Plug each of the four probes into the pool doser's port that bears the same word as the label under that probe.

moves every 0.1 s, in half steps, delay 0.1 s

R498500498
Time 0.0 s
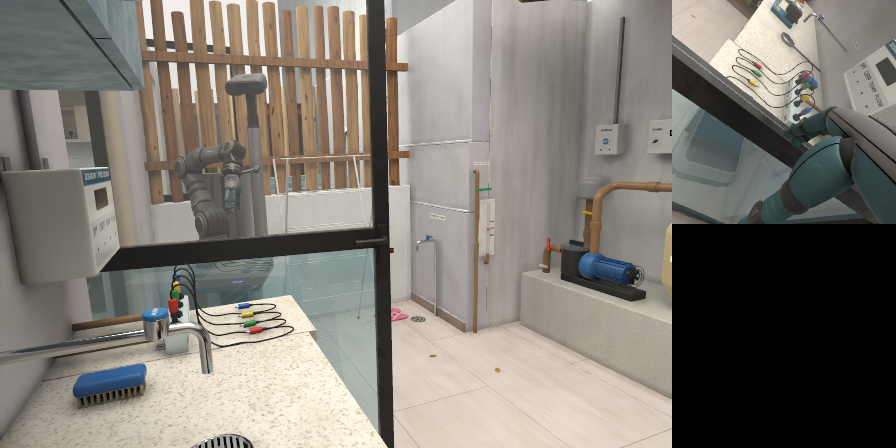C509 R415537578500600500499500400080t513490603i518589604m503590605e353504653

B499502500
B496508501
B492517503
B488526505
B484533506
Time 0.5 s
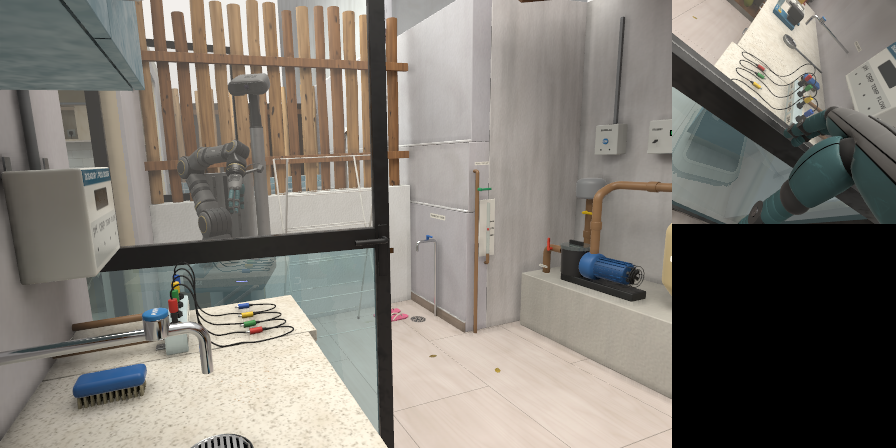C509 R421537581500600500499500400080t513490603i518589604m503590605e359504656

B480540507
B477547508
B474553509
B472557510
B470561511
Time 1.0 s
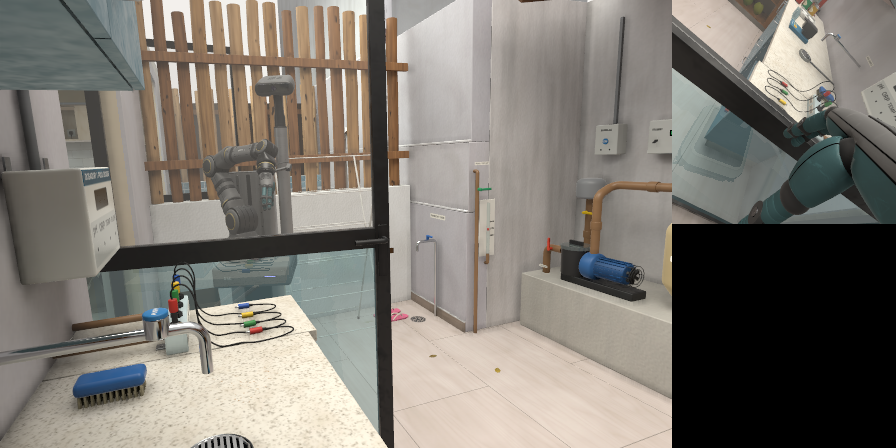C509 R449537595500600500502500400080t513490603i518589604m503590605e383504667

B469563511
B468564511
B468564511
B468564511
B470562511
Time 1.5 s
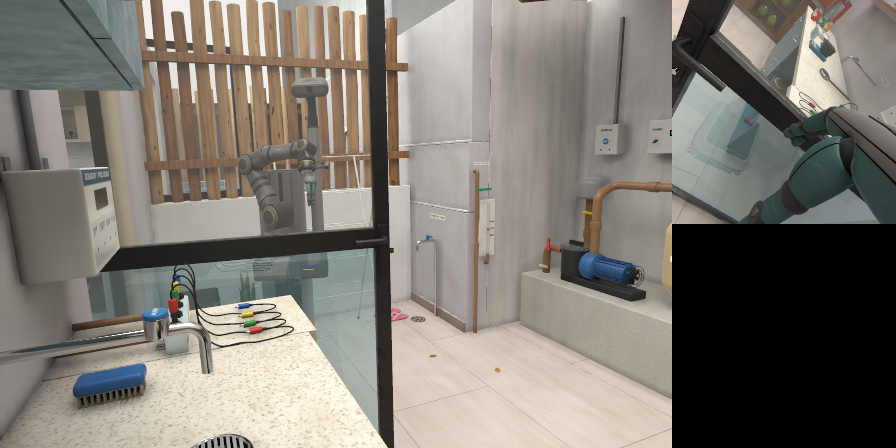C509 R484537614500600500507500400080t513490603i518589604m503590605e416504684

B472559510
B474554509
B476548508
B479542508
B482535506
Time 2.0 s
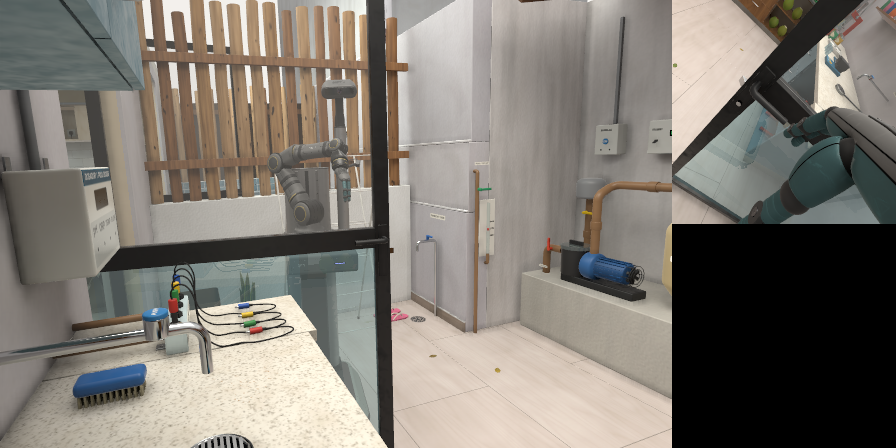C509 R512537631500600500510500400080t513490603i518589604m503590605e441504698

B486528505
B491520503
B495511502
B498504500
B500505497
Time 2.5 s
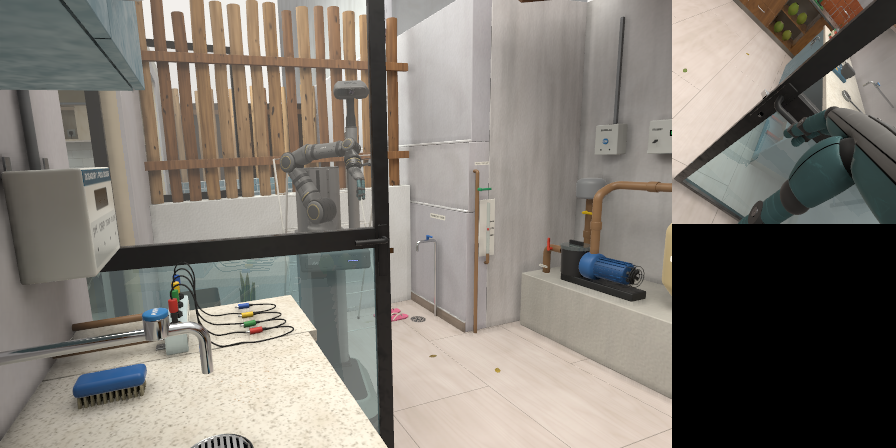C509 R521537636500600500511500401080t513490603i518589604m503590605e450504703

B502510493
B503517488
B503524484
B503530480
B504535476
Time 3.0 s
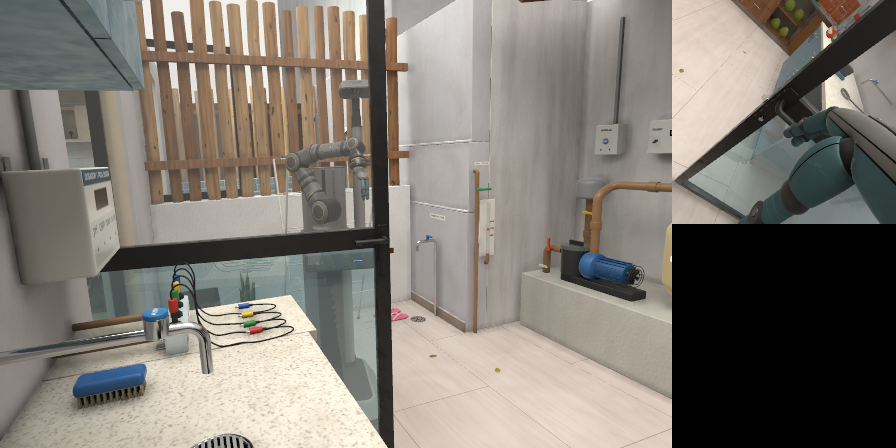C509 R528537634500600500506500400080t513490603i518589604m503590605e460504704

B505541472
R502500496 B506546468
B507551465
B508555462
B509559460
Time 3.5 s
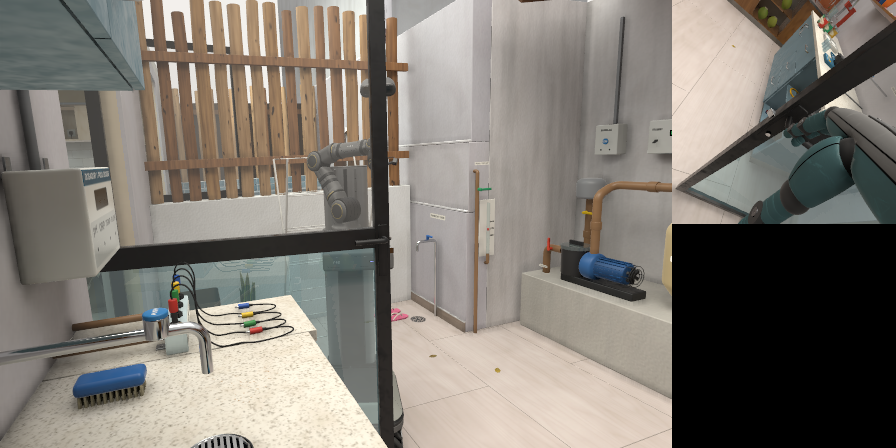C509 R546537628500600500494500400080t513490603i518589604m503590605e487503705

B509563457
B510567454
B510570452
B511571451
B511573450
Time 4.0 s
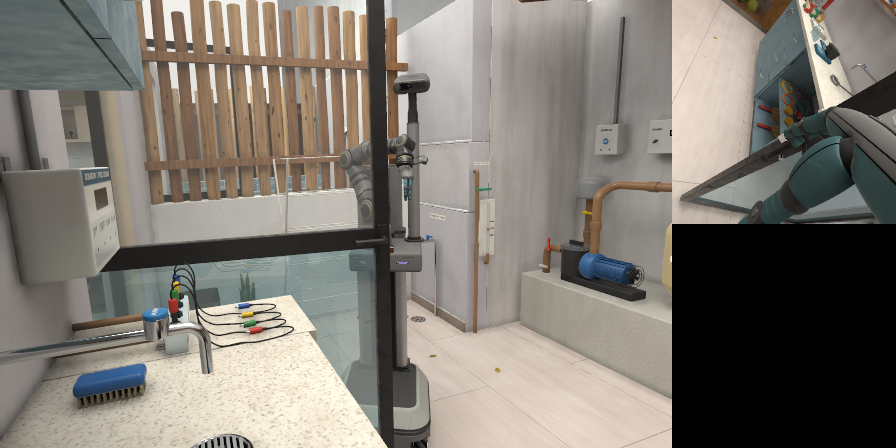C509 R570537615500600500478500403080t513490603i518589604m503590605e524503701

B511574449
B511576448
B511576448
B512576448
B512574449
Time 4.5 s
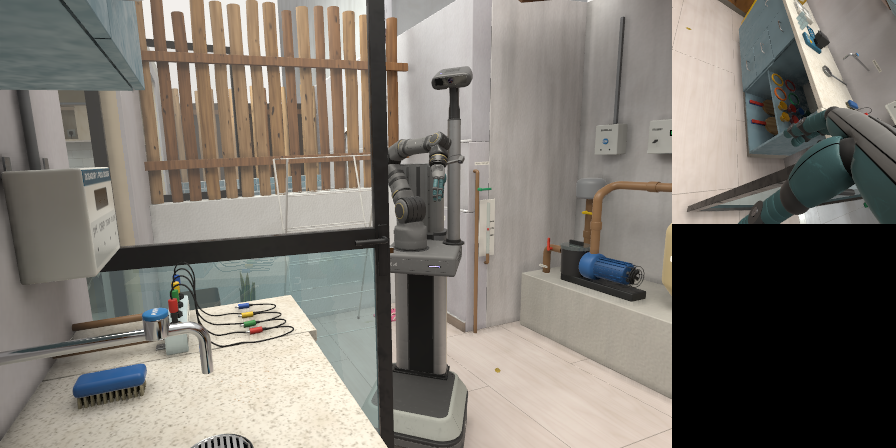C509 R593537596500600500460500408080t513490603i518589604m503590605e565503689

B511573450
B510571451
B510569452
B510566454
B509563457
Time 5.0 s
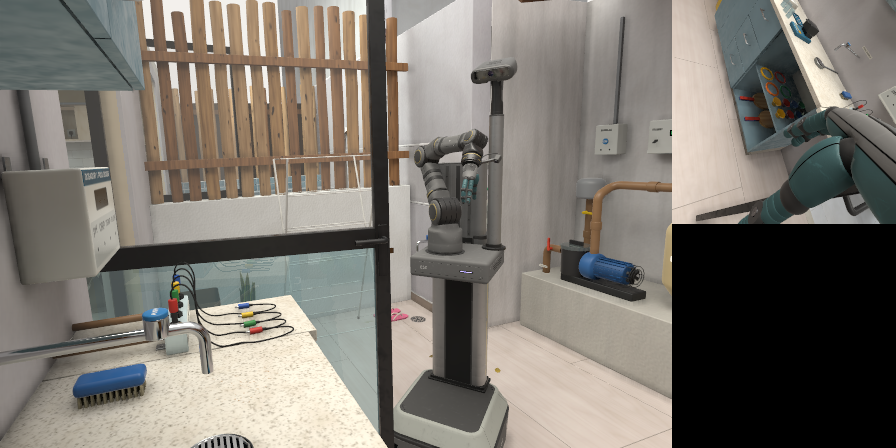C509 R612537574500600500444500417080t513490603i518589604m503590605e600503671

B508560460
B508556462
B507551465
B506545469
B505540472
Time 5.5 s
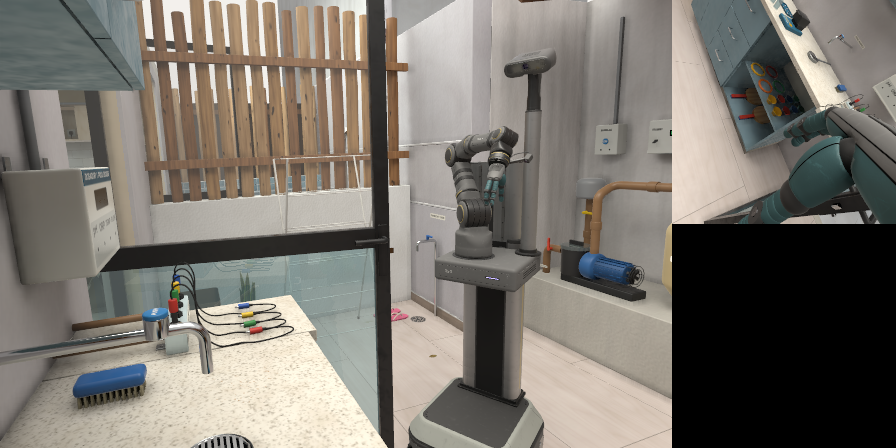C509 R623537555500600500434500425080t513490603i518589604m503590605e625503653

B505535476
B504530480
B503524484
B502517488
B501511492
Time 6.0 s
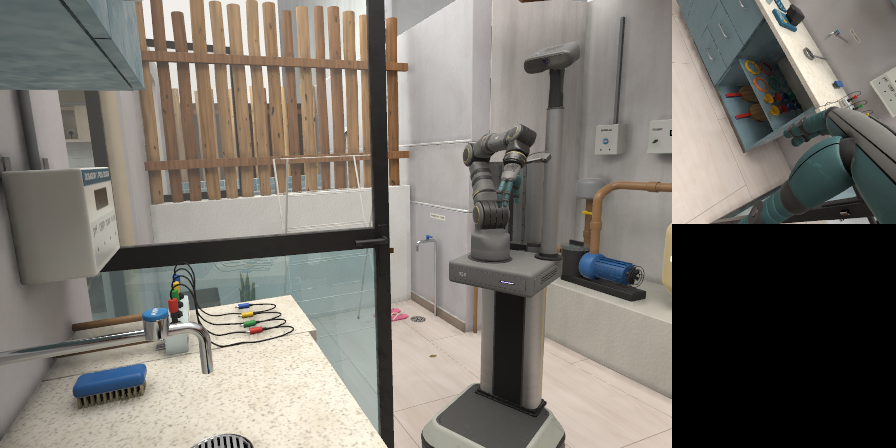C509 R628537545500600500429500430080t513490603i518589604m503590605e636504643

hold
B502504498
B506507497
B511513493
B516518490
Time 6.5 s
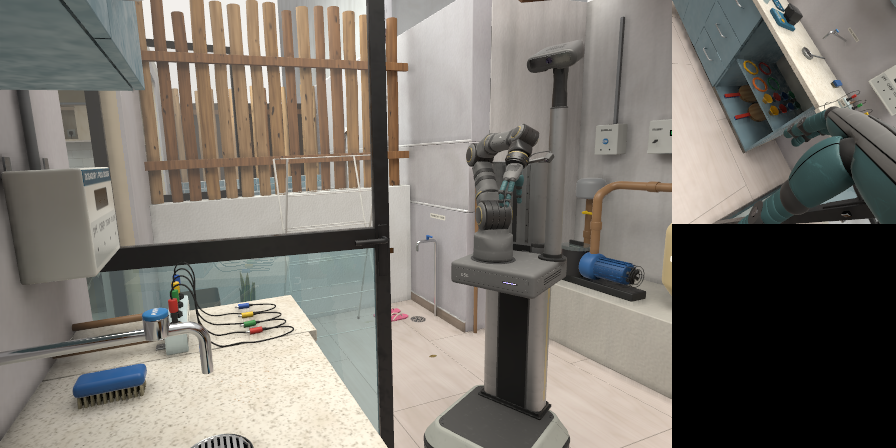C509 R628537542500600500428500431080t513490603i518589604m503590605e638503638

B521524487
B526529484
B530534481
B534538478
B538542476
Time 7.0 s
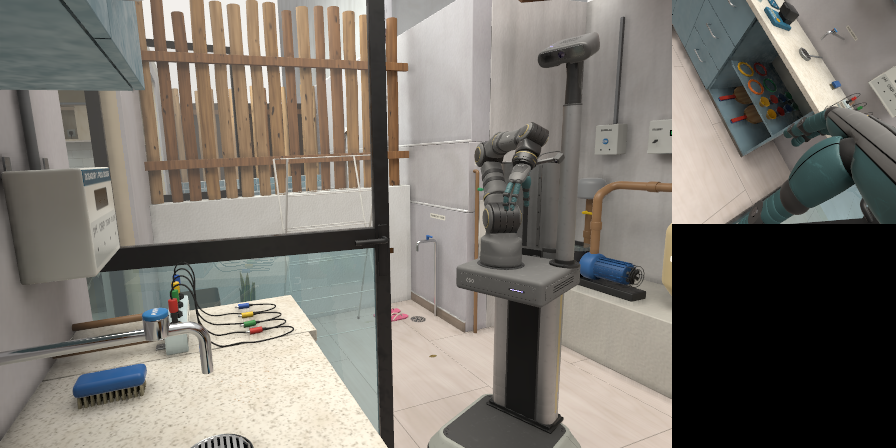C509 R624537522500600500423500436080t513490603i518589604m503590605e640503618

B541546475
B543549473
B545551471
B548553470
B549555470
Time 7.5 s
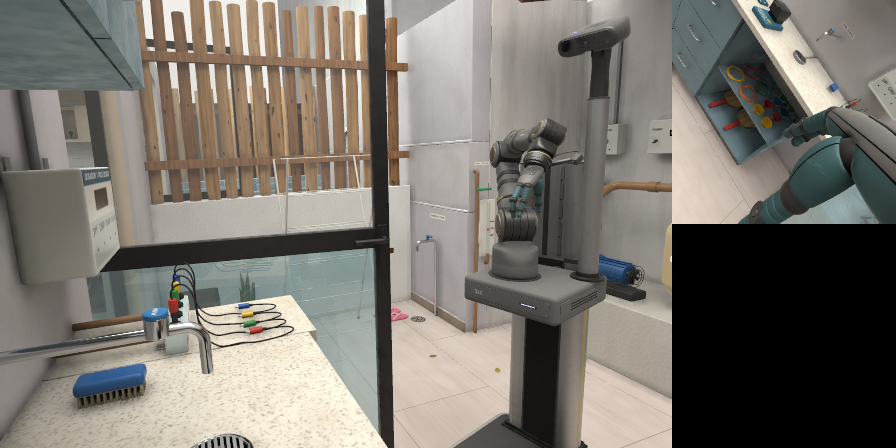C509 R616537490500600500417500444080t513490603i518589604m503590605e641503584

B550556469
B550556468
B550555469
B549554469
B548553470
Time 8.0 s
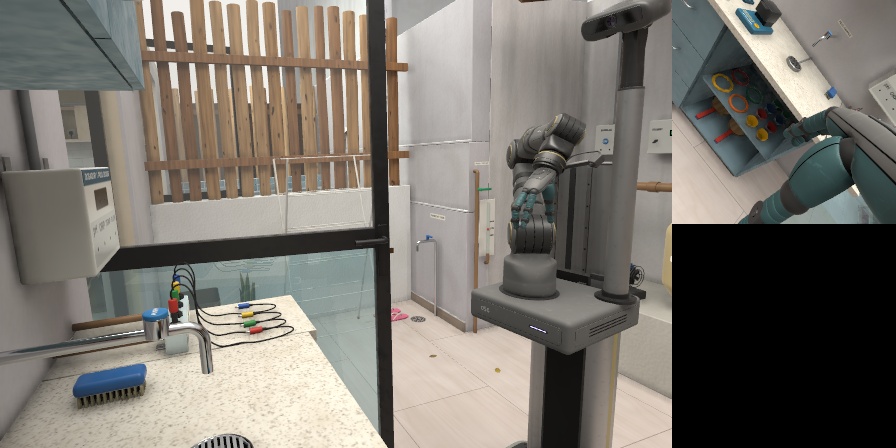C509 R602537455500600500411500453080t513490603i518589604m503590605e638503546

B546552471
B544549473
B541546475
B537542477
B533538479
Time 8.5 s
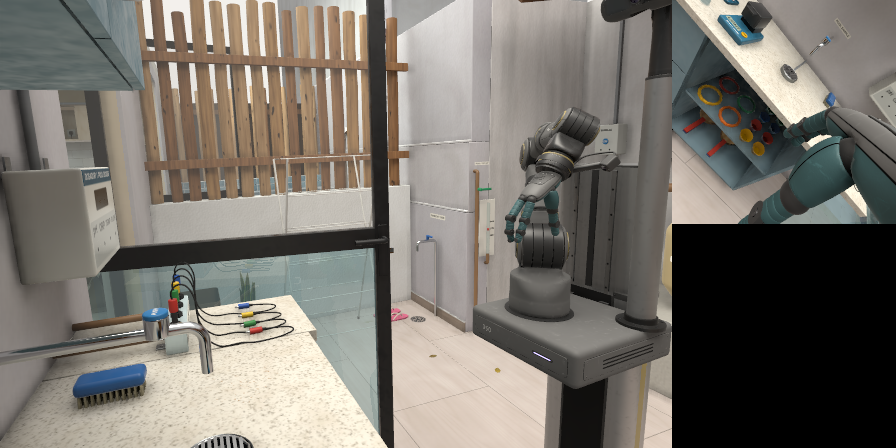C509 R588537426500600500407500462080t513490603i518589604m503590605e633503513

B530533481
B526529483
B521524486
B516519490
B511513493
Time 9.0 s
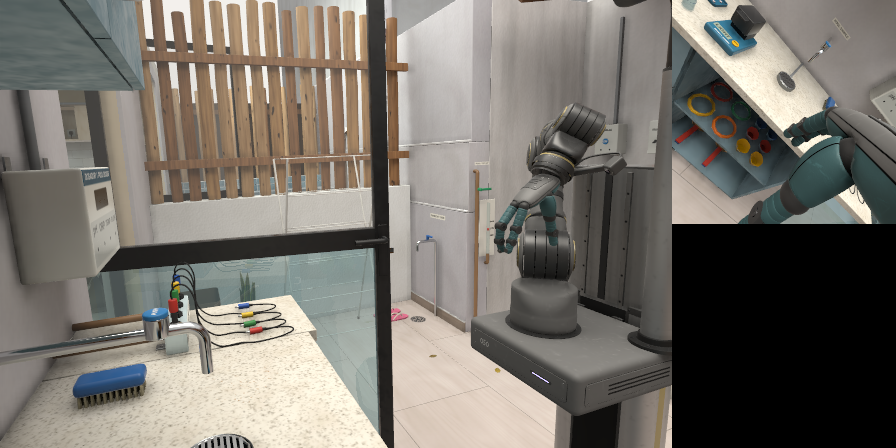C509 R578537411500600500405500468080t513490603i518589604m503590605e628503495

B506507496
hold
hold
hold
hold
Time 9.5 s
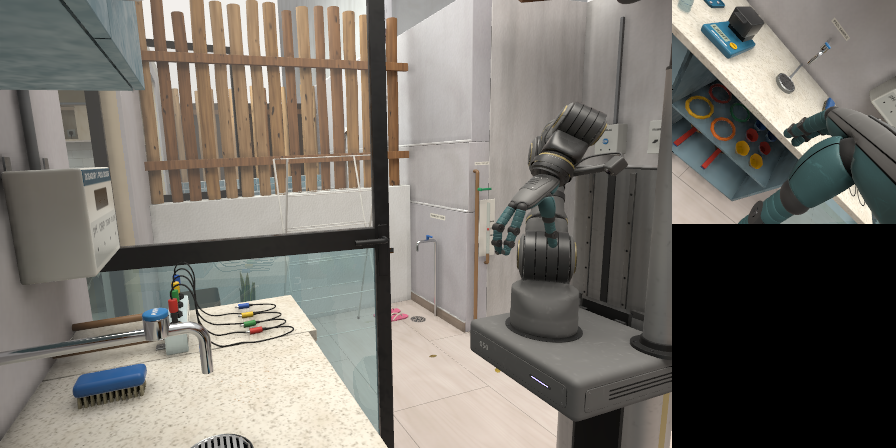C509 R577537409500600500405500468080t513490603i518589604m503590605e627503493

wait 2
Ri498500500m500490501
Ri497500500m500463490
Ri496500500m501450470
Rm502461461
Ri498500500m502481469
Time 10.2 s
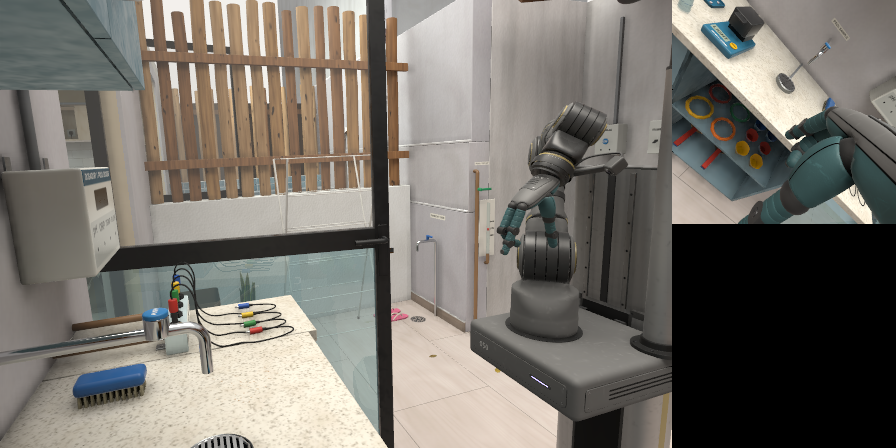C509 R577537409500600500405500468063t513490603i514589604m504541580e627503493

Rm501495485
Rm500498494
Rm500500496
R498496500m500500497
R498484500e500484500
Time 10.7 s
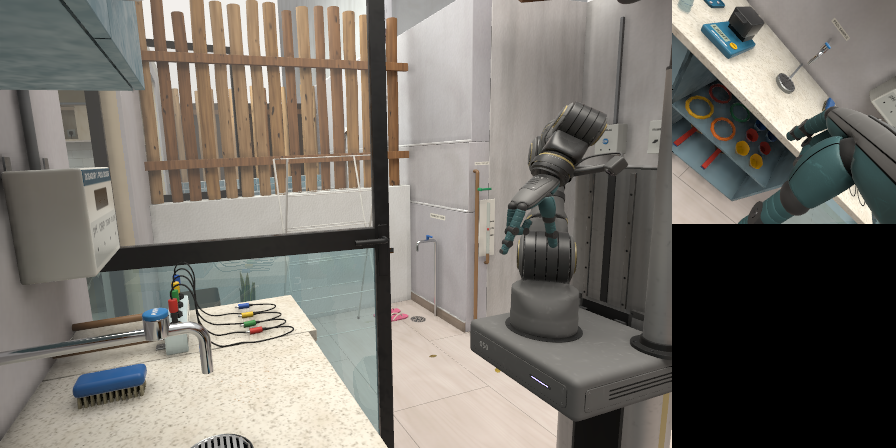C509 R577537409500600500405500468061t513489603i513589604m505537563e627503493

R498466500e500466500
R498454500e500452500
R496458500e500454500
R496472500e500470500
hold
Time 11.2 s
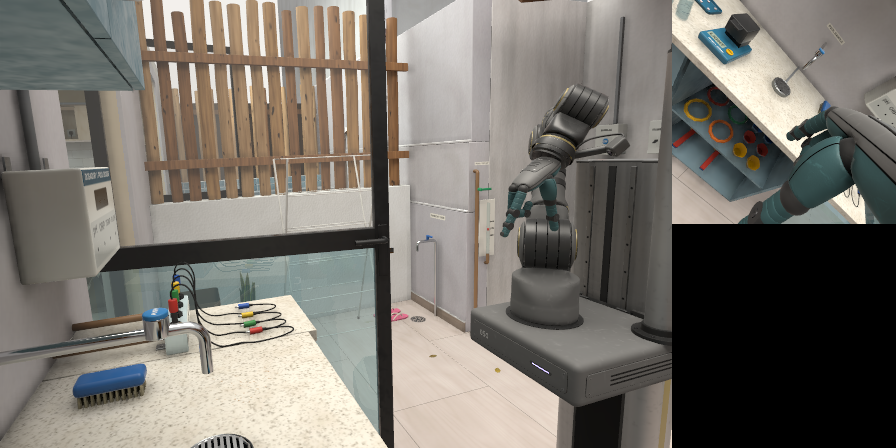C509 R577529409500600500405500468061t513489603i513589604m505537563e627495493

hold
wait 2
R494500498498502498500
R486506494496504494500
R472512489492508488500e486488488
R458520483486514482500e478480483
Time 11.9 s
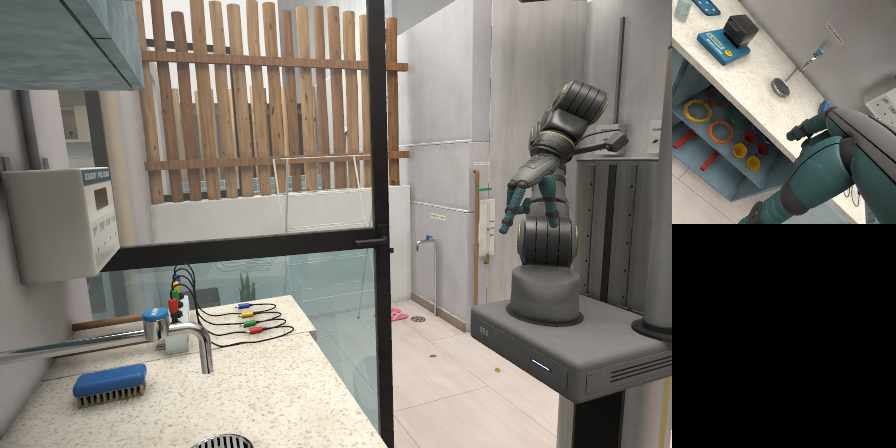C509 R576529408502600499405501470061t513489603i513589604m505537563e626494492

R441528478479522477500e469476477
R425538478475530473500e465472467
R409550480473538471500e459470459
R392562487471546471500e455468451
R376574499471556471500e450468443
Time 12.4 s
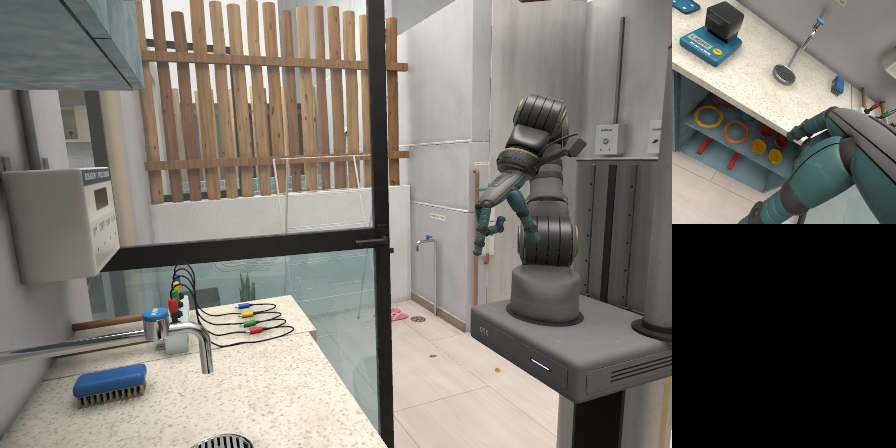C509 R561537403519596480402517489061t513489603i513589604m505537563e618488484

R362584518471566475500e448472437
R351592542471576481500e448474431
R346594572476584489500e450480427
R343590604480590499500e452484423
R344580640484592510500e456490419
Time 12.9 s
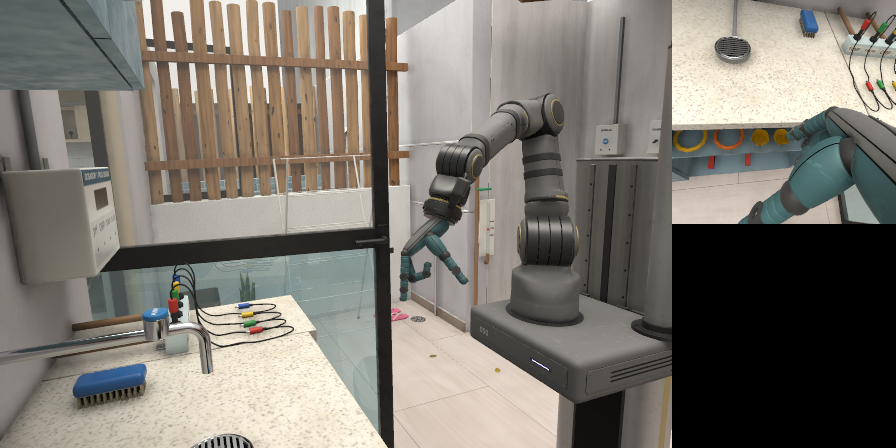C509 R530557410515585450413536535061t513489603i513589604m505537563e606482468

R352560670491592522500e460494417
R369536696497590532500e466500413
R397514695505580538500e469506403
R432502662513566538500e477514389
R465496611519548532500e487522376
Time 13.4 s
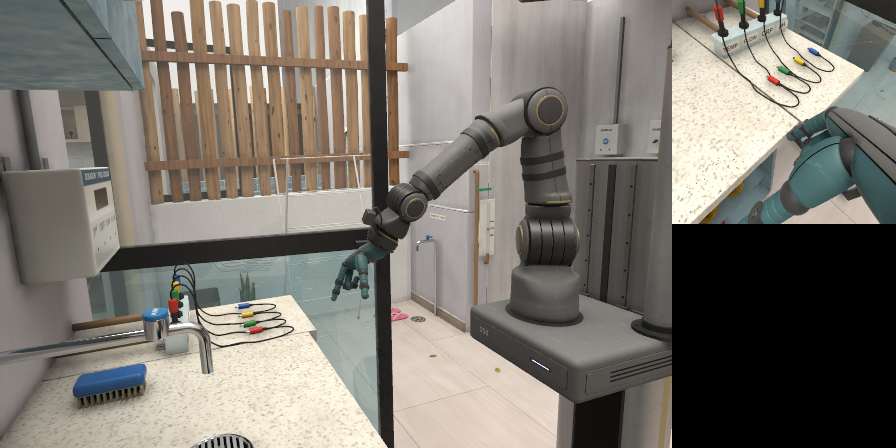C509 R500567449464580452447525581061t513489603i513589604m505537563e599482449

R486490564523534527500e499530376
R495478538523524527500e511536384
R497466524519516528500e519540397
R498458516515512526500
R498456510513510524500
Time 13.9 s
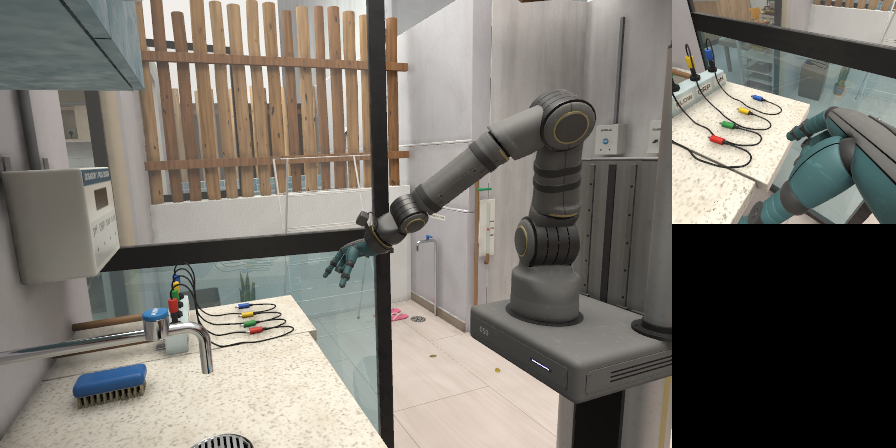C509 R497562463439575474464502593061t513489603i513589604m505537563e601489426

R498460506511506522500
R498466502506504518500
R498476502504502512500
hold
hold
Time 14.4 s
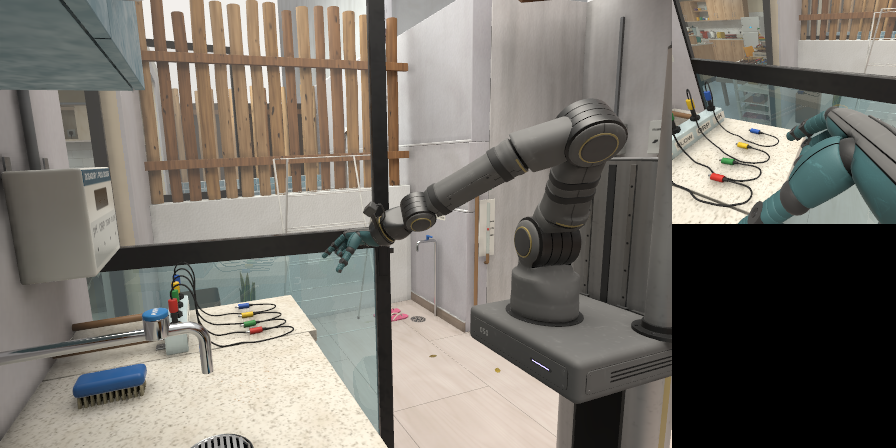C509 R496554464428567482468492594061t513489603i513589604m505537563e604494418

hold
hold
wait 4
B502499500
B509497501
B522493501
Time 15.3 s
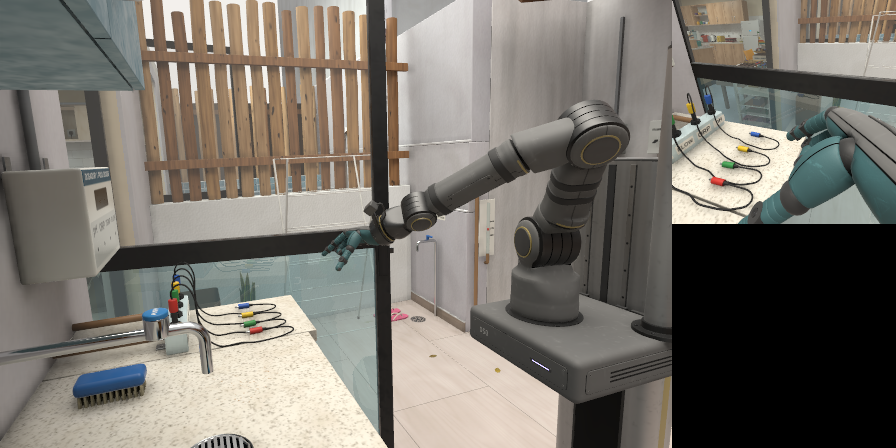C509 R495554464428567482468491594061t513489603i513589604m505537563e603494418

B536488502
B547484503
B555481504
B559480504
B559480504
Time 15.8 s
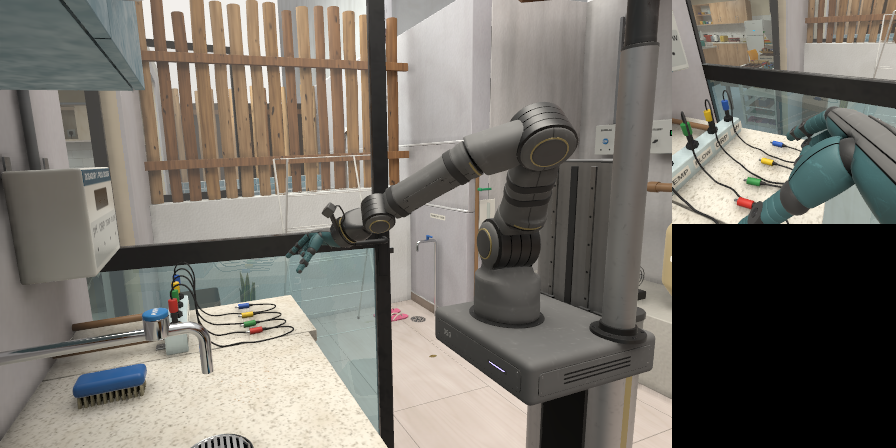C509 R469554462428567481467491594061t513489603i513589604m505537563e577494418

B556482503
B549484503
B538487502
R502498502 B525491502
B512496501
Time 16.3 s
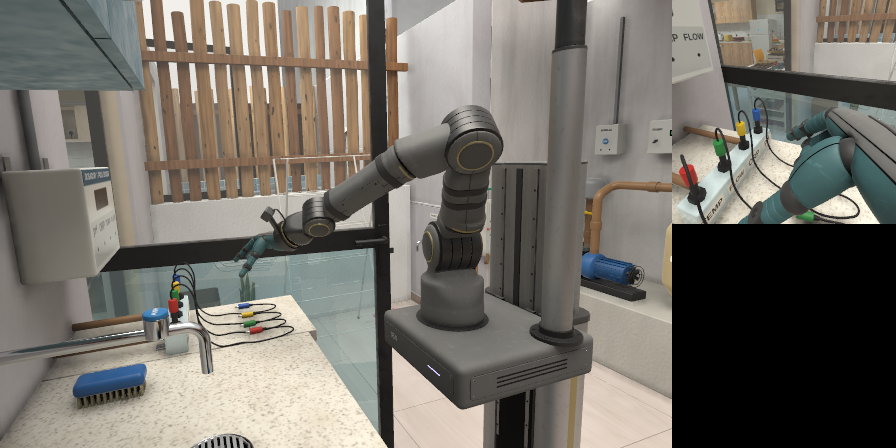C509 R444554461428567480466491594061t513489603i513589604m505537563e554494417

hold
hold
hold
hold
hold
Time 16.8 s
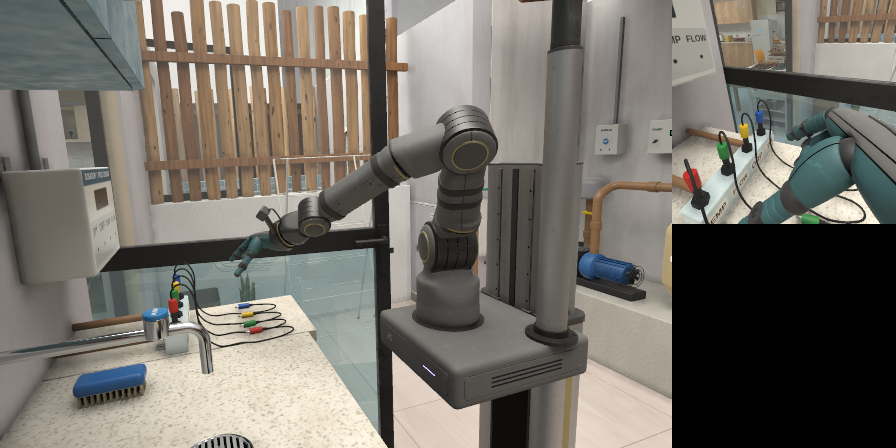C509 R444554461428567480466491594061t513489603i513589604m505537563e553494417

hold
R500516518498498500500t500502501i500498501
R501532534496496500500t500507501i500493501
R501552544494494500500t500512501i500489501
R501564542492494500500t500512501i500488501
R503572536490492500500i499487500
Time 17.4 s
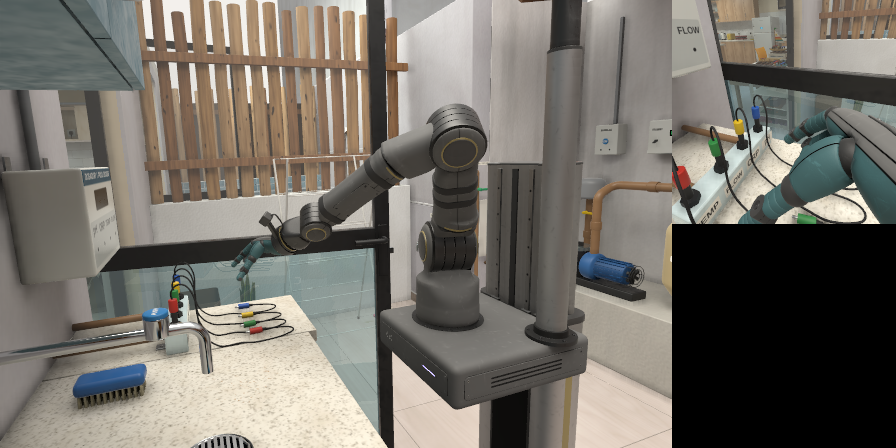C509 R444560466429566477464493593049t513496604i513580605m505537563e546493421

R503574534488492502500t500506499i499488500
R503576530488490502500t500503498i500489500e425510526
R505576528490490500500t500507499i500488500e420522518
R509576524490492500500t500510500i500495500
R511576522492492500500t500511500i500495500
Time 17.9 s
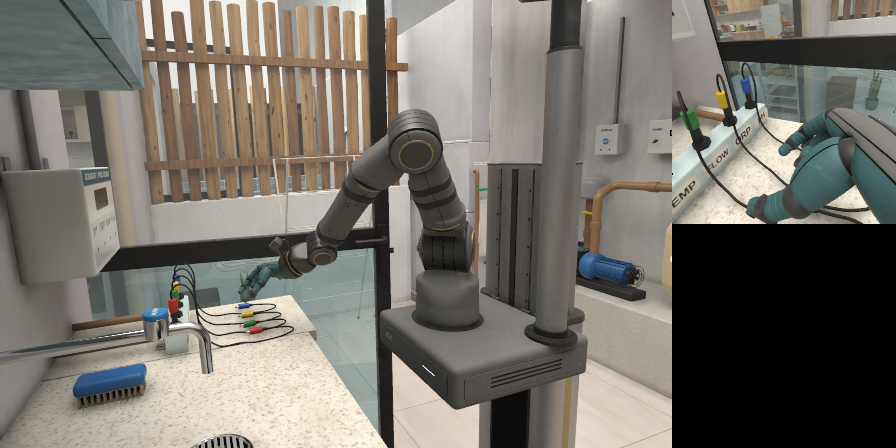C509 R445577472430563467458500591029t513508604i513562606m505537563e529496426

R515572520494496500500t500511500i500497500
R516564516t500501500i501494499
R512542510t499500500i500498500
Rt500503500
Rt500506499i500496499m500500499
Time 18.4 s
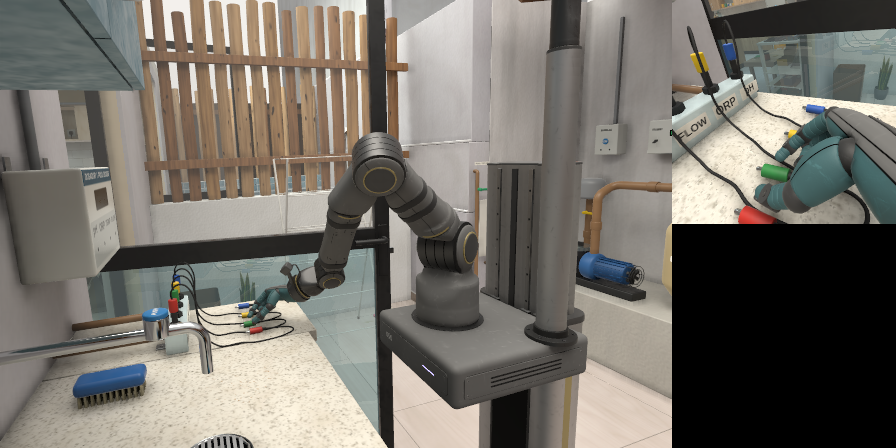C509 R448591476430561463455503589018t513516605i513558605m505537563e518504425

R500500500t500502500i499500500m500500499
R500500500500498500500t500502500i500498500
Ri500502500m500500501
Ri500501500m500500501
R498500502
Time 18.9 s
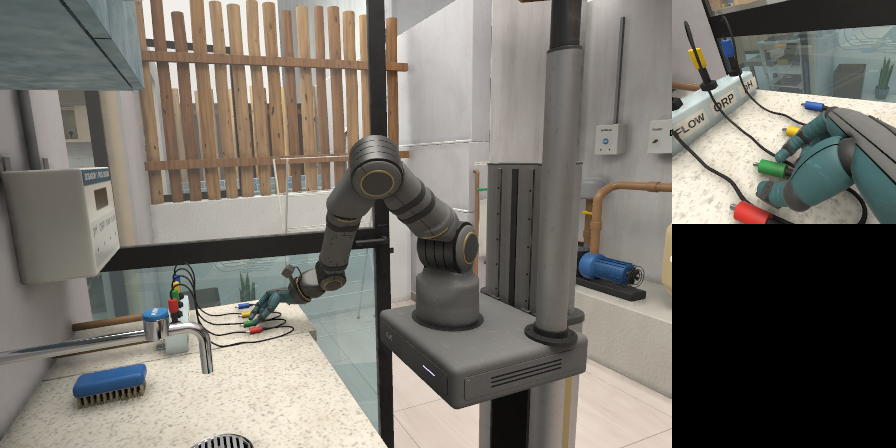C509 R448591476431562463455503589014t513520605i513557605m505536562e517504426

R490508506
R482516510
R482522510e476528499
R488522506t500503500i500498500e480526497
R496516502t500505500i500496500e488518494
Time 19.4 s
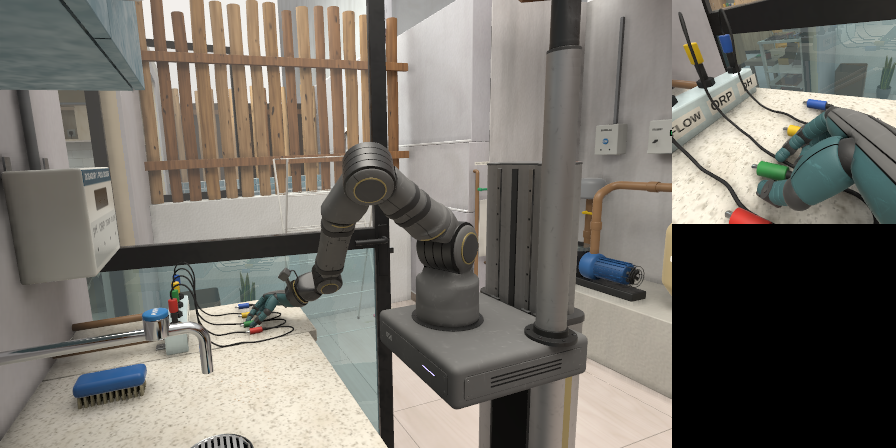C509 R446594477430561463455503589012t513521605i514555605m505536563e514508426

R498514498498500498500t500505500e492512496
Rt499505500i499498501e494508498
R498514496t499505500i499502501
Ri499501500
Rt500508498i500493498m500500499
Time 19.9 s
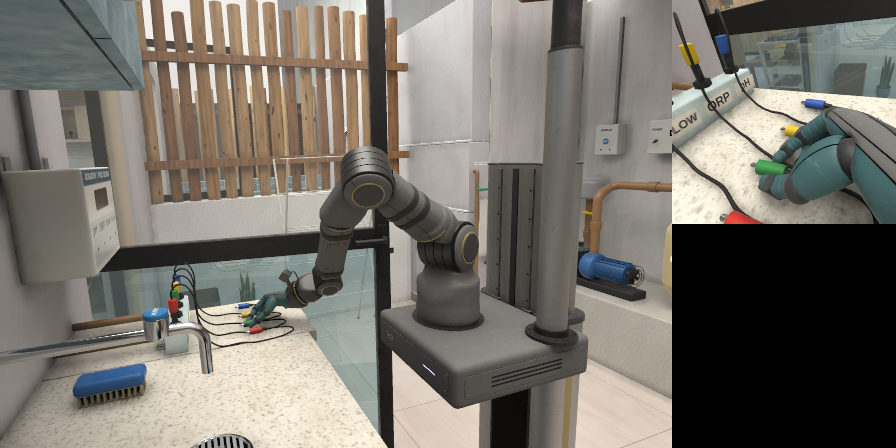C509 R446594478430560463455503589006t514526605i515554605m505537563e513509425

Rt500515495i501486496m500500497
R496512496t500519492i501481493
R496504494t500516493m500500497
R494496492m500500497
R492482490t501514494
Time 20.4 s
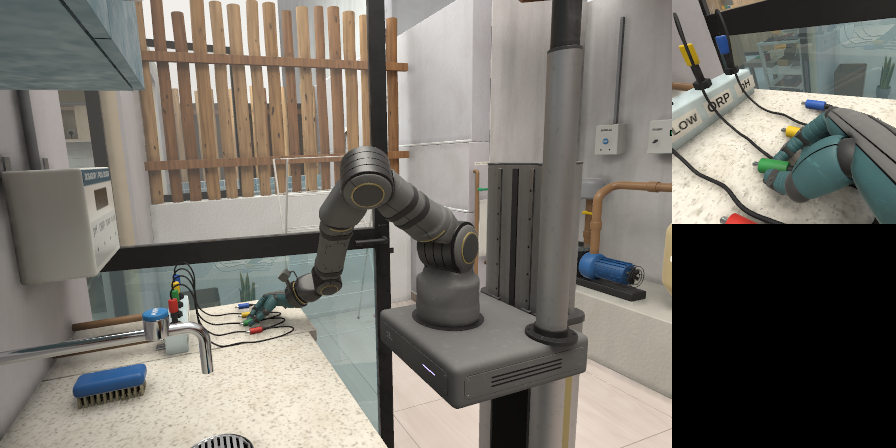C509 R446593478430561463455503589000t513531603i513552605m505537559e513508426

R488468488m500500497
R490468492t501512496i502485495
Rt501507498i502491497m500500497
Rt500505498i501493498
Rm500500498
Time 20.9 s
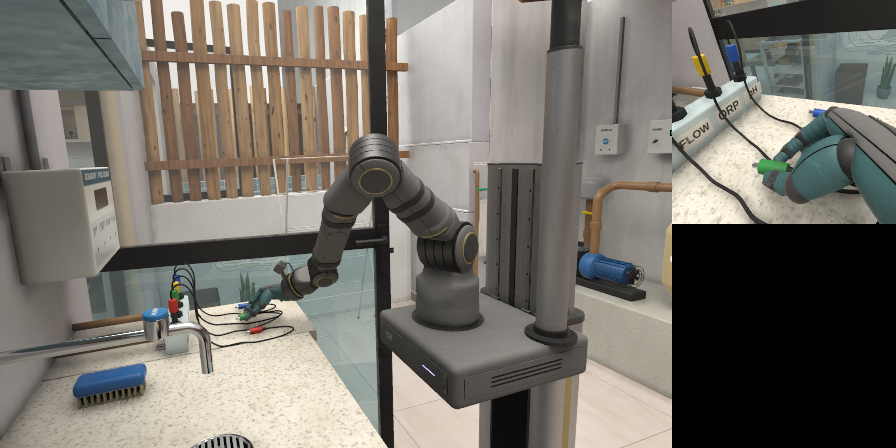C509 R444589476431561462455504589002t513530604i513552605m505537555e517503427

Rm500501498
R498496500t501507498
R490476500
R480452499502500500500
R468426501504502502500e544460511
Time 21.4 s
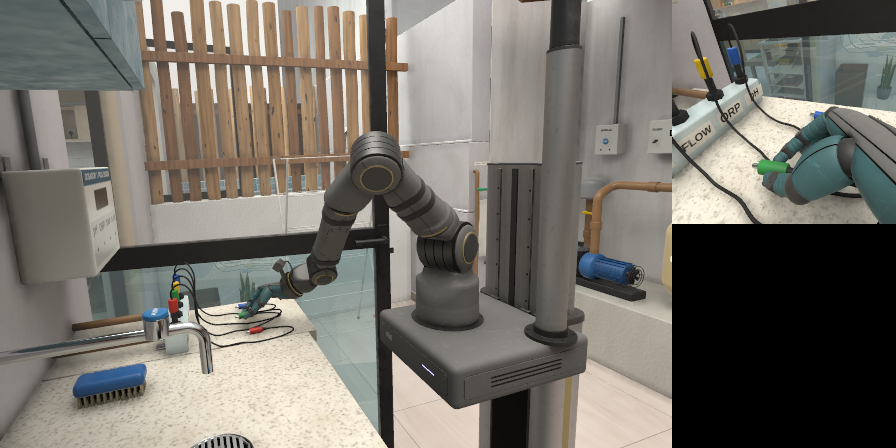C509 R443585476431562462455504589002t513529604i513552605m505538553e519500428

R458410503508504504500
R448402511512506508500
R442400518514506510500
R437404524516508510500
R433406528518508510500
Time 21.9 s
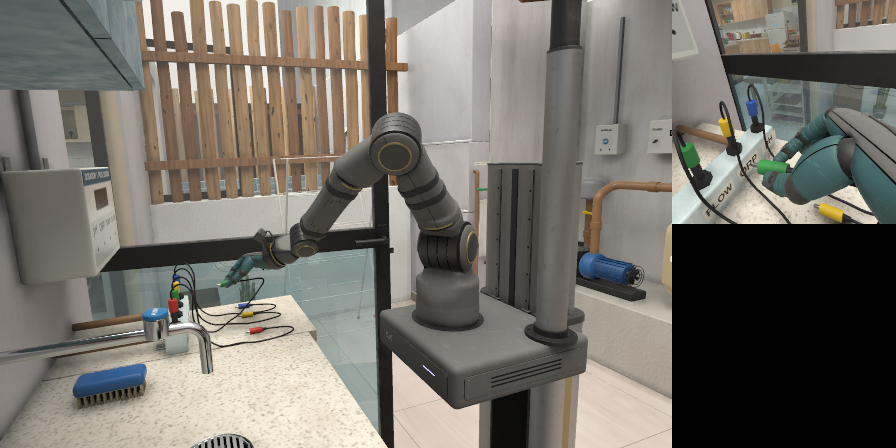C509 R431564479426561471459493591002t513529604i513552605m505538553e528494430

R427412532520508511500e482516486
R421418534520508511500e468526485
R415426532520510511500t501508498i501492498e456534489
R409432528518510512500t501510497i501491497e450540497
R403442523518508510500t501511496i502489496e442546504
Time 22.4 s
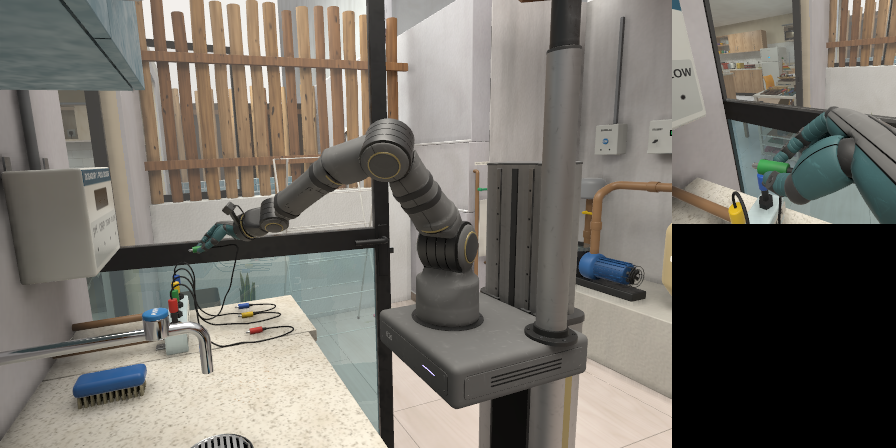C509 R413546487420558485466476591002t513530604i513552605m505538553e521499429

R396450517516506510500t501513495i502487495
R392460507512506508500t502515495i503485495
R390472497508504506500t502516494i503484494
R400482487506502504500
R411490482t502516494
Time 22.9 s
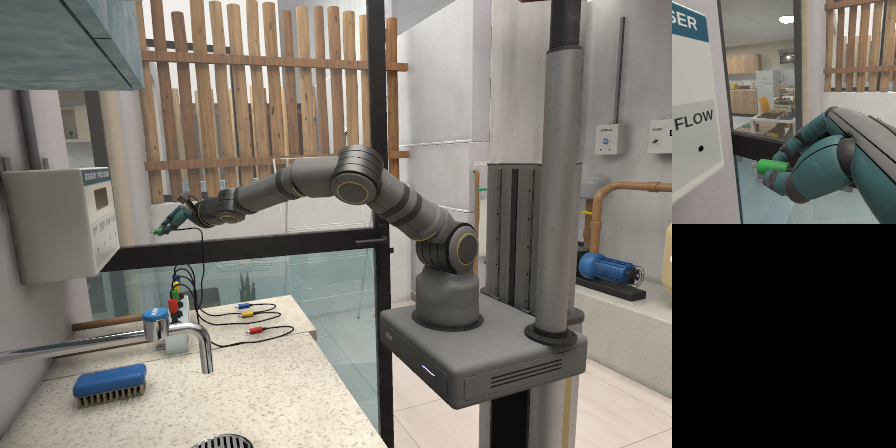C509 R390537488417556494471466590001t513530604i514551605m505538553e507509435

R431496482
R450500485
R472500493t502513495i502486495
Rt502511496i501488496
Rt501506498i500493498
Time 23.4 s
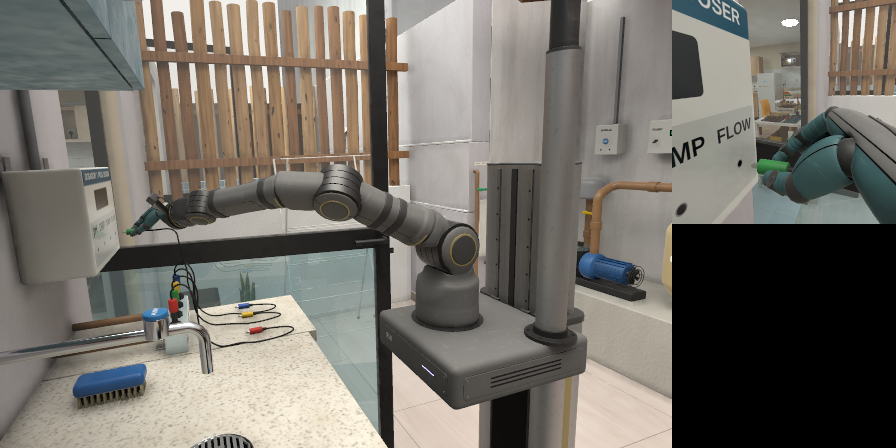C509 R379537485417555494471466589001t513530604i514551605m505538553e501516441

hold
hold
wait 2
R502498500
hold
hold
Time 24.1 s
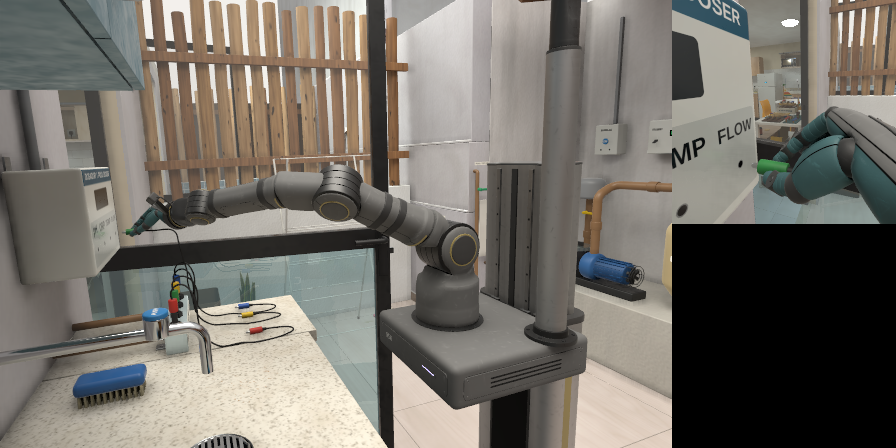C509 R379537485417555494471466589002t513530604i513552605m505538553e501516440

R500498500
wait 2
R490500496500504498500
R484502492500506496500
R482502490502506496500
R486502494
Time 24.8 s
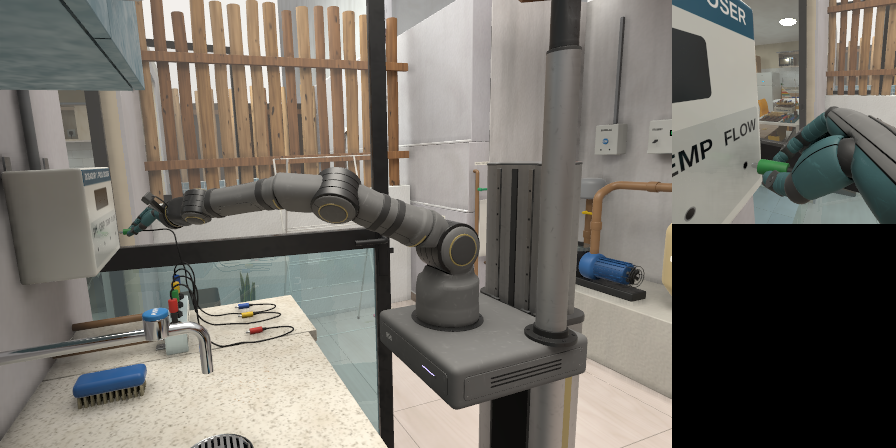C509 R377537484418557496473466590002t513530604i513552605m505538553e500518442

R490500496500502500500
R492500496
R492500494500502502500
R492500494500504502500
R492502494t502508497i501491497
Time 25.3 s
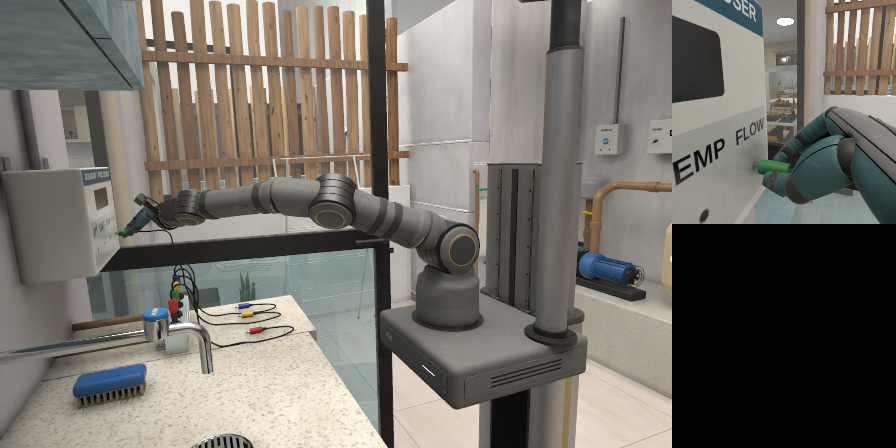C509 R375537483417556498475466590002t512530604i513552605m505538553e498520443

R492502494500504502500t503510497i502489496
R492502494t503512496i502487495
R492502492t503514495i502486495
R492502492498502500500t504516494i503485494
R492502494t504517494i503484494
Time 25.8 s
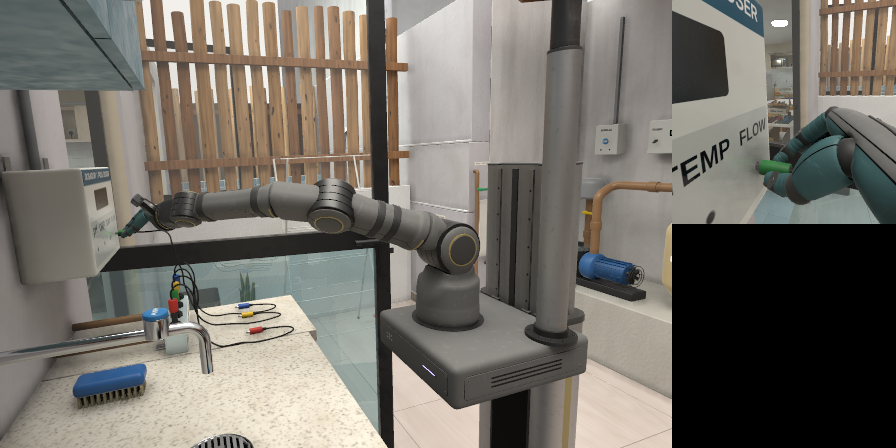C509 R375537483417555500477466591001t512530603i513551605m506538553e497522443

R492502494
Rt504516494
R494502496
R496502496502496500500
hold
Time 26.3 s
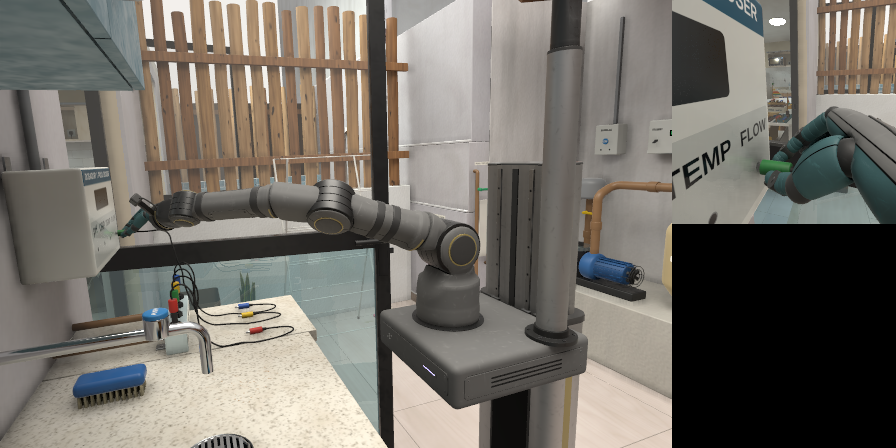C509 R375537483417556500478466591001t512531603i514551605m505538553e497522443

hold
hold
R496500498500498500500t504512496i502487496
R498498500500496498500t501504499i500495499
Rt500499500i500501500
Rt500499500i500501500
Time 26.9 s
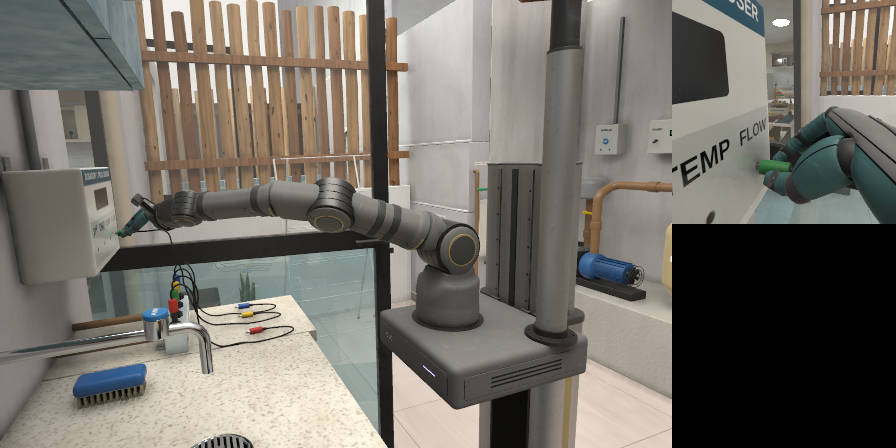C509 R375537483417556499476466591002t512530604i513552605m505538553e498521443

Rt500498500i500502500
R500500500t500498500i500502500
Rt500498500
R502500502
R510498506500496498500t501496500m500499504
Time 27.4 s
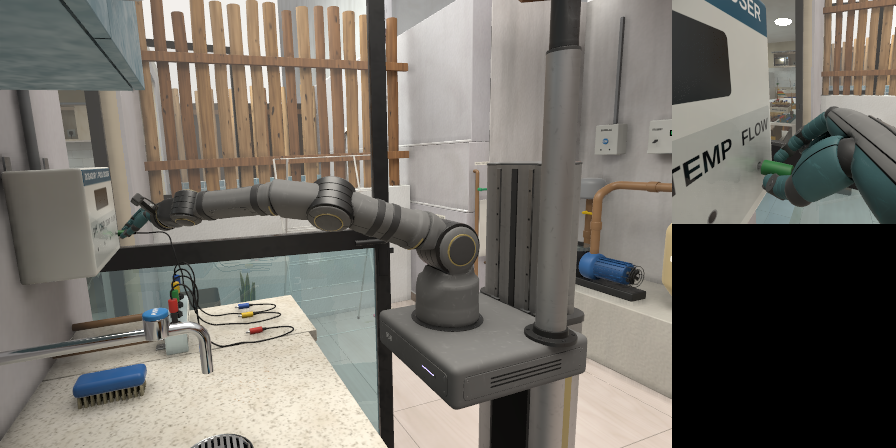C509 R375537483417556499475466591006t511527604i513555605m505538553e498521443

R520498511500494496500m500498506
R528498515502492496500t501496501m500499507
R528500513502490496500
R520502507i499500500m500501503
R510500504500496498500m500500502
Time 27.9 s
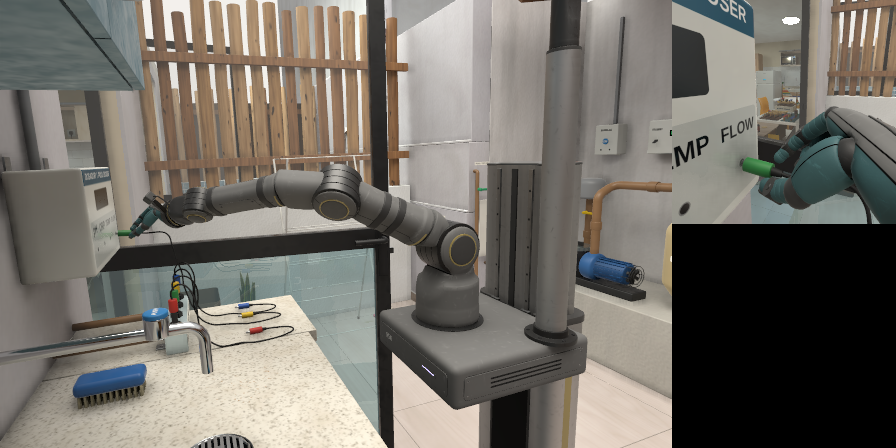C509 R380537485419558494469466589010t512523605i513556605m506536560e501514442

Rm500500502
hold
hold
R500500500t500504500i500497500
R498502500t500506500i500495500
Ri500494500
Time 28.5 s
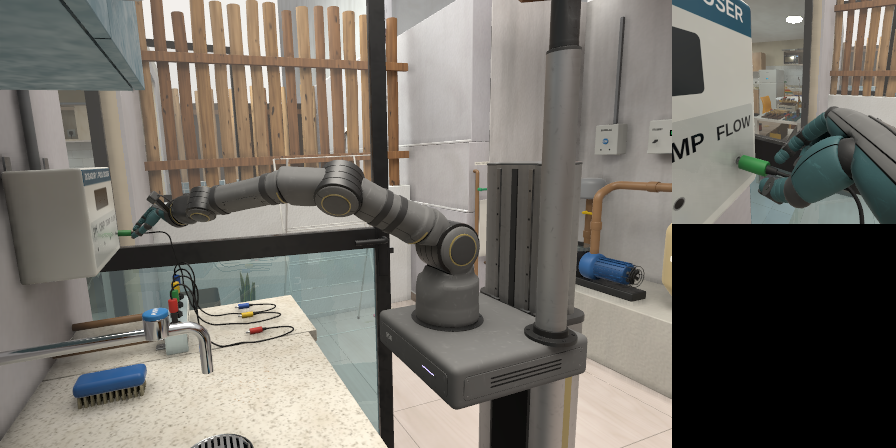C509 R380537485419559494469466589007t512525605i513554606m506536562e502514442

Rt500506500i501494500
Rt500505500i501494500
Rt500505500i501494500
Rt500505500i501494500
Rt500503499i500496499
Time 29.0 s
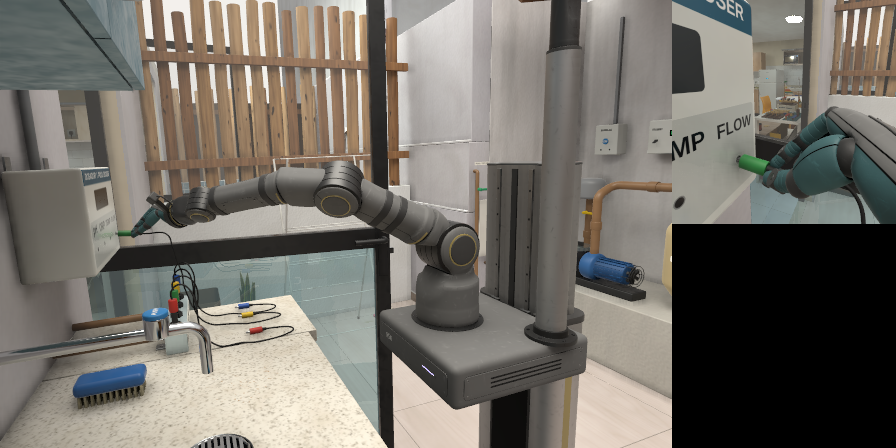C509 R380537485419559494469466589000t512531605i514547606m506536562e502514442

R498498500t501507497i501493497m500500499
R496496498t502511495i502489495m500500497
R494496496t501511497i502489497
R492498494t501508498i501493498m500500497
R488502490t501508498i501491497m500500497
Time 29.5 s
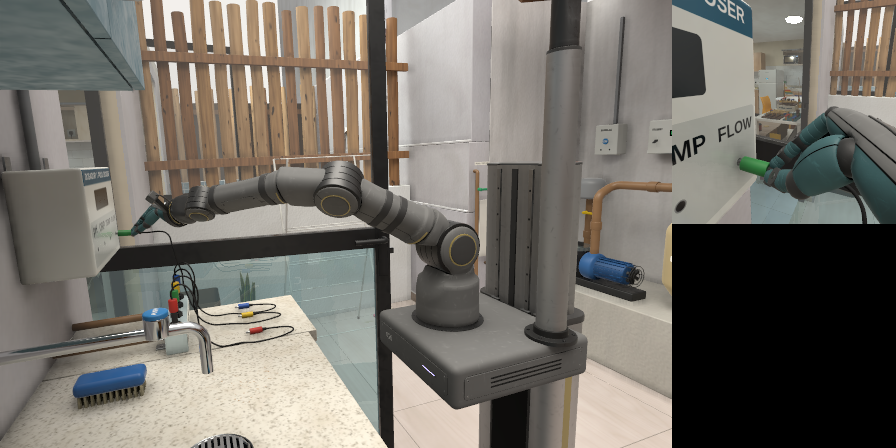C509 R380537485419559494469466589000t512532605i514546606m506536559e501514442

R484504488t502510497i502489496
R482504486m500500497
R480506485t502511497
R478508485t502510498m500501498
R478512491t503510498i500495498m500501500
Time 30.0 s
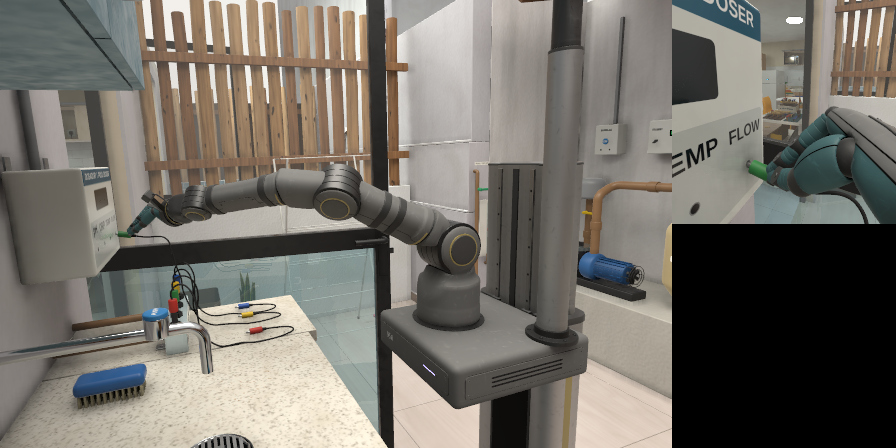C509 R377537483419559494468466588000t509533605i515537604m506537555e500517443

R484508494t504512497
R488504494t504504499i499504501m500500503
Rm500499504
R498498498t504503500m500499505
R510496508
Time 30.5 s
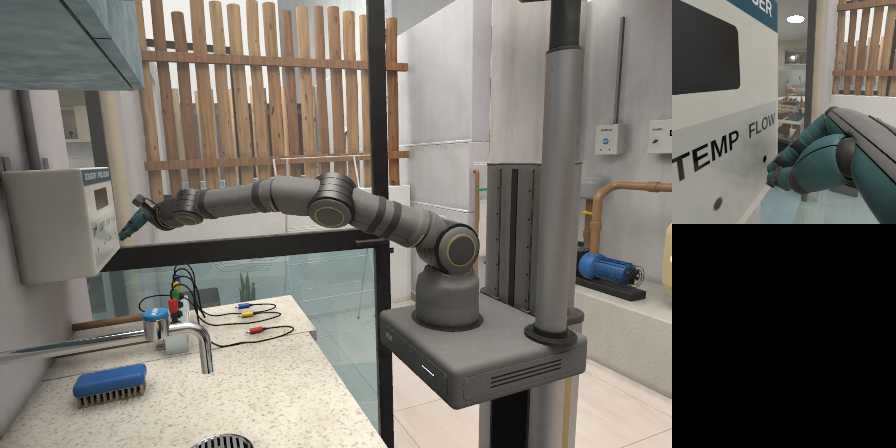C509 R374538481419559494469466589000t509533605i514540605m506536559e498519445

R520494517m500500503
R525492519
R522492517
R514496512
Rt503503499
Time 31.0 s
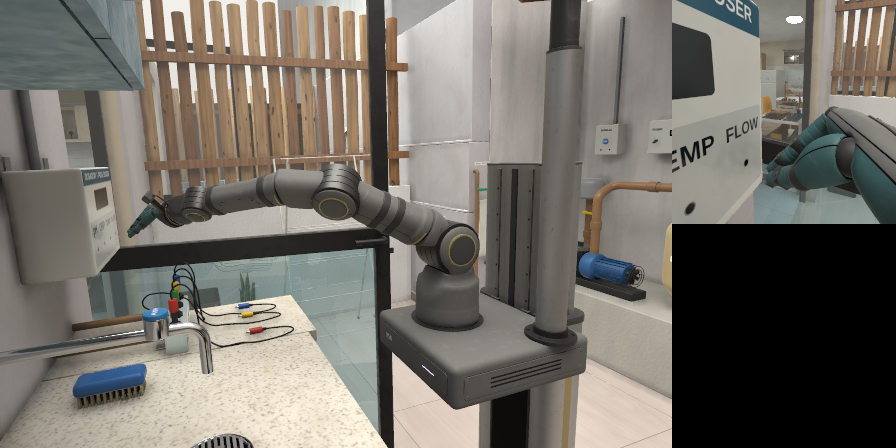C509 R379537485419559494469466589000t509533606i514541605m506536562e501515443

Ri500502501
hold
hold
Rt503505498i501498499
Rm500500499
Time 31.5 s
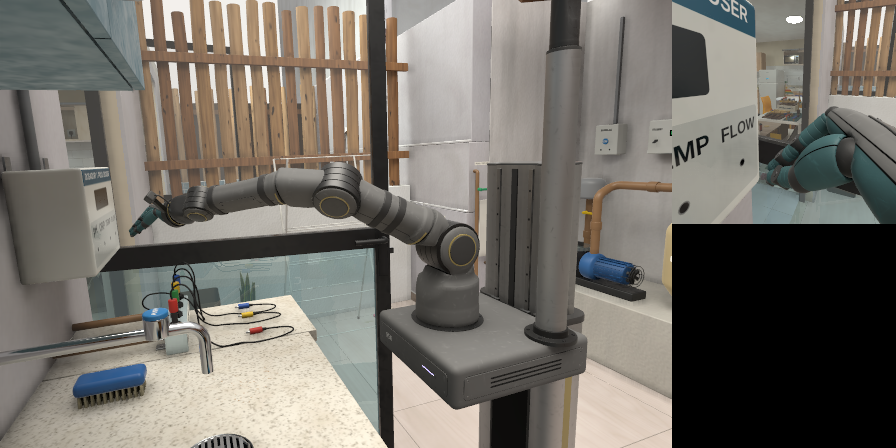C509 R379537485419559494469466589000t510534605i515542605m506536562e501515443

hold
Rt502502499i499501500
Rt502502500
hold
Ri500502500m500500501
Ri500503501
Rt502503499
hold
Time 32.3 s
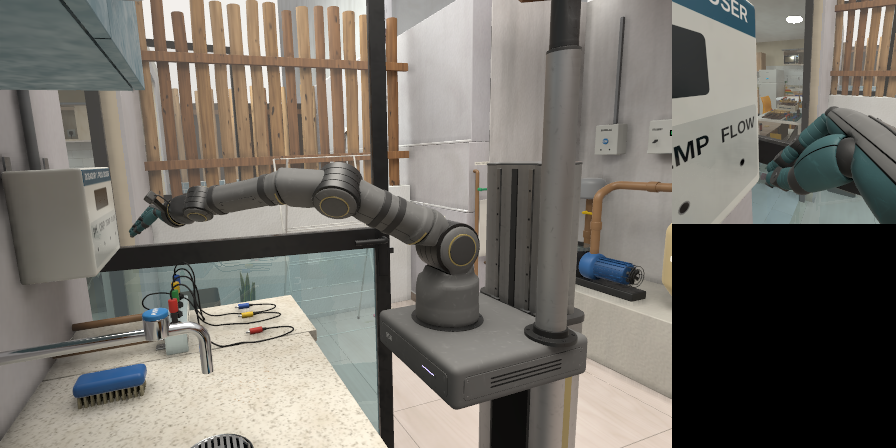C509 R379537485419559494469466589000t510533605i515542605m506536562e501515443

Rt502505498i500499499
Rt502506498i501497498m500500499
Rm500500498
Rt502503499i500501500
Rt502502500i500502501m500500499
Rm500500501
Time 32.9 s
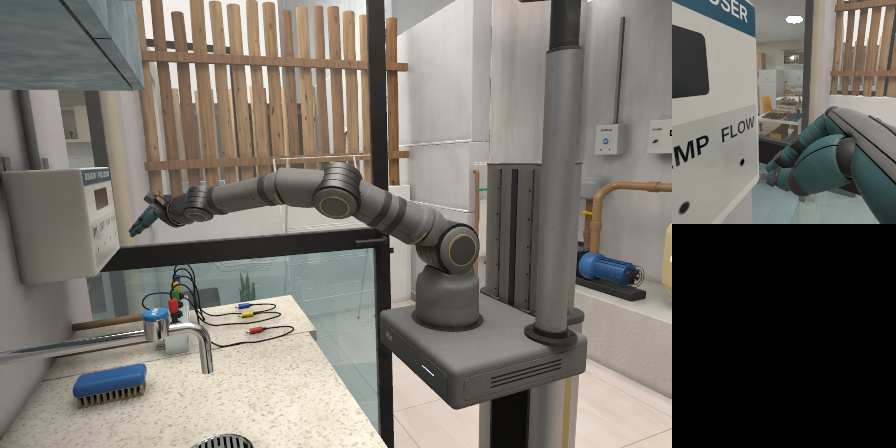C509 R379537485419559494469466589000t510533604i515541605m506536560e501515443

Rt502503499i500501500
Rt502506498i500497499m499500500
R506504502500502494500t502504499i501498499m500500499
R518518502502504484500t502496500i500506501m500500499
R528532501505508474500t502488500i499516501m500500501
R530542497507510466500t501485500i499521502m500500502
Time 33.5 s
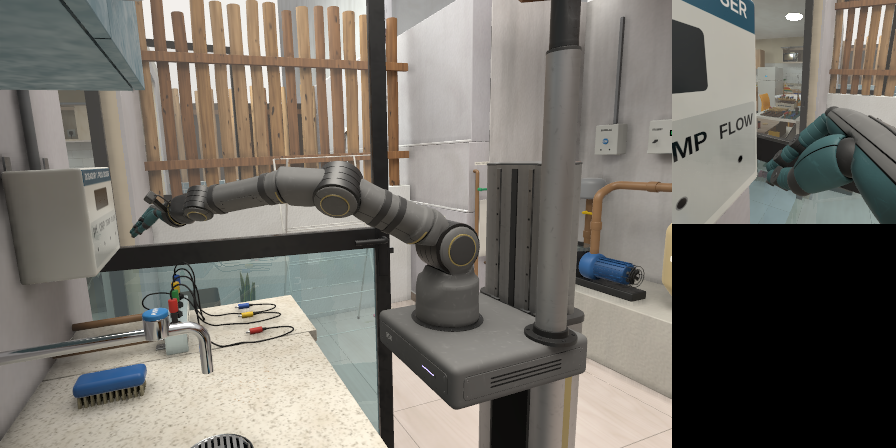C509 R381539485423563496468467589000t511533604i516542605m505536560e502513443

R526544495507512462500i498515499
R520546493505512460500t500493500i498507499
R514548492505512458500t501498500
R510552490507512458500i499500500
R508562490505512462500i500499500
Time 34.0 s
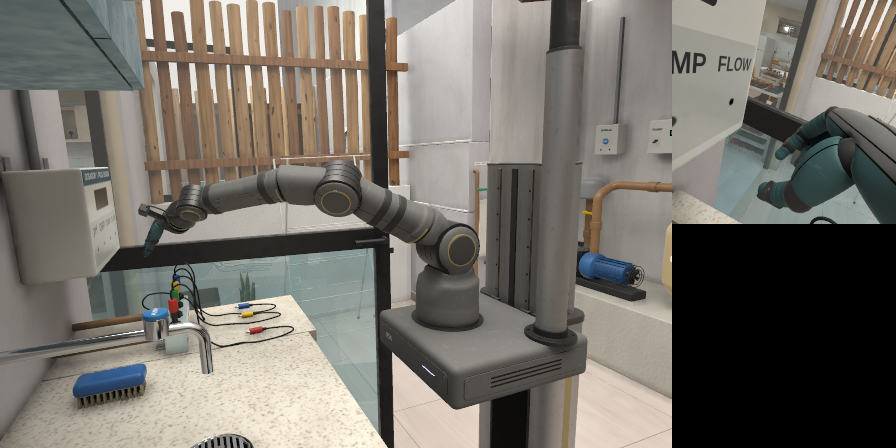C509 R386550484445583505467473590016t512519604i513560606m505536562e499517446

R506578490503508472500
R504582494502506482500t501501500i500499500
R502572498
R500550502t500501500
R500526502
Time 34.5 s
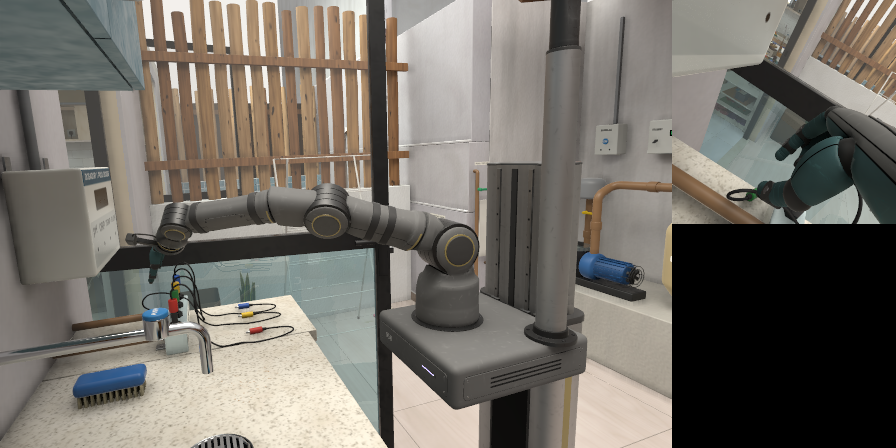C509 R388566483460591510468476592015t513520604i513559606m505536562e495526446

R500510500
hold
hold
hold
R492506500500486502500
R486514500498474504500
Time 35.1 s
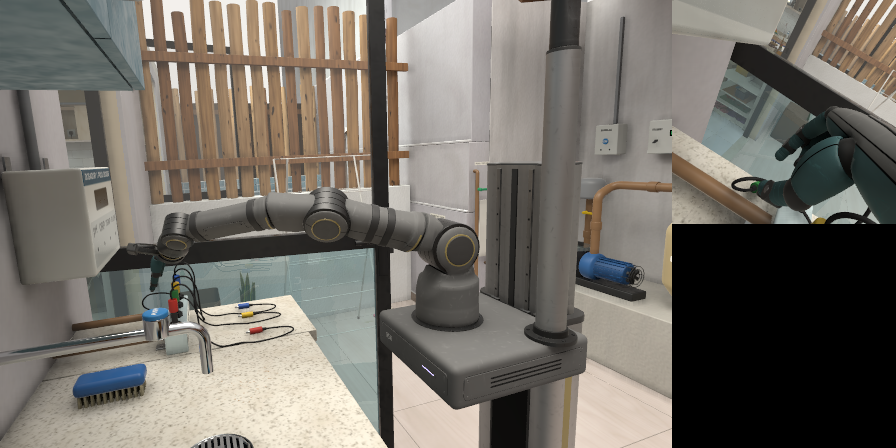C509 R388569483460591510467476591014t513520604i513559606m505536562e495526446

R484522500498466504500
R488524500498468504500
R490526500498478504500
R494522500t500503500i499496499
R496516500t500505500i500493500
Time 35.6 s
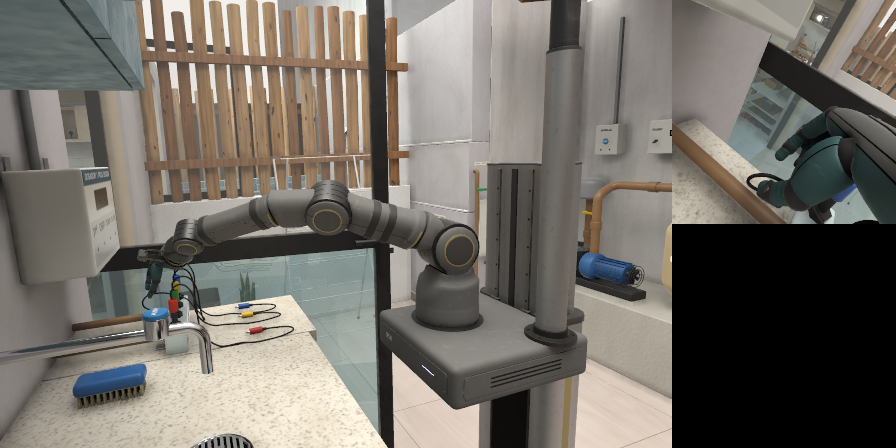C509 R385574482456590500450476583014t513521604i513559606m505536562e496524448

hold
Rt500504500i500495500
Rt500504500i500493500
Rt500504500i501494500
Rt500504500i501493500
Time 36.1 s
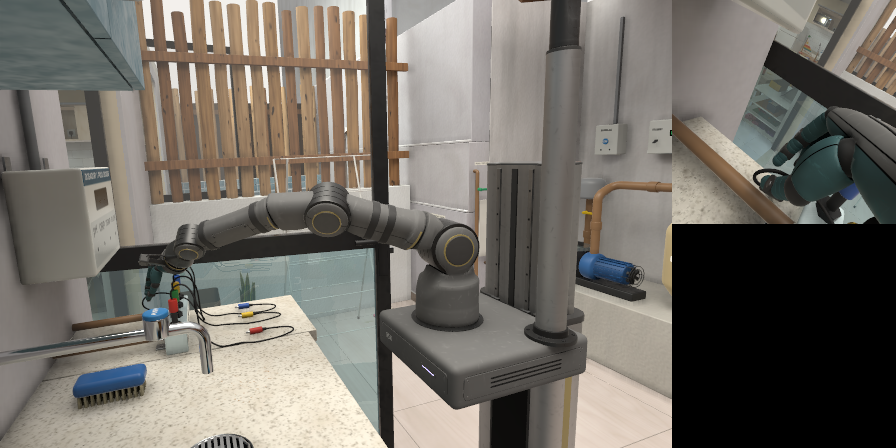C509 R384575482456590499449476583004t513527604i513550606m505536562e496524448

Rt500504500i501493499
Rt500505500
Rt500505500i501495499
Rt500505500i501494498
R500494500t500506499
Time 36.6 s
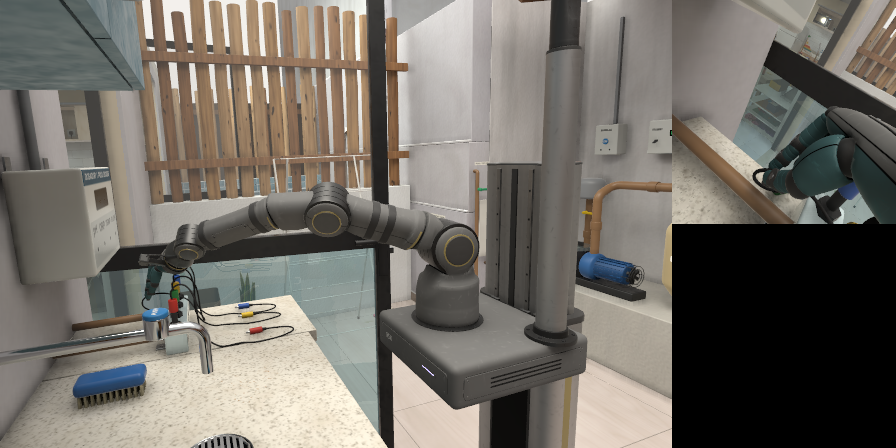C509 R384575482456590499449476583000t513531605i514544606m505536562e496524448

R500484500t499505499i500497499
R504468500t500509497i501492497m500500499
R506458502t501514495i502487495m500500497
R506466500t501517493i503484493
R502482500t501517494m500500497
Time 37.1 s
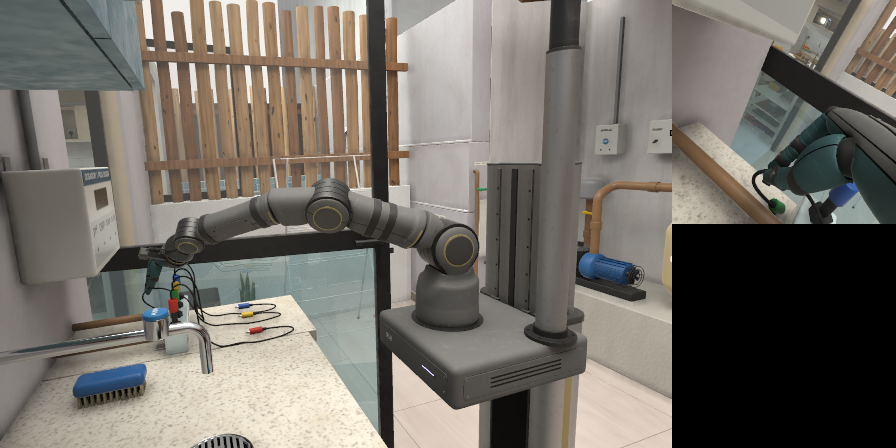C509 R385570482456590499449476583000t514533605i515541605m505537561e497521448

Rm500500497
hold
Rm500500497
hold
R500494502m500500497
R500478502
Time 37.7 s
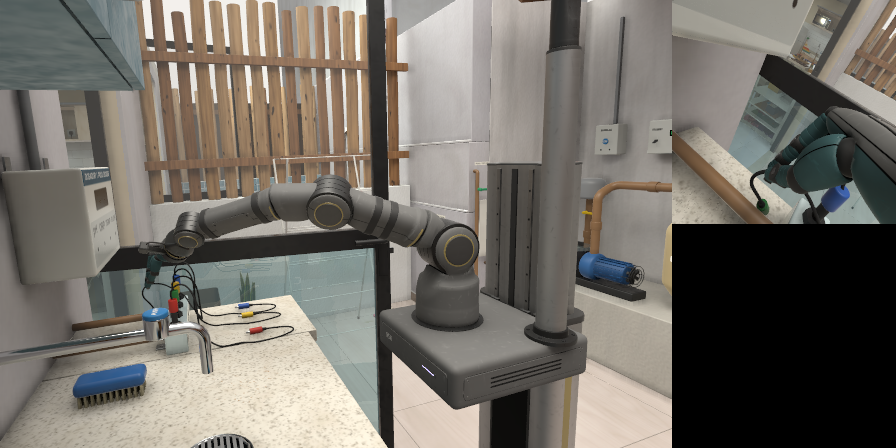C509 R385569482456590499449476583000t513534605i514542605m505537555e497521448

R500460502m500500498
R500442500m500501498
R500432500
R500424500
R502422500
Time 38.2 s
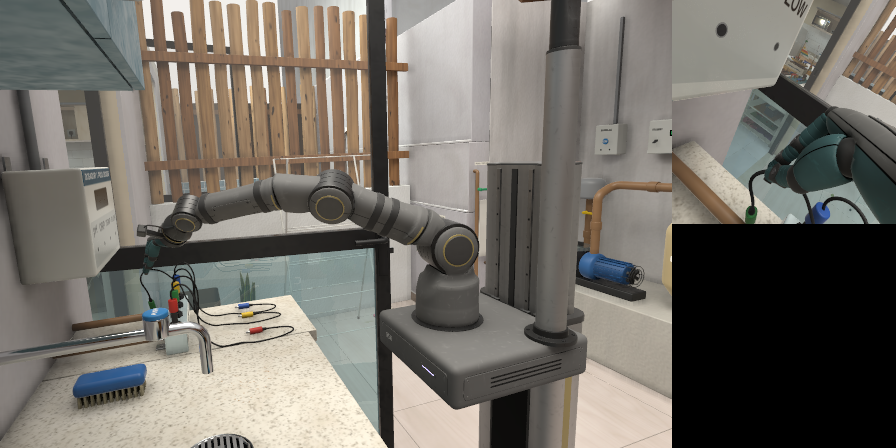C509 R385556482456590499449476583000t513534605i514542605m505538553e498517450

R504422498
R506422498
R508420496
R510424498
R510428498
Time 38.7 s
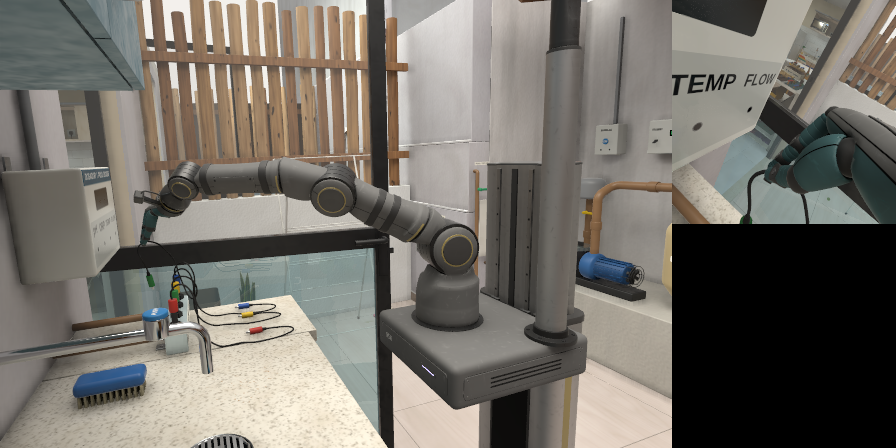C509 R386539482456590499449476583000t513534605i514542605m505538553e499515453

R508436498
R506448496
R504464498
R502480498
hold
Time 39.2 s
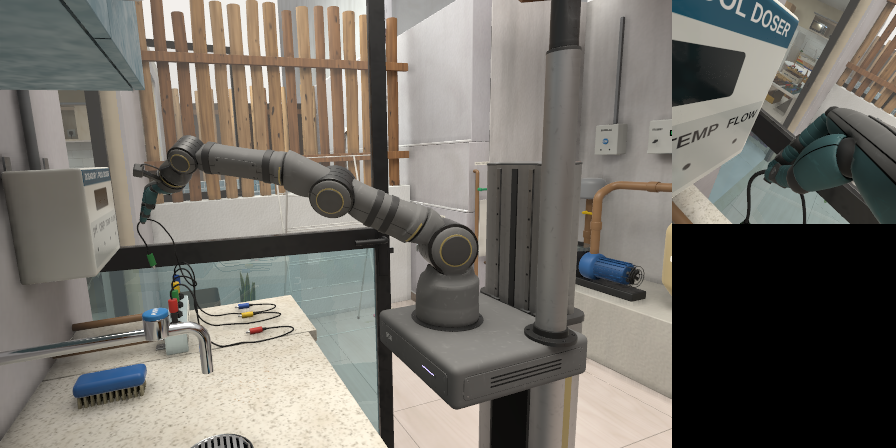C509 R388528481456590499449476583000t513534605i514542605m505538553e498517456

hold
hold
hold
R510496504
R520496507
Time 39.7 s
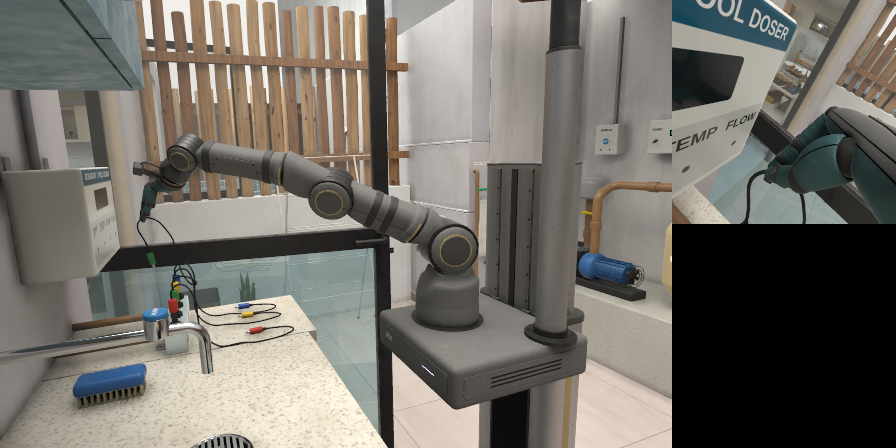C509 R388528481456590499449476583000t513534605i514542605m505538553e499516455

R534492511500502500500
R544494513498506498500
R554494517498514498500
R563494518496520498500e550444485
R570498516494526496500
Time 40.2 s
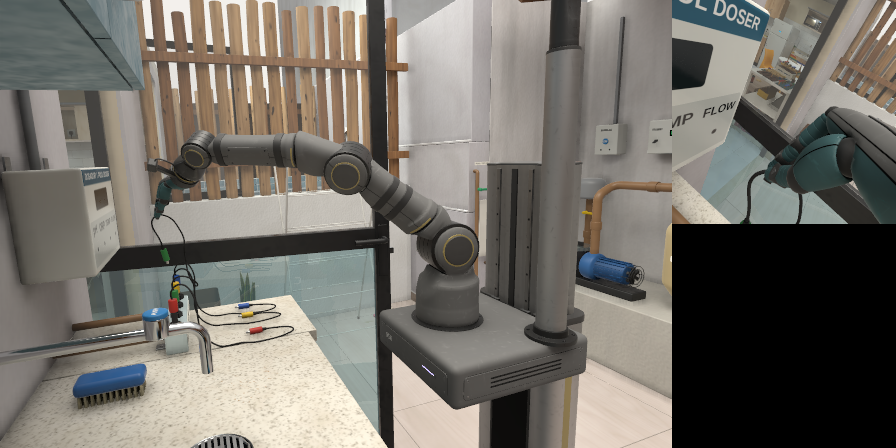C509 R398527484457590501455477586000t513534605i514542605m505538553e509502450

R572502514492530496500
R574508512492534496500
R574512508492534496500
R574518502492534496500
R572524498492534496500
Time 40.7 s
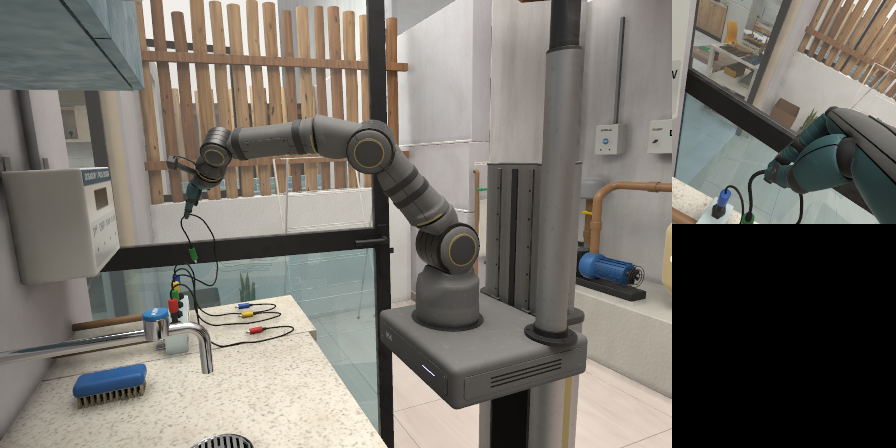C509 R415529487459591506477484596000t513534605i514542605m505538553e520493446

R568532492492532496500
R566536486492528496500
R560542480494520496500
R555546475496514498500
R549552471
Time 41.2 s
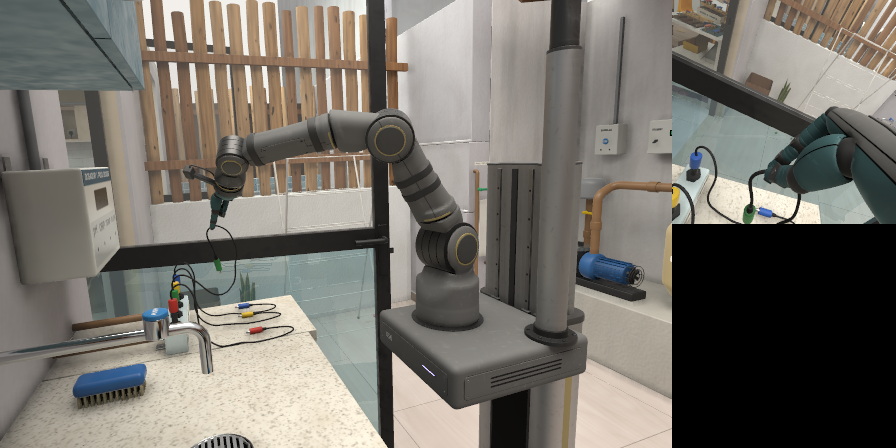C509 R429537483462592508496489599000t513534605i514542605m505538553e528489443

R543554467
R535558467
R529562467
R523562473
R517560476
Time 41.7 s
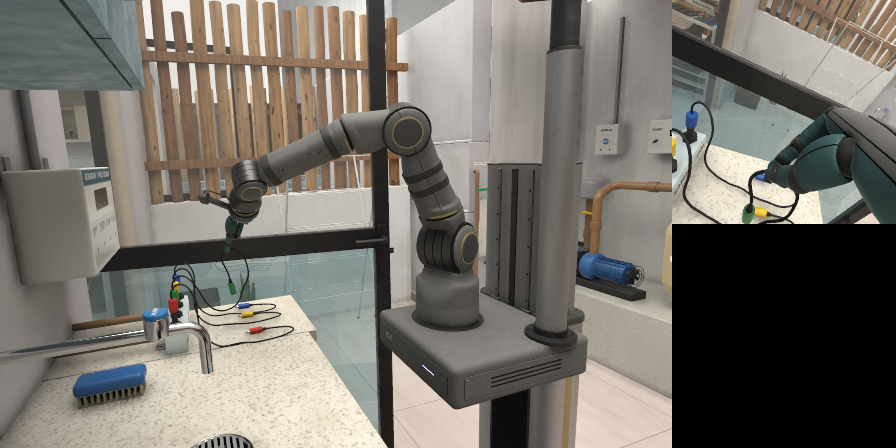C509 R437550476462592509497489599000t513534605i514542605m505538553e533487442

R512554482
R508546486
R506536490
R504528494
R502516496
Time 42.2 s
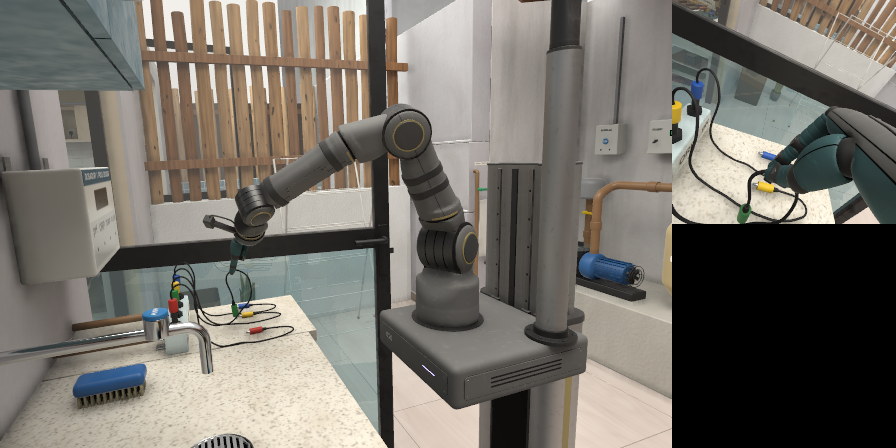C509 R439561473462592509497489599000t513534605i514542605m505538553e532489439

hold
hold
hold
hold
R494512500
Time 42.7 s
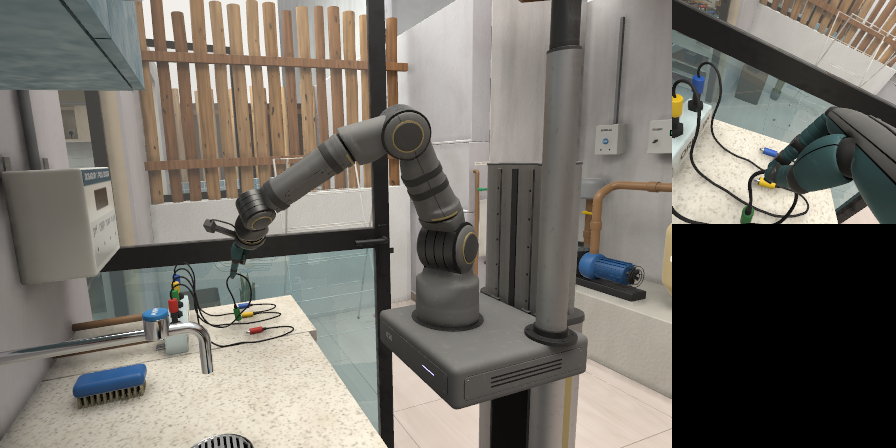C509 R440561472462592509497490599000t513534605i514542605m505538553e531489439

R492526500
R502536504500502500500
R516534510500506500500
R534526515498510500500
R546516517498512500500
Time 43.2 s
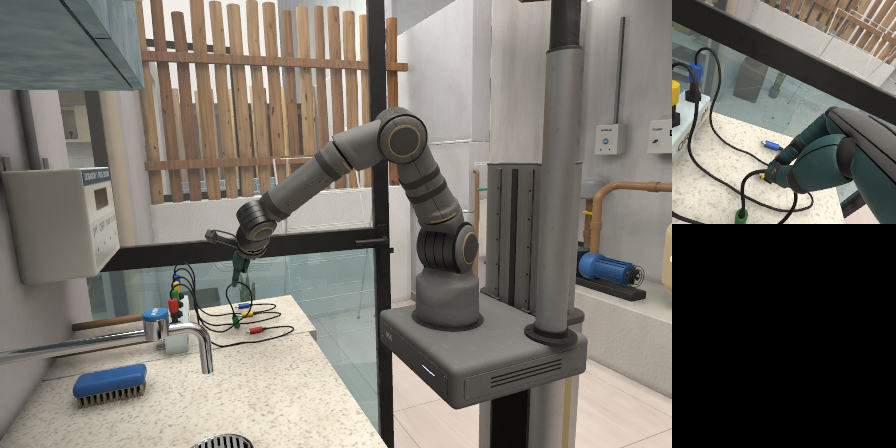C509 R442568474462592510500490599000t513534605i514542605m505538553e530490437

R555514519498514500500
R555518519498516500500
R550526517498516498500
R546532517498516498500
R544536515498516500500
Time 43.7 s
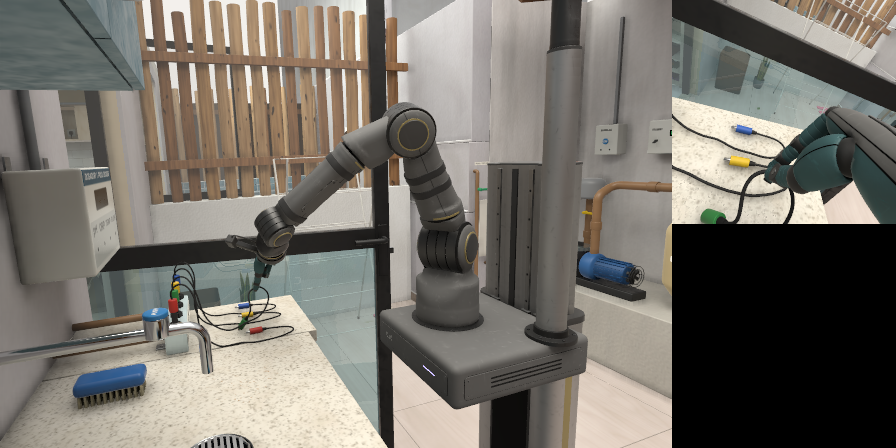C509 R453573477464592512512491599000t513534605i514542605m505538553e534488438

R542540515498516500500
R538544513498514500500
R534548511498510498500
R528550509
R520550507
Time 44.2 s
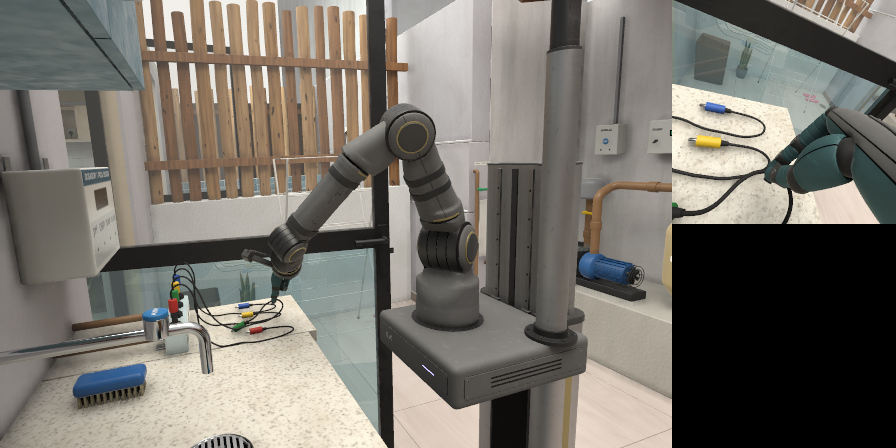C509 R462583480465593514521493598000t513535605i514542605m505538553e532489435

R514544506
R510536504
R506522502
hold
hold
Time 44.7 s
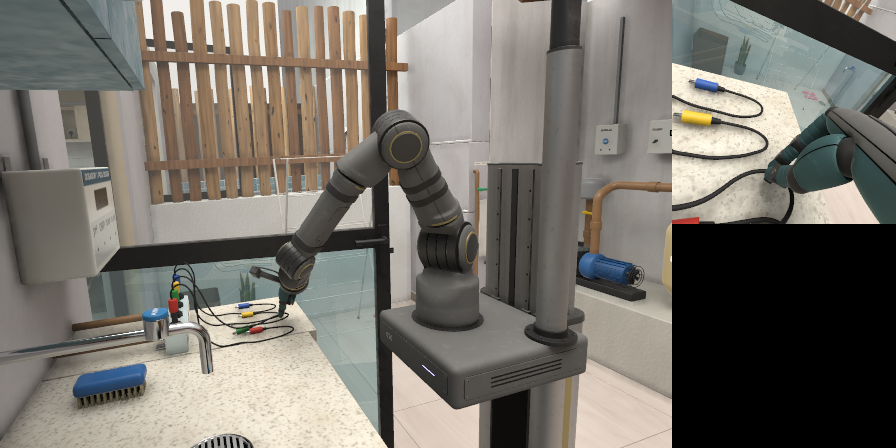C509 R464590481465593514521493598000t513534605i514542605m505538553e529492432

hold
hold
R490484498
R482468496
R470450495500496500500
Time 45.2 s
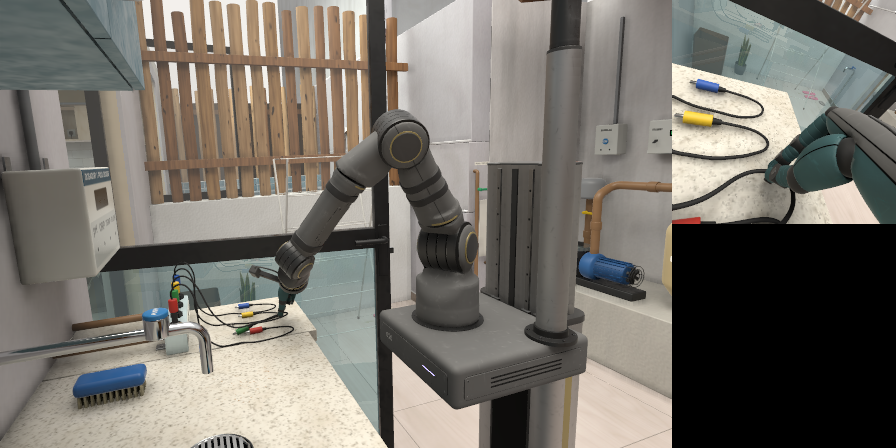C509 R463588480465593514521493598000t513534605i514542605m505538553e530491433

R464442495500492500500
R458438493500486502500
R454438493500480502500
R448440491500478500500
R444444491500476500500
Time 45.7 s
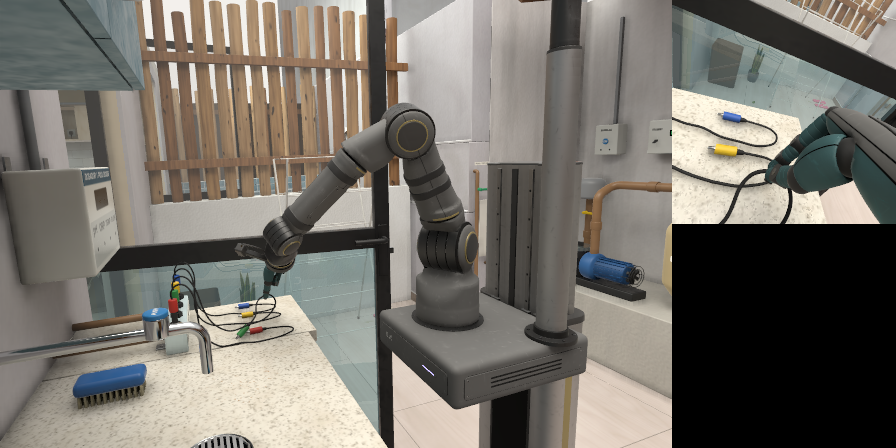C509 R454574479463593510510493599000t512535605i514542605m505538553e534488439

R440450488500478500500
R436456486500478500500
R432462484500484500500
R432470484500488500500
R436480486500492502500
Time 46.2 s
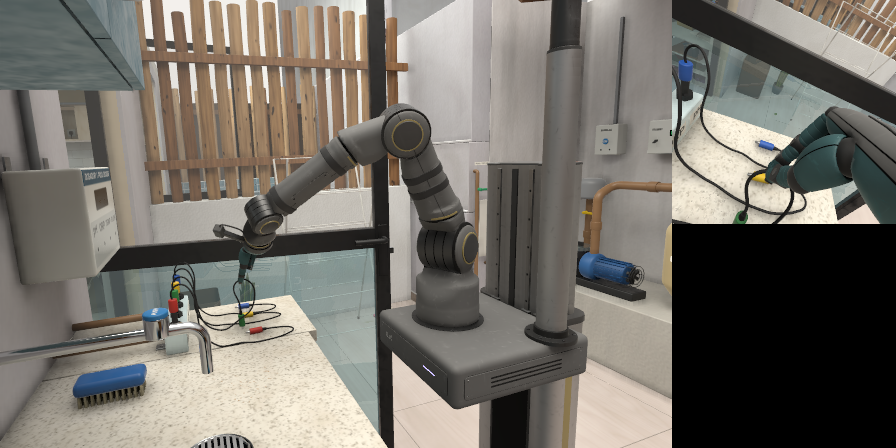C509 R439565475463593505496493600000t512535605i514542605m505538553e530489439

R444488485
R454494487
R466496491
R488500498
R508502504
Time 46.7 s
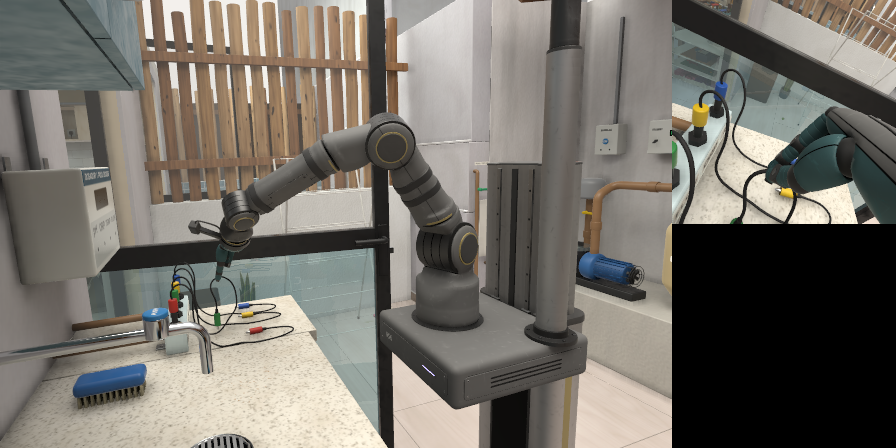C509 R430563473462593504494493600000t512535605i514542605m505538553e524493437

R526504509
R536506511
R544512515
R551516519
R555520521
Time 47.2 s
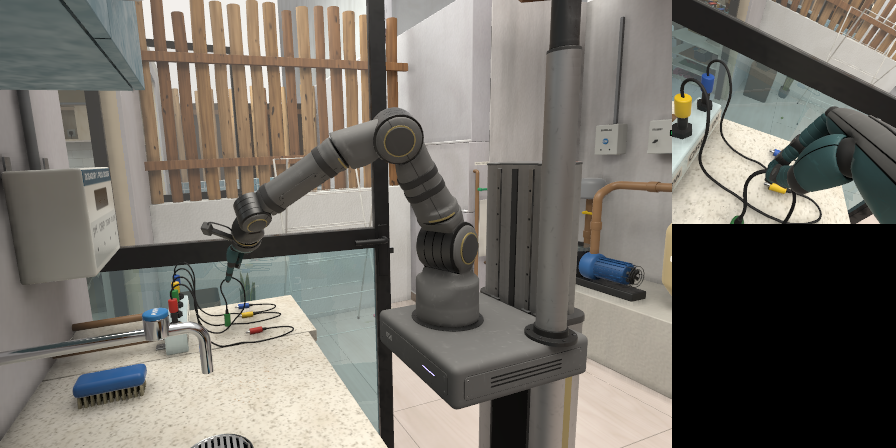C509 R438565475462592504493493600000t512535605i514542605m505538553e530489439

R557524521
R557528519
R557532519500502498500
R552534517
R550538517
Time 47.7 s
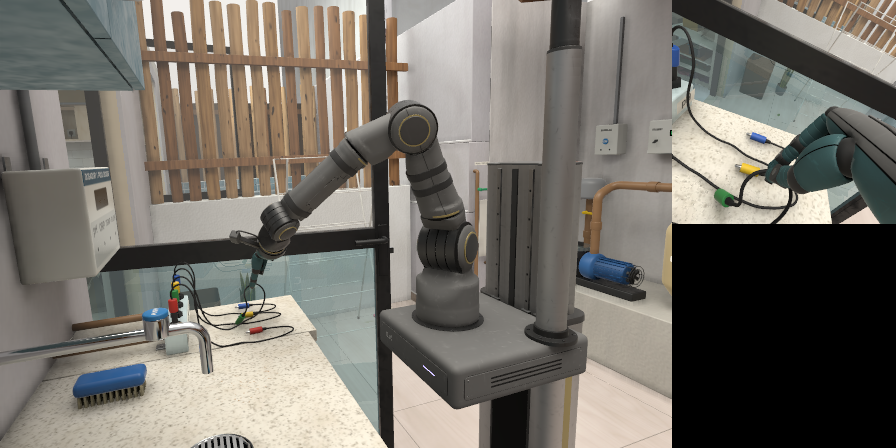C509 R451571480462592504494493600000t512535605i514542605m505538553e536486442

R548542517
R546546515
R540548513
R536550511e490506486
R530548509
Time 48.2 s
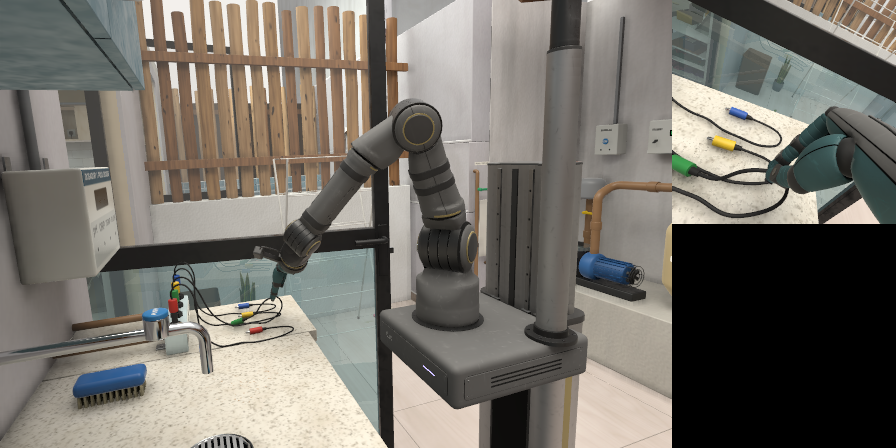C509 R461582483462592504494493600000t512535605i514542605m505538553e537486440

R526544509
R522536507
R516530506
R510518504
hold
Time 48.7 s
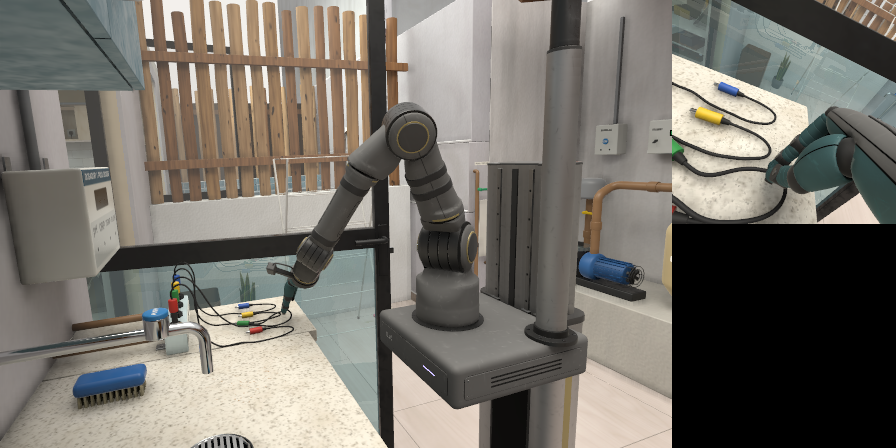C509 R466590484462593504494493600000t512535605i514542605m505538553e533489435

hold
hold
hold
hold
hold
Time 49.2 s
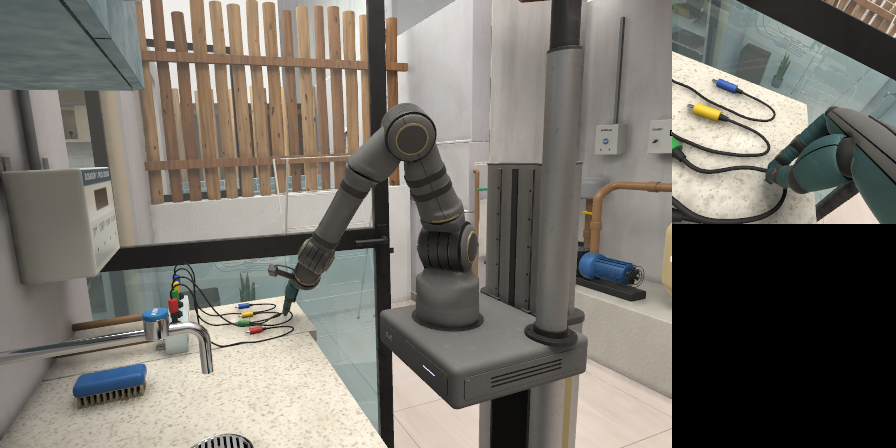C509 R466590484462593504494493600000t512535605i514542605m505538553e533489435

R496500500
hold
hold
hold
hold
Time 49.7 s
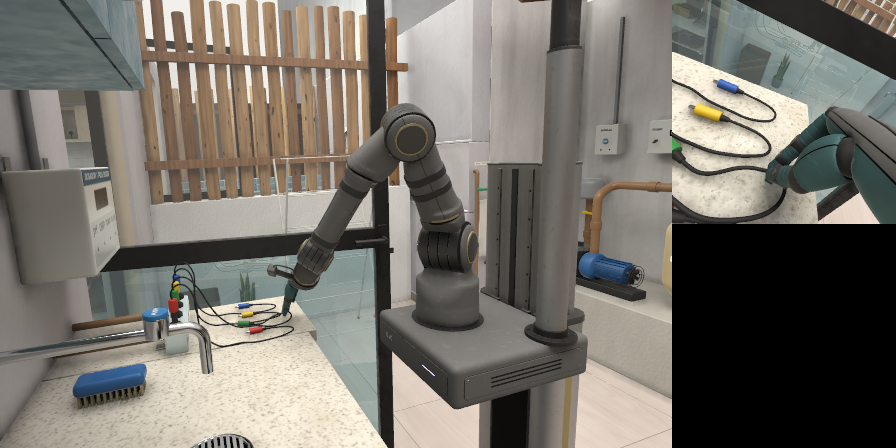C509 R466590484462593504494493600000t512535605i514542605m505538553e533489435

Re501508478
R500502500e501520454
Re502528438
Re502530440
R498498500e503530446
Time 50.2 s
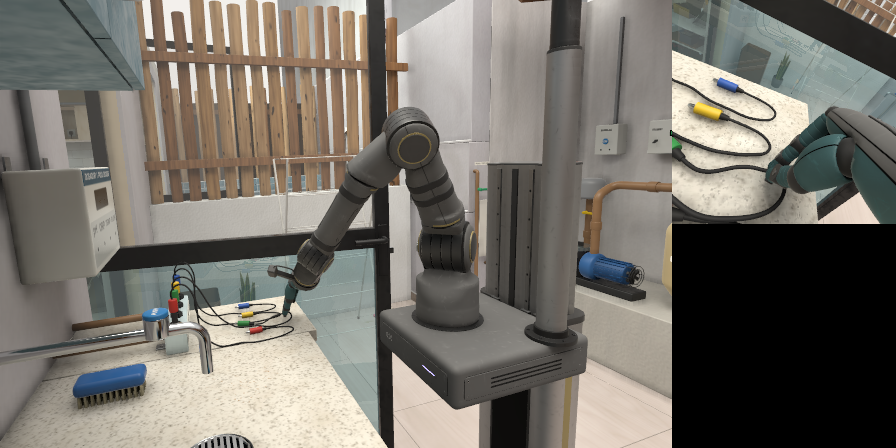C509 R466590484462593504494493600000t512535605i514542605m505538553e533493426

Re503528454
Re501526462
Re501522468
Re501520474
hold
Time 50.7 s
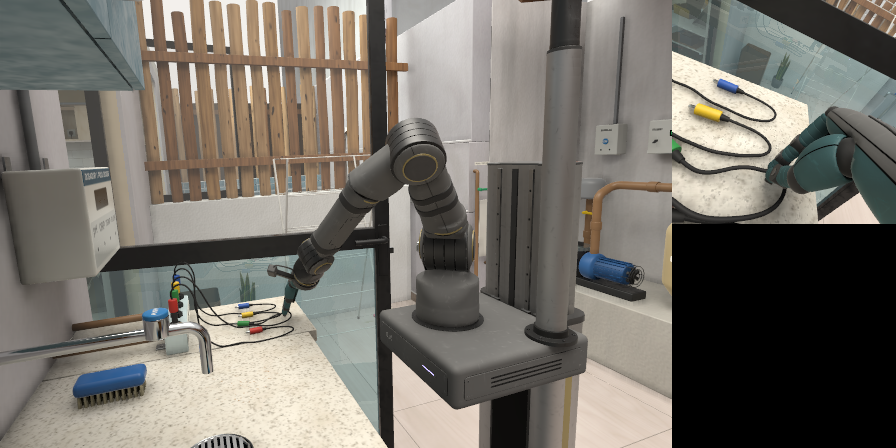C509 R466590484462593504494493600000t512535605i514542605m505538553e533499418

hold
hold
hold
R500502502t502514495i502486494
R498506502t502505498i501496498m500499503
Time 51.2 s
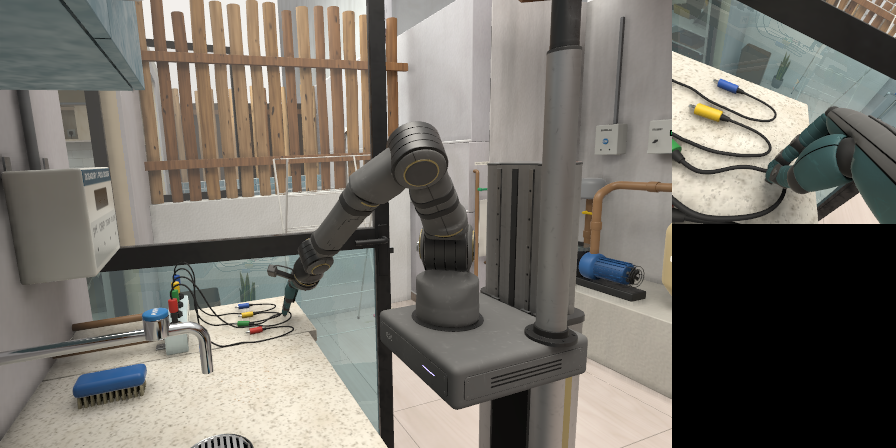C509 R466590484462593504494493600000t512534605i515542605m505538553e533500417

Rt501492499i499509500m500498506
Rt500486500i497516500m500499506
R500500500t500485500i497517500m500500505
Rt500490500m500501504
Rt500496500i499504500m500500504
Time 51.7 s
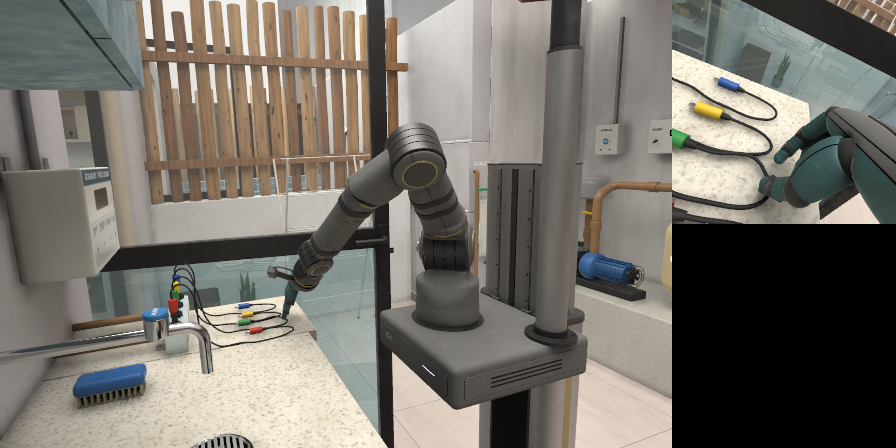C509 R466591484462593504494493600014t512521605i513558605m505536560e533500417

R498496500m500500502
R494480498m500500501
R488464494500500502500t500501500
R474456487498504512500
R461460479497506524500
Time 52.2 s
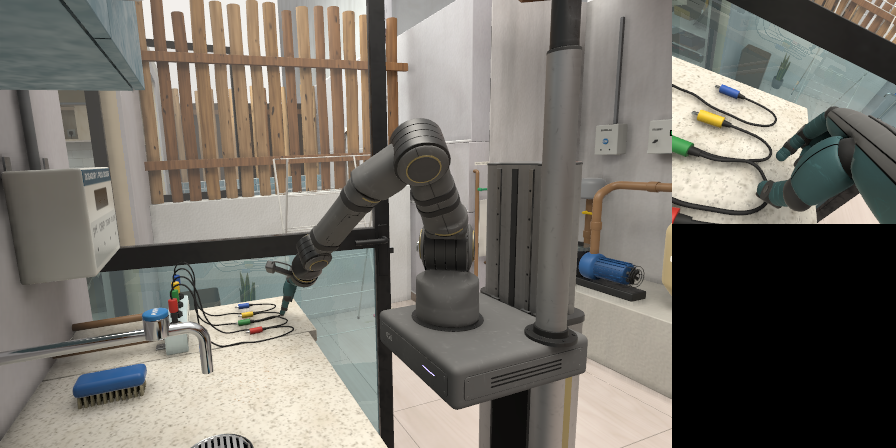C509 R464586483461592504495493600014t513520605i512559605m505536562e536498418

R455474473495510532500
R457488473493512536500
R461500477493514538500
R461508477493512540500
R461516477495512540500
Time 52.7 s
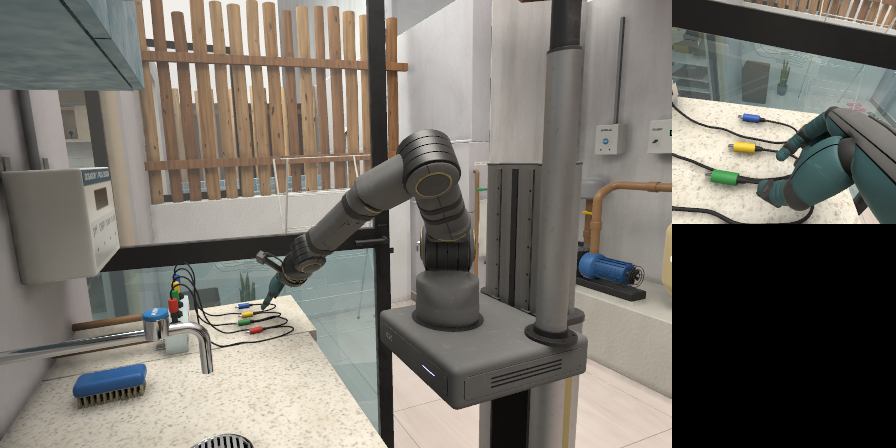C509 R454582477437578505505498600014t513521605i512559605m505536562e536506409

R461522479495512538500
R461530481495510532500
R466534485495508524500
R478526491
R490514496
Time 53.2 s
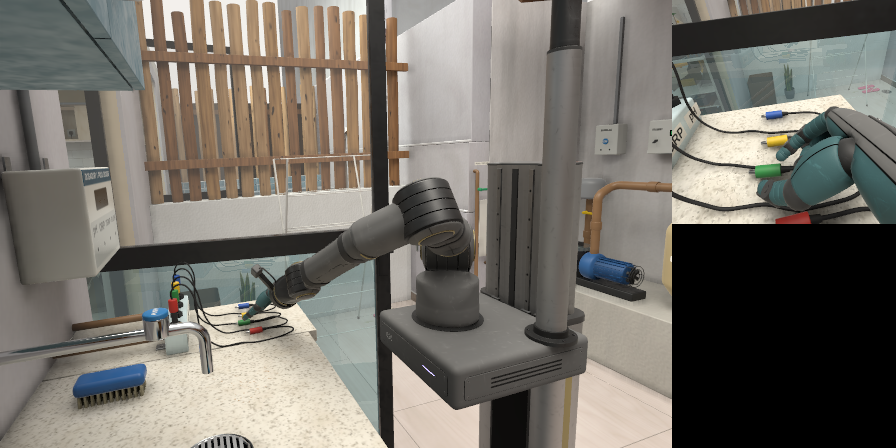C509 R445588473422562508512503599014t513521605i512559605m505536562e533523400

hold
R500500502500500500500
hold
R498500502500498500500
R496502510500486500500
R495504520500472500500
R493506526500462500500
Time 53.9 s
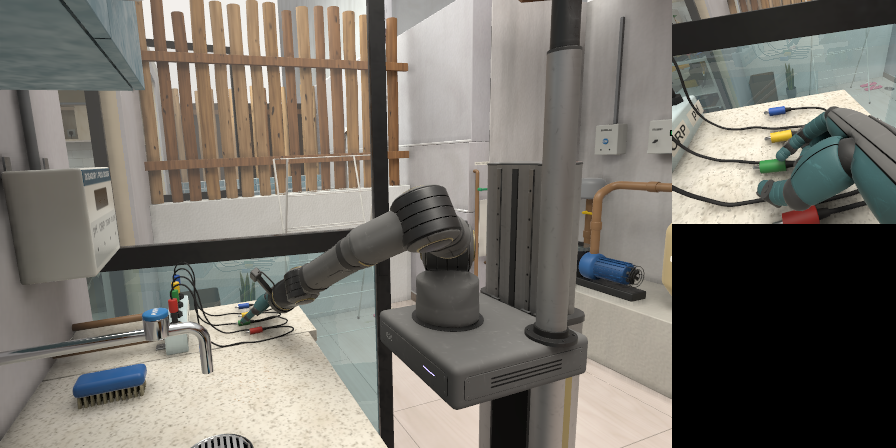C509 R445589474421561504508503600014t513521605i512559605m505536562e531522401

R493506524500458500500
R493510522500458500500e451492533
R495516520500462500500e449504531
R496520516500474500500e457516523
R496520512t500503500i500497500e470516513
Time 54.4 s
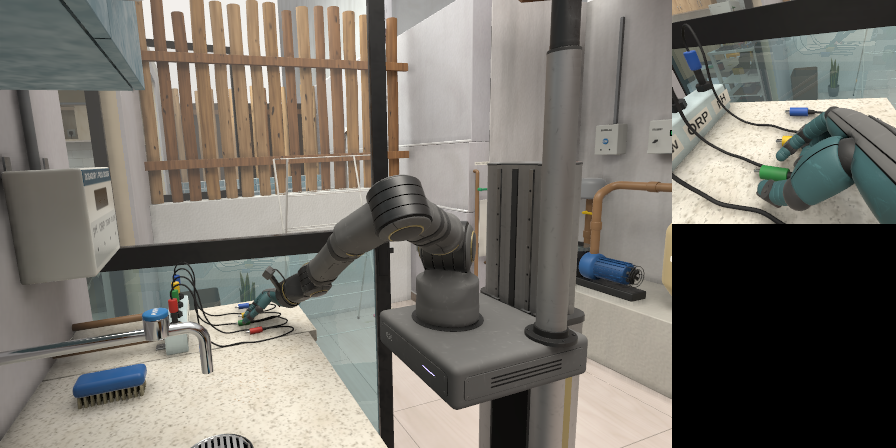C509 R444591478424561481478503597014t513521605i512559605m505536562e521521408

R498516508498496500500t500505500i500495500e484514504
R498510504t500505500
Rt500504500i501495500
Rt500504500i500495500
Rt500504500i500494500
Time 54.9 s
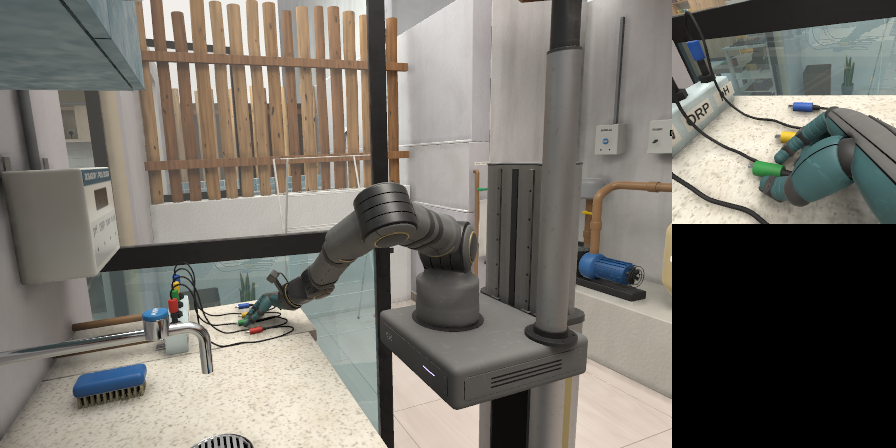C509 R443593479424561478474503597007t513526605i513555606m505536562e519523408

Rt500502499i500496499
Rt500509498i501490497m500500499
R498502498t501516495i502483494m500500497
R498494498t502520493i503480492
R496486498m500500497
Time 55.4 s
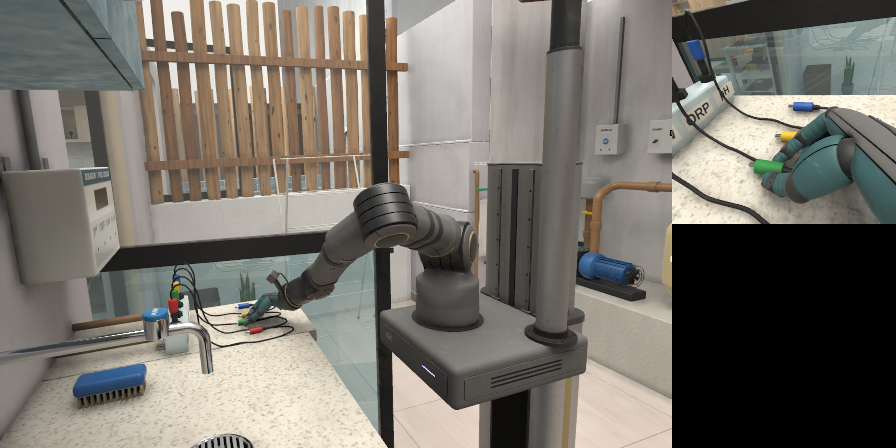C509 R443593479424561478474503597001t513530604i513551605m506536560e519522408

R492470498t501516494i503484494m500500497
R488460498t501510497i502490497
R488468498t500508498i501492498m500500497
R492482500
Rt501507498m500500497
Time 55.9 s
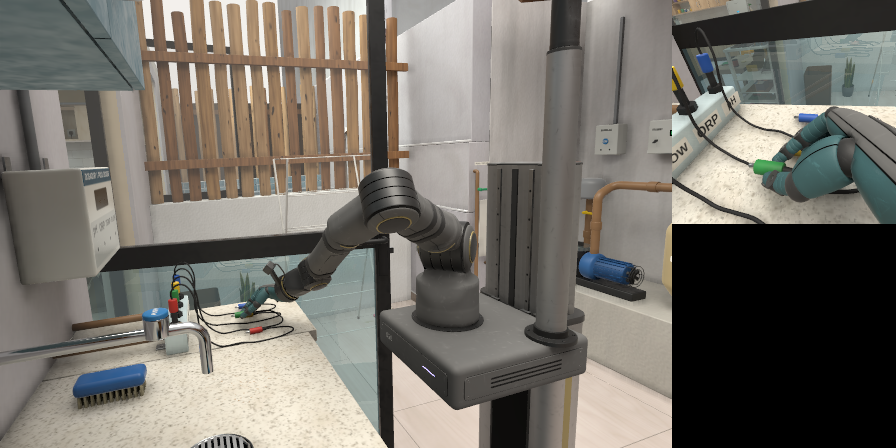C509 R441587479424561478474504597002t513529605i513551606m506537556e521516410

Rt501506498i501493498
Rt501505498i501494498m500501499
R498496500t501506498m500500501
R490474498t501507498i501493498
R480448497502500502500t501508498m499500500e518464512
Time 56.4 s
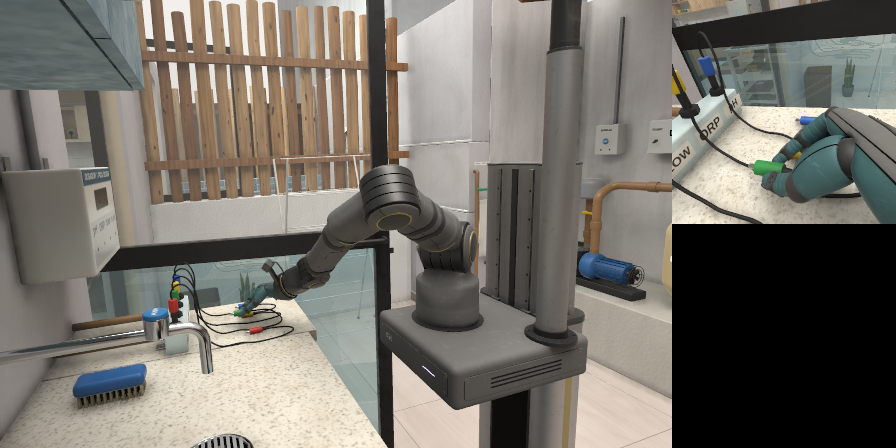C509 R441587479424561478474504597003t513529604i513551606m506537555e522515411

R466420501506498504500i501492498m500501499e522454517
R454404505510498506500e523456521
R442394514514498508500e515462524
R437394522518498510500
R429398528520496509500
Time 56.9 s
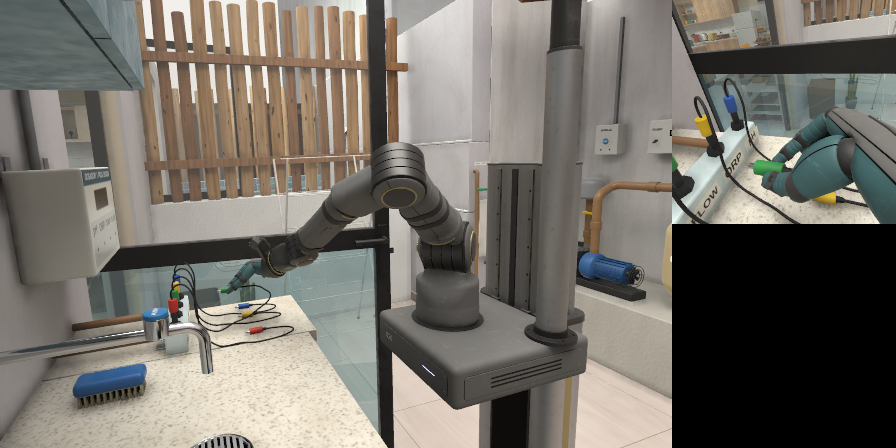C509 R432568480422560481473496596003t513529605i513551606m506538554e526505416

R425404532522496511500
R417410532522496511500
R411418530522496511500t501509497i502491497m500500499
R401428527522496511500t501511497i502489496
R395436523520496511500t501512496i502487495
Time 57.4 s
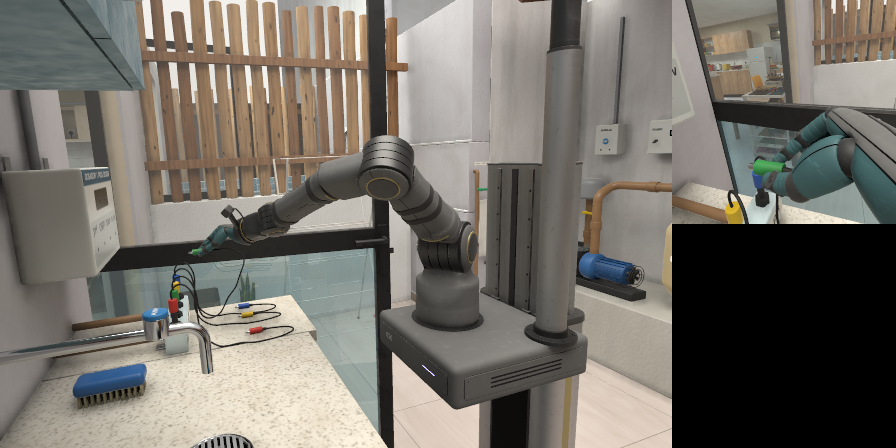C509 R414547487418557488471478593002t513529604i513551606m506538554e518505423

R386450513516496510500t501514495i502486495
R384462501514498508500t501516494i502485494
R390478489i503485494
R401488481
R423496480m500500499
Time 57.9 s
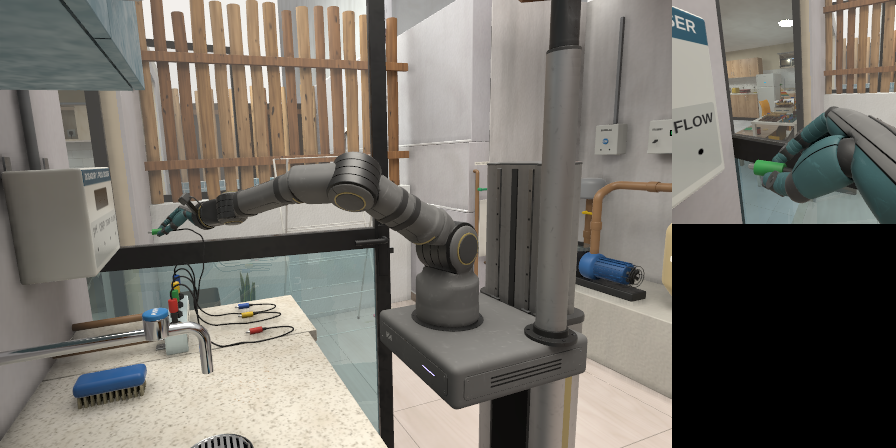C509 R389537488416553493471466589002t512529604i513550605m506538553e505512435

R446498483
R470500489
Rt503511497i501489496
R496500498t503507498i500493498
Rm500500501
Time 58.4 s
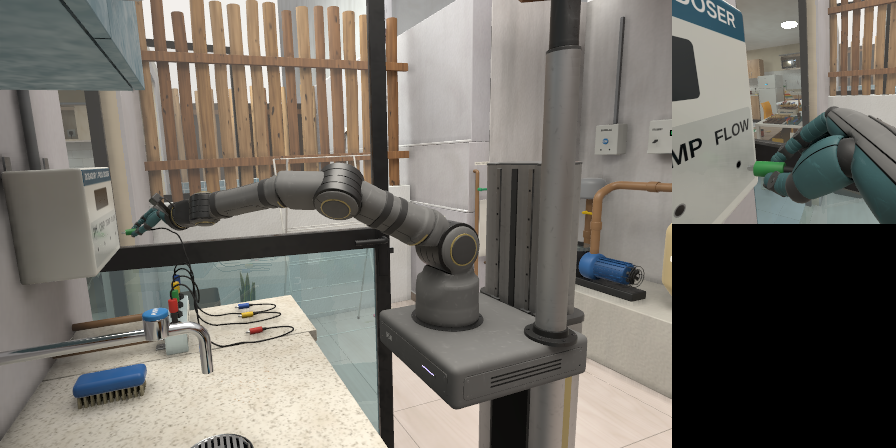C509 R380537485415553493471466589002t511529604i515550606m506538552e501515440

hold
hold
hold
R494500498502506498500
R488498494502512496500e492508514
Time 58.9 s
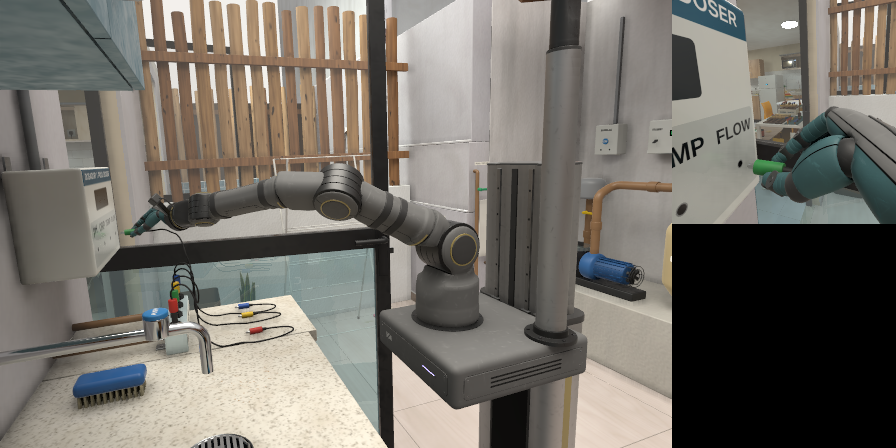C509 R379537485415553493471466589003t513529604i514551606m506538553e501516440

R486498494502512496500e490508518
R488496496500508498500
R492498498
R492500496498502502500
R492502496500504502500
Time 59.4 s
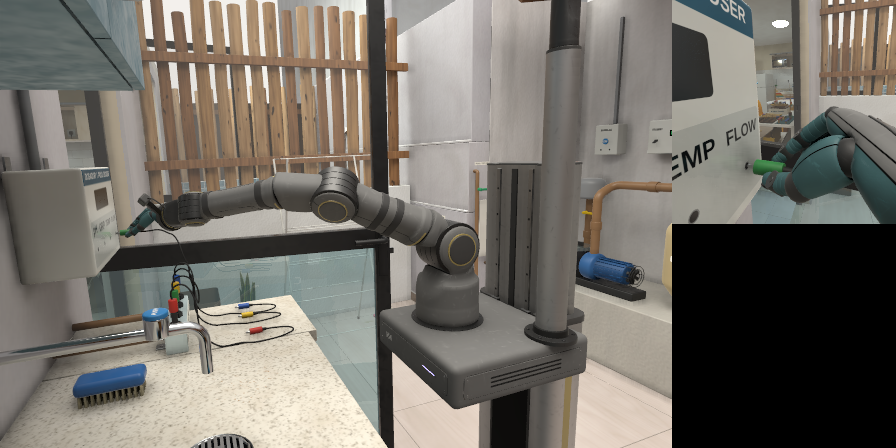C509 R377537484416555499476466591003t513529604i514551606m506538553e499517443

R492502494500504502500
R492502494t502509498i501491497
R492500494498502502500t503510497i501489496
R492500494498502502500t503512496i501487495
R492502494500504502500t504514495i502486495
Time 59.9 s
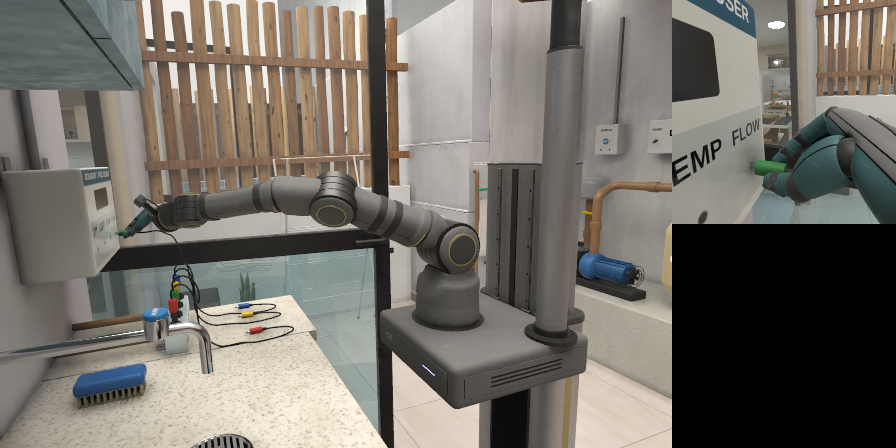C509 R376537484416553501479466592002t511529604i513550605m506538553e498519443

R492502494t505515495i503485495m500500499
R490504494500502500500t505515494i503484494
hold
Rt505515495
R494500496500498500500
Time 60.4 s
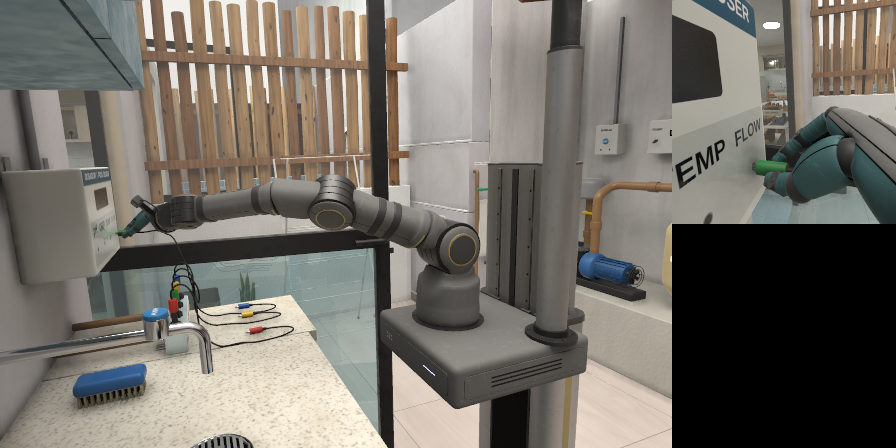C509 R375537484415553503482466592001t511530604i514551606m506538552e498521444

R496500496500496500500
R498500496
hold
hold
hold
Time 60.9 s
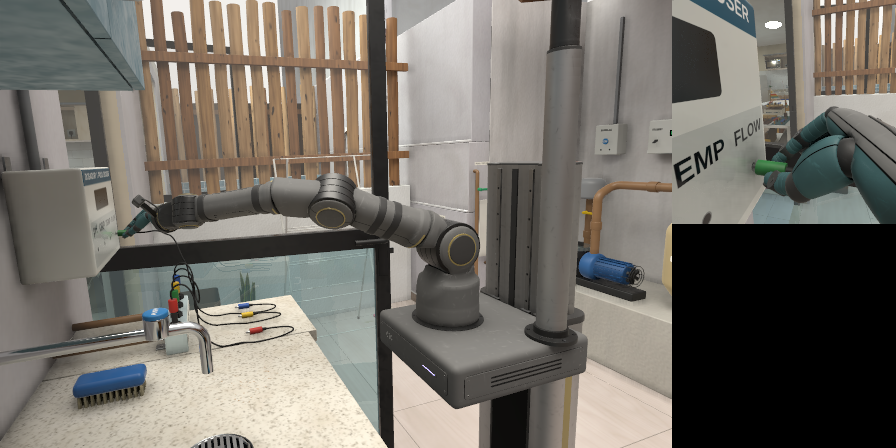C509 R376537483415553502481466592001t512530604i514551606m506538552e498520443

R494500496500500500500t506521491i504478490
R492500494500502500500t506523490i504476489
R490502492500504502500
R488502490500504502500i505476489
hold
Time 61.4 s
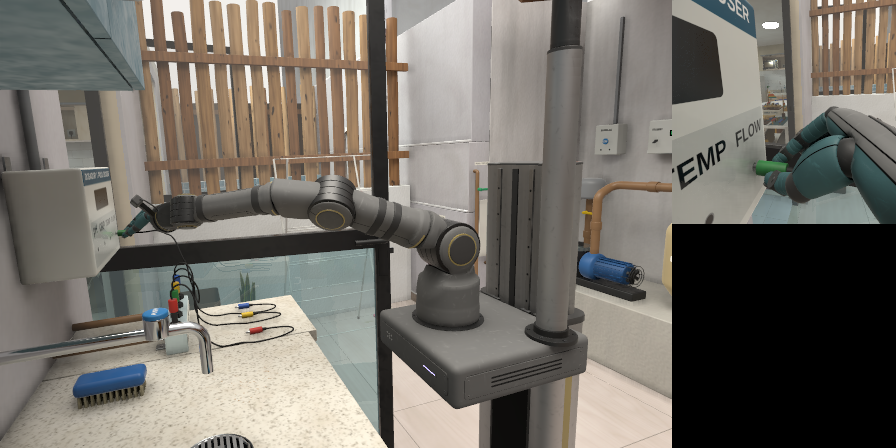C509 R375537483415553504483466592001t511531604i513550605m506538552e497521443

Rt507523490
R488504492500500500500
hold
R490504494
R494502494500496500500
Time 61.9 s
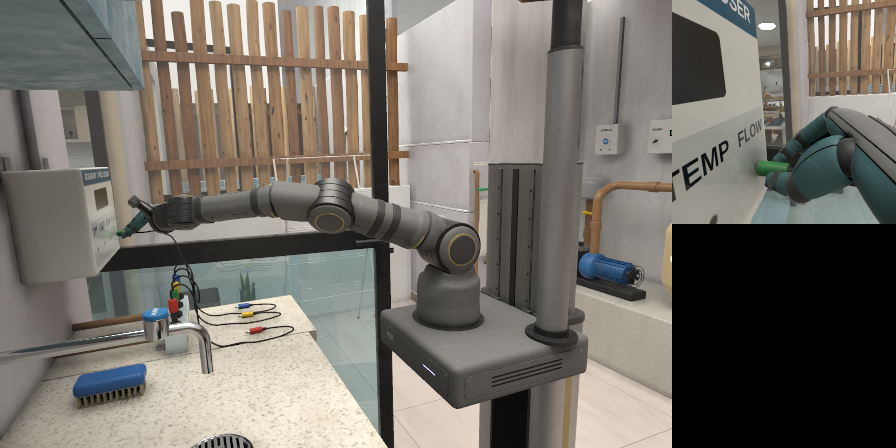C509 R375537483415553505484466593001t510531604i513550605m506538552e497522444

hold
hold
hold
R490502492t508524489i505475488
R490504492498502502500t509526488i506474487
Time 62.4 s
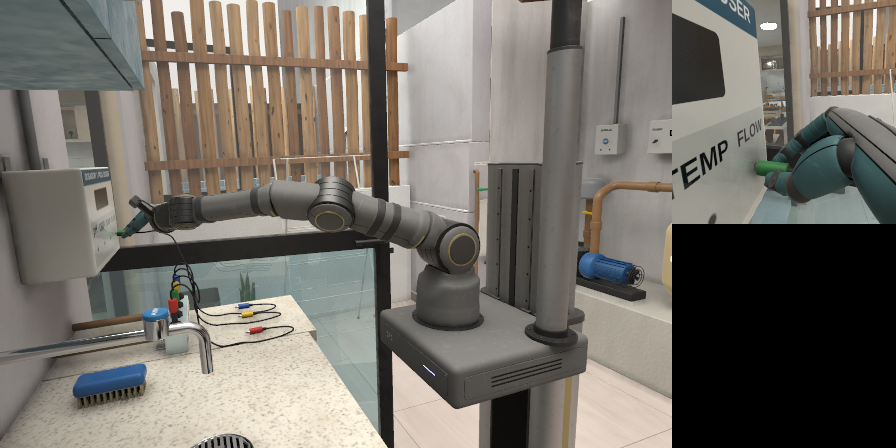C509 R375537483415553504483466592001t511531604i513550605m506538552e497522444

R488504490
R486504490i506473486
R484502488500500500500
R482502488
R484506490500500500500
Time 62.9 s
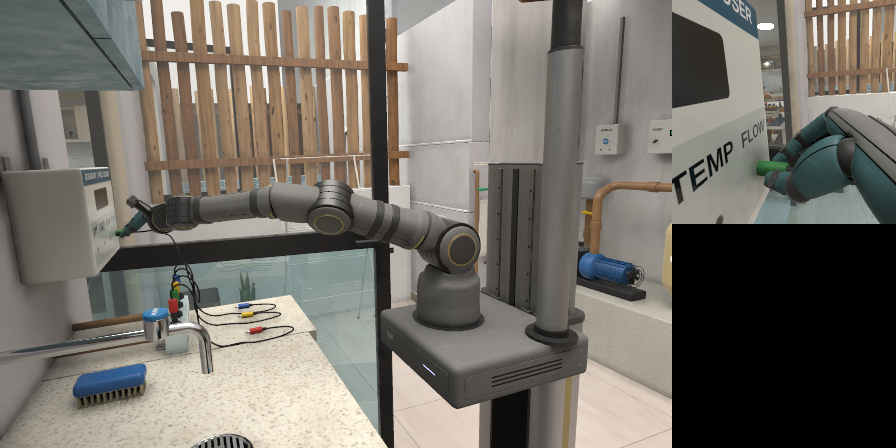C509 R374537483415552506486466593001t511531604i513550605m506538552e496524445

R486506488500500502500
R486506488
R486504490500498500500
R490502496500490498500t505525488
R496500502502484494500
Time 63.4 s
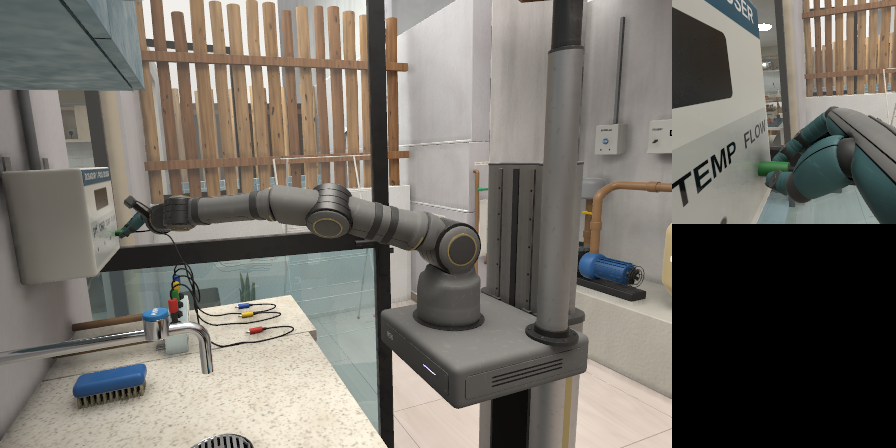C509 R374537483415552506485466593000t510531604i513551605m506538552e496524446

R500500506502482494500
R504498508502486496500
R504498506500490498500
hold
hold
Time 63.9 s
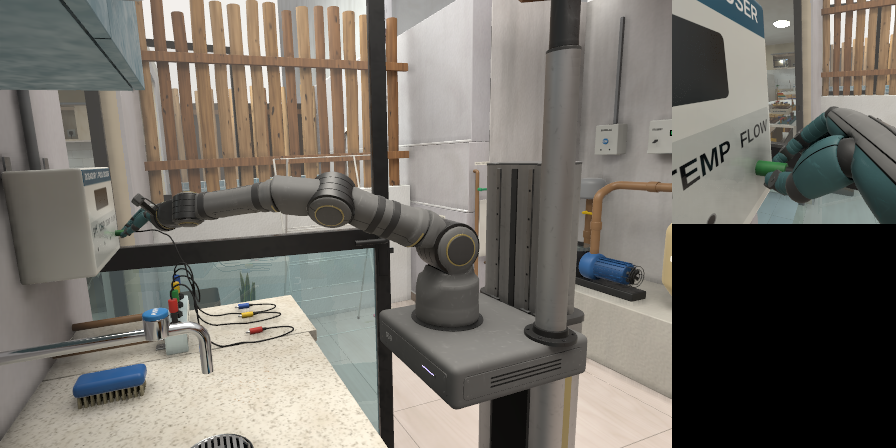C509 R374537483416555498475466591001t511530604i513550605m506538552e498519445

Rt504524489i505476489
Rt504526487i505474487
Rt503521491i504479491
R500498502t501507498i501493498
Rt500499500i500501500
R498500502t500499500i500501500
Rt500499500i500502500
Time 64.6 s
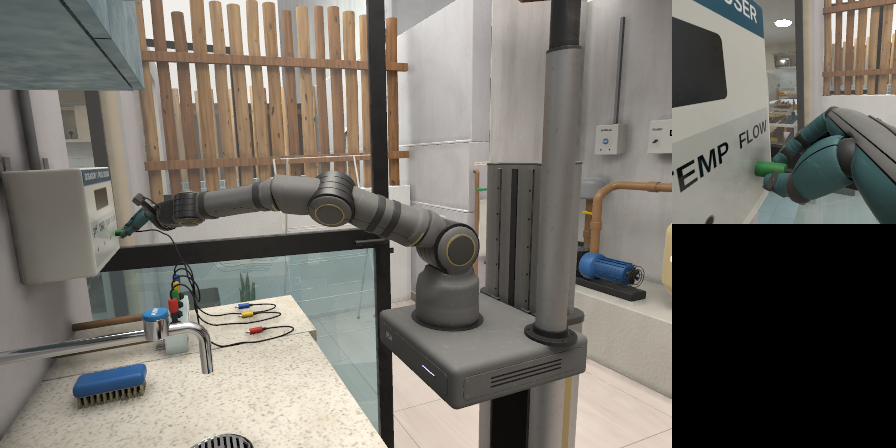C509 R374537483416555498475466591004t511528604i513552606m506538552e498519446

Rt500499500i499502500
Rt501494500i500506500m500500501
Rt502492500i500506500m500500502
Ri500504500m500500505
Rt501497500
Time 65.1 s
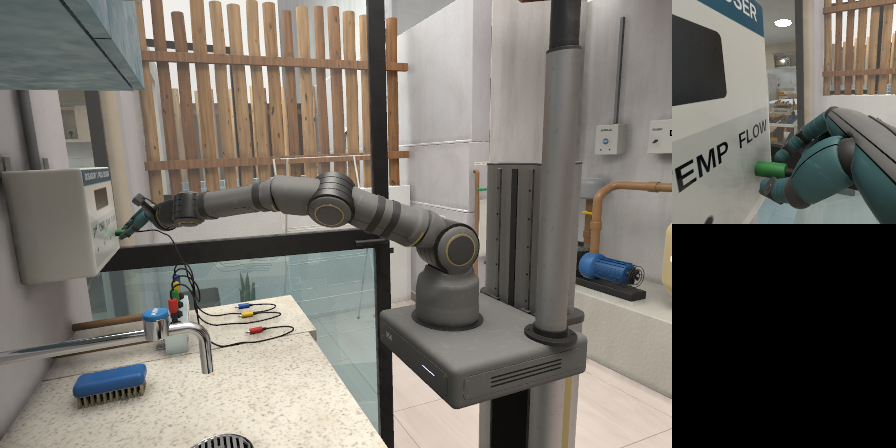C509 R374537484416555498475466591014t512521605i513558606m506538554e498519446

R504496500m499500505
R518490502m499500505
R538482503502500500500m500500503
R568478504m500500502
R590478506500500498500m500500501
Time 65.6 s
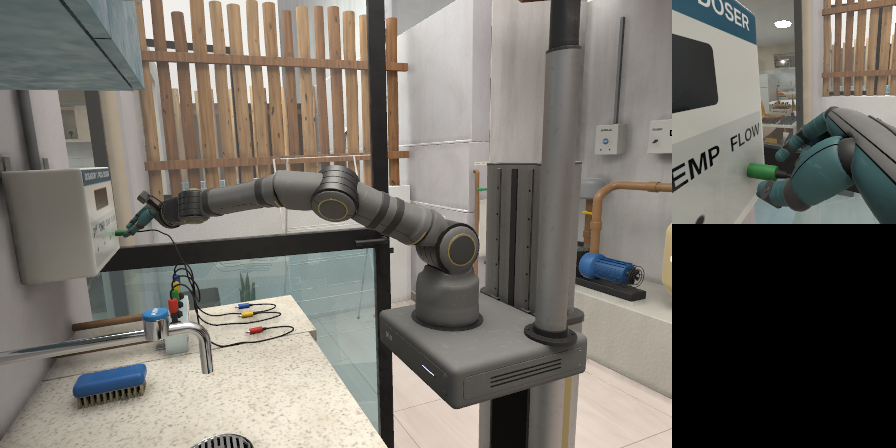C509 R380535484416555498475465590015t513520605i513558606m505537560e502514440

R608488503496500496500
R616504499494500490500m500500501
R618522489492498486500
R614536483490496484500
R607548475488496482500m500499501
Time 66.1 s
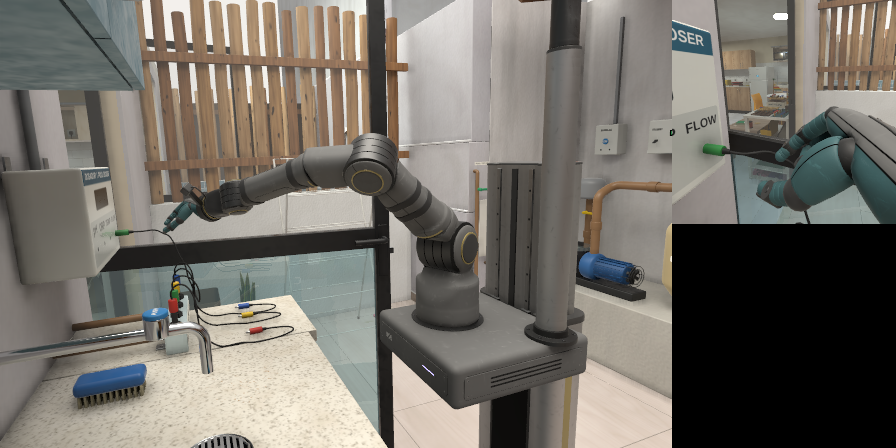C509 R405536482420560494472471591015t513520605i513558606m505537561e520501428

R601556469485496478500
R597562465485496476500
R593568464485496476500
R587574464485496476500
R581578462485494476500
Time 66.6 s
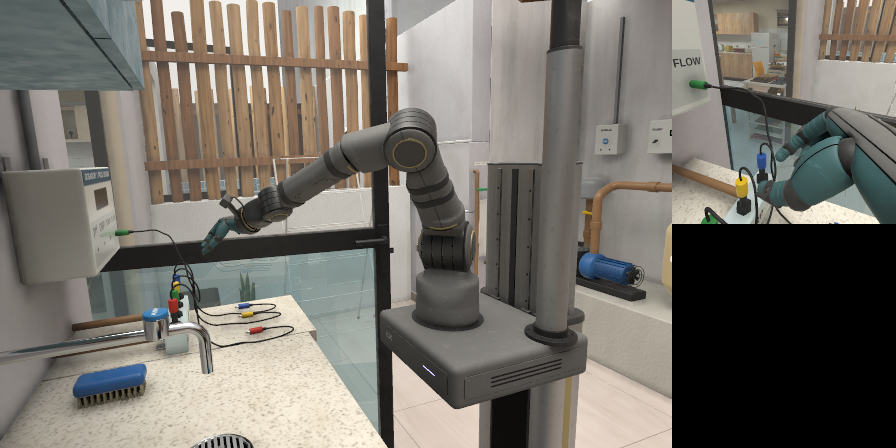C509 R427550475430570484466487593014t513520605i513558606m505536562e535492427

R577582464487494478500
R575586464487496480500
R571590466490496482500
R567594470490496484500e507516468
R561596478494498488500
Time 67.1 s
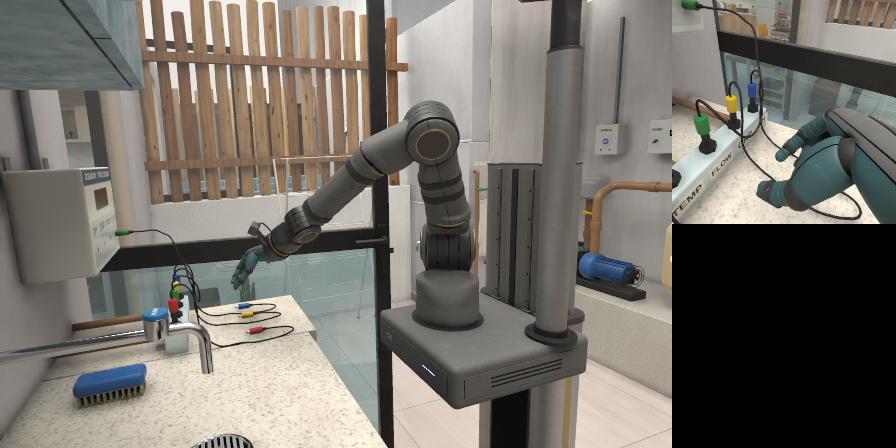C509 R445570466441577475461500592014t513520605i513558606m505536562e541491425

R556596485496498492500
R544584493498500496500
R532568501
R518540504
hold
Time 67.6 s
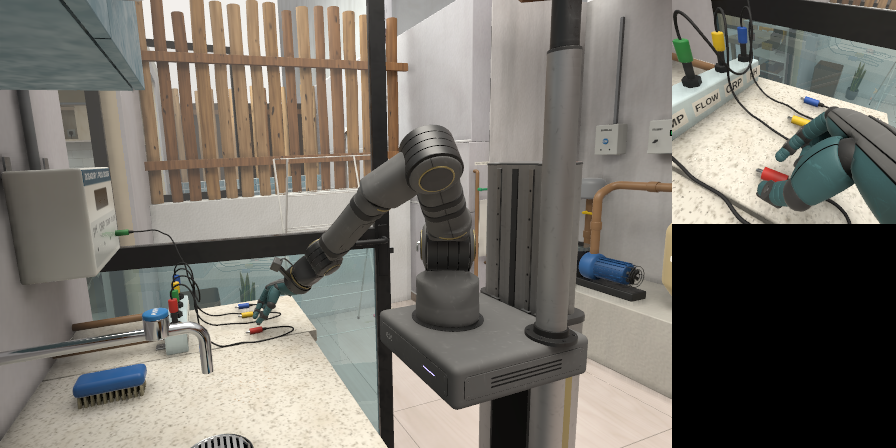C509 R454587464444579473461503592014t513520605i513558606m505536562e537503411

hold
hold
R494508508496500508500
R490516514492500516500
R490524516491500520500e463568463
R494524512492500518500
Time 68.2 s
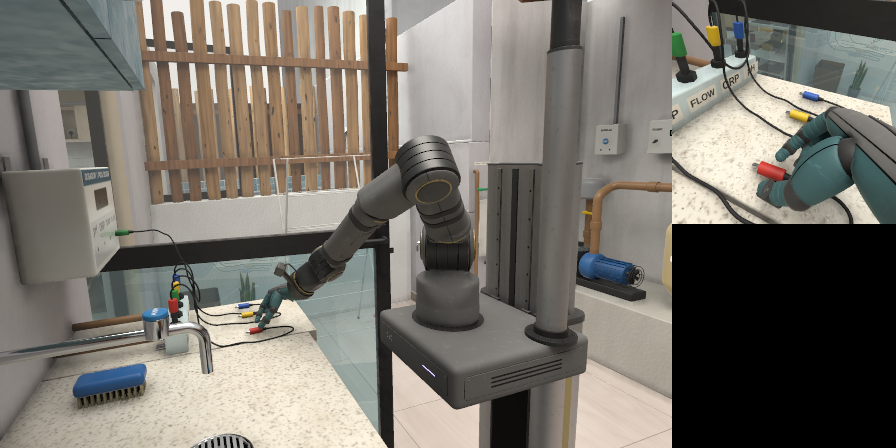C509 R453589466440574471461504592014t513520605i513558606m505536562e533510407

R498522508
R498518506t500503500i500496500
R498512504t500505500i500494500
R498508502t500505500i500494500
Rt500505500i500494500
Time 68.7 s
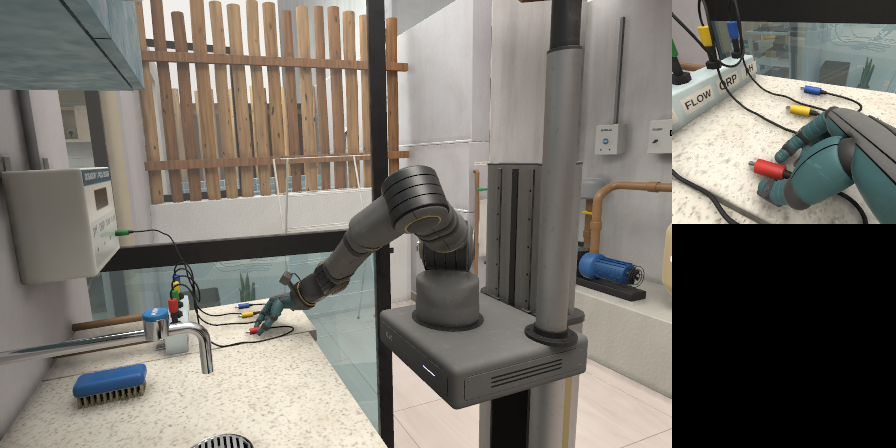C509 R453593467435569470461503592009t513523605i513554606m505536562e530517404

Rt500505500
Rt500504500
Rt500504499i501492498
Rt501510496i502486495m500500498
Rt501516494i503481492m500500497
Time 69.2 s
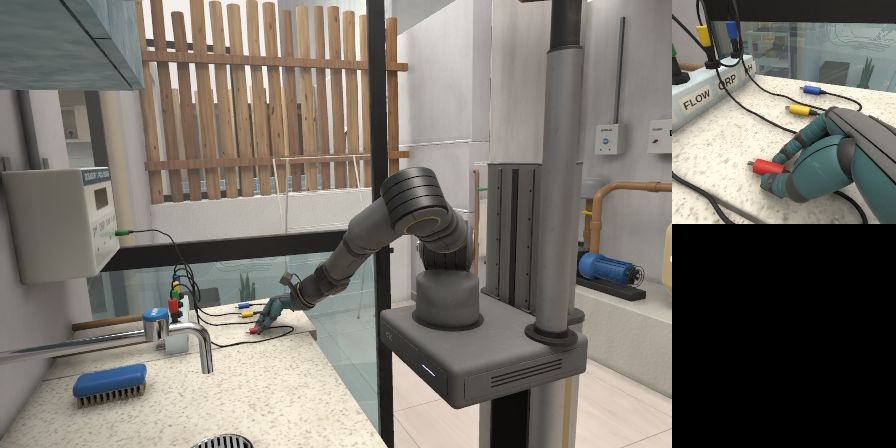C509 R453593467435569470461503592003t513528605i513551606m505536562e530517404

R498496498t502514495i503484494
R496486498t501517494i503483493m500500497
R492470498t502515494i503485494m500500497
R488458496t501510497i502491497
R490466496t501508498i501492498m500500497
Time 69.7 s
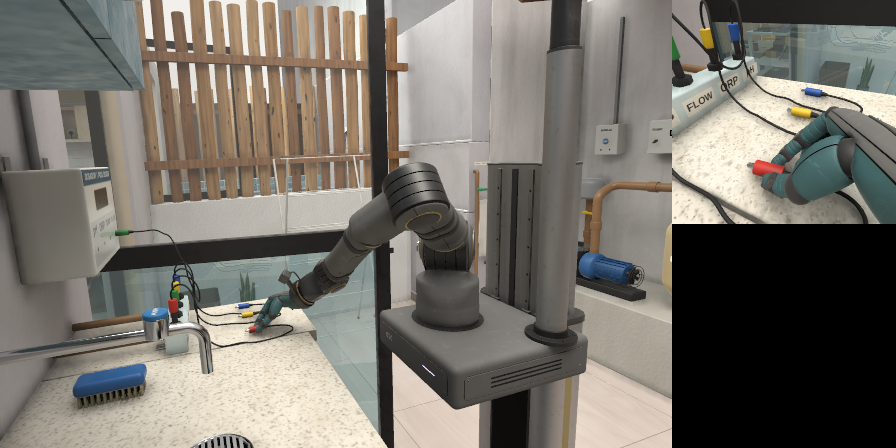C509 R452590467435570470461503592002t513528604i514549605m505536558e532512406

hold
Rm500500497
Rt501507498i501492497
R498500502t501505499i501494498m500501498
R496496502t501506498m500501500e500504496
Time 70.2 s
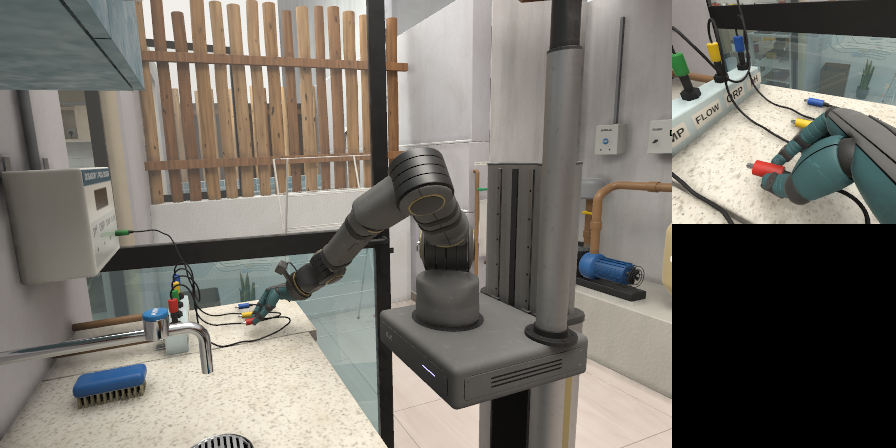C509 R451587466435570470461503592003t513528604i513549606m505537554e533510407

R488478498t501507498
R480454497500500502500i501493498
R468428499504500502500
R458412503508502504500
R448402509512504506500
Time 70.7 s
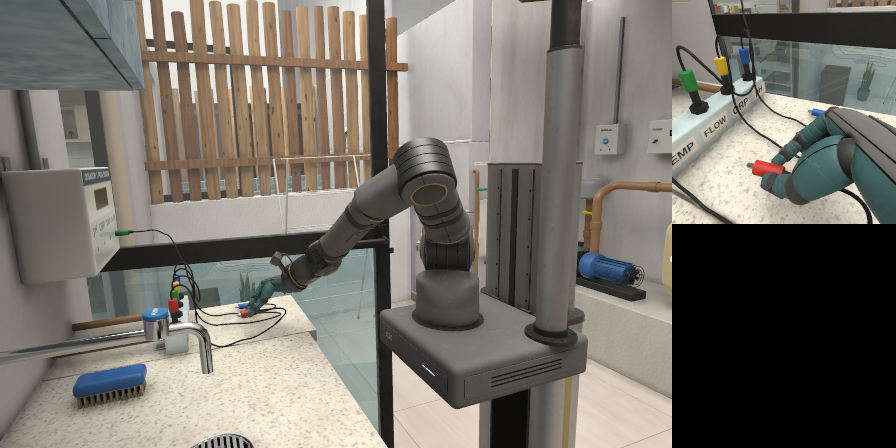C509 R447578466435570471461502592003t513527604i513549606m506537554e537502412

R440400514514506508500
R434404518518506508500
R429408522520506507500
R423414524520508509500
R417418526520508509500
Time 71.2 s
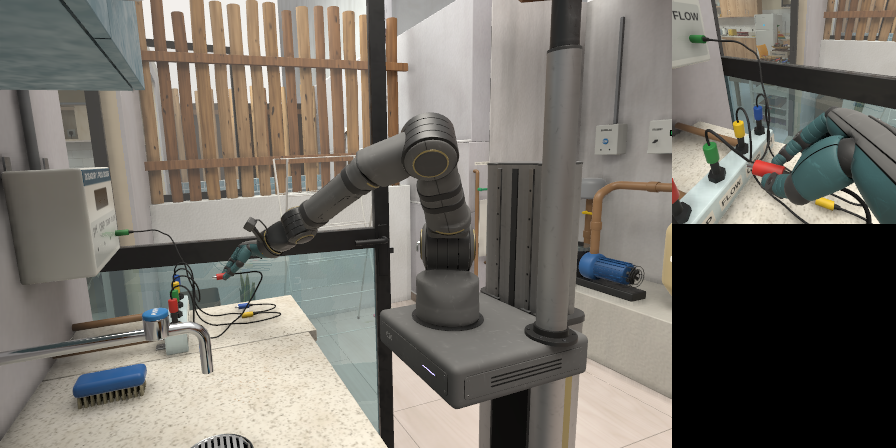C509 R433557470430569482465488593003t513527604i513549606m506537554e537496419

R411426522520508509500
R407434520520506509500m500500499
R400444515518506510500t501509497i501492497
R394452509516504508500t502510497i502490497e429526530
R390464499512504506500t502512496i502489496e425528540
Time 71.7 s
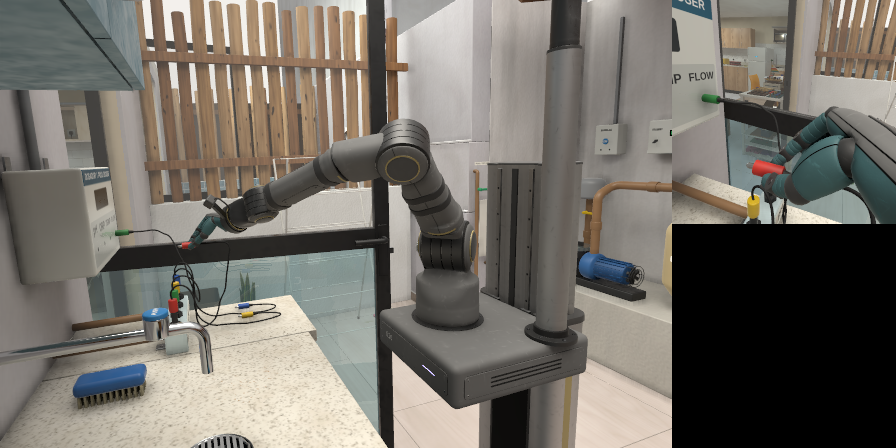C509 R412541475425566497471472592003t513528604i513549606m506538554e524500424

R390472491510504506500t502513496i502487495e425534546
R400484483t502514495i502486494m500500499e429540542
R411492478t502515495i503485494
R431496480
R452500485
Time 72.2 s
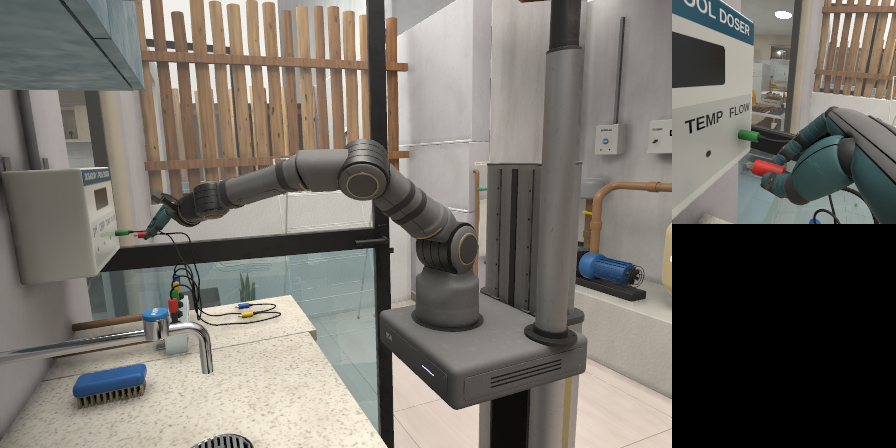C509 R390536472424564502474466590002t513528604i514549605m506538553e509508433

R474500491
R488500496t502513496i500488495
Rt502508497i499492497
Rt502506498i499494498
Rm500500501
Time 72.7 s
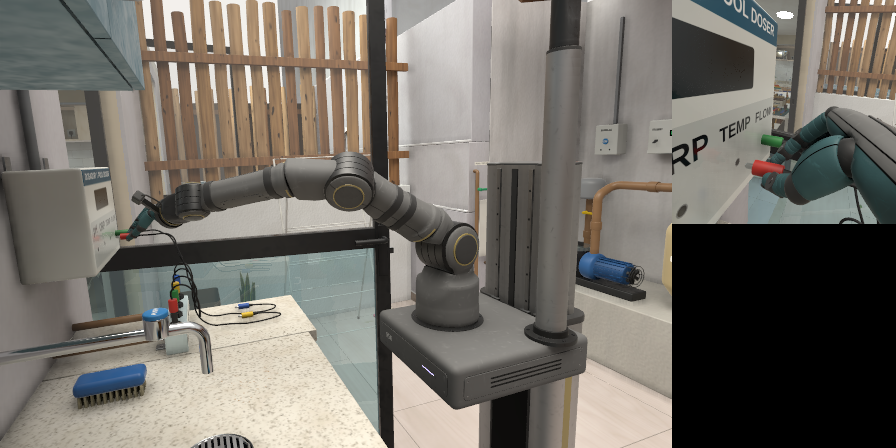C509 R385536471423564502474466590003t513528604i514549606m506537553e506510435

hold
hold
hold
R502498500
hold
hold
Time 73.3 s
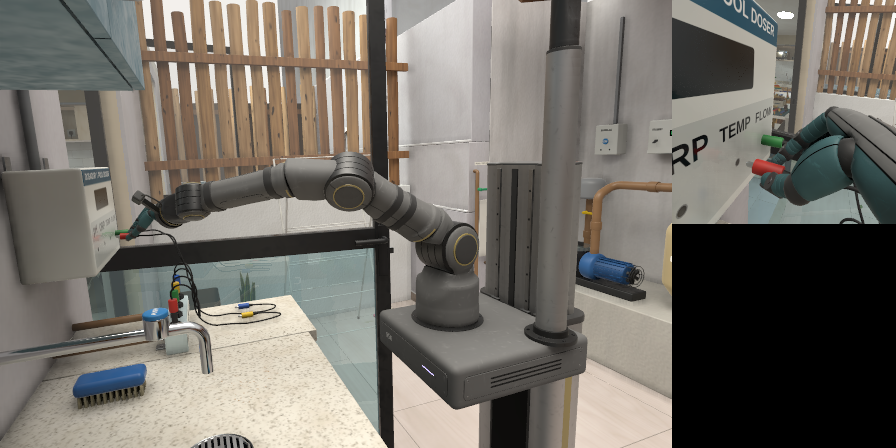C509 R385536470423564502474466590003t514528604i514549606m506537553e507510435

hold
R494502502500496500500
R486504500500494502500
R484504500
R486502498
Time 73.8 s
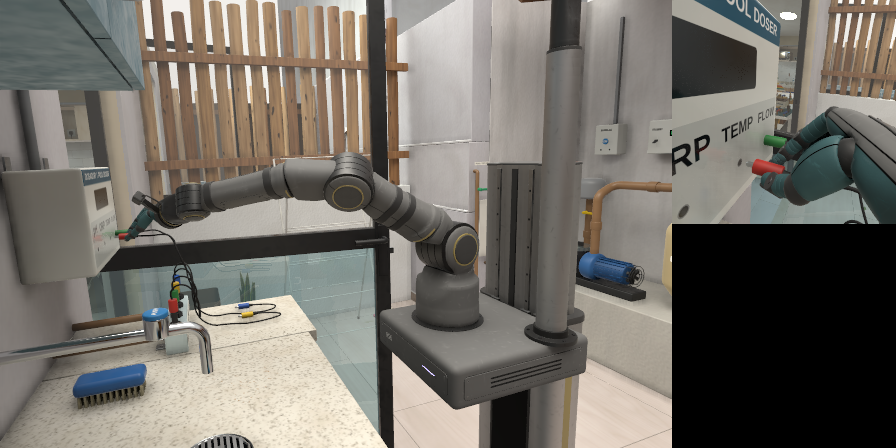C509 R383537470423564500472466590003t514528604i514549606m506537553e505511436

R490500496
R492500496
R494500494498502502500
R494500494498504502500
R492500494t501508498i501492498
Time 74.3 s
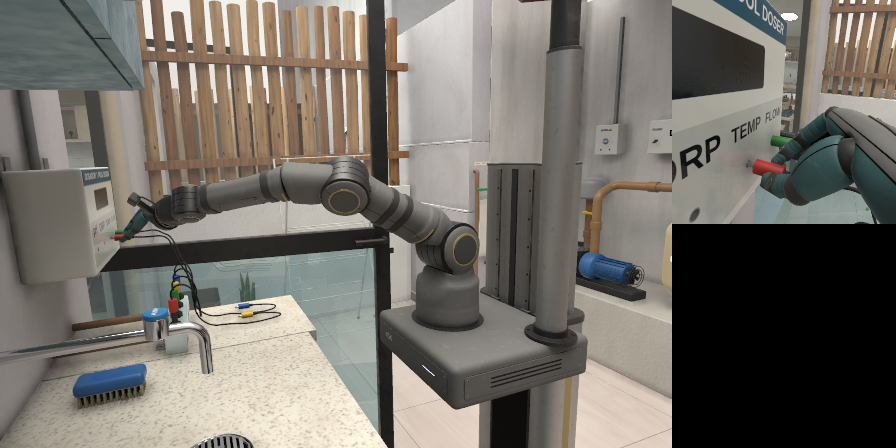C509 R382537470422563501473466590003t513528604i514549606m506537553e504513436

R492500494500504500500t502509498i501491497
R492500494t502511497i501489496
R492500494500502502500t503512496i502487495m500500499
R492502494500502502500t503513496i502486495
Rt504515495i503485494
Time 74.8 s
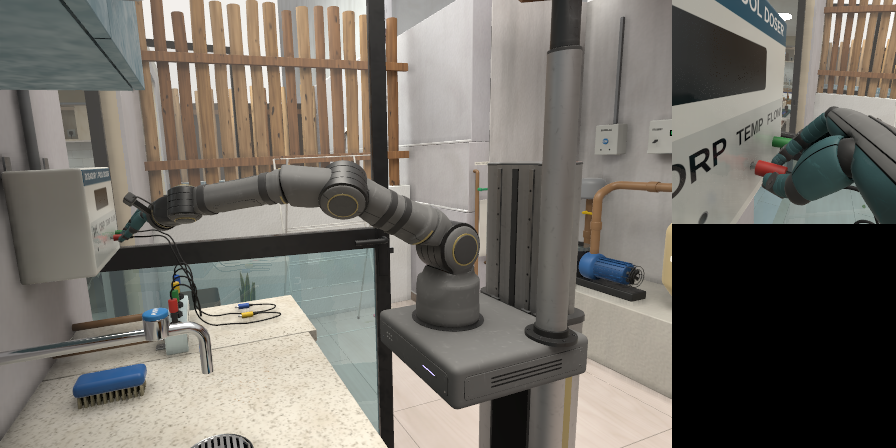C509 R381537469422562503476466591002t512529604i513549605m506537553e503514437

R492502494
R492502496498500500500
R494502498t504514495
R496500498500496500500
R498500498
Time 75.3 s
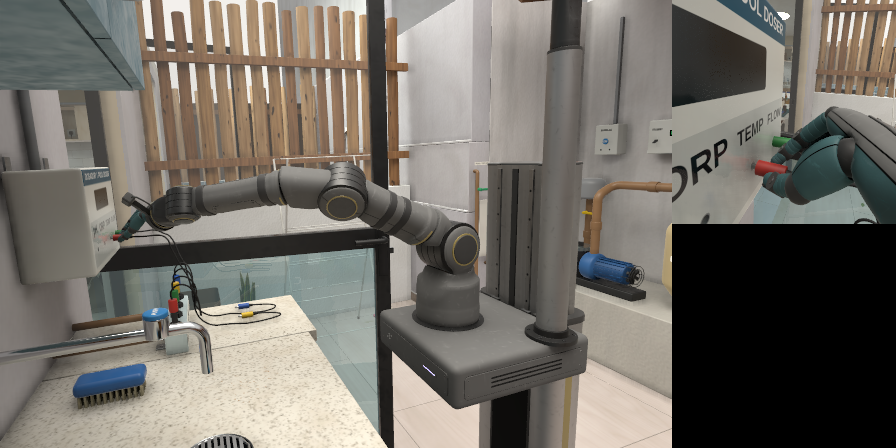C509 R381537469422562503476466591002t512529604i514549606m506537553e503515437

hold
hold
hold
R494502494500502500500t505520492i503479490
R492502492498504500500t505521491i503478489
R490502492498504502500
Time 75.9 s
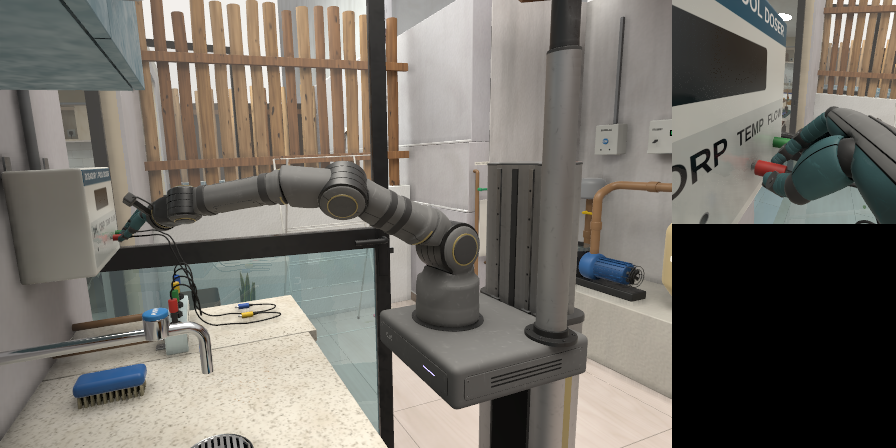C509 R381537469422562503476466591001t513529604i513549605m506537552e503515437

R490502492498504502500i504478490
R490504492
R490504492500502500500
hold
hold
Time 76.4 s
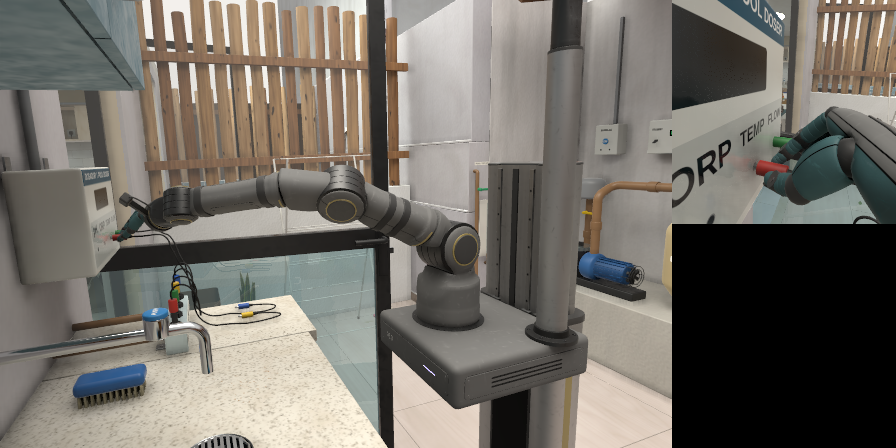C509 R380536469422562505479466592001t512530603i514550606m506537552e502516437

R492504494500498500500
R492502496500496500500
R494502496
hold
hold
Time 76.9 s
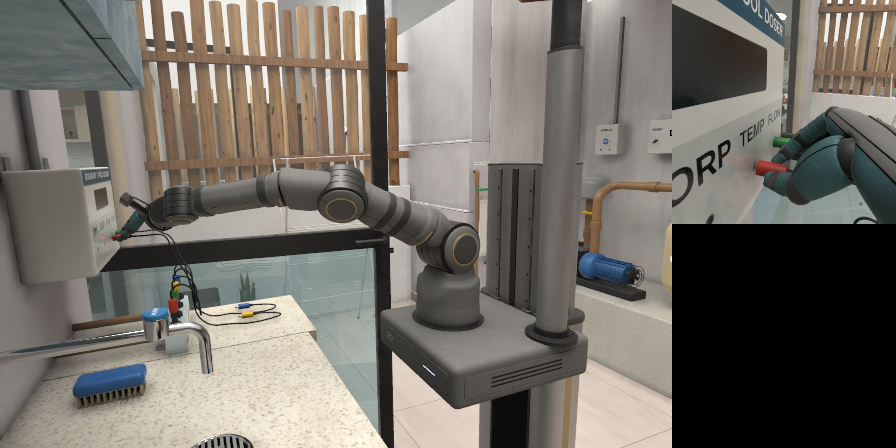C509 R381536469422562504478466592001t512530603i514550606m506537552e502516436

hold
R490504494500500500500t507523489i505474487
R488504492500502502500
hold
R486504490500502502500
hold
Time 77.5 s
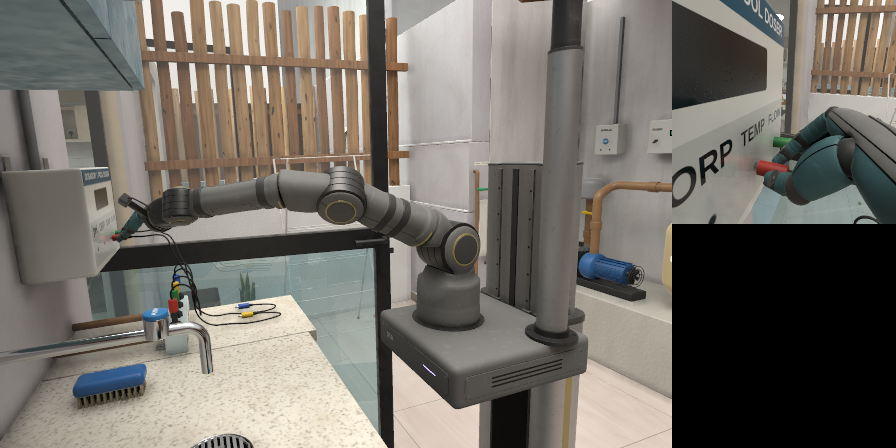C509 R380536468421561506480466592001t512530603i513550605m506537552e502517436

R484506490
R482506490498500500500
R482506490
R482506490t504523489i506473486
R486506490500500502500
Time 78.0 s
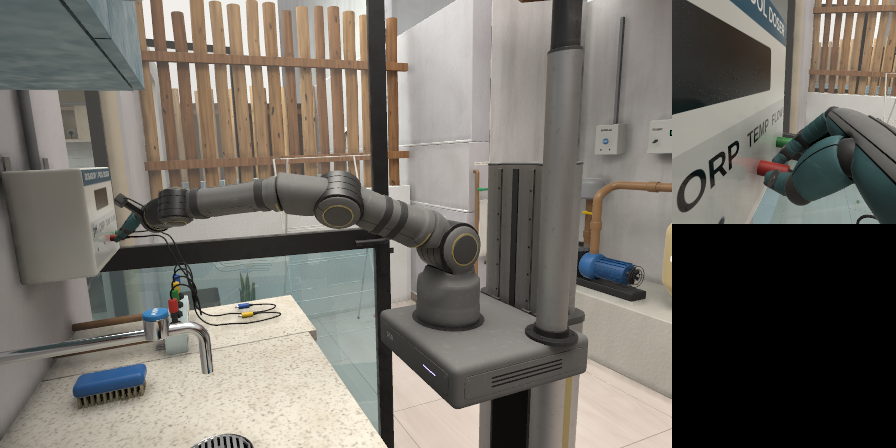C509 R379536468421561506481466592000t511531603i513550605m506537552e500519438

R486506490
hold
R494504498500490496500
R500502506502482494500
R504500510502480494500
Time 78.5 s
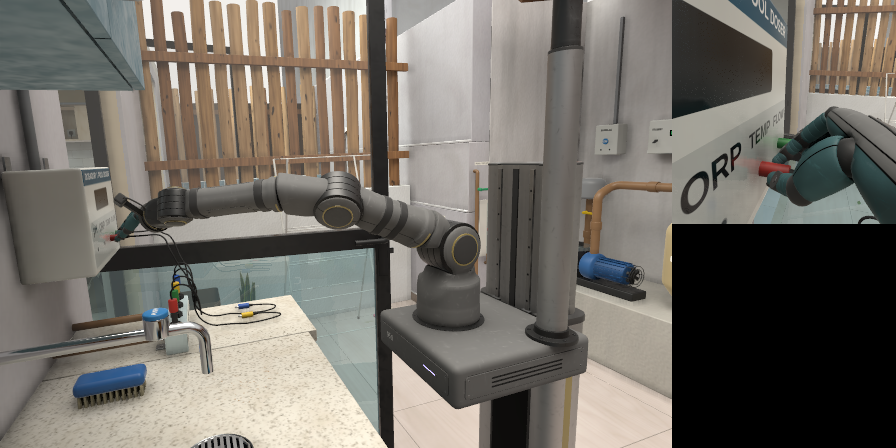C509 R379536468422562504478466591000t511531603i513550605m506537552e501517438

R506500510502484496500
R504498508
R504498506500496498500t504521491i505476488
Rt503523489i505473486
hold
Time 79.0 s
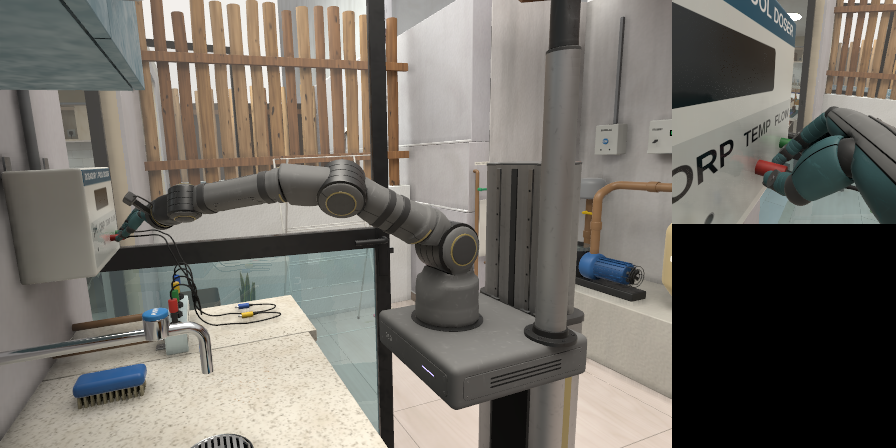C509 R379536469423563498470466589001t513530603i513549605m506537552e503513438

hold
R502498504t501513496i502486495
Rt499500500i499500500
R500498504t500499500i499501500
Rt500499500i499502500
Rt500499499i499502499
Rt500499499i500503499
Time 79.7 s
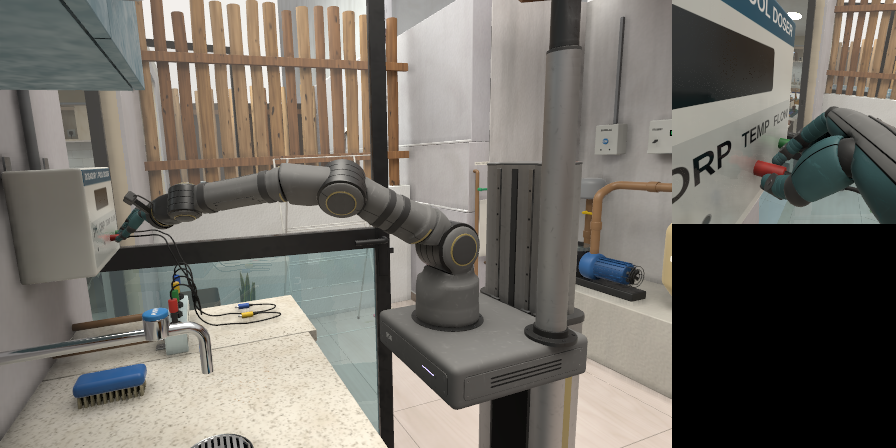C509 R380536469423564498470466589005t513526604i513551605m506537552e503513439

Rt500494500i500507500m500499504
Rt500493500m500499503
Rt500494501m500499507
R504498500t500498501
R518488502m500500505
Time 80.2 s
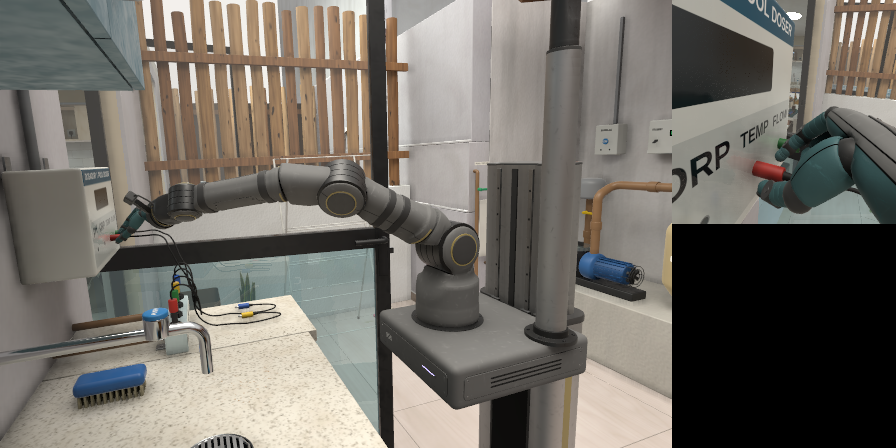C509 R380536469423564498470466589015t513519604i513558605m506536559e503513438

R538478505m500501504
R566472510m500500502
R589476518
R605490525494500498500
R613510531488500498500
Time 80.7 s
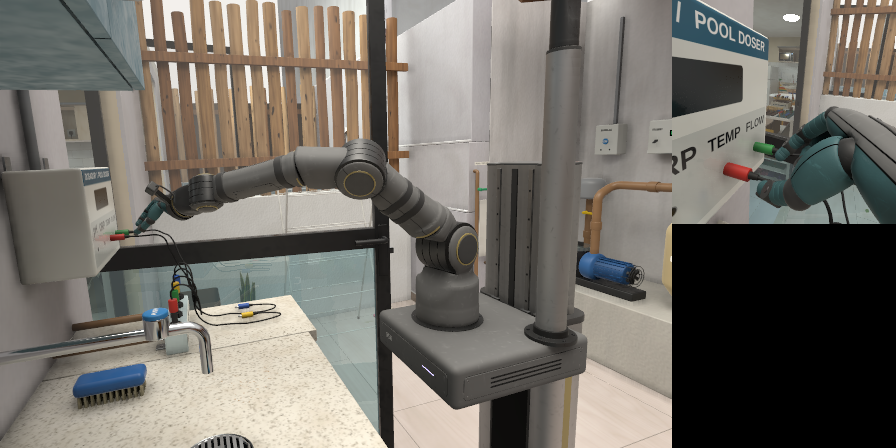C509 R394532472423563498470467589014t513520605i513558605m506536562e515502432

R613532535484500496500m500500501
R607550537482500496500
R599566535480500495500
R591578534478498497500
R585586532476498497500
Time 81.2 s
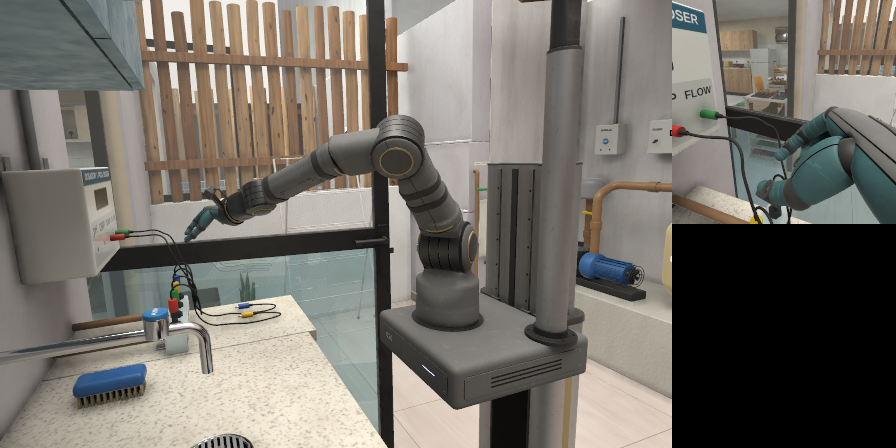C509 R418543479424564488469480593014t513520605i513558605m506536563e529495426

R579592532476498497500e504506484
R571596530478500495500e490514486
R567600526480498495500
R561604524480498497500
R559606524482498496500e454538491
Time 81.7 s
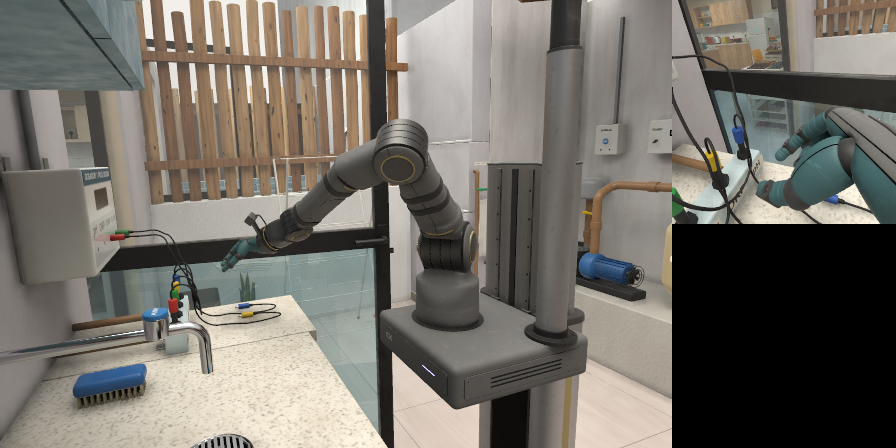C509 R435565485426562476467497594014t513520605i513558605m506536563e526499423

R553606523488500498500
R547604519492500498500
R538588515
R530570513
R518542508e476534493
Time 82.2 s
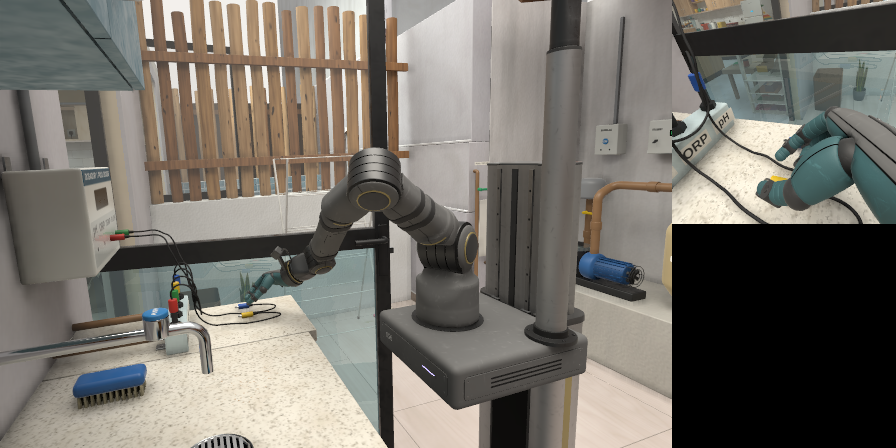C509 R445586488426561472467503594014t513520605i513558605m506536563e515511420

Re488520494
hold
hold
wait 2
R490504506
R482512512500498500500
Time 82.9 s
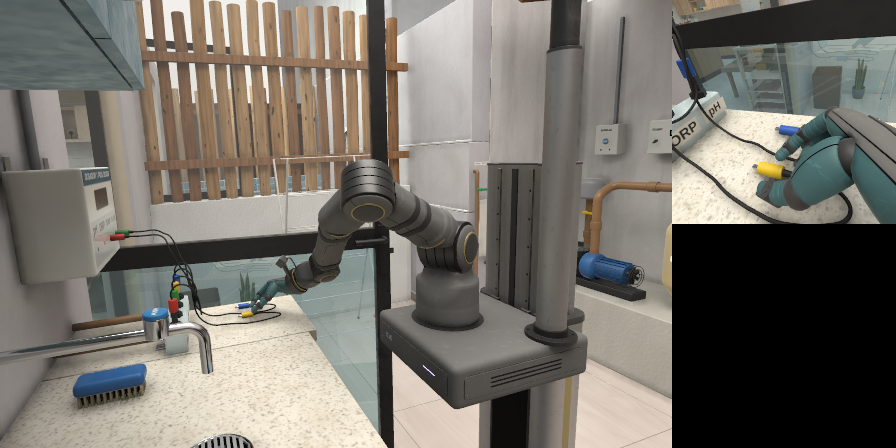C509 R446588489426561472467503594014t513520605i513558605m506536563e513514420

R480518515500496500500
R484522510
R492520506
R496518504t500504500i500497500
R498512502t500506500i500495500
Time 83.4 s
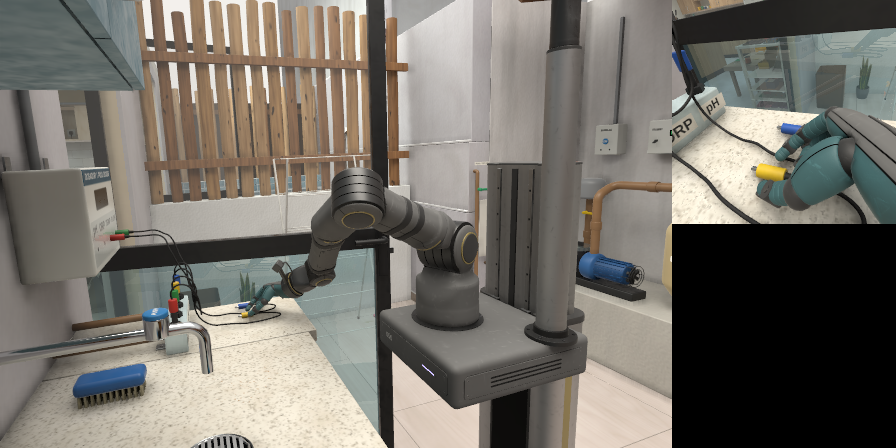C509 R443592491427561470465503594014t513520605i513558605m506536563e508518422

Ri500495500
Rt500505500i500495500
Rt500505500i500494500
Rt500505499i500494499m500500499
Rt501511496i502488496m500500498
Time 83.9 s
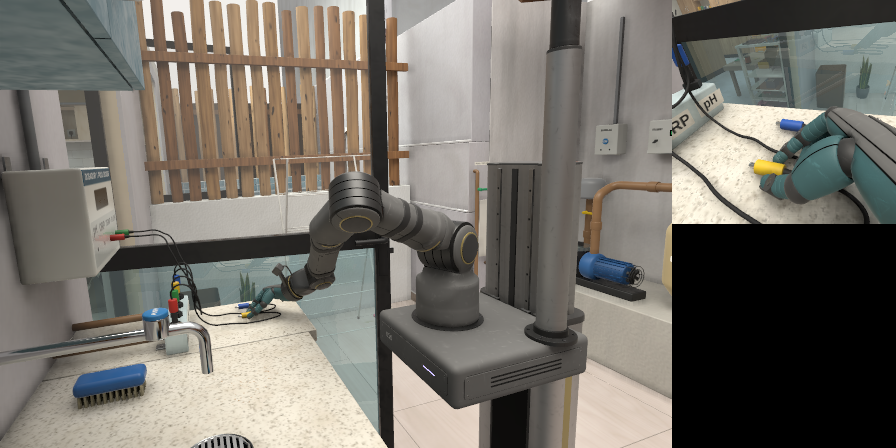C509 R443593491427561470465503594004t513527605i513552606m506536563e508518422

Ri502490496m500500497
Rt500507498i501493498
R498494500t500508498m500500497
R496484500m500500497
R492468498i501492497e516478500
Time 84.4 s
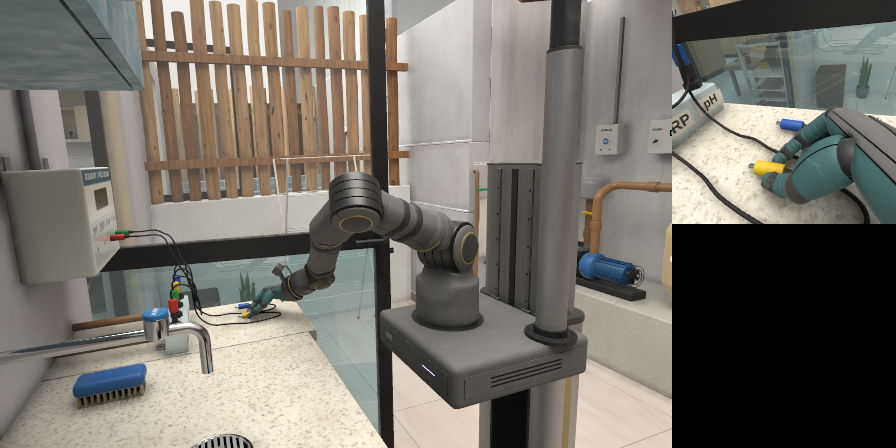C509 R442593491427561470465503594002t513529604i513551606m506536559e508518422

R488460496t501507498m500500497e520470499
R490468496e516476500
R494482498e508486502
Ri501493498m500500498e502496500
hold
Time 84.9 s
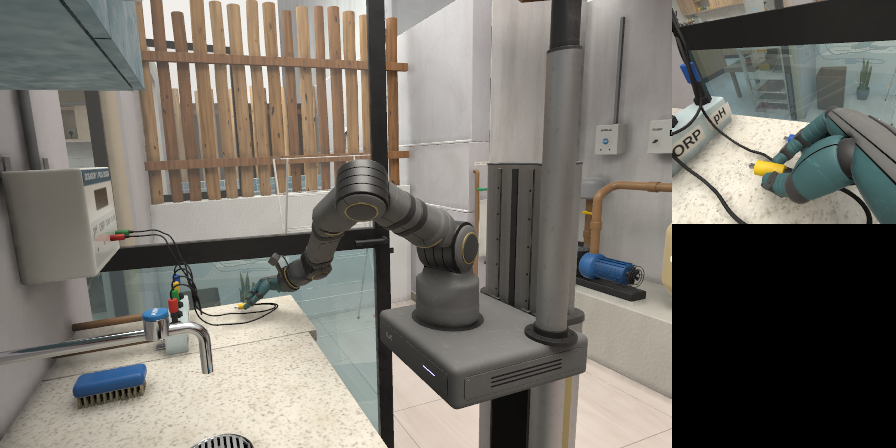C509 R441587490427561470465503594002t513528604i513550605m506536556e511513422

hold
R490476496m500501498
R480448491502500500500
R469418481506500502500e548450497
R463402473510500504500e558452490
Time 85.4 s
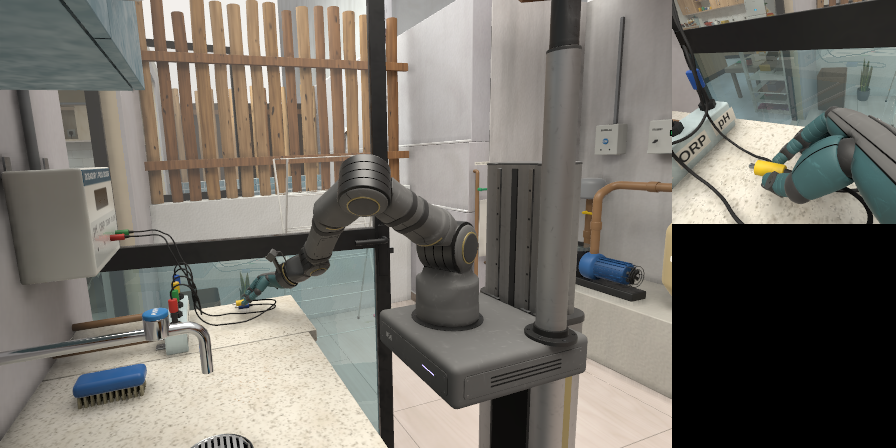C509 R439581489427561471465503594003t513528604i513550605m506537553e516508423

R459394465514502506500e562460482
R455392457518502508500
R451396451522502507500
R444400443522502509500t501509497i501492497
R438406440522502509500t502511496i502490496
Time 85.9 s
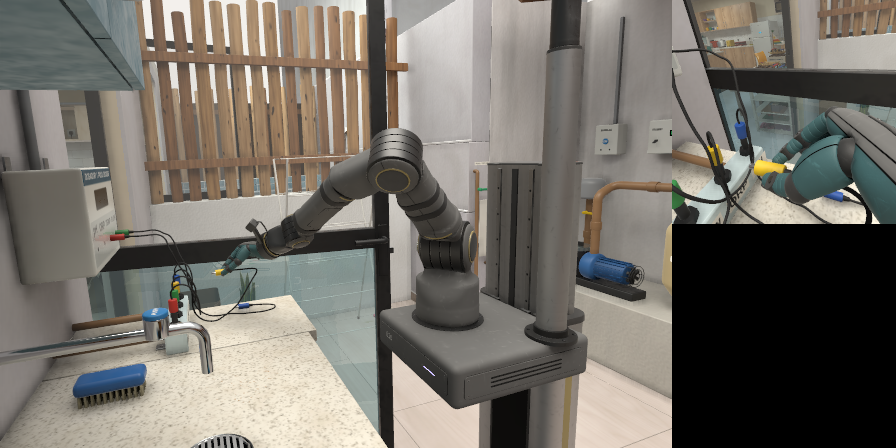C509 R429558481424562480466489593003t513528604i513550605m506537553e528501419

R432414436522502509500t502512496i502488496
R424426434522502509500t502510497i502490497
R416438432520502509500t501507498i501493498
R406454434518502508500t501508497i501492497
R398466441514502506500t501510497i501490496
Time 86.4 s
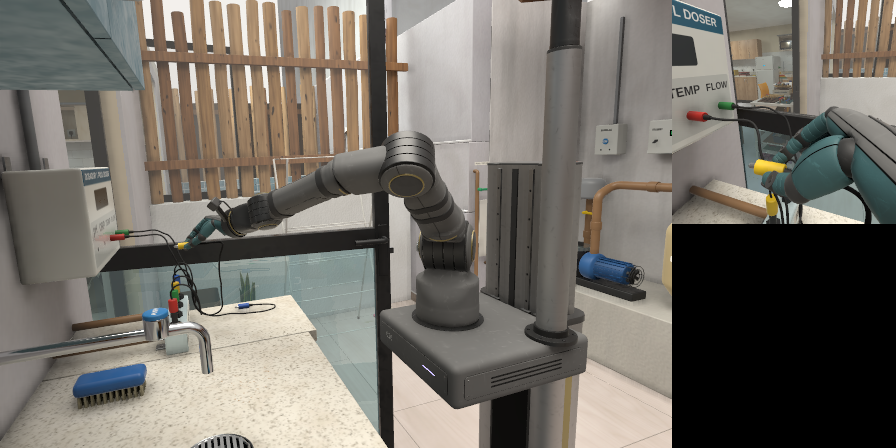C509 R412541466420559491469471591002t513529604i513551605m506537553e527505415

R401478451508500504500t501512496i502488496
R411488462t501514495i502486495e441520536
R429494474t502516494i503485494
R447496481t502517493i503483493
R470496491t502515495i503486495
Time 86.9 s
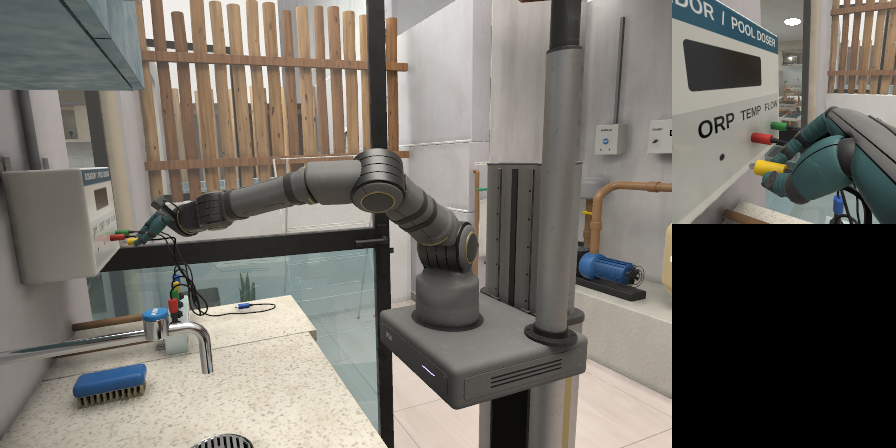C509 R392537457419558495470466589002t513529604i514550605m506537553e515510421

R486498496t502512496i502488496
Rt501507498i501493498
hold
hold
hold
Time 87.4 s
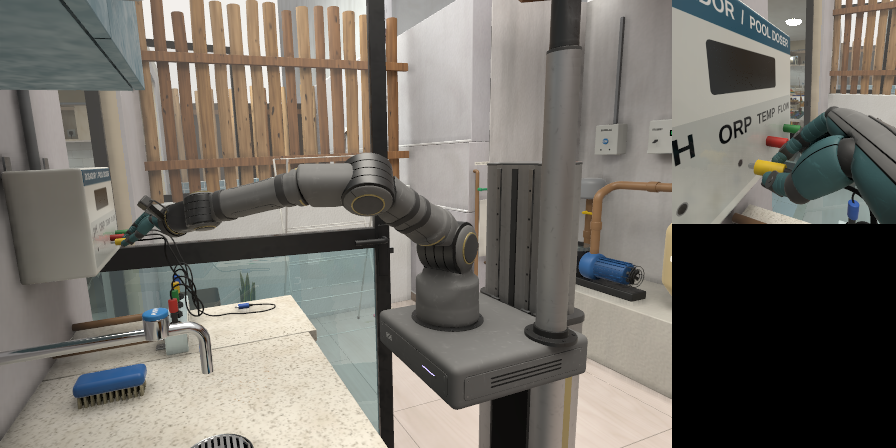C509 R390537456418558494470466589002t513529604i513550605m506537553e514511422

R494500498500504500500
R490500496500506500500
R486500494
R488500496
R490500498500502500500
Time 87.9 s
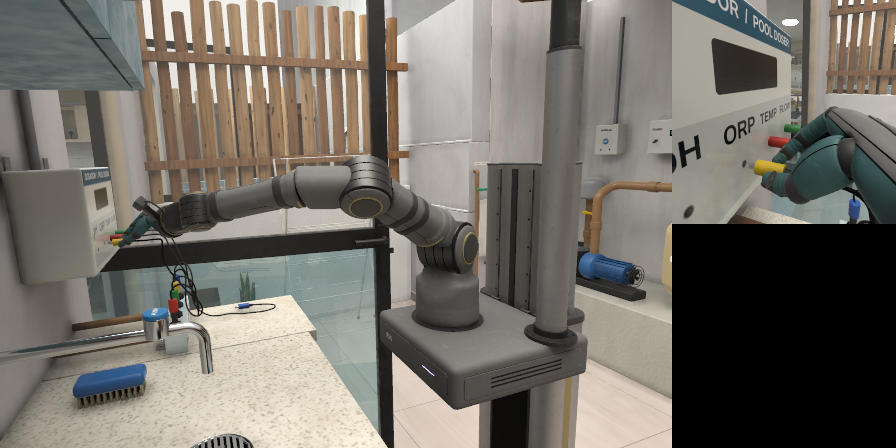C509 R388537455418558496472466590002t513529604i513550605m506537553e512513423

R492500496
R492500498500504500500
R492500496
R492502494500504500500i501491497
R492502494500504502500t502510497i501490496
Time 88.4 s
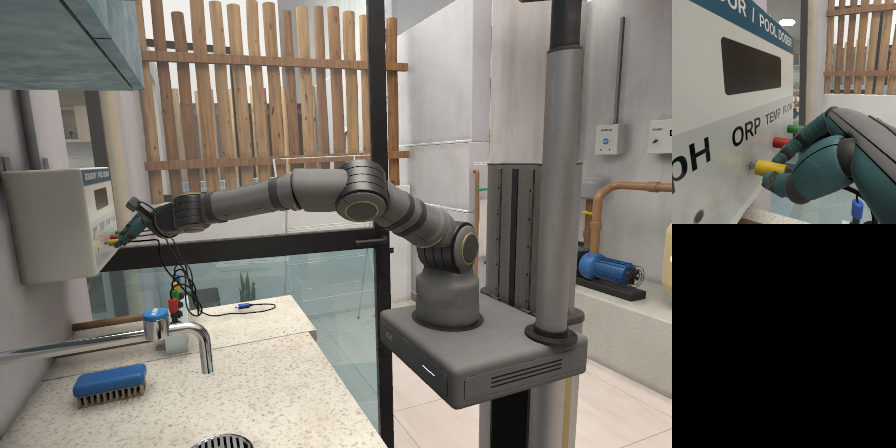C509 R386537455418558498474466590002t512529604i513550605m506537553e510514423

R492502494t503512496i502488495
R492502494t503514495i502486495
R492502494498502500500t504516494i503485494
R490502494t504517493i503483493
Rt504517494
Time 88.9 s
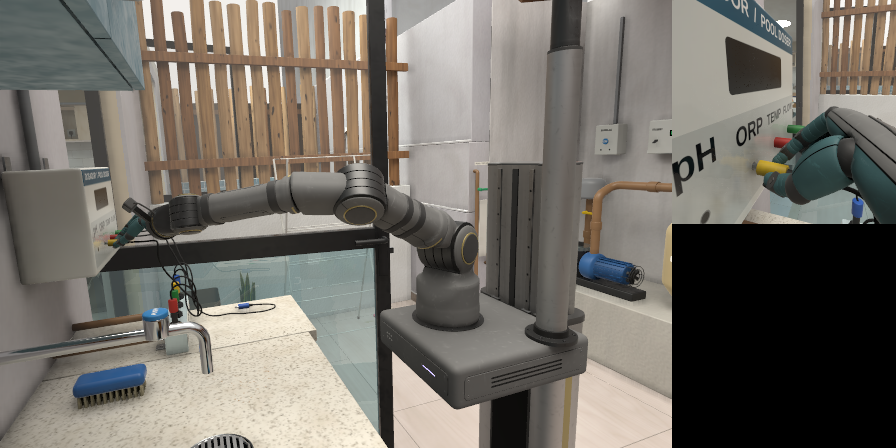C509 R386537454418557500477466591001t512530604i513550605m506537553e509515423

R492502496t504516494
R494500498500498500500
R496500500502496500500
hold
hold
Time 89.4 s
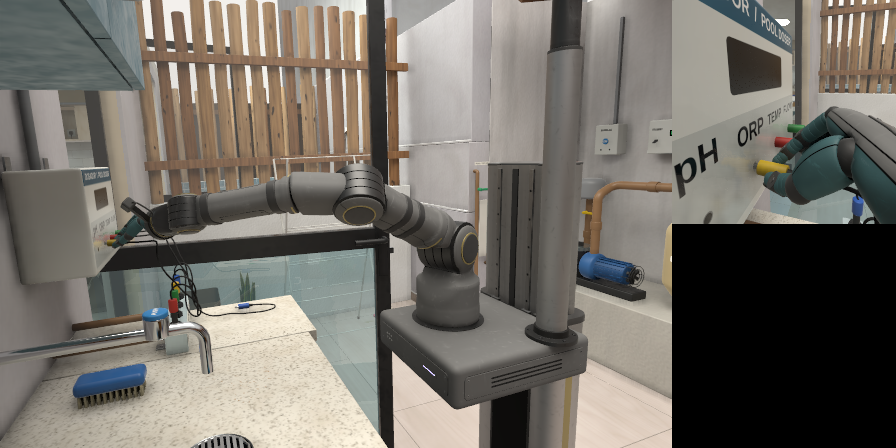C509 R386537454418557500476466591001t512530604i513550605m506537553e510515423

hold
R494502496498502500500t505520492i504480491
R492502494t506523490i505476489
R490502492498504502500t506524489i505476488
R488502492500504502500
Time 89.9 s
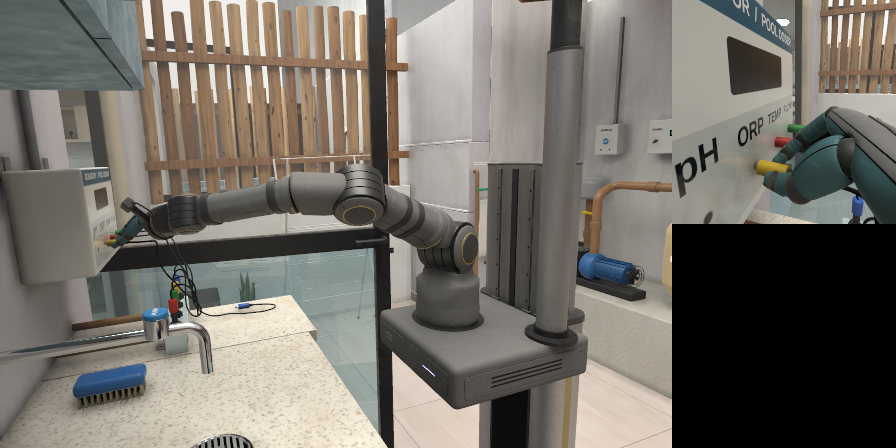C509 R386537454418557501478466591001t512530604i513550605m506537553e509516423

R488504492500504502500
R486504492
R484504492500502502500
R482504490
R482506490
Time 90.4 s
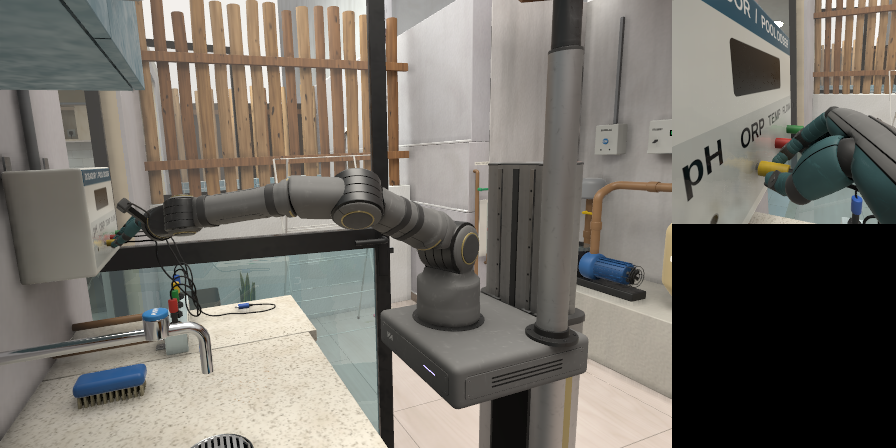C509 R385537454417556504481466592000t511531603i513550605m506537553e508518423

R482506490
R480506489498500500500t506523489i505475488
R480508489498502500500
R482508490
R488506492500498500500
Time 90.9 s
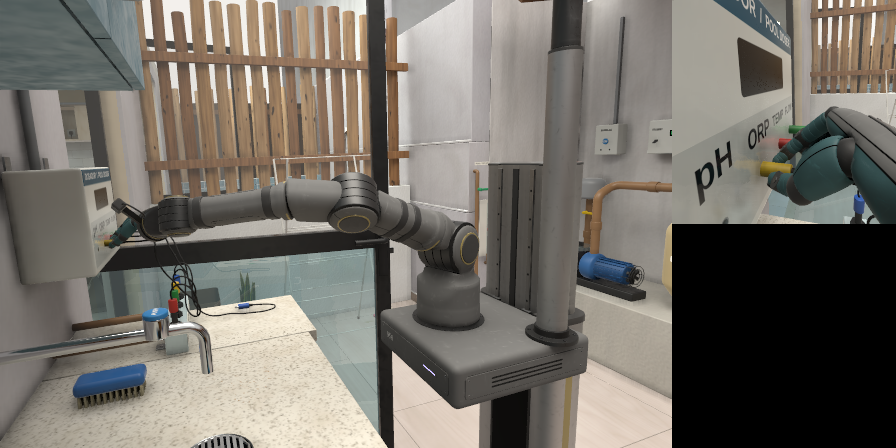C509 R384536453417555505483466593000t509532603i513551605m506537553e506519424

R492504498502490498500
R498502506502482496500
R502500510502480494500
R504500510502484494500
R504500508
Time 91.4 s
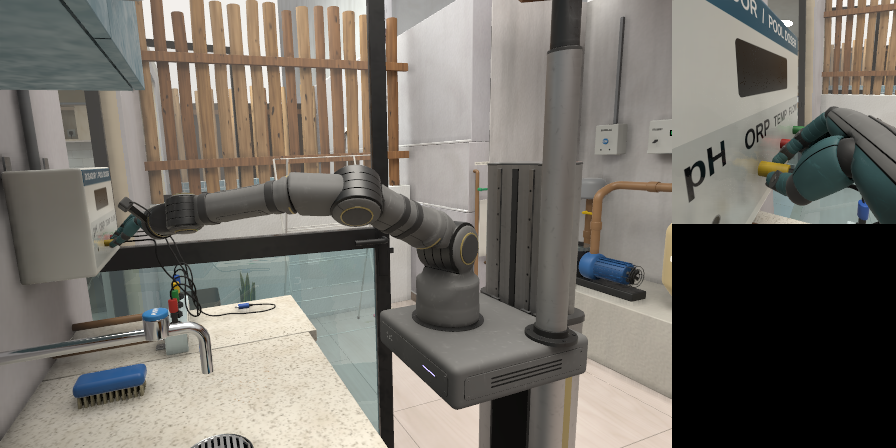C509 R384536454418558497473466590001t511531603i513550605m506537553e509515424

R502500506500496498500t504521491i504478490
R502500504t503523490i504477489
Rt503524489i504476488
hold
Rt502519492i502481492
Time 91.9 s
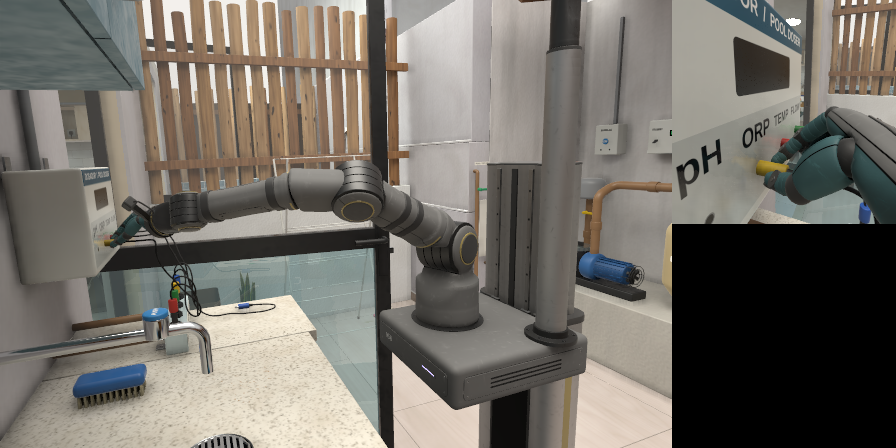C509 R384537454419558496471466589001t512530603i514550605m506537553e509514425

R500498502t500507498i500493498
R498498502t500499500i498500500
Rt500499500i495503500
Rt501498500i498503500
Rt501498500i500503500
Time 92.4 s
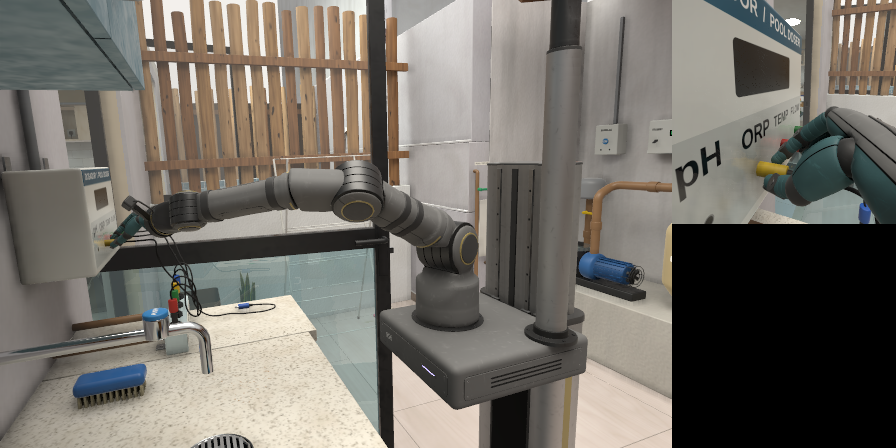C509 R384536454419558496471466590004t511528604i514552605m506537553e509514425

Rt501494500i500506500m500500501
Rt501493500i499505500m500499505
Rm499500506
Rm499500506
R504498502m500500505
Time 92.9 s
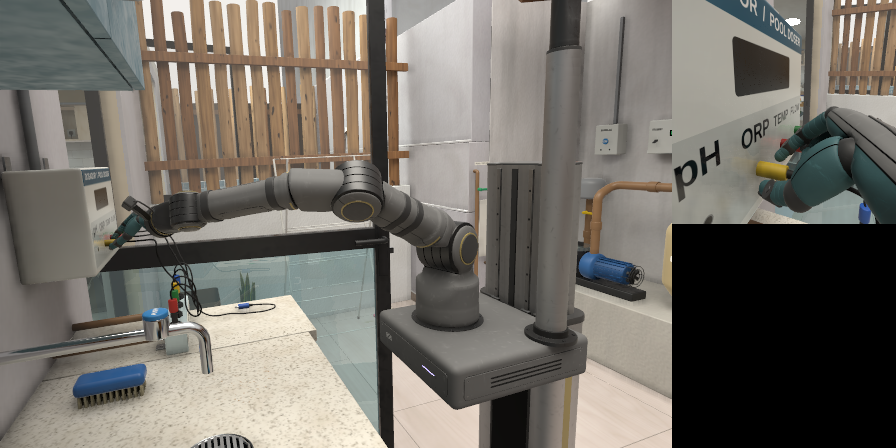C509 R384536454419558496471466590014t512521604i513558605m505537558e509514425

R520488503t501500501m500499503
R540480507m500500502
R568476516m500500502
R591480532498500500500
R603494551494500498500m500500501
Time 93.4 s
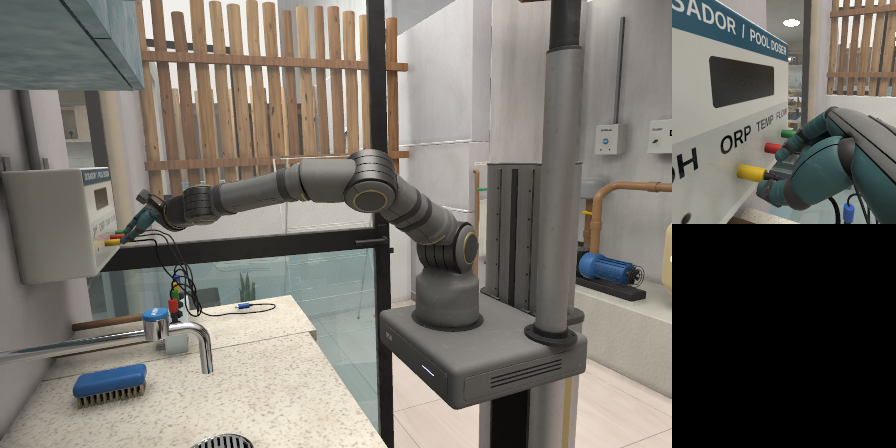C509 R395533457419558496471466589014t513521605i513558605m505536562e518507420

R604512565490502496500
R596534577486502494500
R586550582482502494500
R574564584480502493500
R566572584480502493500
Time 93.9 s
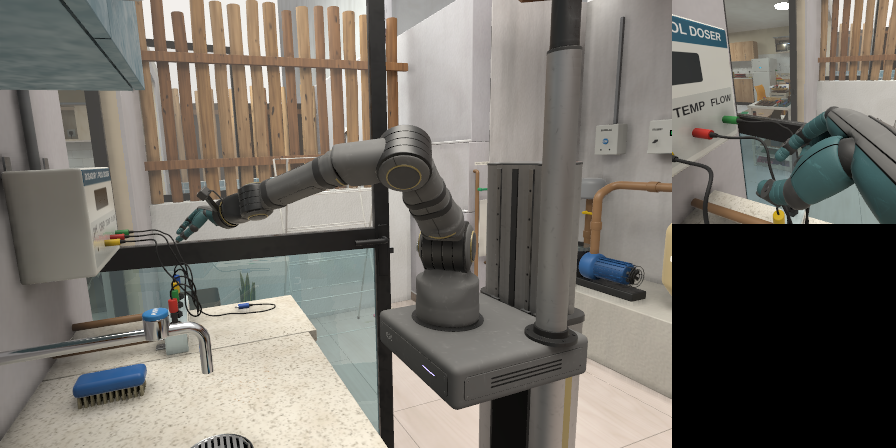C509 R416540473420560490471477593014t513521605i513558605m505536562e529500420

R558580584478502493500e485486530
R552586585478502493500e473492533
R548592581478502493500e461500537
R544594577480502493500e453508539
R542598571482502492500e443520536
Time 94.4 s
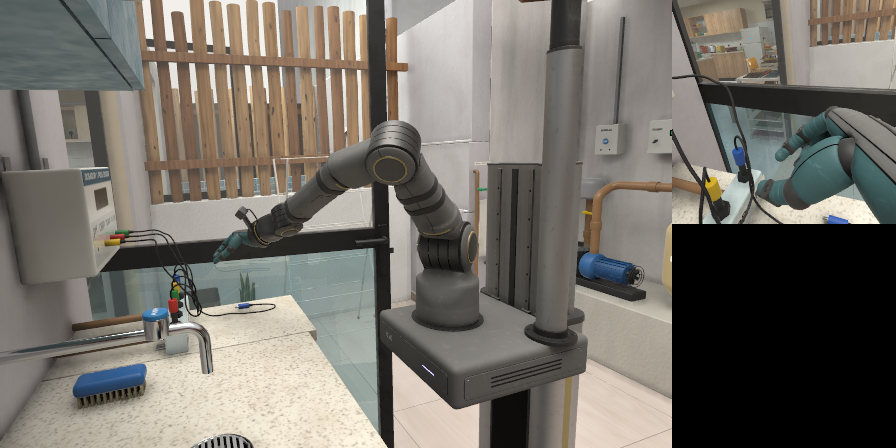C509 R428560491423561481471494596014t513521605i513558605m505536562e523499427

R540602567484502494500
R540606559488502496500
R539604549
R533590535496500498500e444562507
R527572523
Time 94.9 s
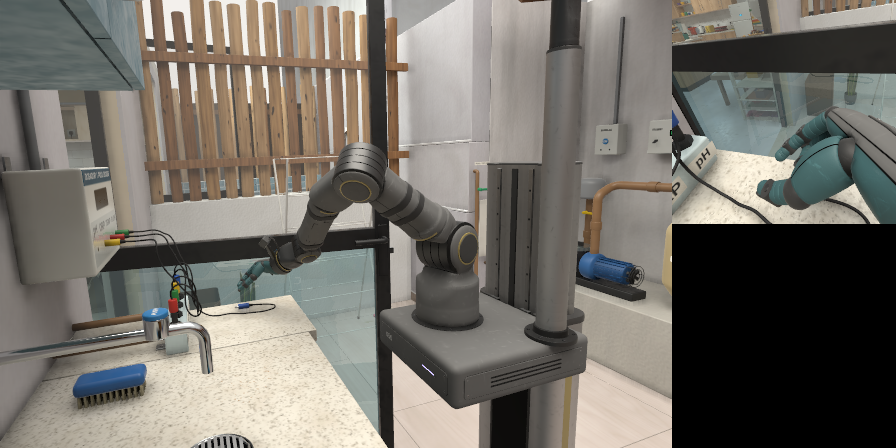C509 R437583503425561476472503596014t513521605i513558605m505536562e508509432

R516544514
R508520506
hold
hold
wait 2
R490510506500498500500
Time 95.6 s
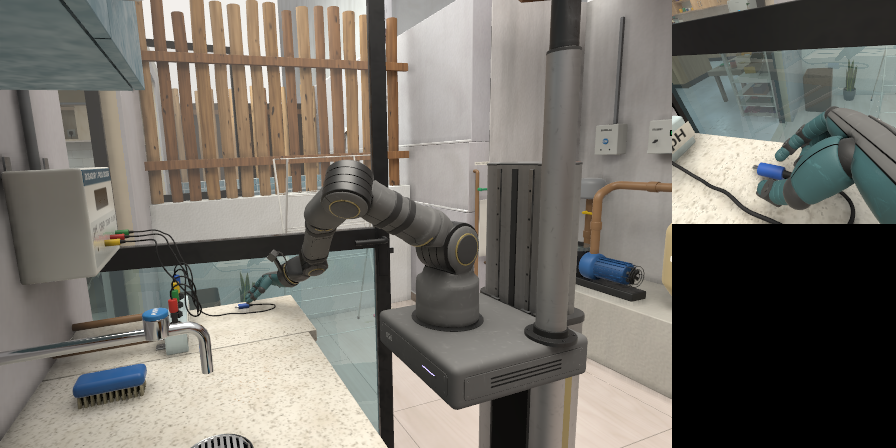C509 R439588504425561476472504596014t513521605i513558605m505536562e505514432

R482520512500496500500
R480528515
R486524510t500504500i500497500
R494518504t500506500i500495500
R498510502
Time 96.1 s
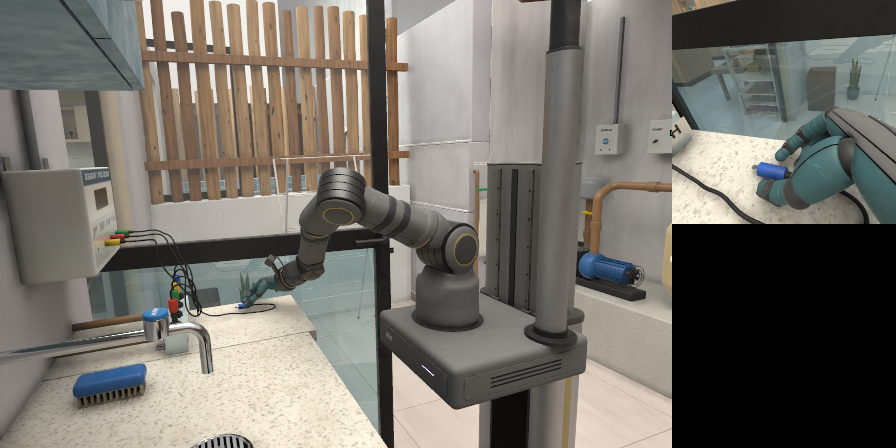C509 R436593506425561474470504595012t513522605i513557605m505536562e502518435

Rt500506500i500495500
Rt500503500
Rt500506498i500494498m500500499
Rt500511496i501489496m500500497
Rt500509497i501491497
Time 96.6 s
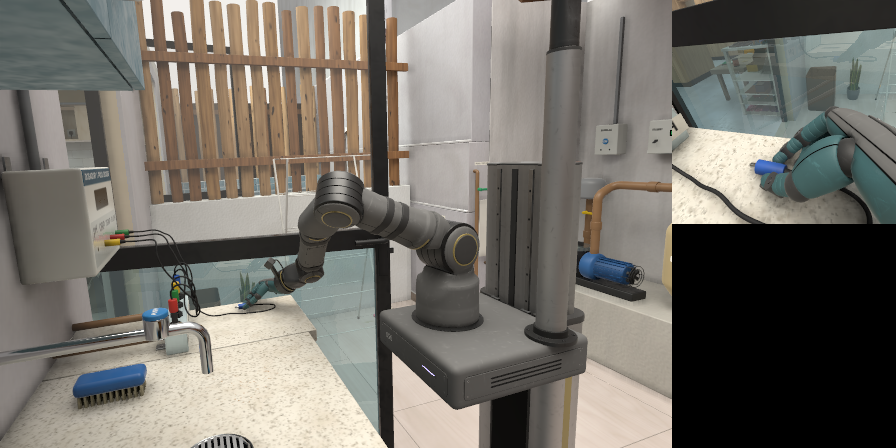C509 R436594507425561475470504595003t513528605i513551605m505536562e501519435

R500498500m500500497
R500492500t501508498m500500497
R498484500
R492470498i501493498m500500497e512480494
R486460496
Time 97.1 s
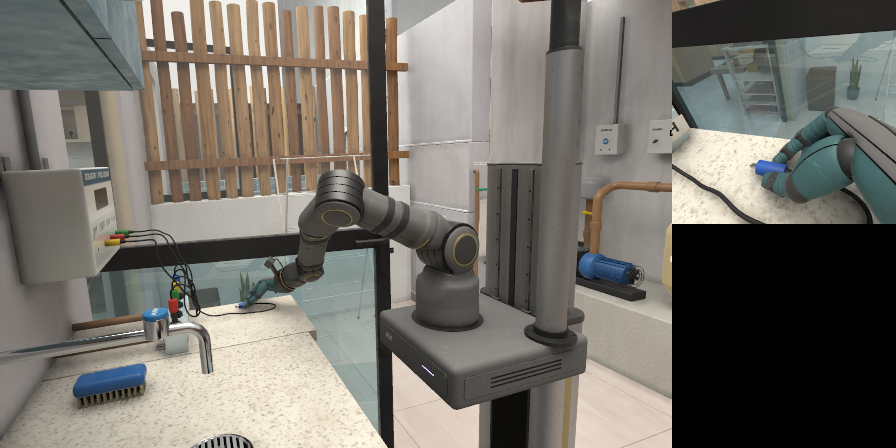C509 R436592507425562475470504595002t513529604i513551605m505537558e502517435

R488466496
Rm500500498
hold
hold
R490474494m500501498
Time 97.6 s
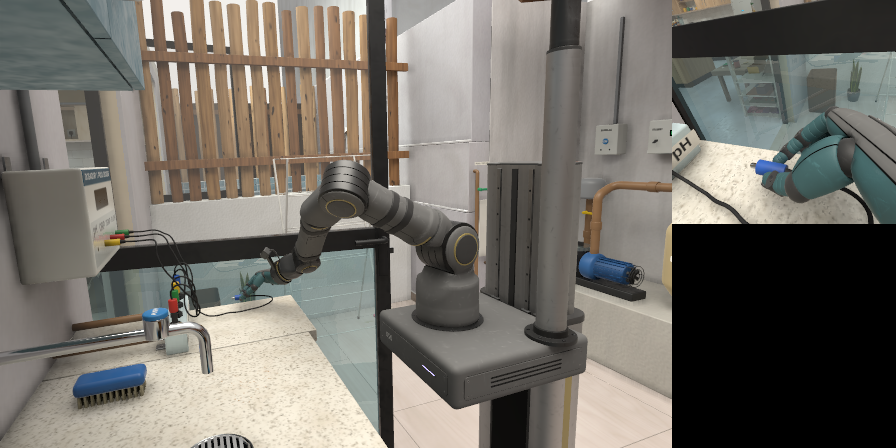C509 R435587506425561475470504595002t513529604i513551605m506537555e504514435

R482446484502500500500
R475418467506500502500e548448483
R473406451510500502500e559448470
R472402435512498504500e567454458
R474402423516498506500
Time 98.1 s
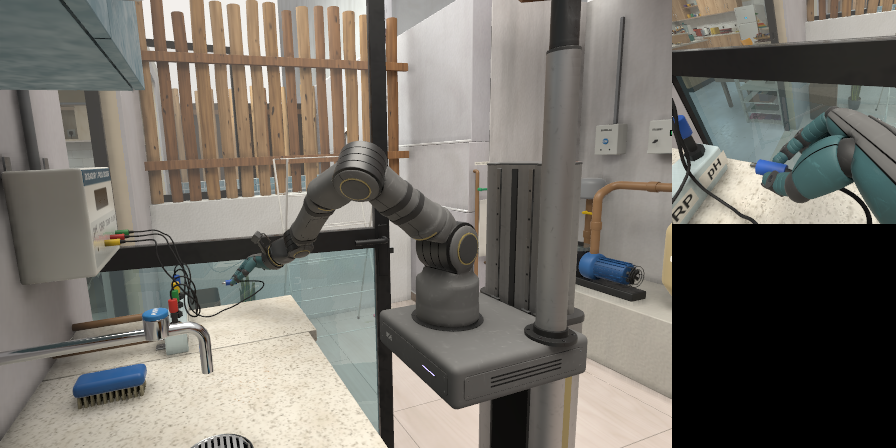C509 R430570498425562478470499595002t513529604i513551605m506538553e514504431

R476410413518498506500
R477414405520500507500i502491497
R475422401520500507500i501492498
R473428397520500507500i502491497
R469434393520498507500t501510496i501489496
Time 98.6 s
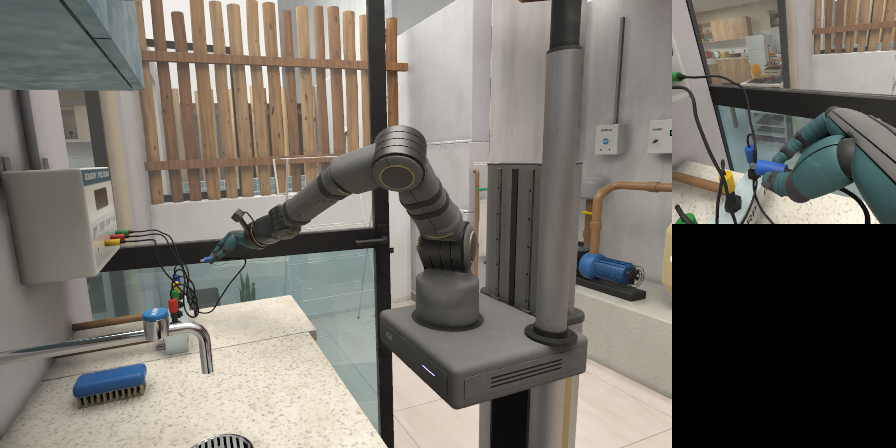C509 R424551477422561486470483594002t513529604i513551605m506538553e529501418

R463440391520498507500t501508498i501492498
R455446391518498506500i501493498
R445452393516500506500
R431462402514500506500
R420470410512498504500t501510497i501490497e462526499
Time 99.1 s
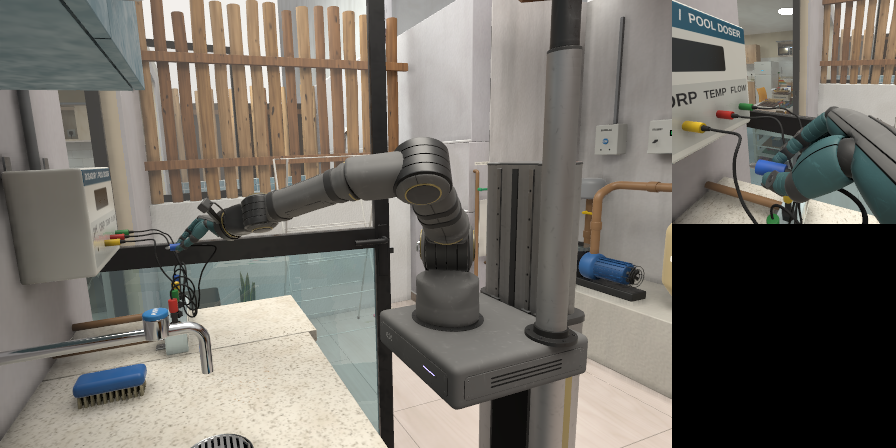C509 R413539453419559494471469590002t513529605i513551605m506538553e533508409

R414482428t501511496i501488496e444520515
R417488446t501513495i502487495e439516526
R431494466500500502500t502515494i503485494e445518523
R445496477t502517493i503484493e455518521
R468498489i503483493e472512513
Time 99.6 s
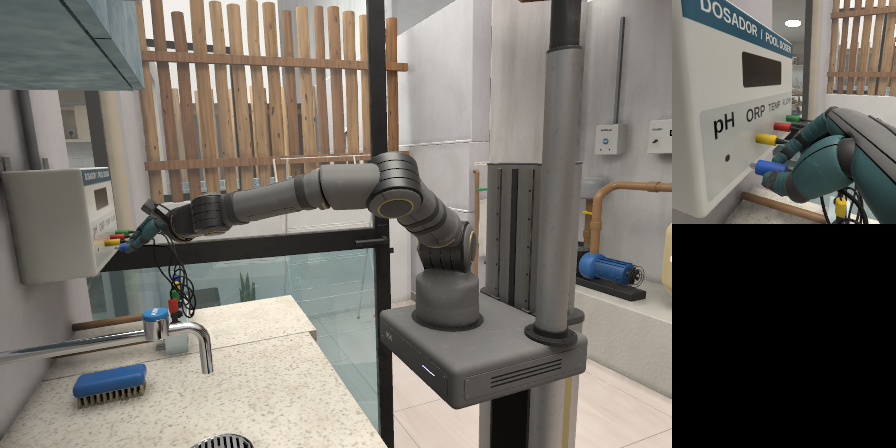C509 R396537441419558496471465589002t513530604i514550605m506538553e521512413

Re488506506
Rt501512496i501488496
Rt501507498i500493498
hold
hold
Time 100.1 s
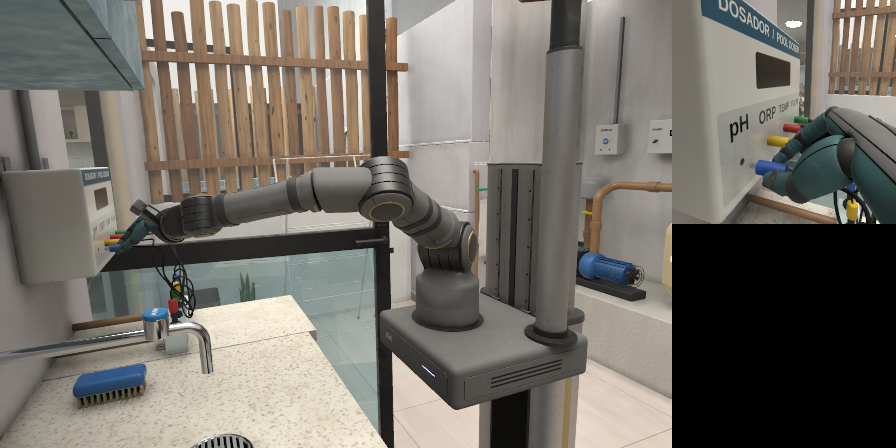C509 R395537441419558496471465589002t513529604i513551605m506538553e520513414

R496498500500504498500
R490498498500512498500
R486498496500514498500
R486498496500510498500
R490500498
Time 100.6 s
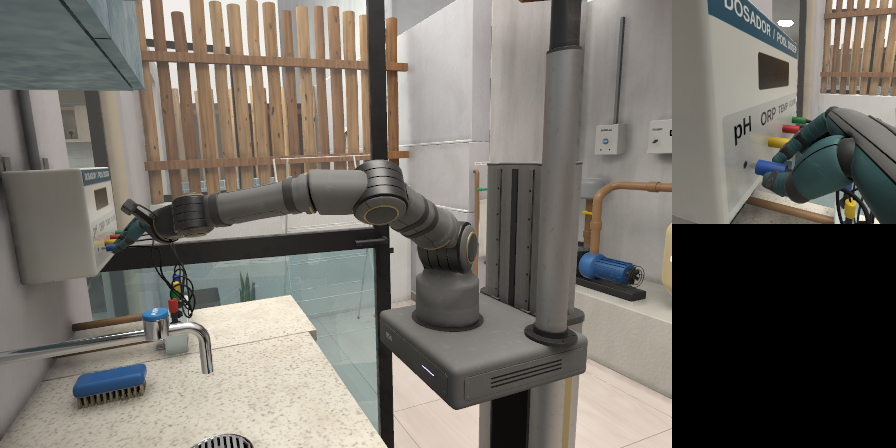C509 R393537440419559501476466591002t513529604i514551605m506538553e516515415

R492500498500502500500
R492500498
R492500496500504502500
R492500496
R492502494500504502500t503509497i501490496
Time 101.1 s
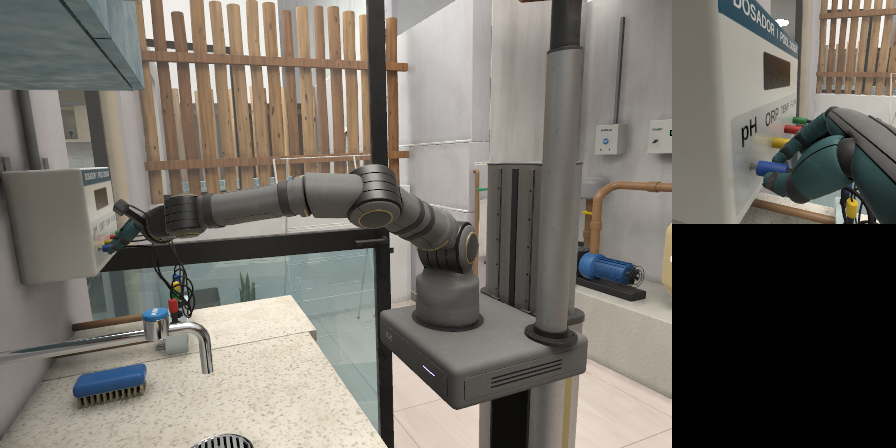C509 R391536440419559503479465591002t512529604i514551605m506538553e515516416

R492502494t504511497i502488496
R490502496498502502500t504513496i502487495
R490502496498502500500t504515495i502485495
R490504496498502500500t505516494i503483493
R492504494500502500500t505517494
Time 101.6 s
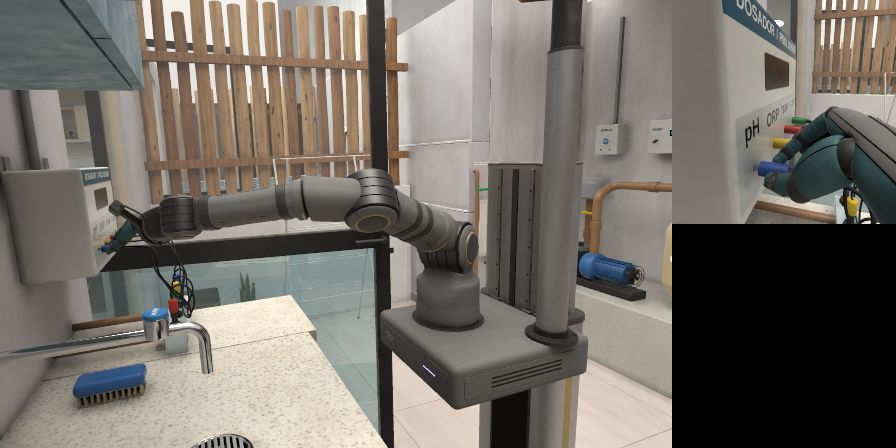C509 R391537439419558505481466592001t511530604i513551605m506538553e513518417

R492502496t506516494
Ri501482493
R494502498500496500500
R496502500
hold
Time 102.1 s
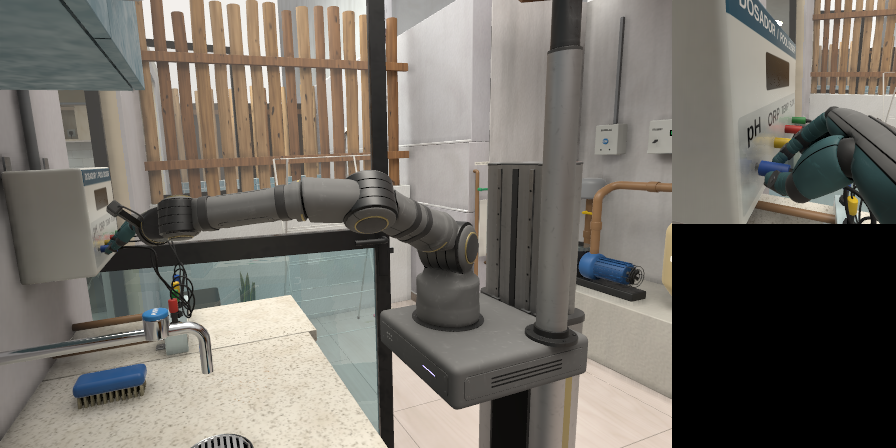C509 R391537439419558505481466592001t511530604i513551605m506538553e513518416

R496502500
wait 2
R494502498t507520492i504480491
R492502496500502500500t507524489i505476488
R490502494498504502500
R488504494498504502500t507524488
R486504494
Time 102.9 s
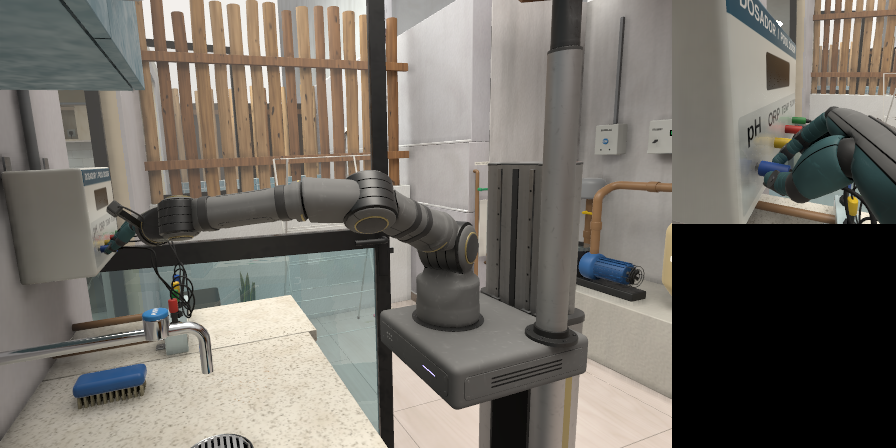C509 R390537439418558506482466592001t512531604i513550605m506538553e513519416

R484504494500502500500
R484504494
R482504492
R482506492500500500500
R482506492500502502500
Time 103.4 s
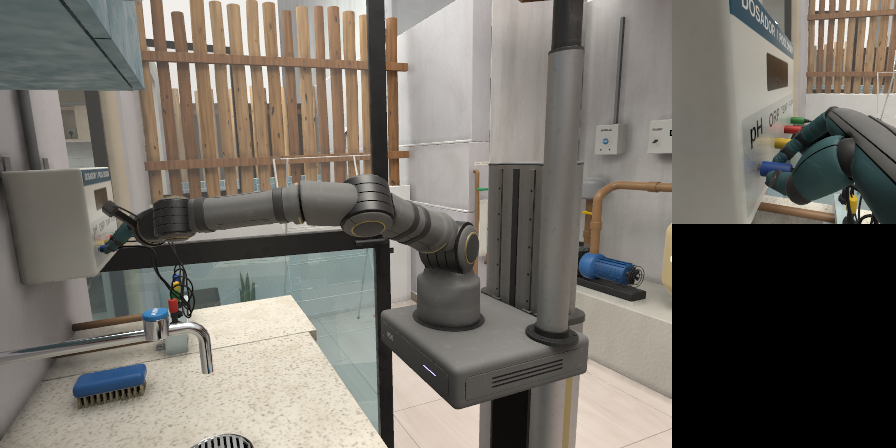C509 R390536439419557508484466593000t510532603i513551605m506538553e511520417

R482508492t505522490i505474488
R482506492498498500500
R488504498500490498500
R496502506502484496500
R504498510502484496500
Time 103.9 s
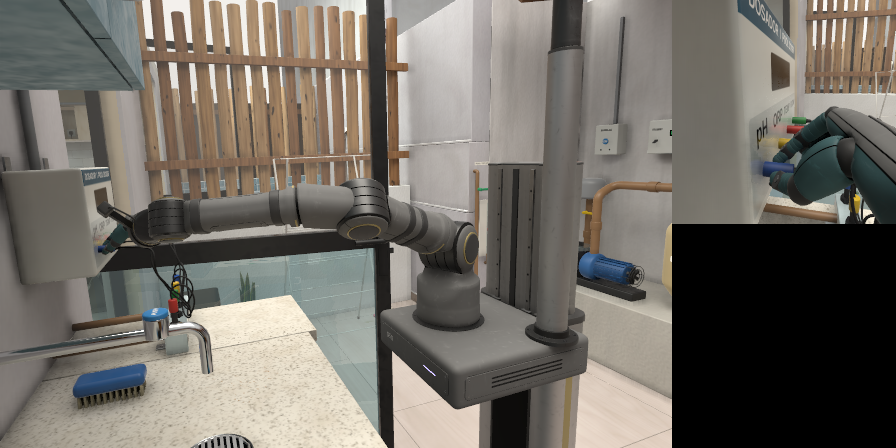C509 R389536438418557507483466592000t508533602i513552605m506538553e511519417

R504498510502486496500
R504500508500492496500
Rt505518493i503482492
Rt504520492i503481492
Rt504522490i503478490
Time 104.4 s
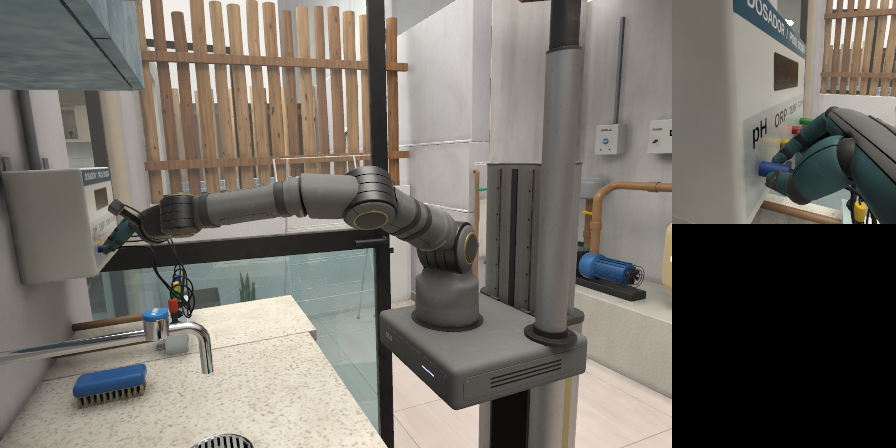C509 R389536439420559501475466591001t511531603i515550605m506538553e513516417

R502498504t504525488i503476488
Rt503519492i502481492
R500498504t501507498i501493498
Rt500499500i501501500
R500500504t501499500i501501500
Rt501499500i501502500
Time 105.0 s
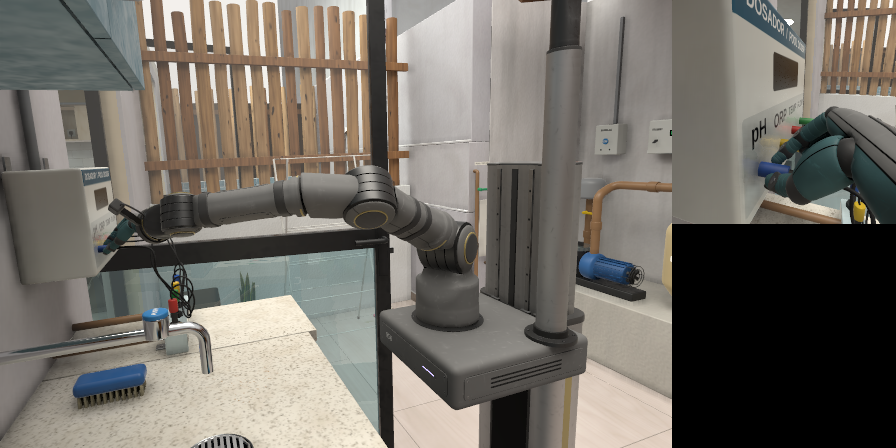C509 R389536439420560501475466591004t510528604i515552605m506538553e513516418

Rt500498500i500502500
Rt501494500i500506500m500500501
Rt502492500i499505500m500499505
Ri499504500m500500505
Rt501497500i498502500m500500505
R502498500m500500505
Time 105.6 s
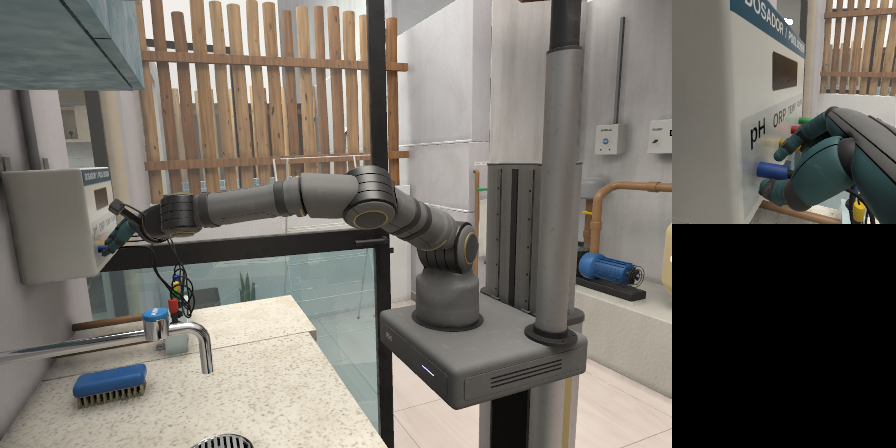C509 R389536439420560501476466591014t512521604i514557605m506537557e513516418

R518488502
R538476501m500500502
R566460500m500500502
R588452500498498498500
R604450501496496494500
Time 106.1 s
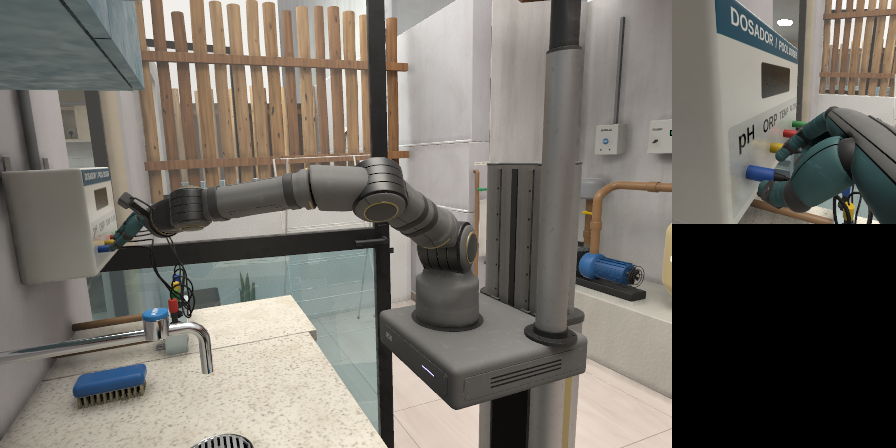C509 R397532439420559501475466591014t512520604i513558605m506537562e523509414

R614452501494494492500
R616456499492494490500
R612460499492494492500
R598468499494494492500
R578478500496496494500
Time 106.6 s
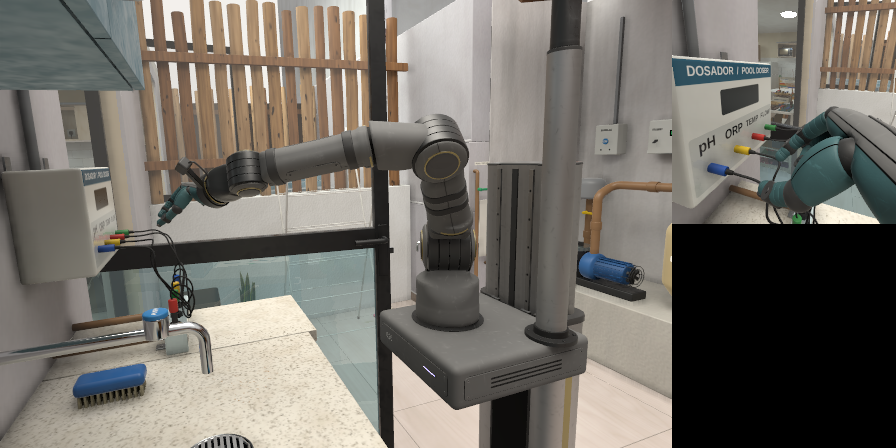C509 R422522438423563493469472591014t512520604i513558605m506537563e548494418

R546488499
R520494501
hold
hold
hold
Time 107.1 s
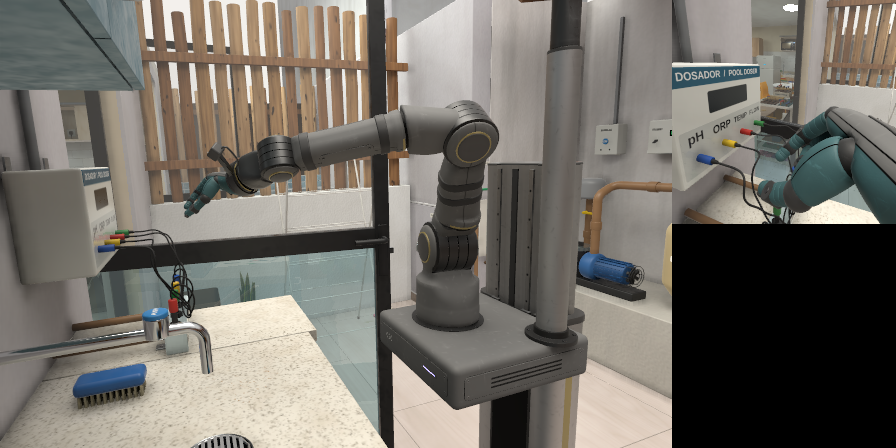C509 R431519438424565492468474591014t512520604i513558605m506537563e554492421

hold
R498500500
hold
hold
hold
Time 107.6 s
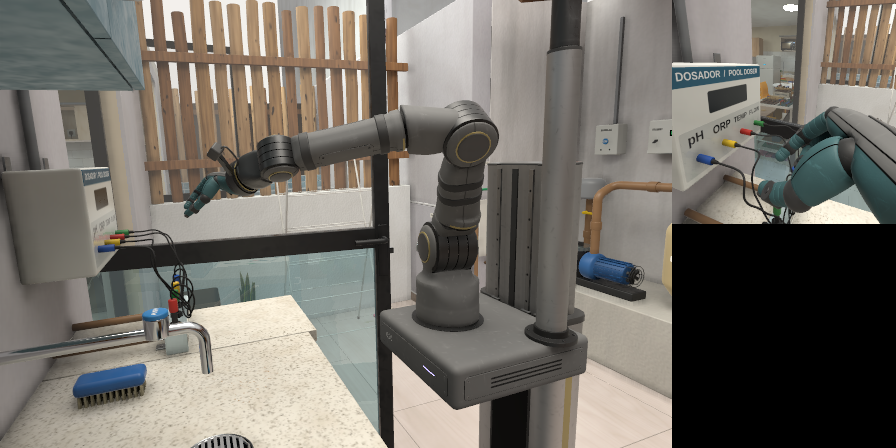C509 R431519438424565492468474591014t512520604i513558605m506537563e554492421

hold
hold
hold
hold
hold
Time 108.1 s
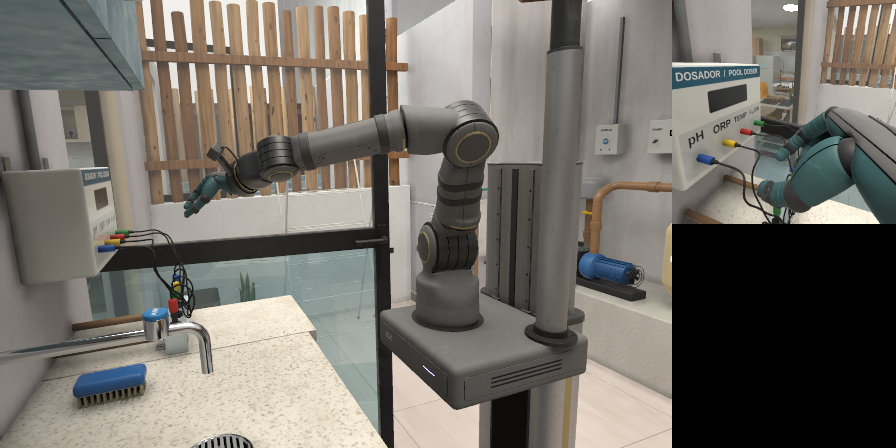C509 R431519438424565492468474591014t512520604i513558605m506537563e554492421

done
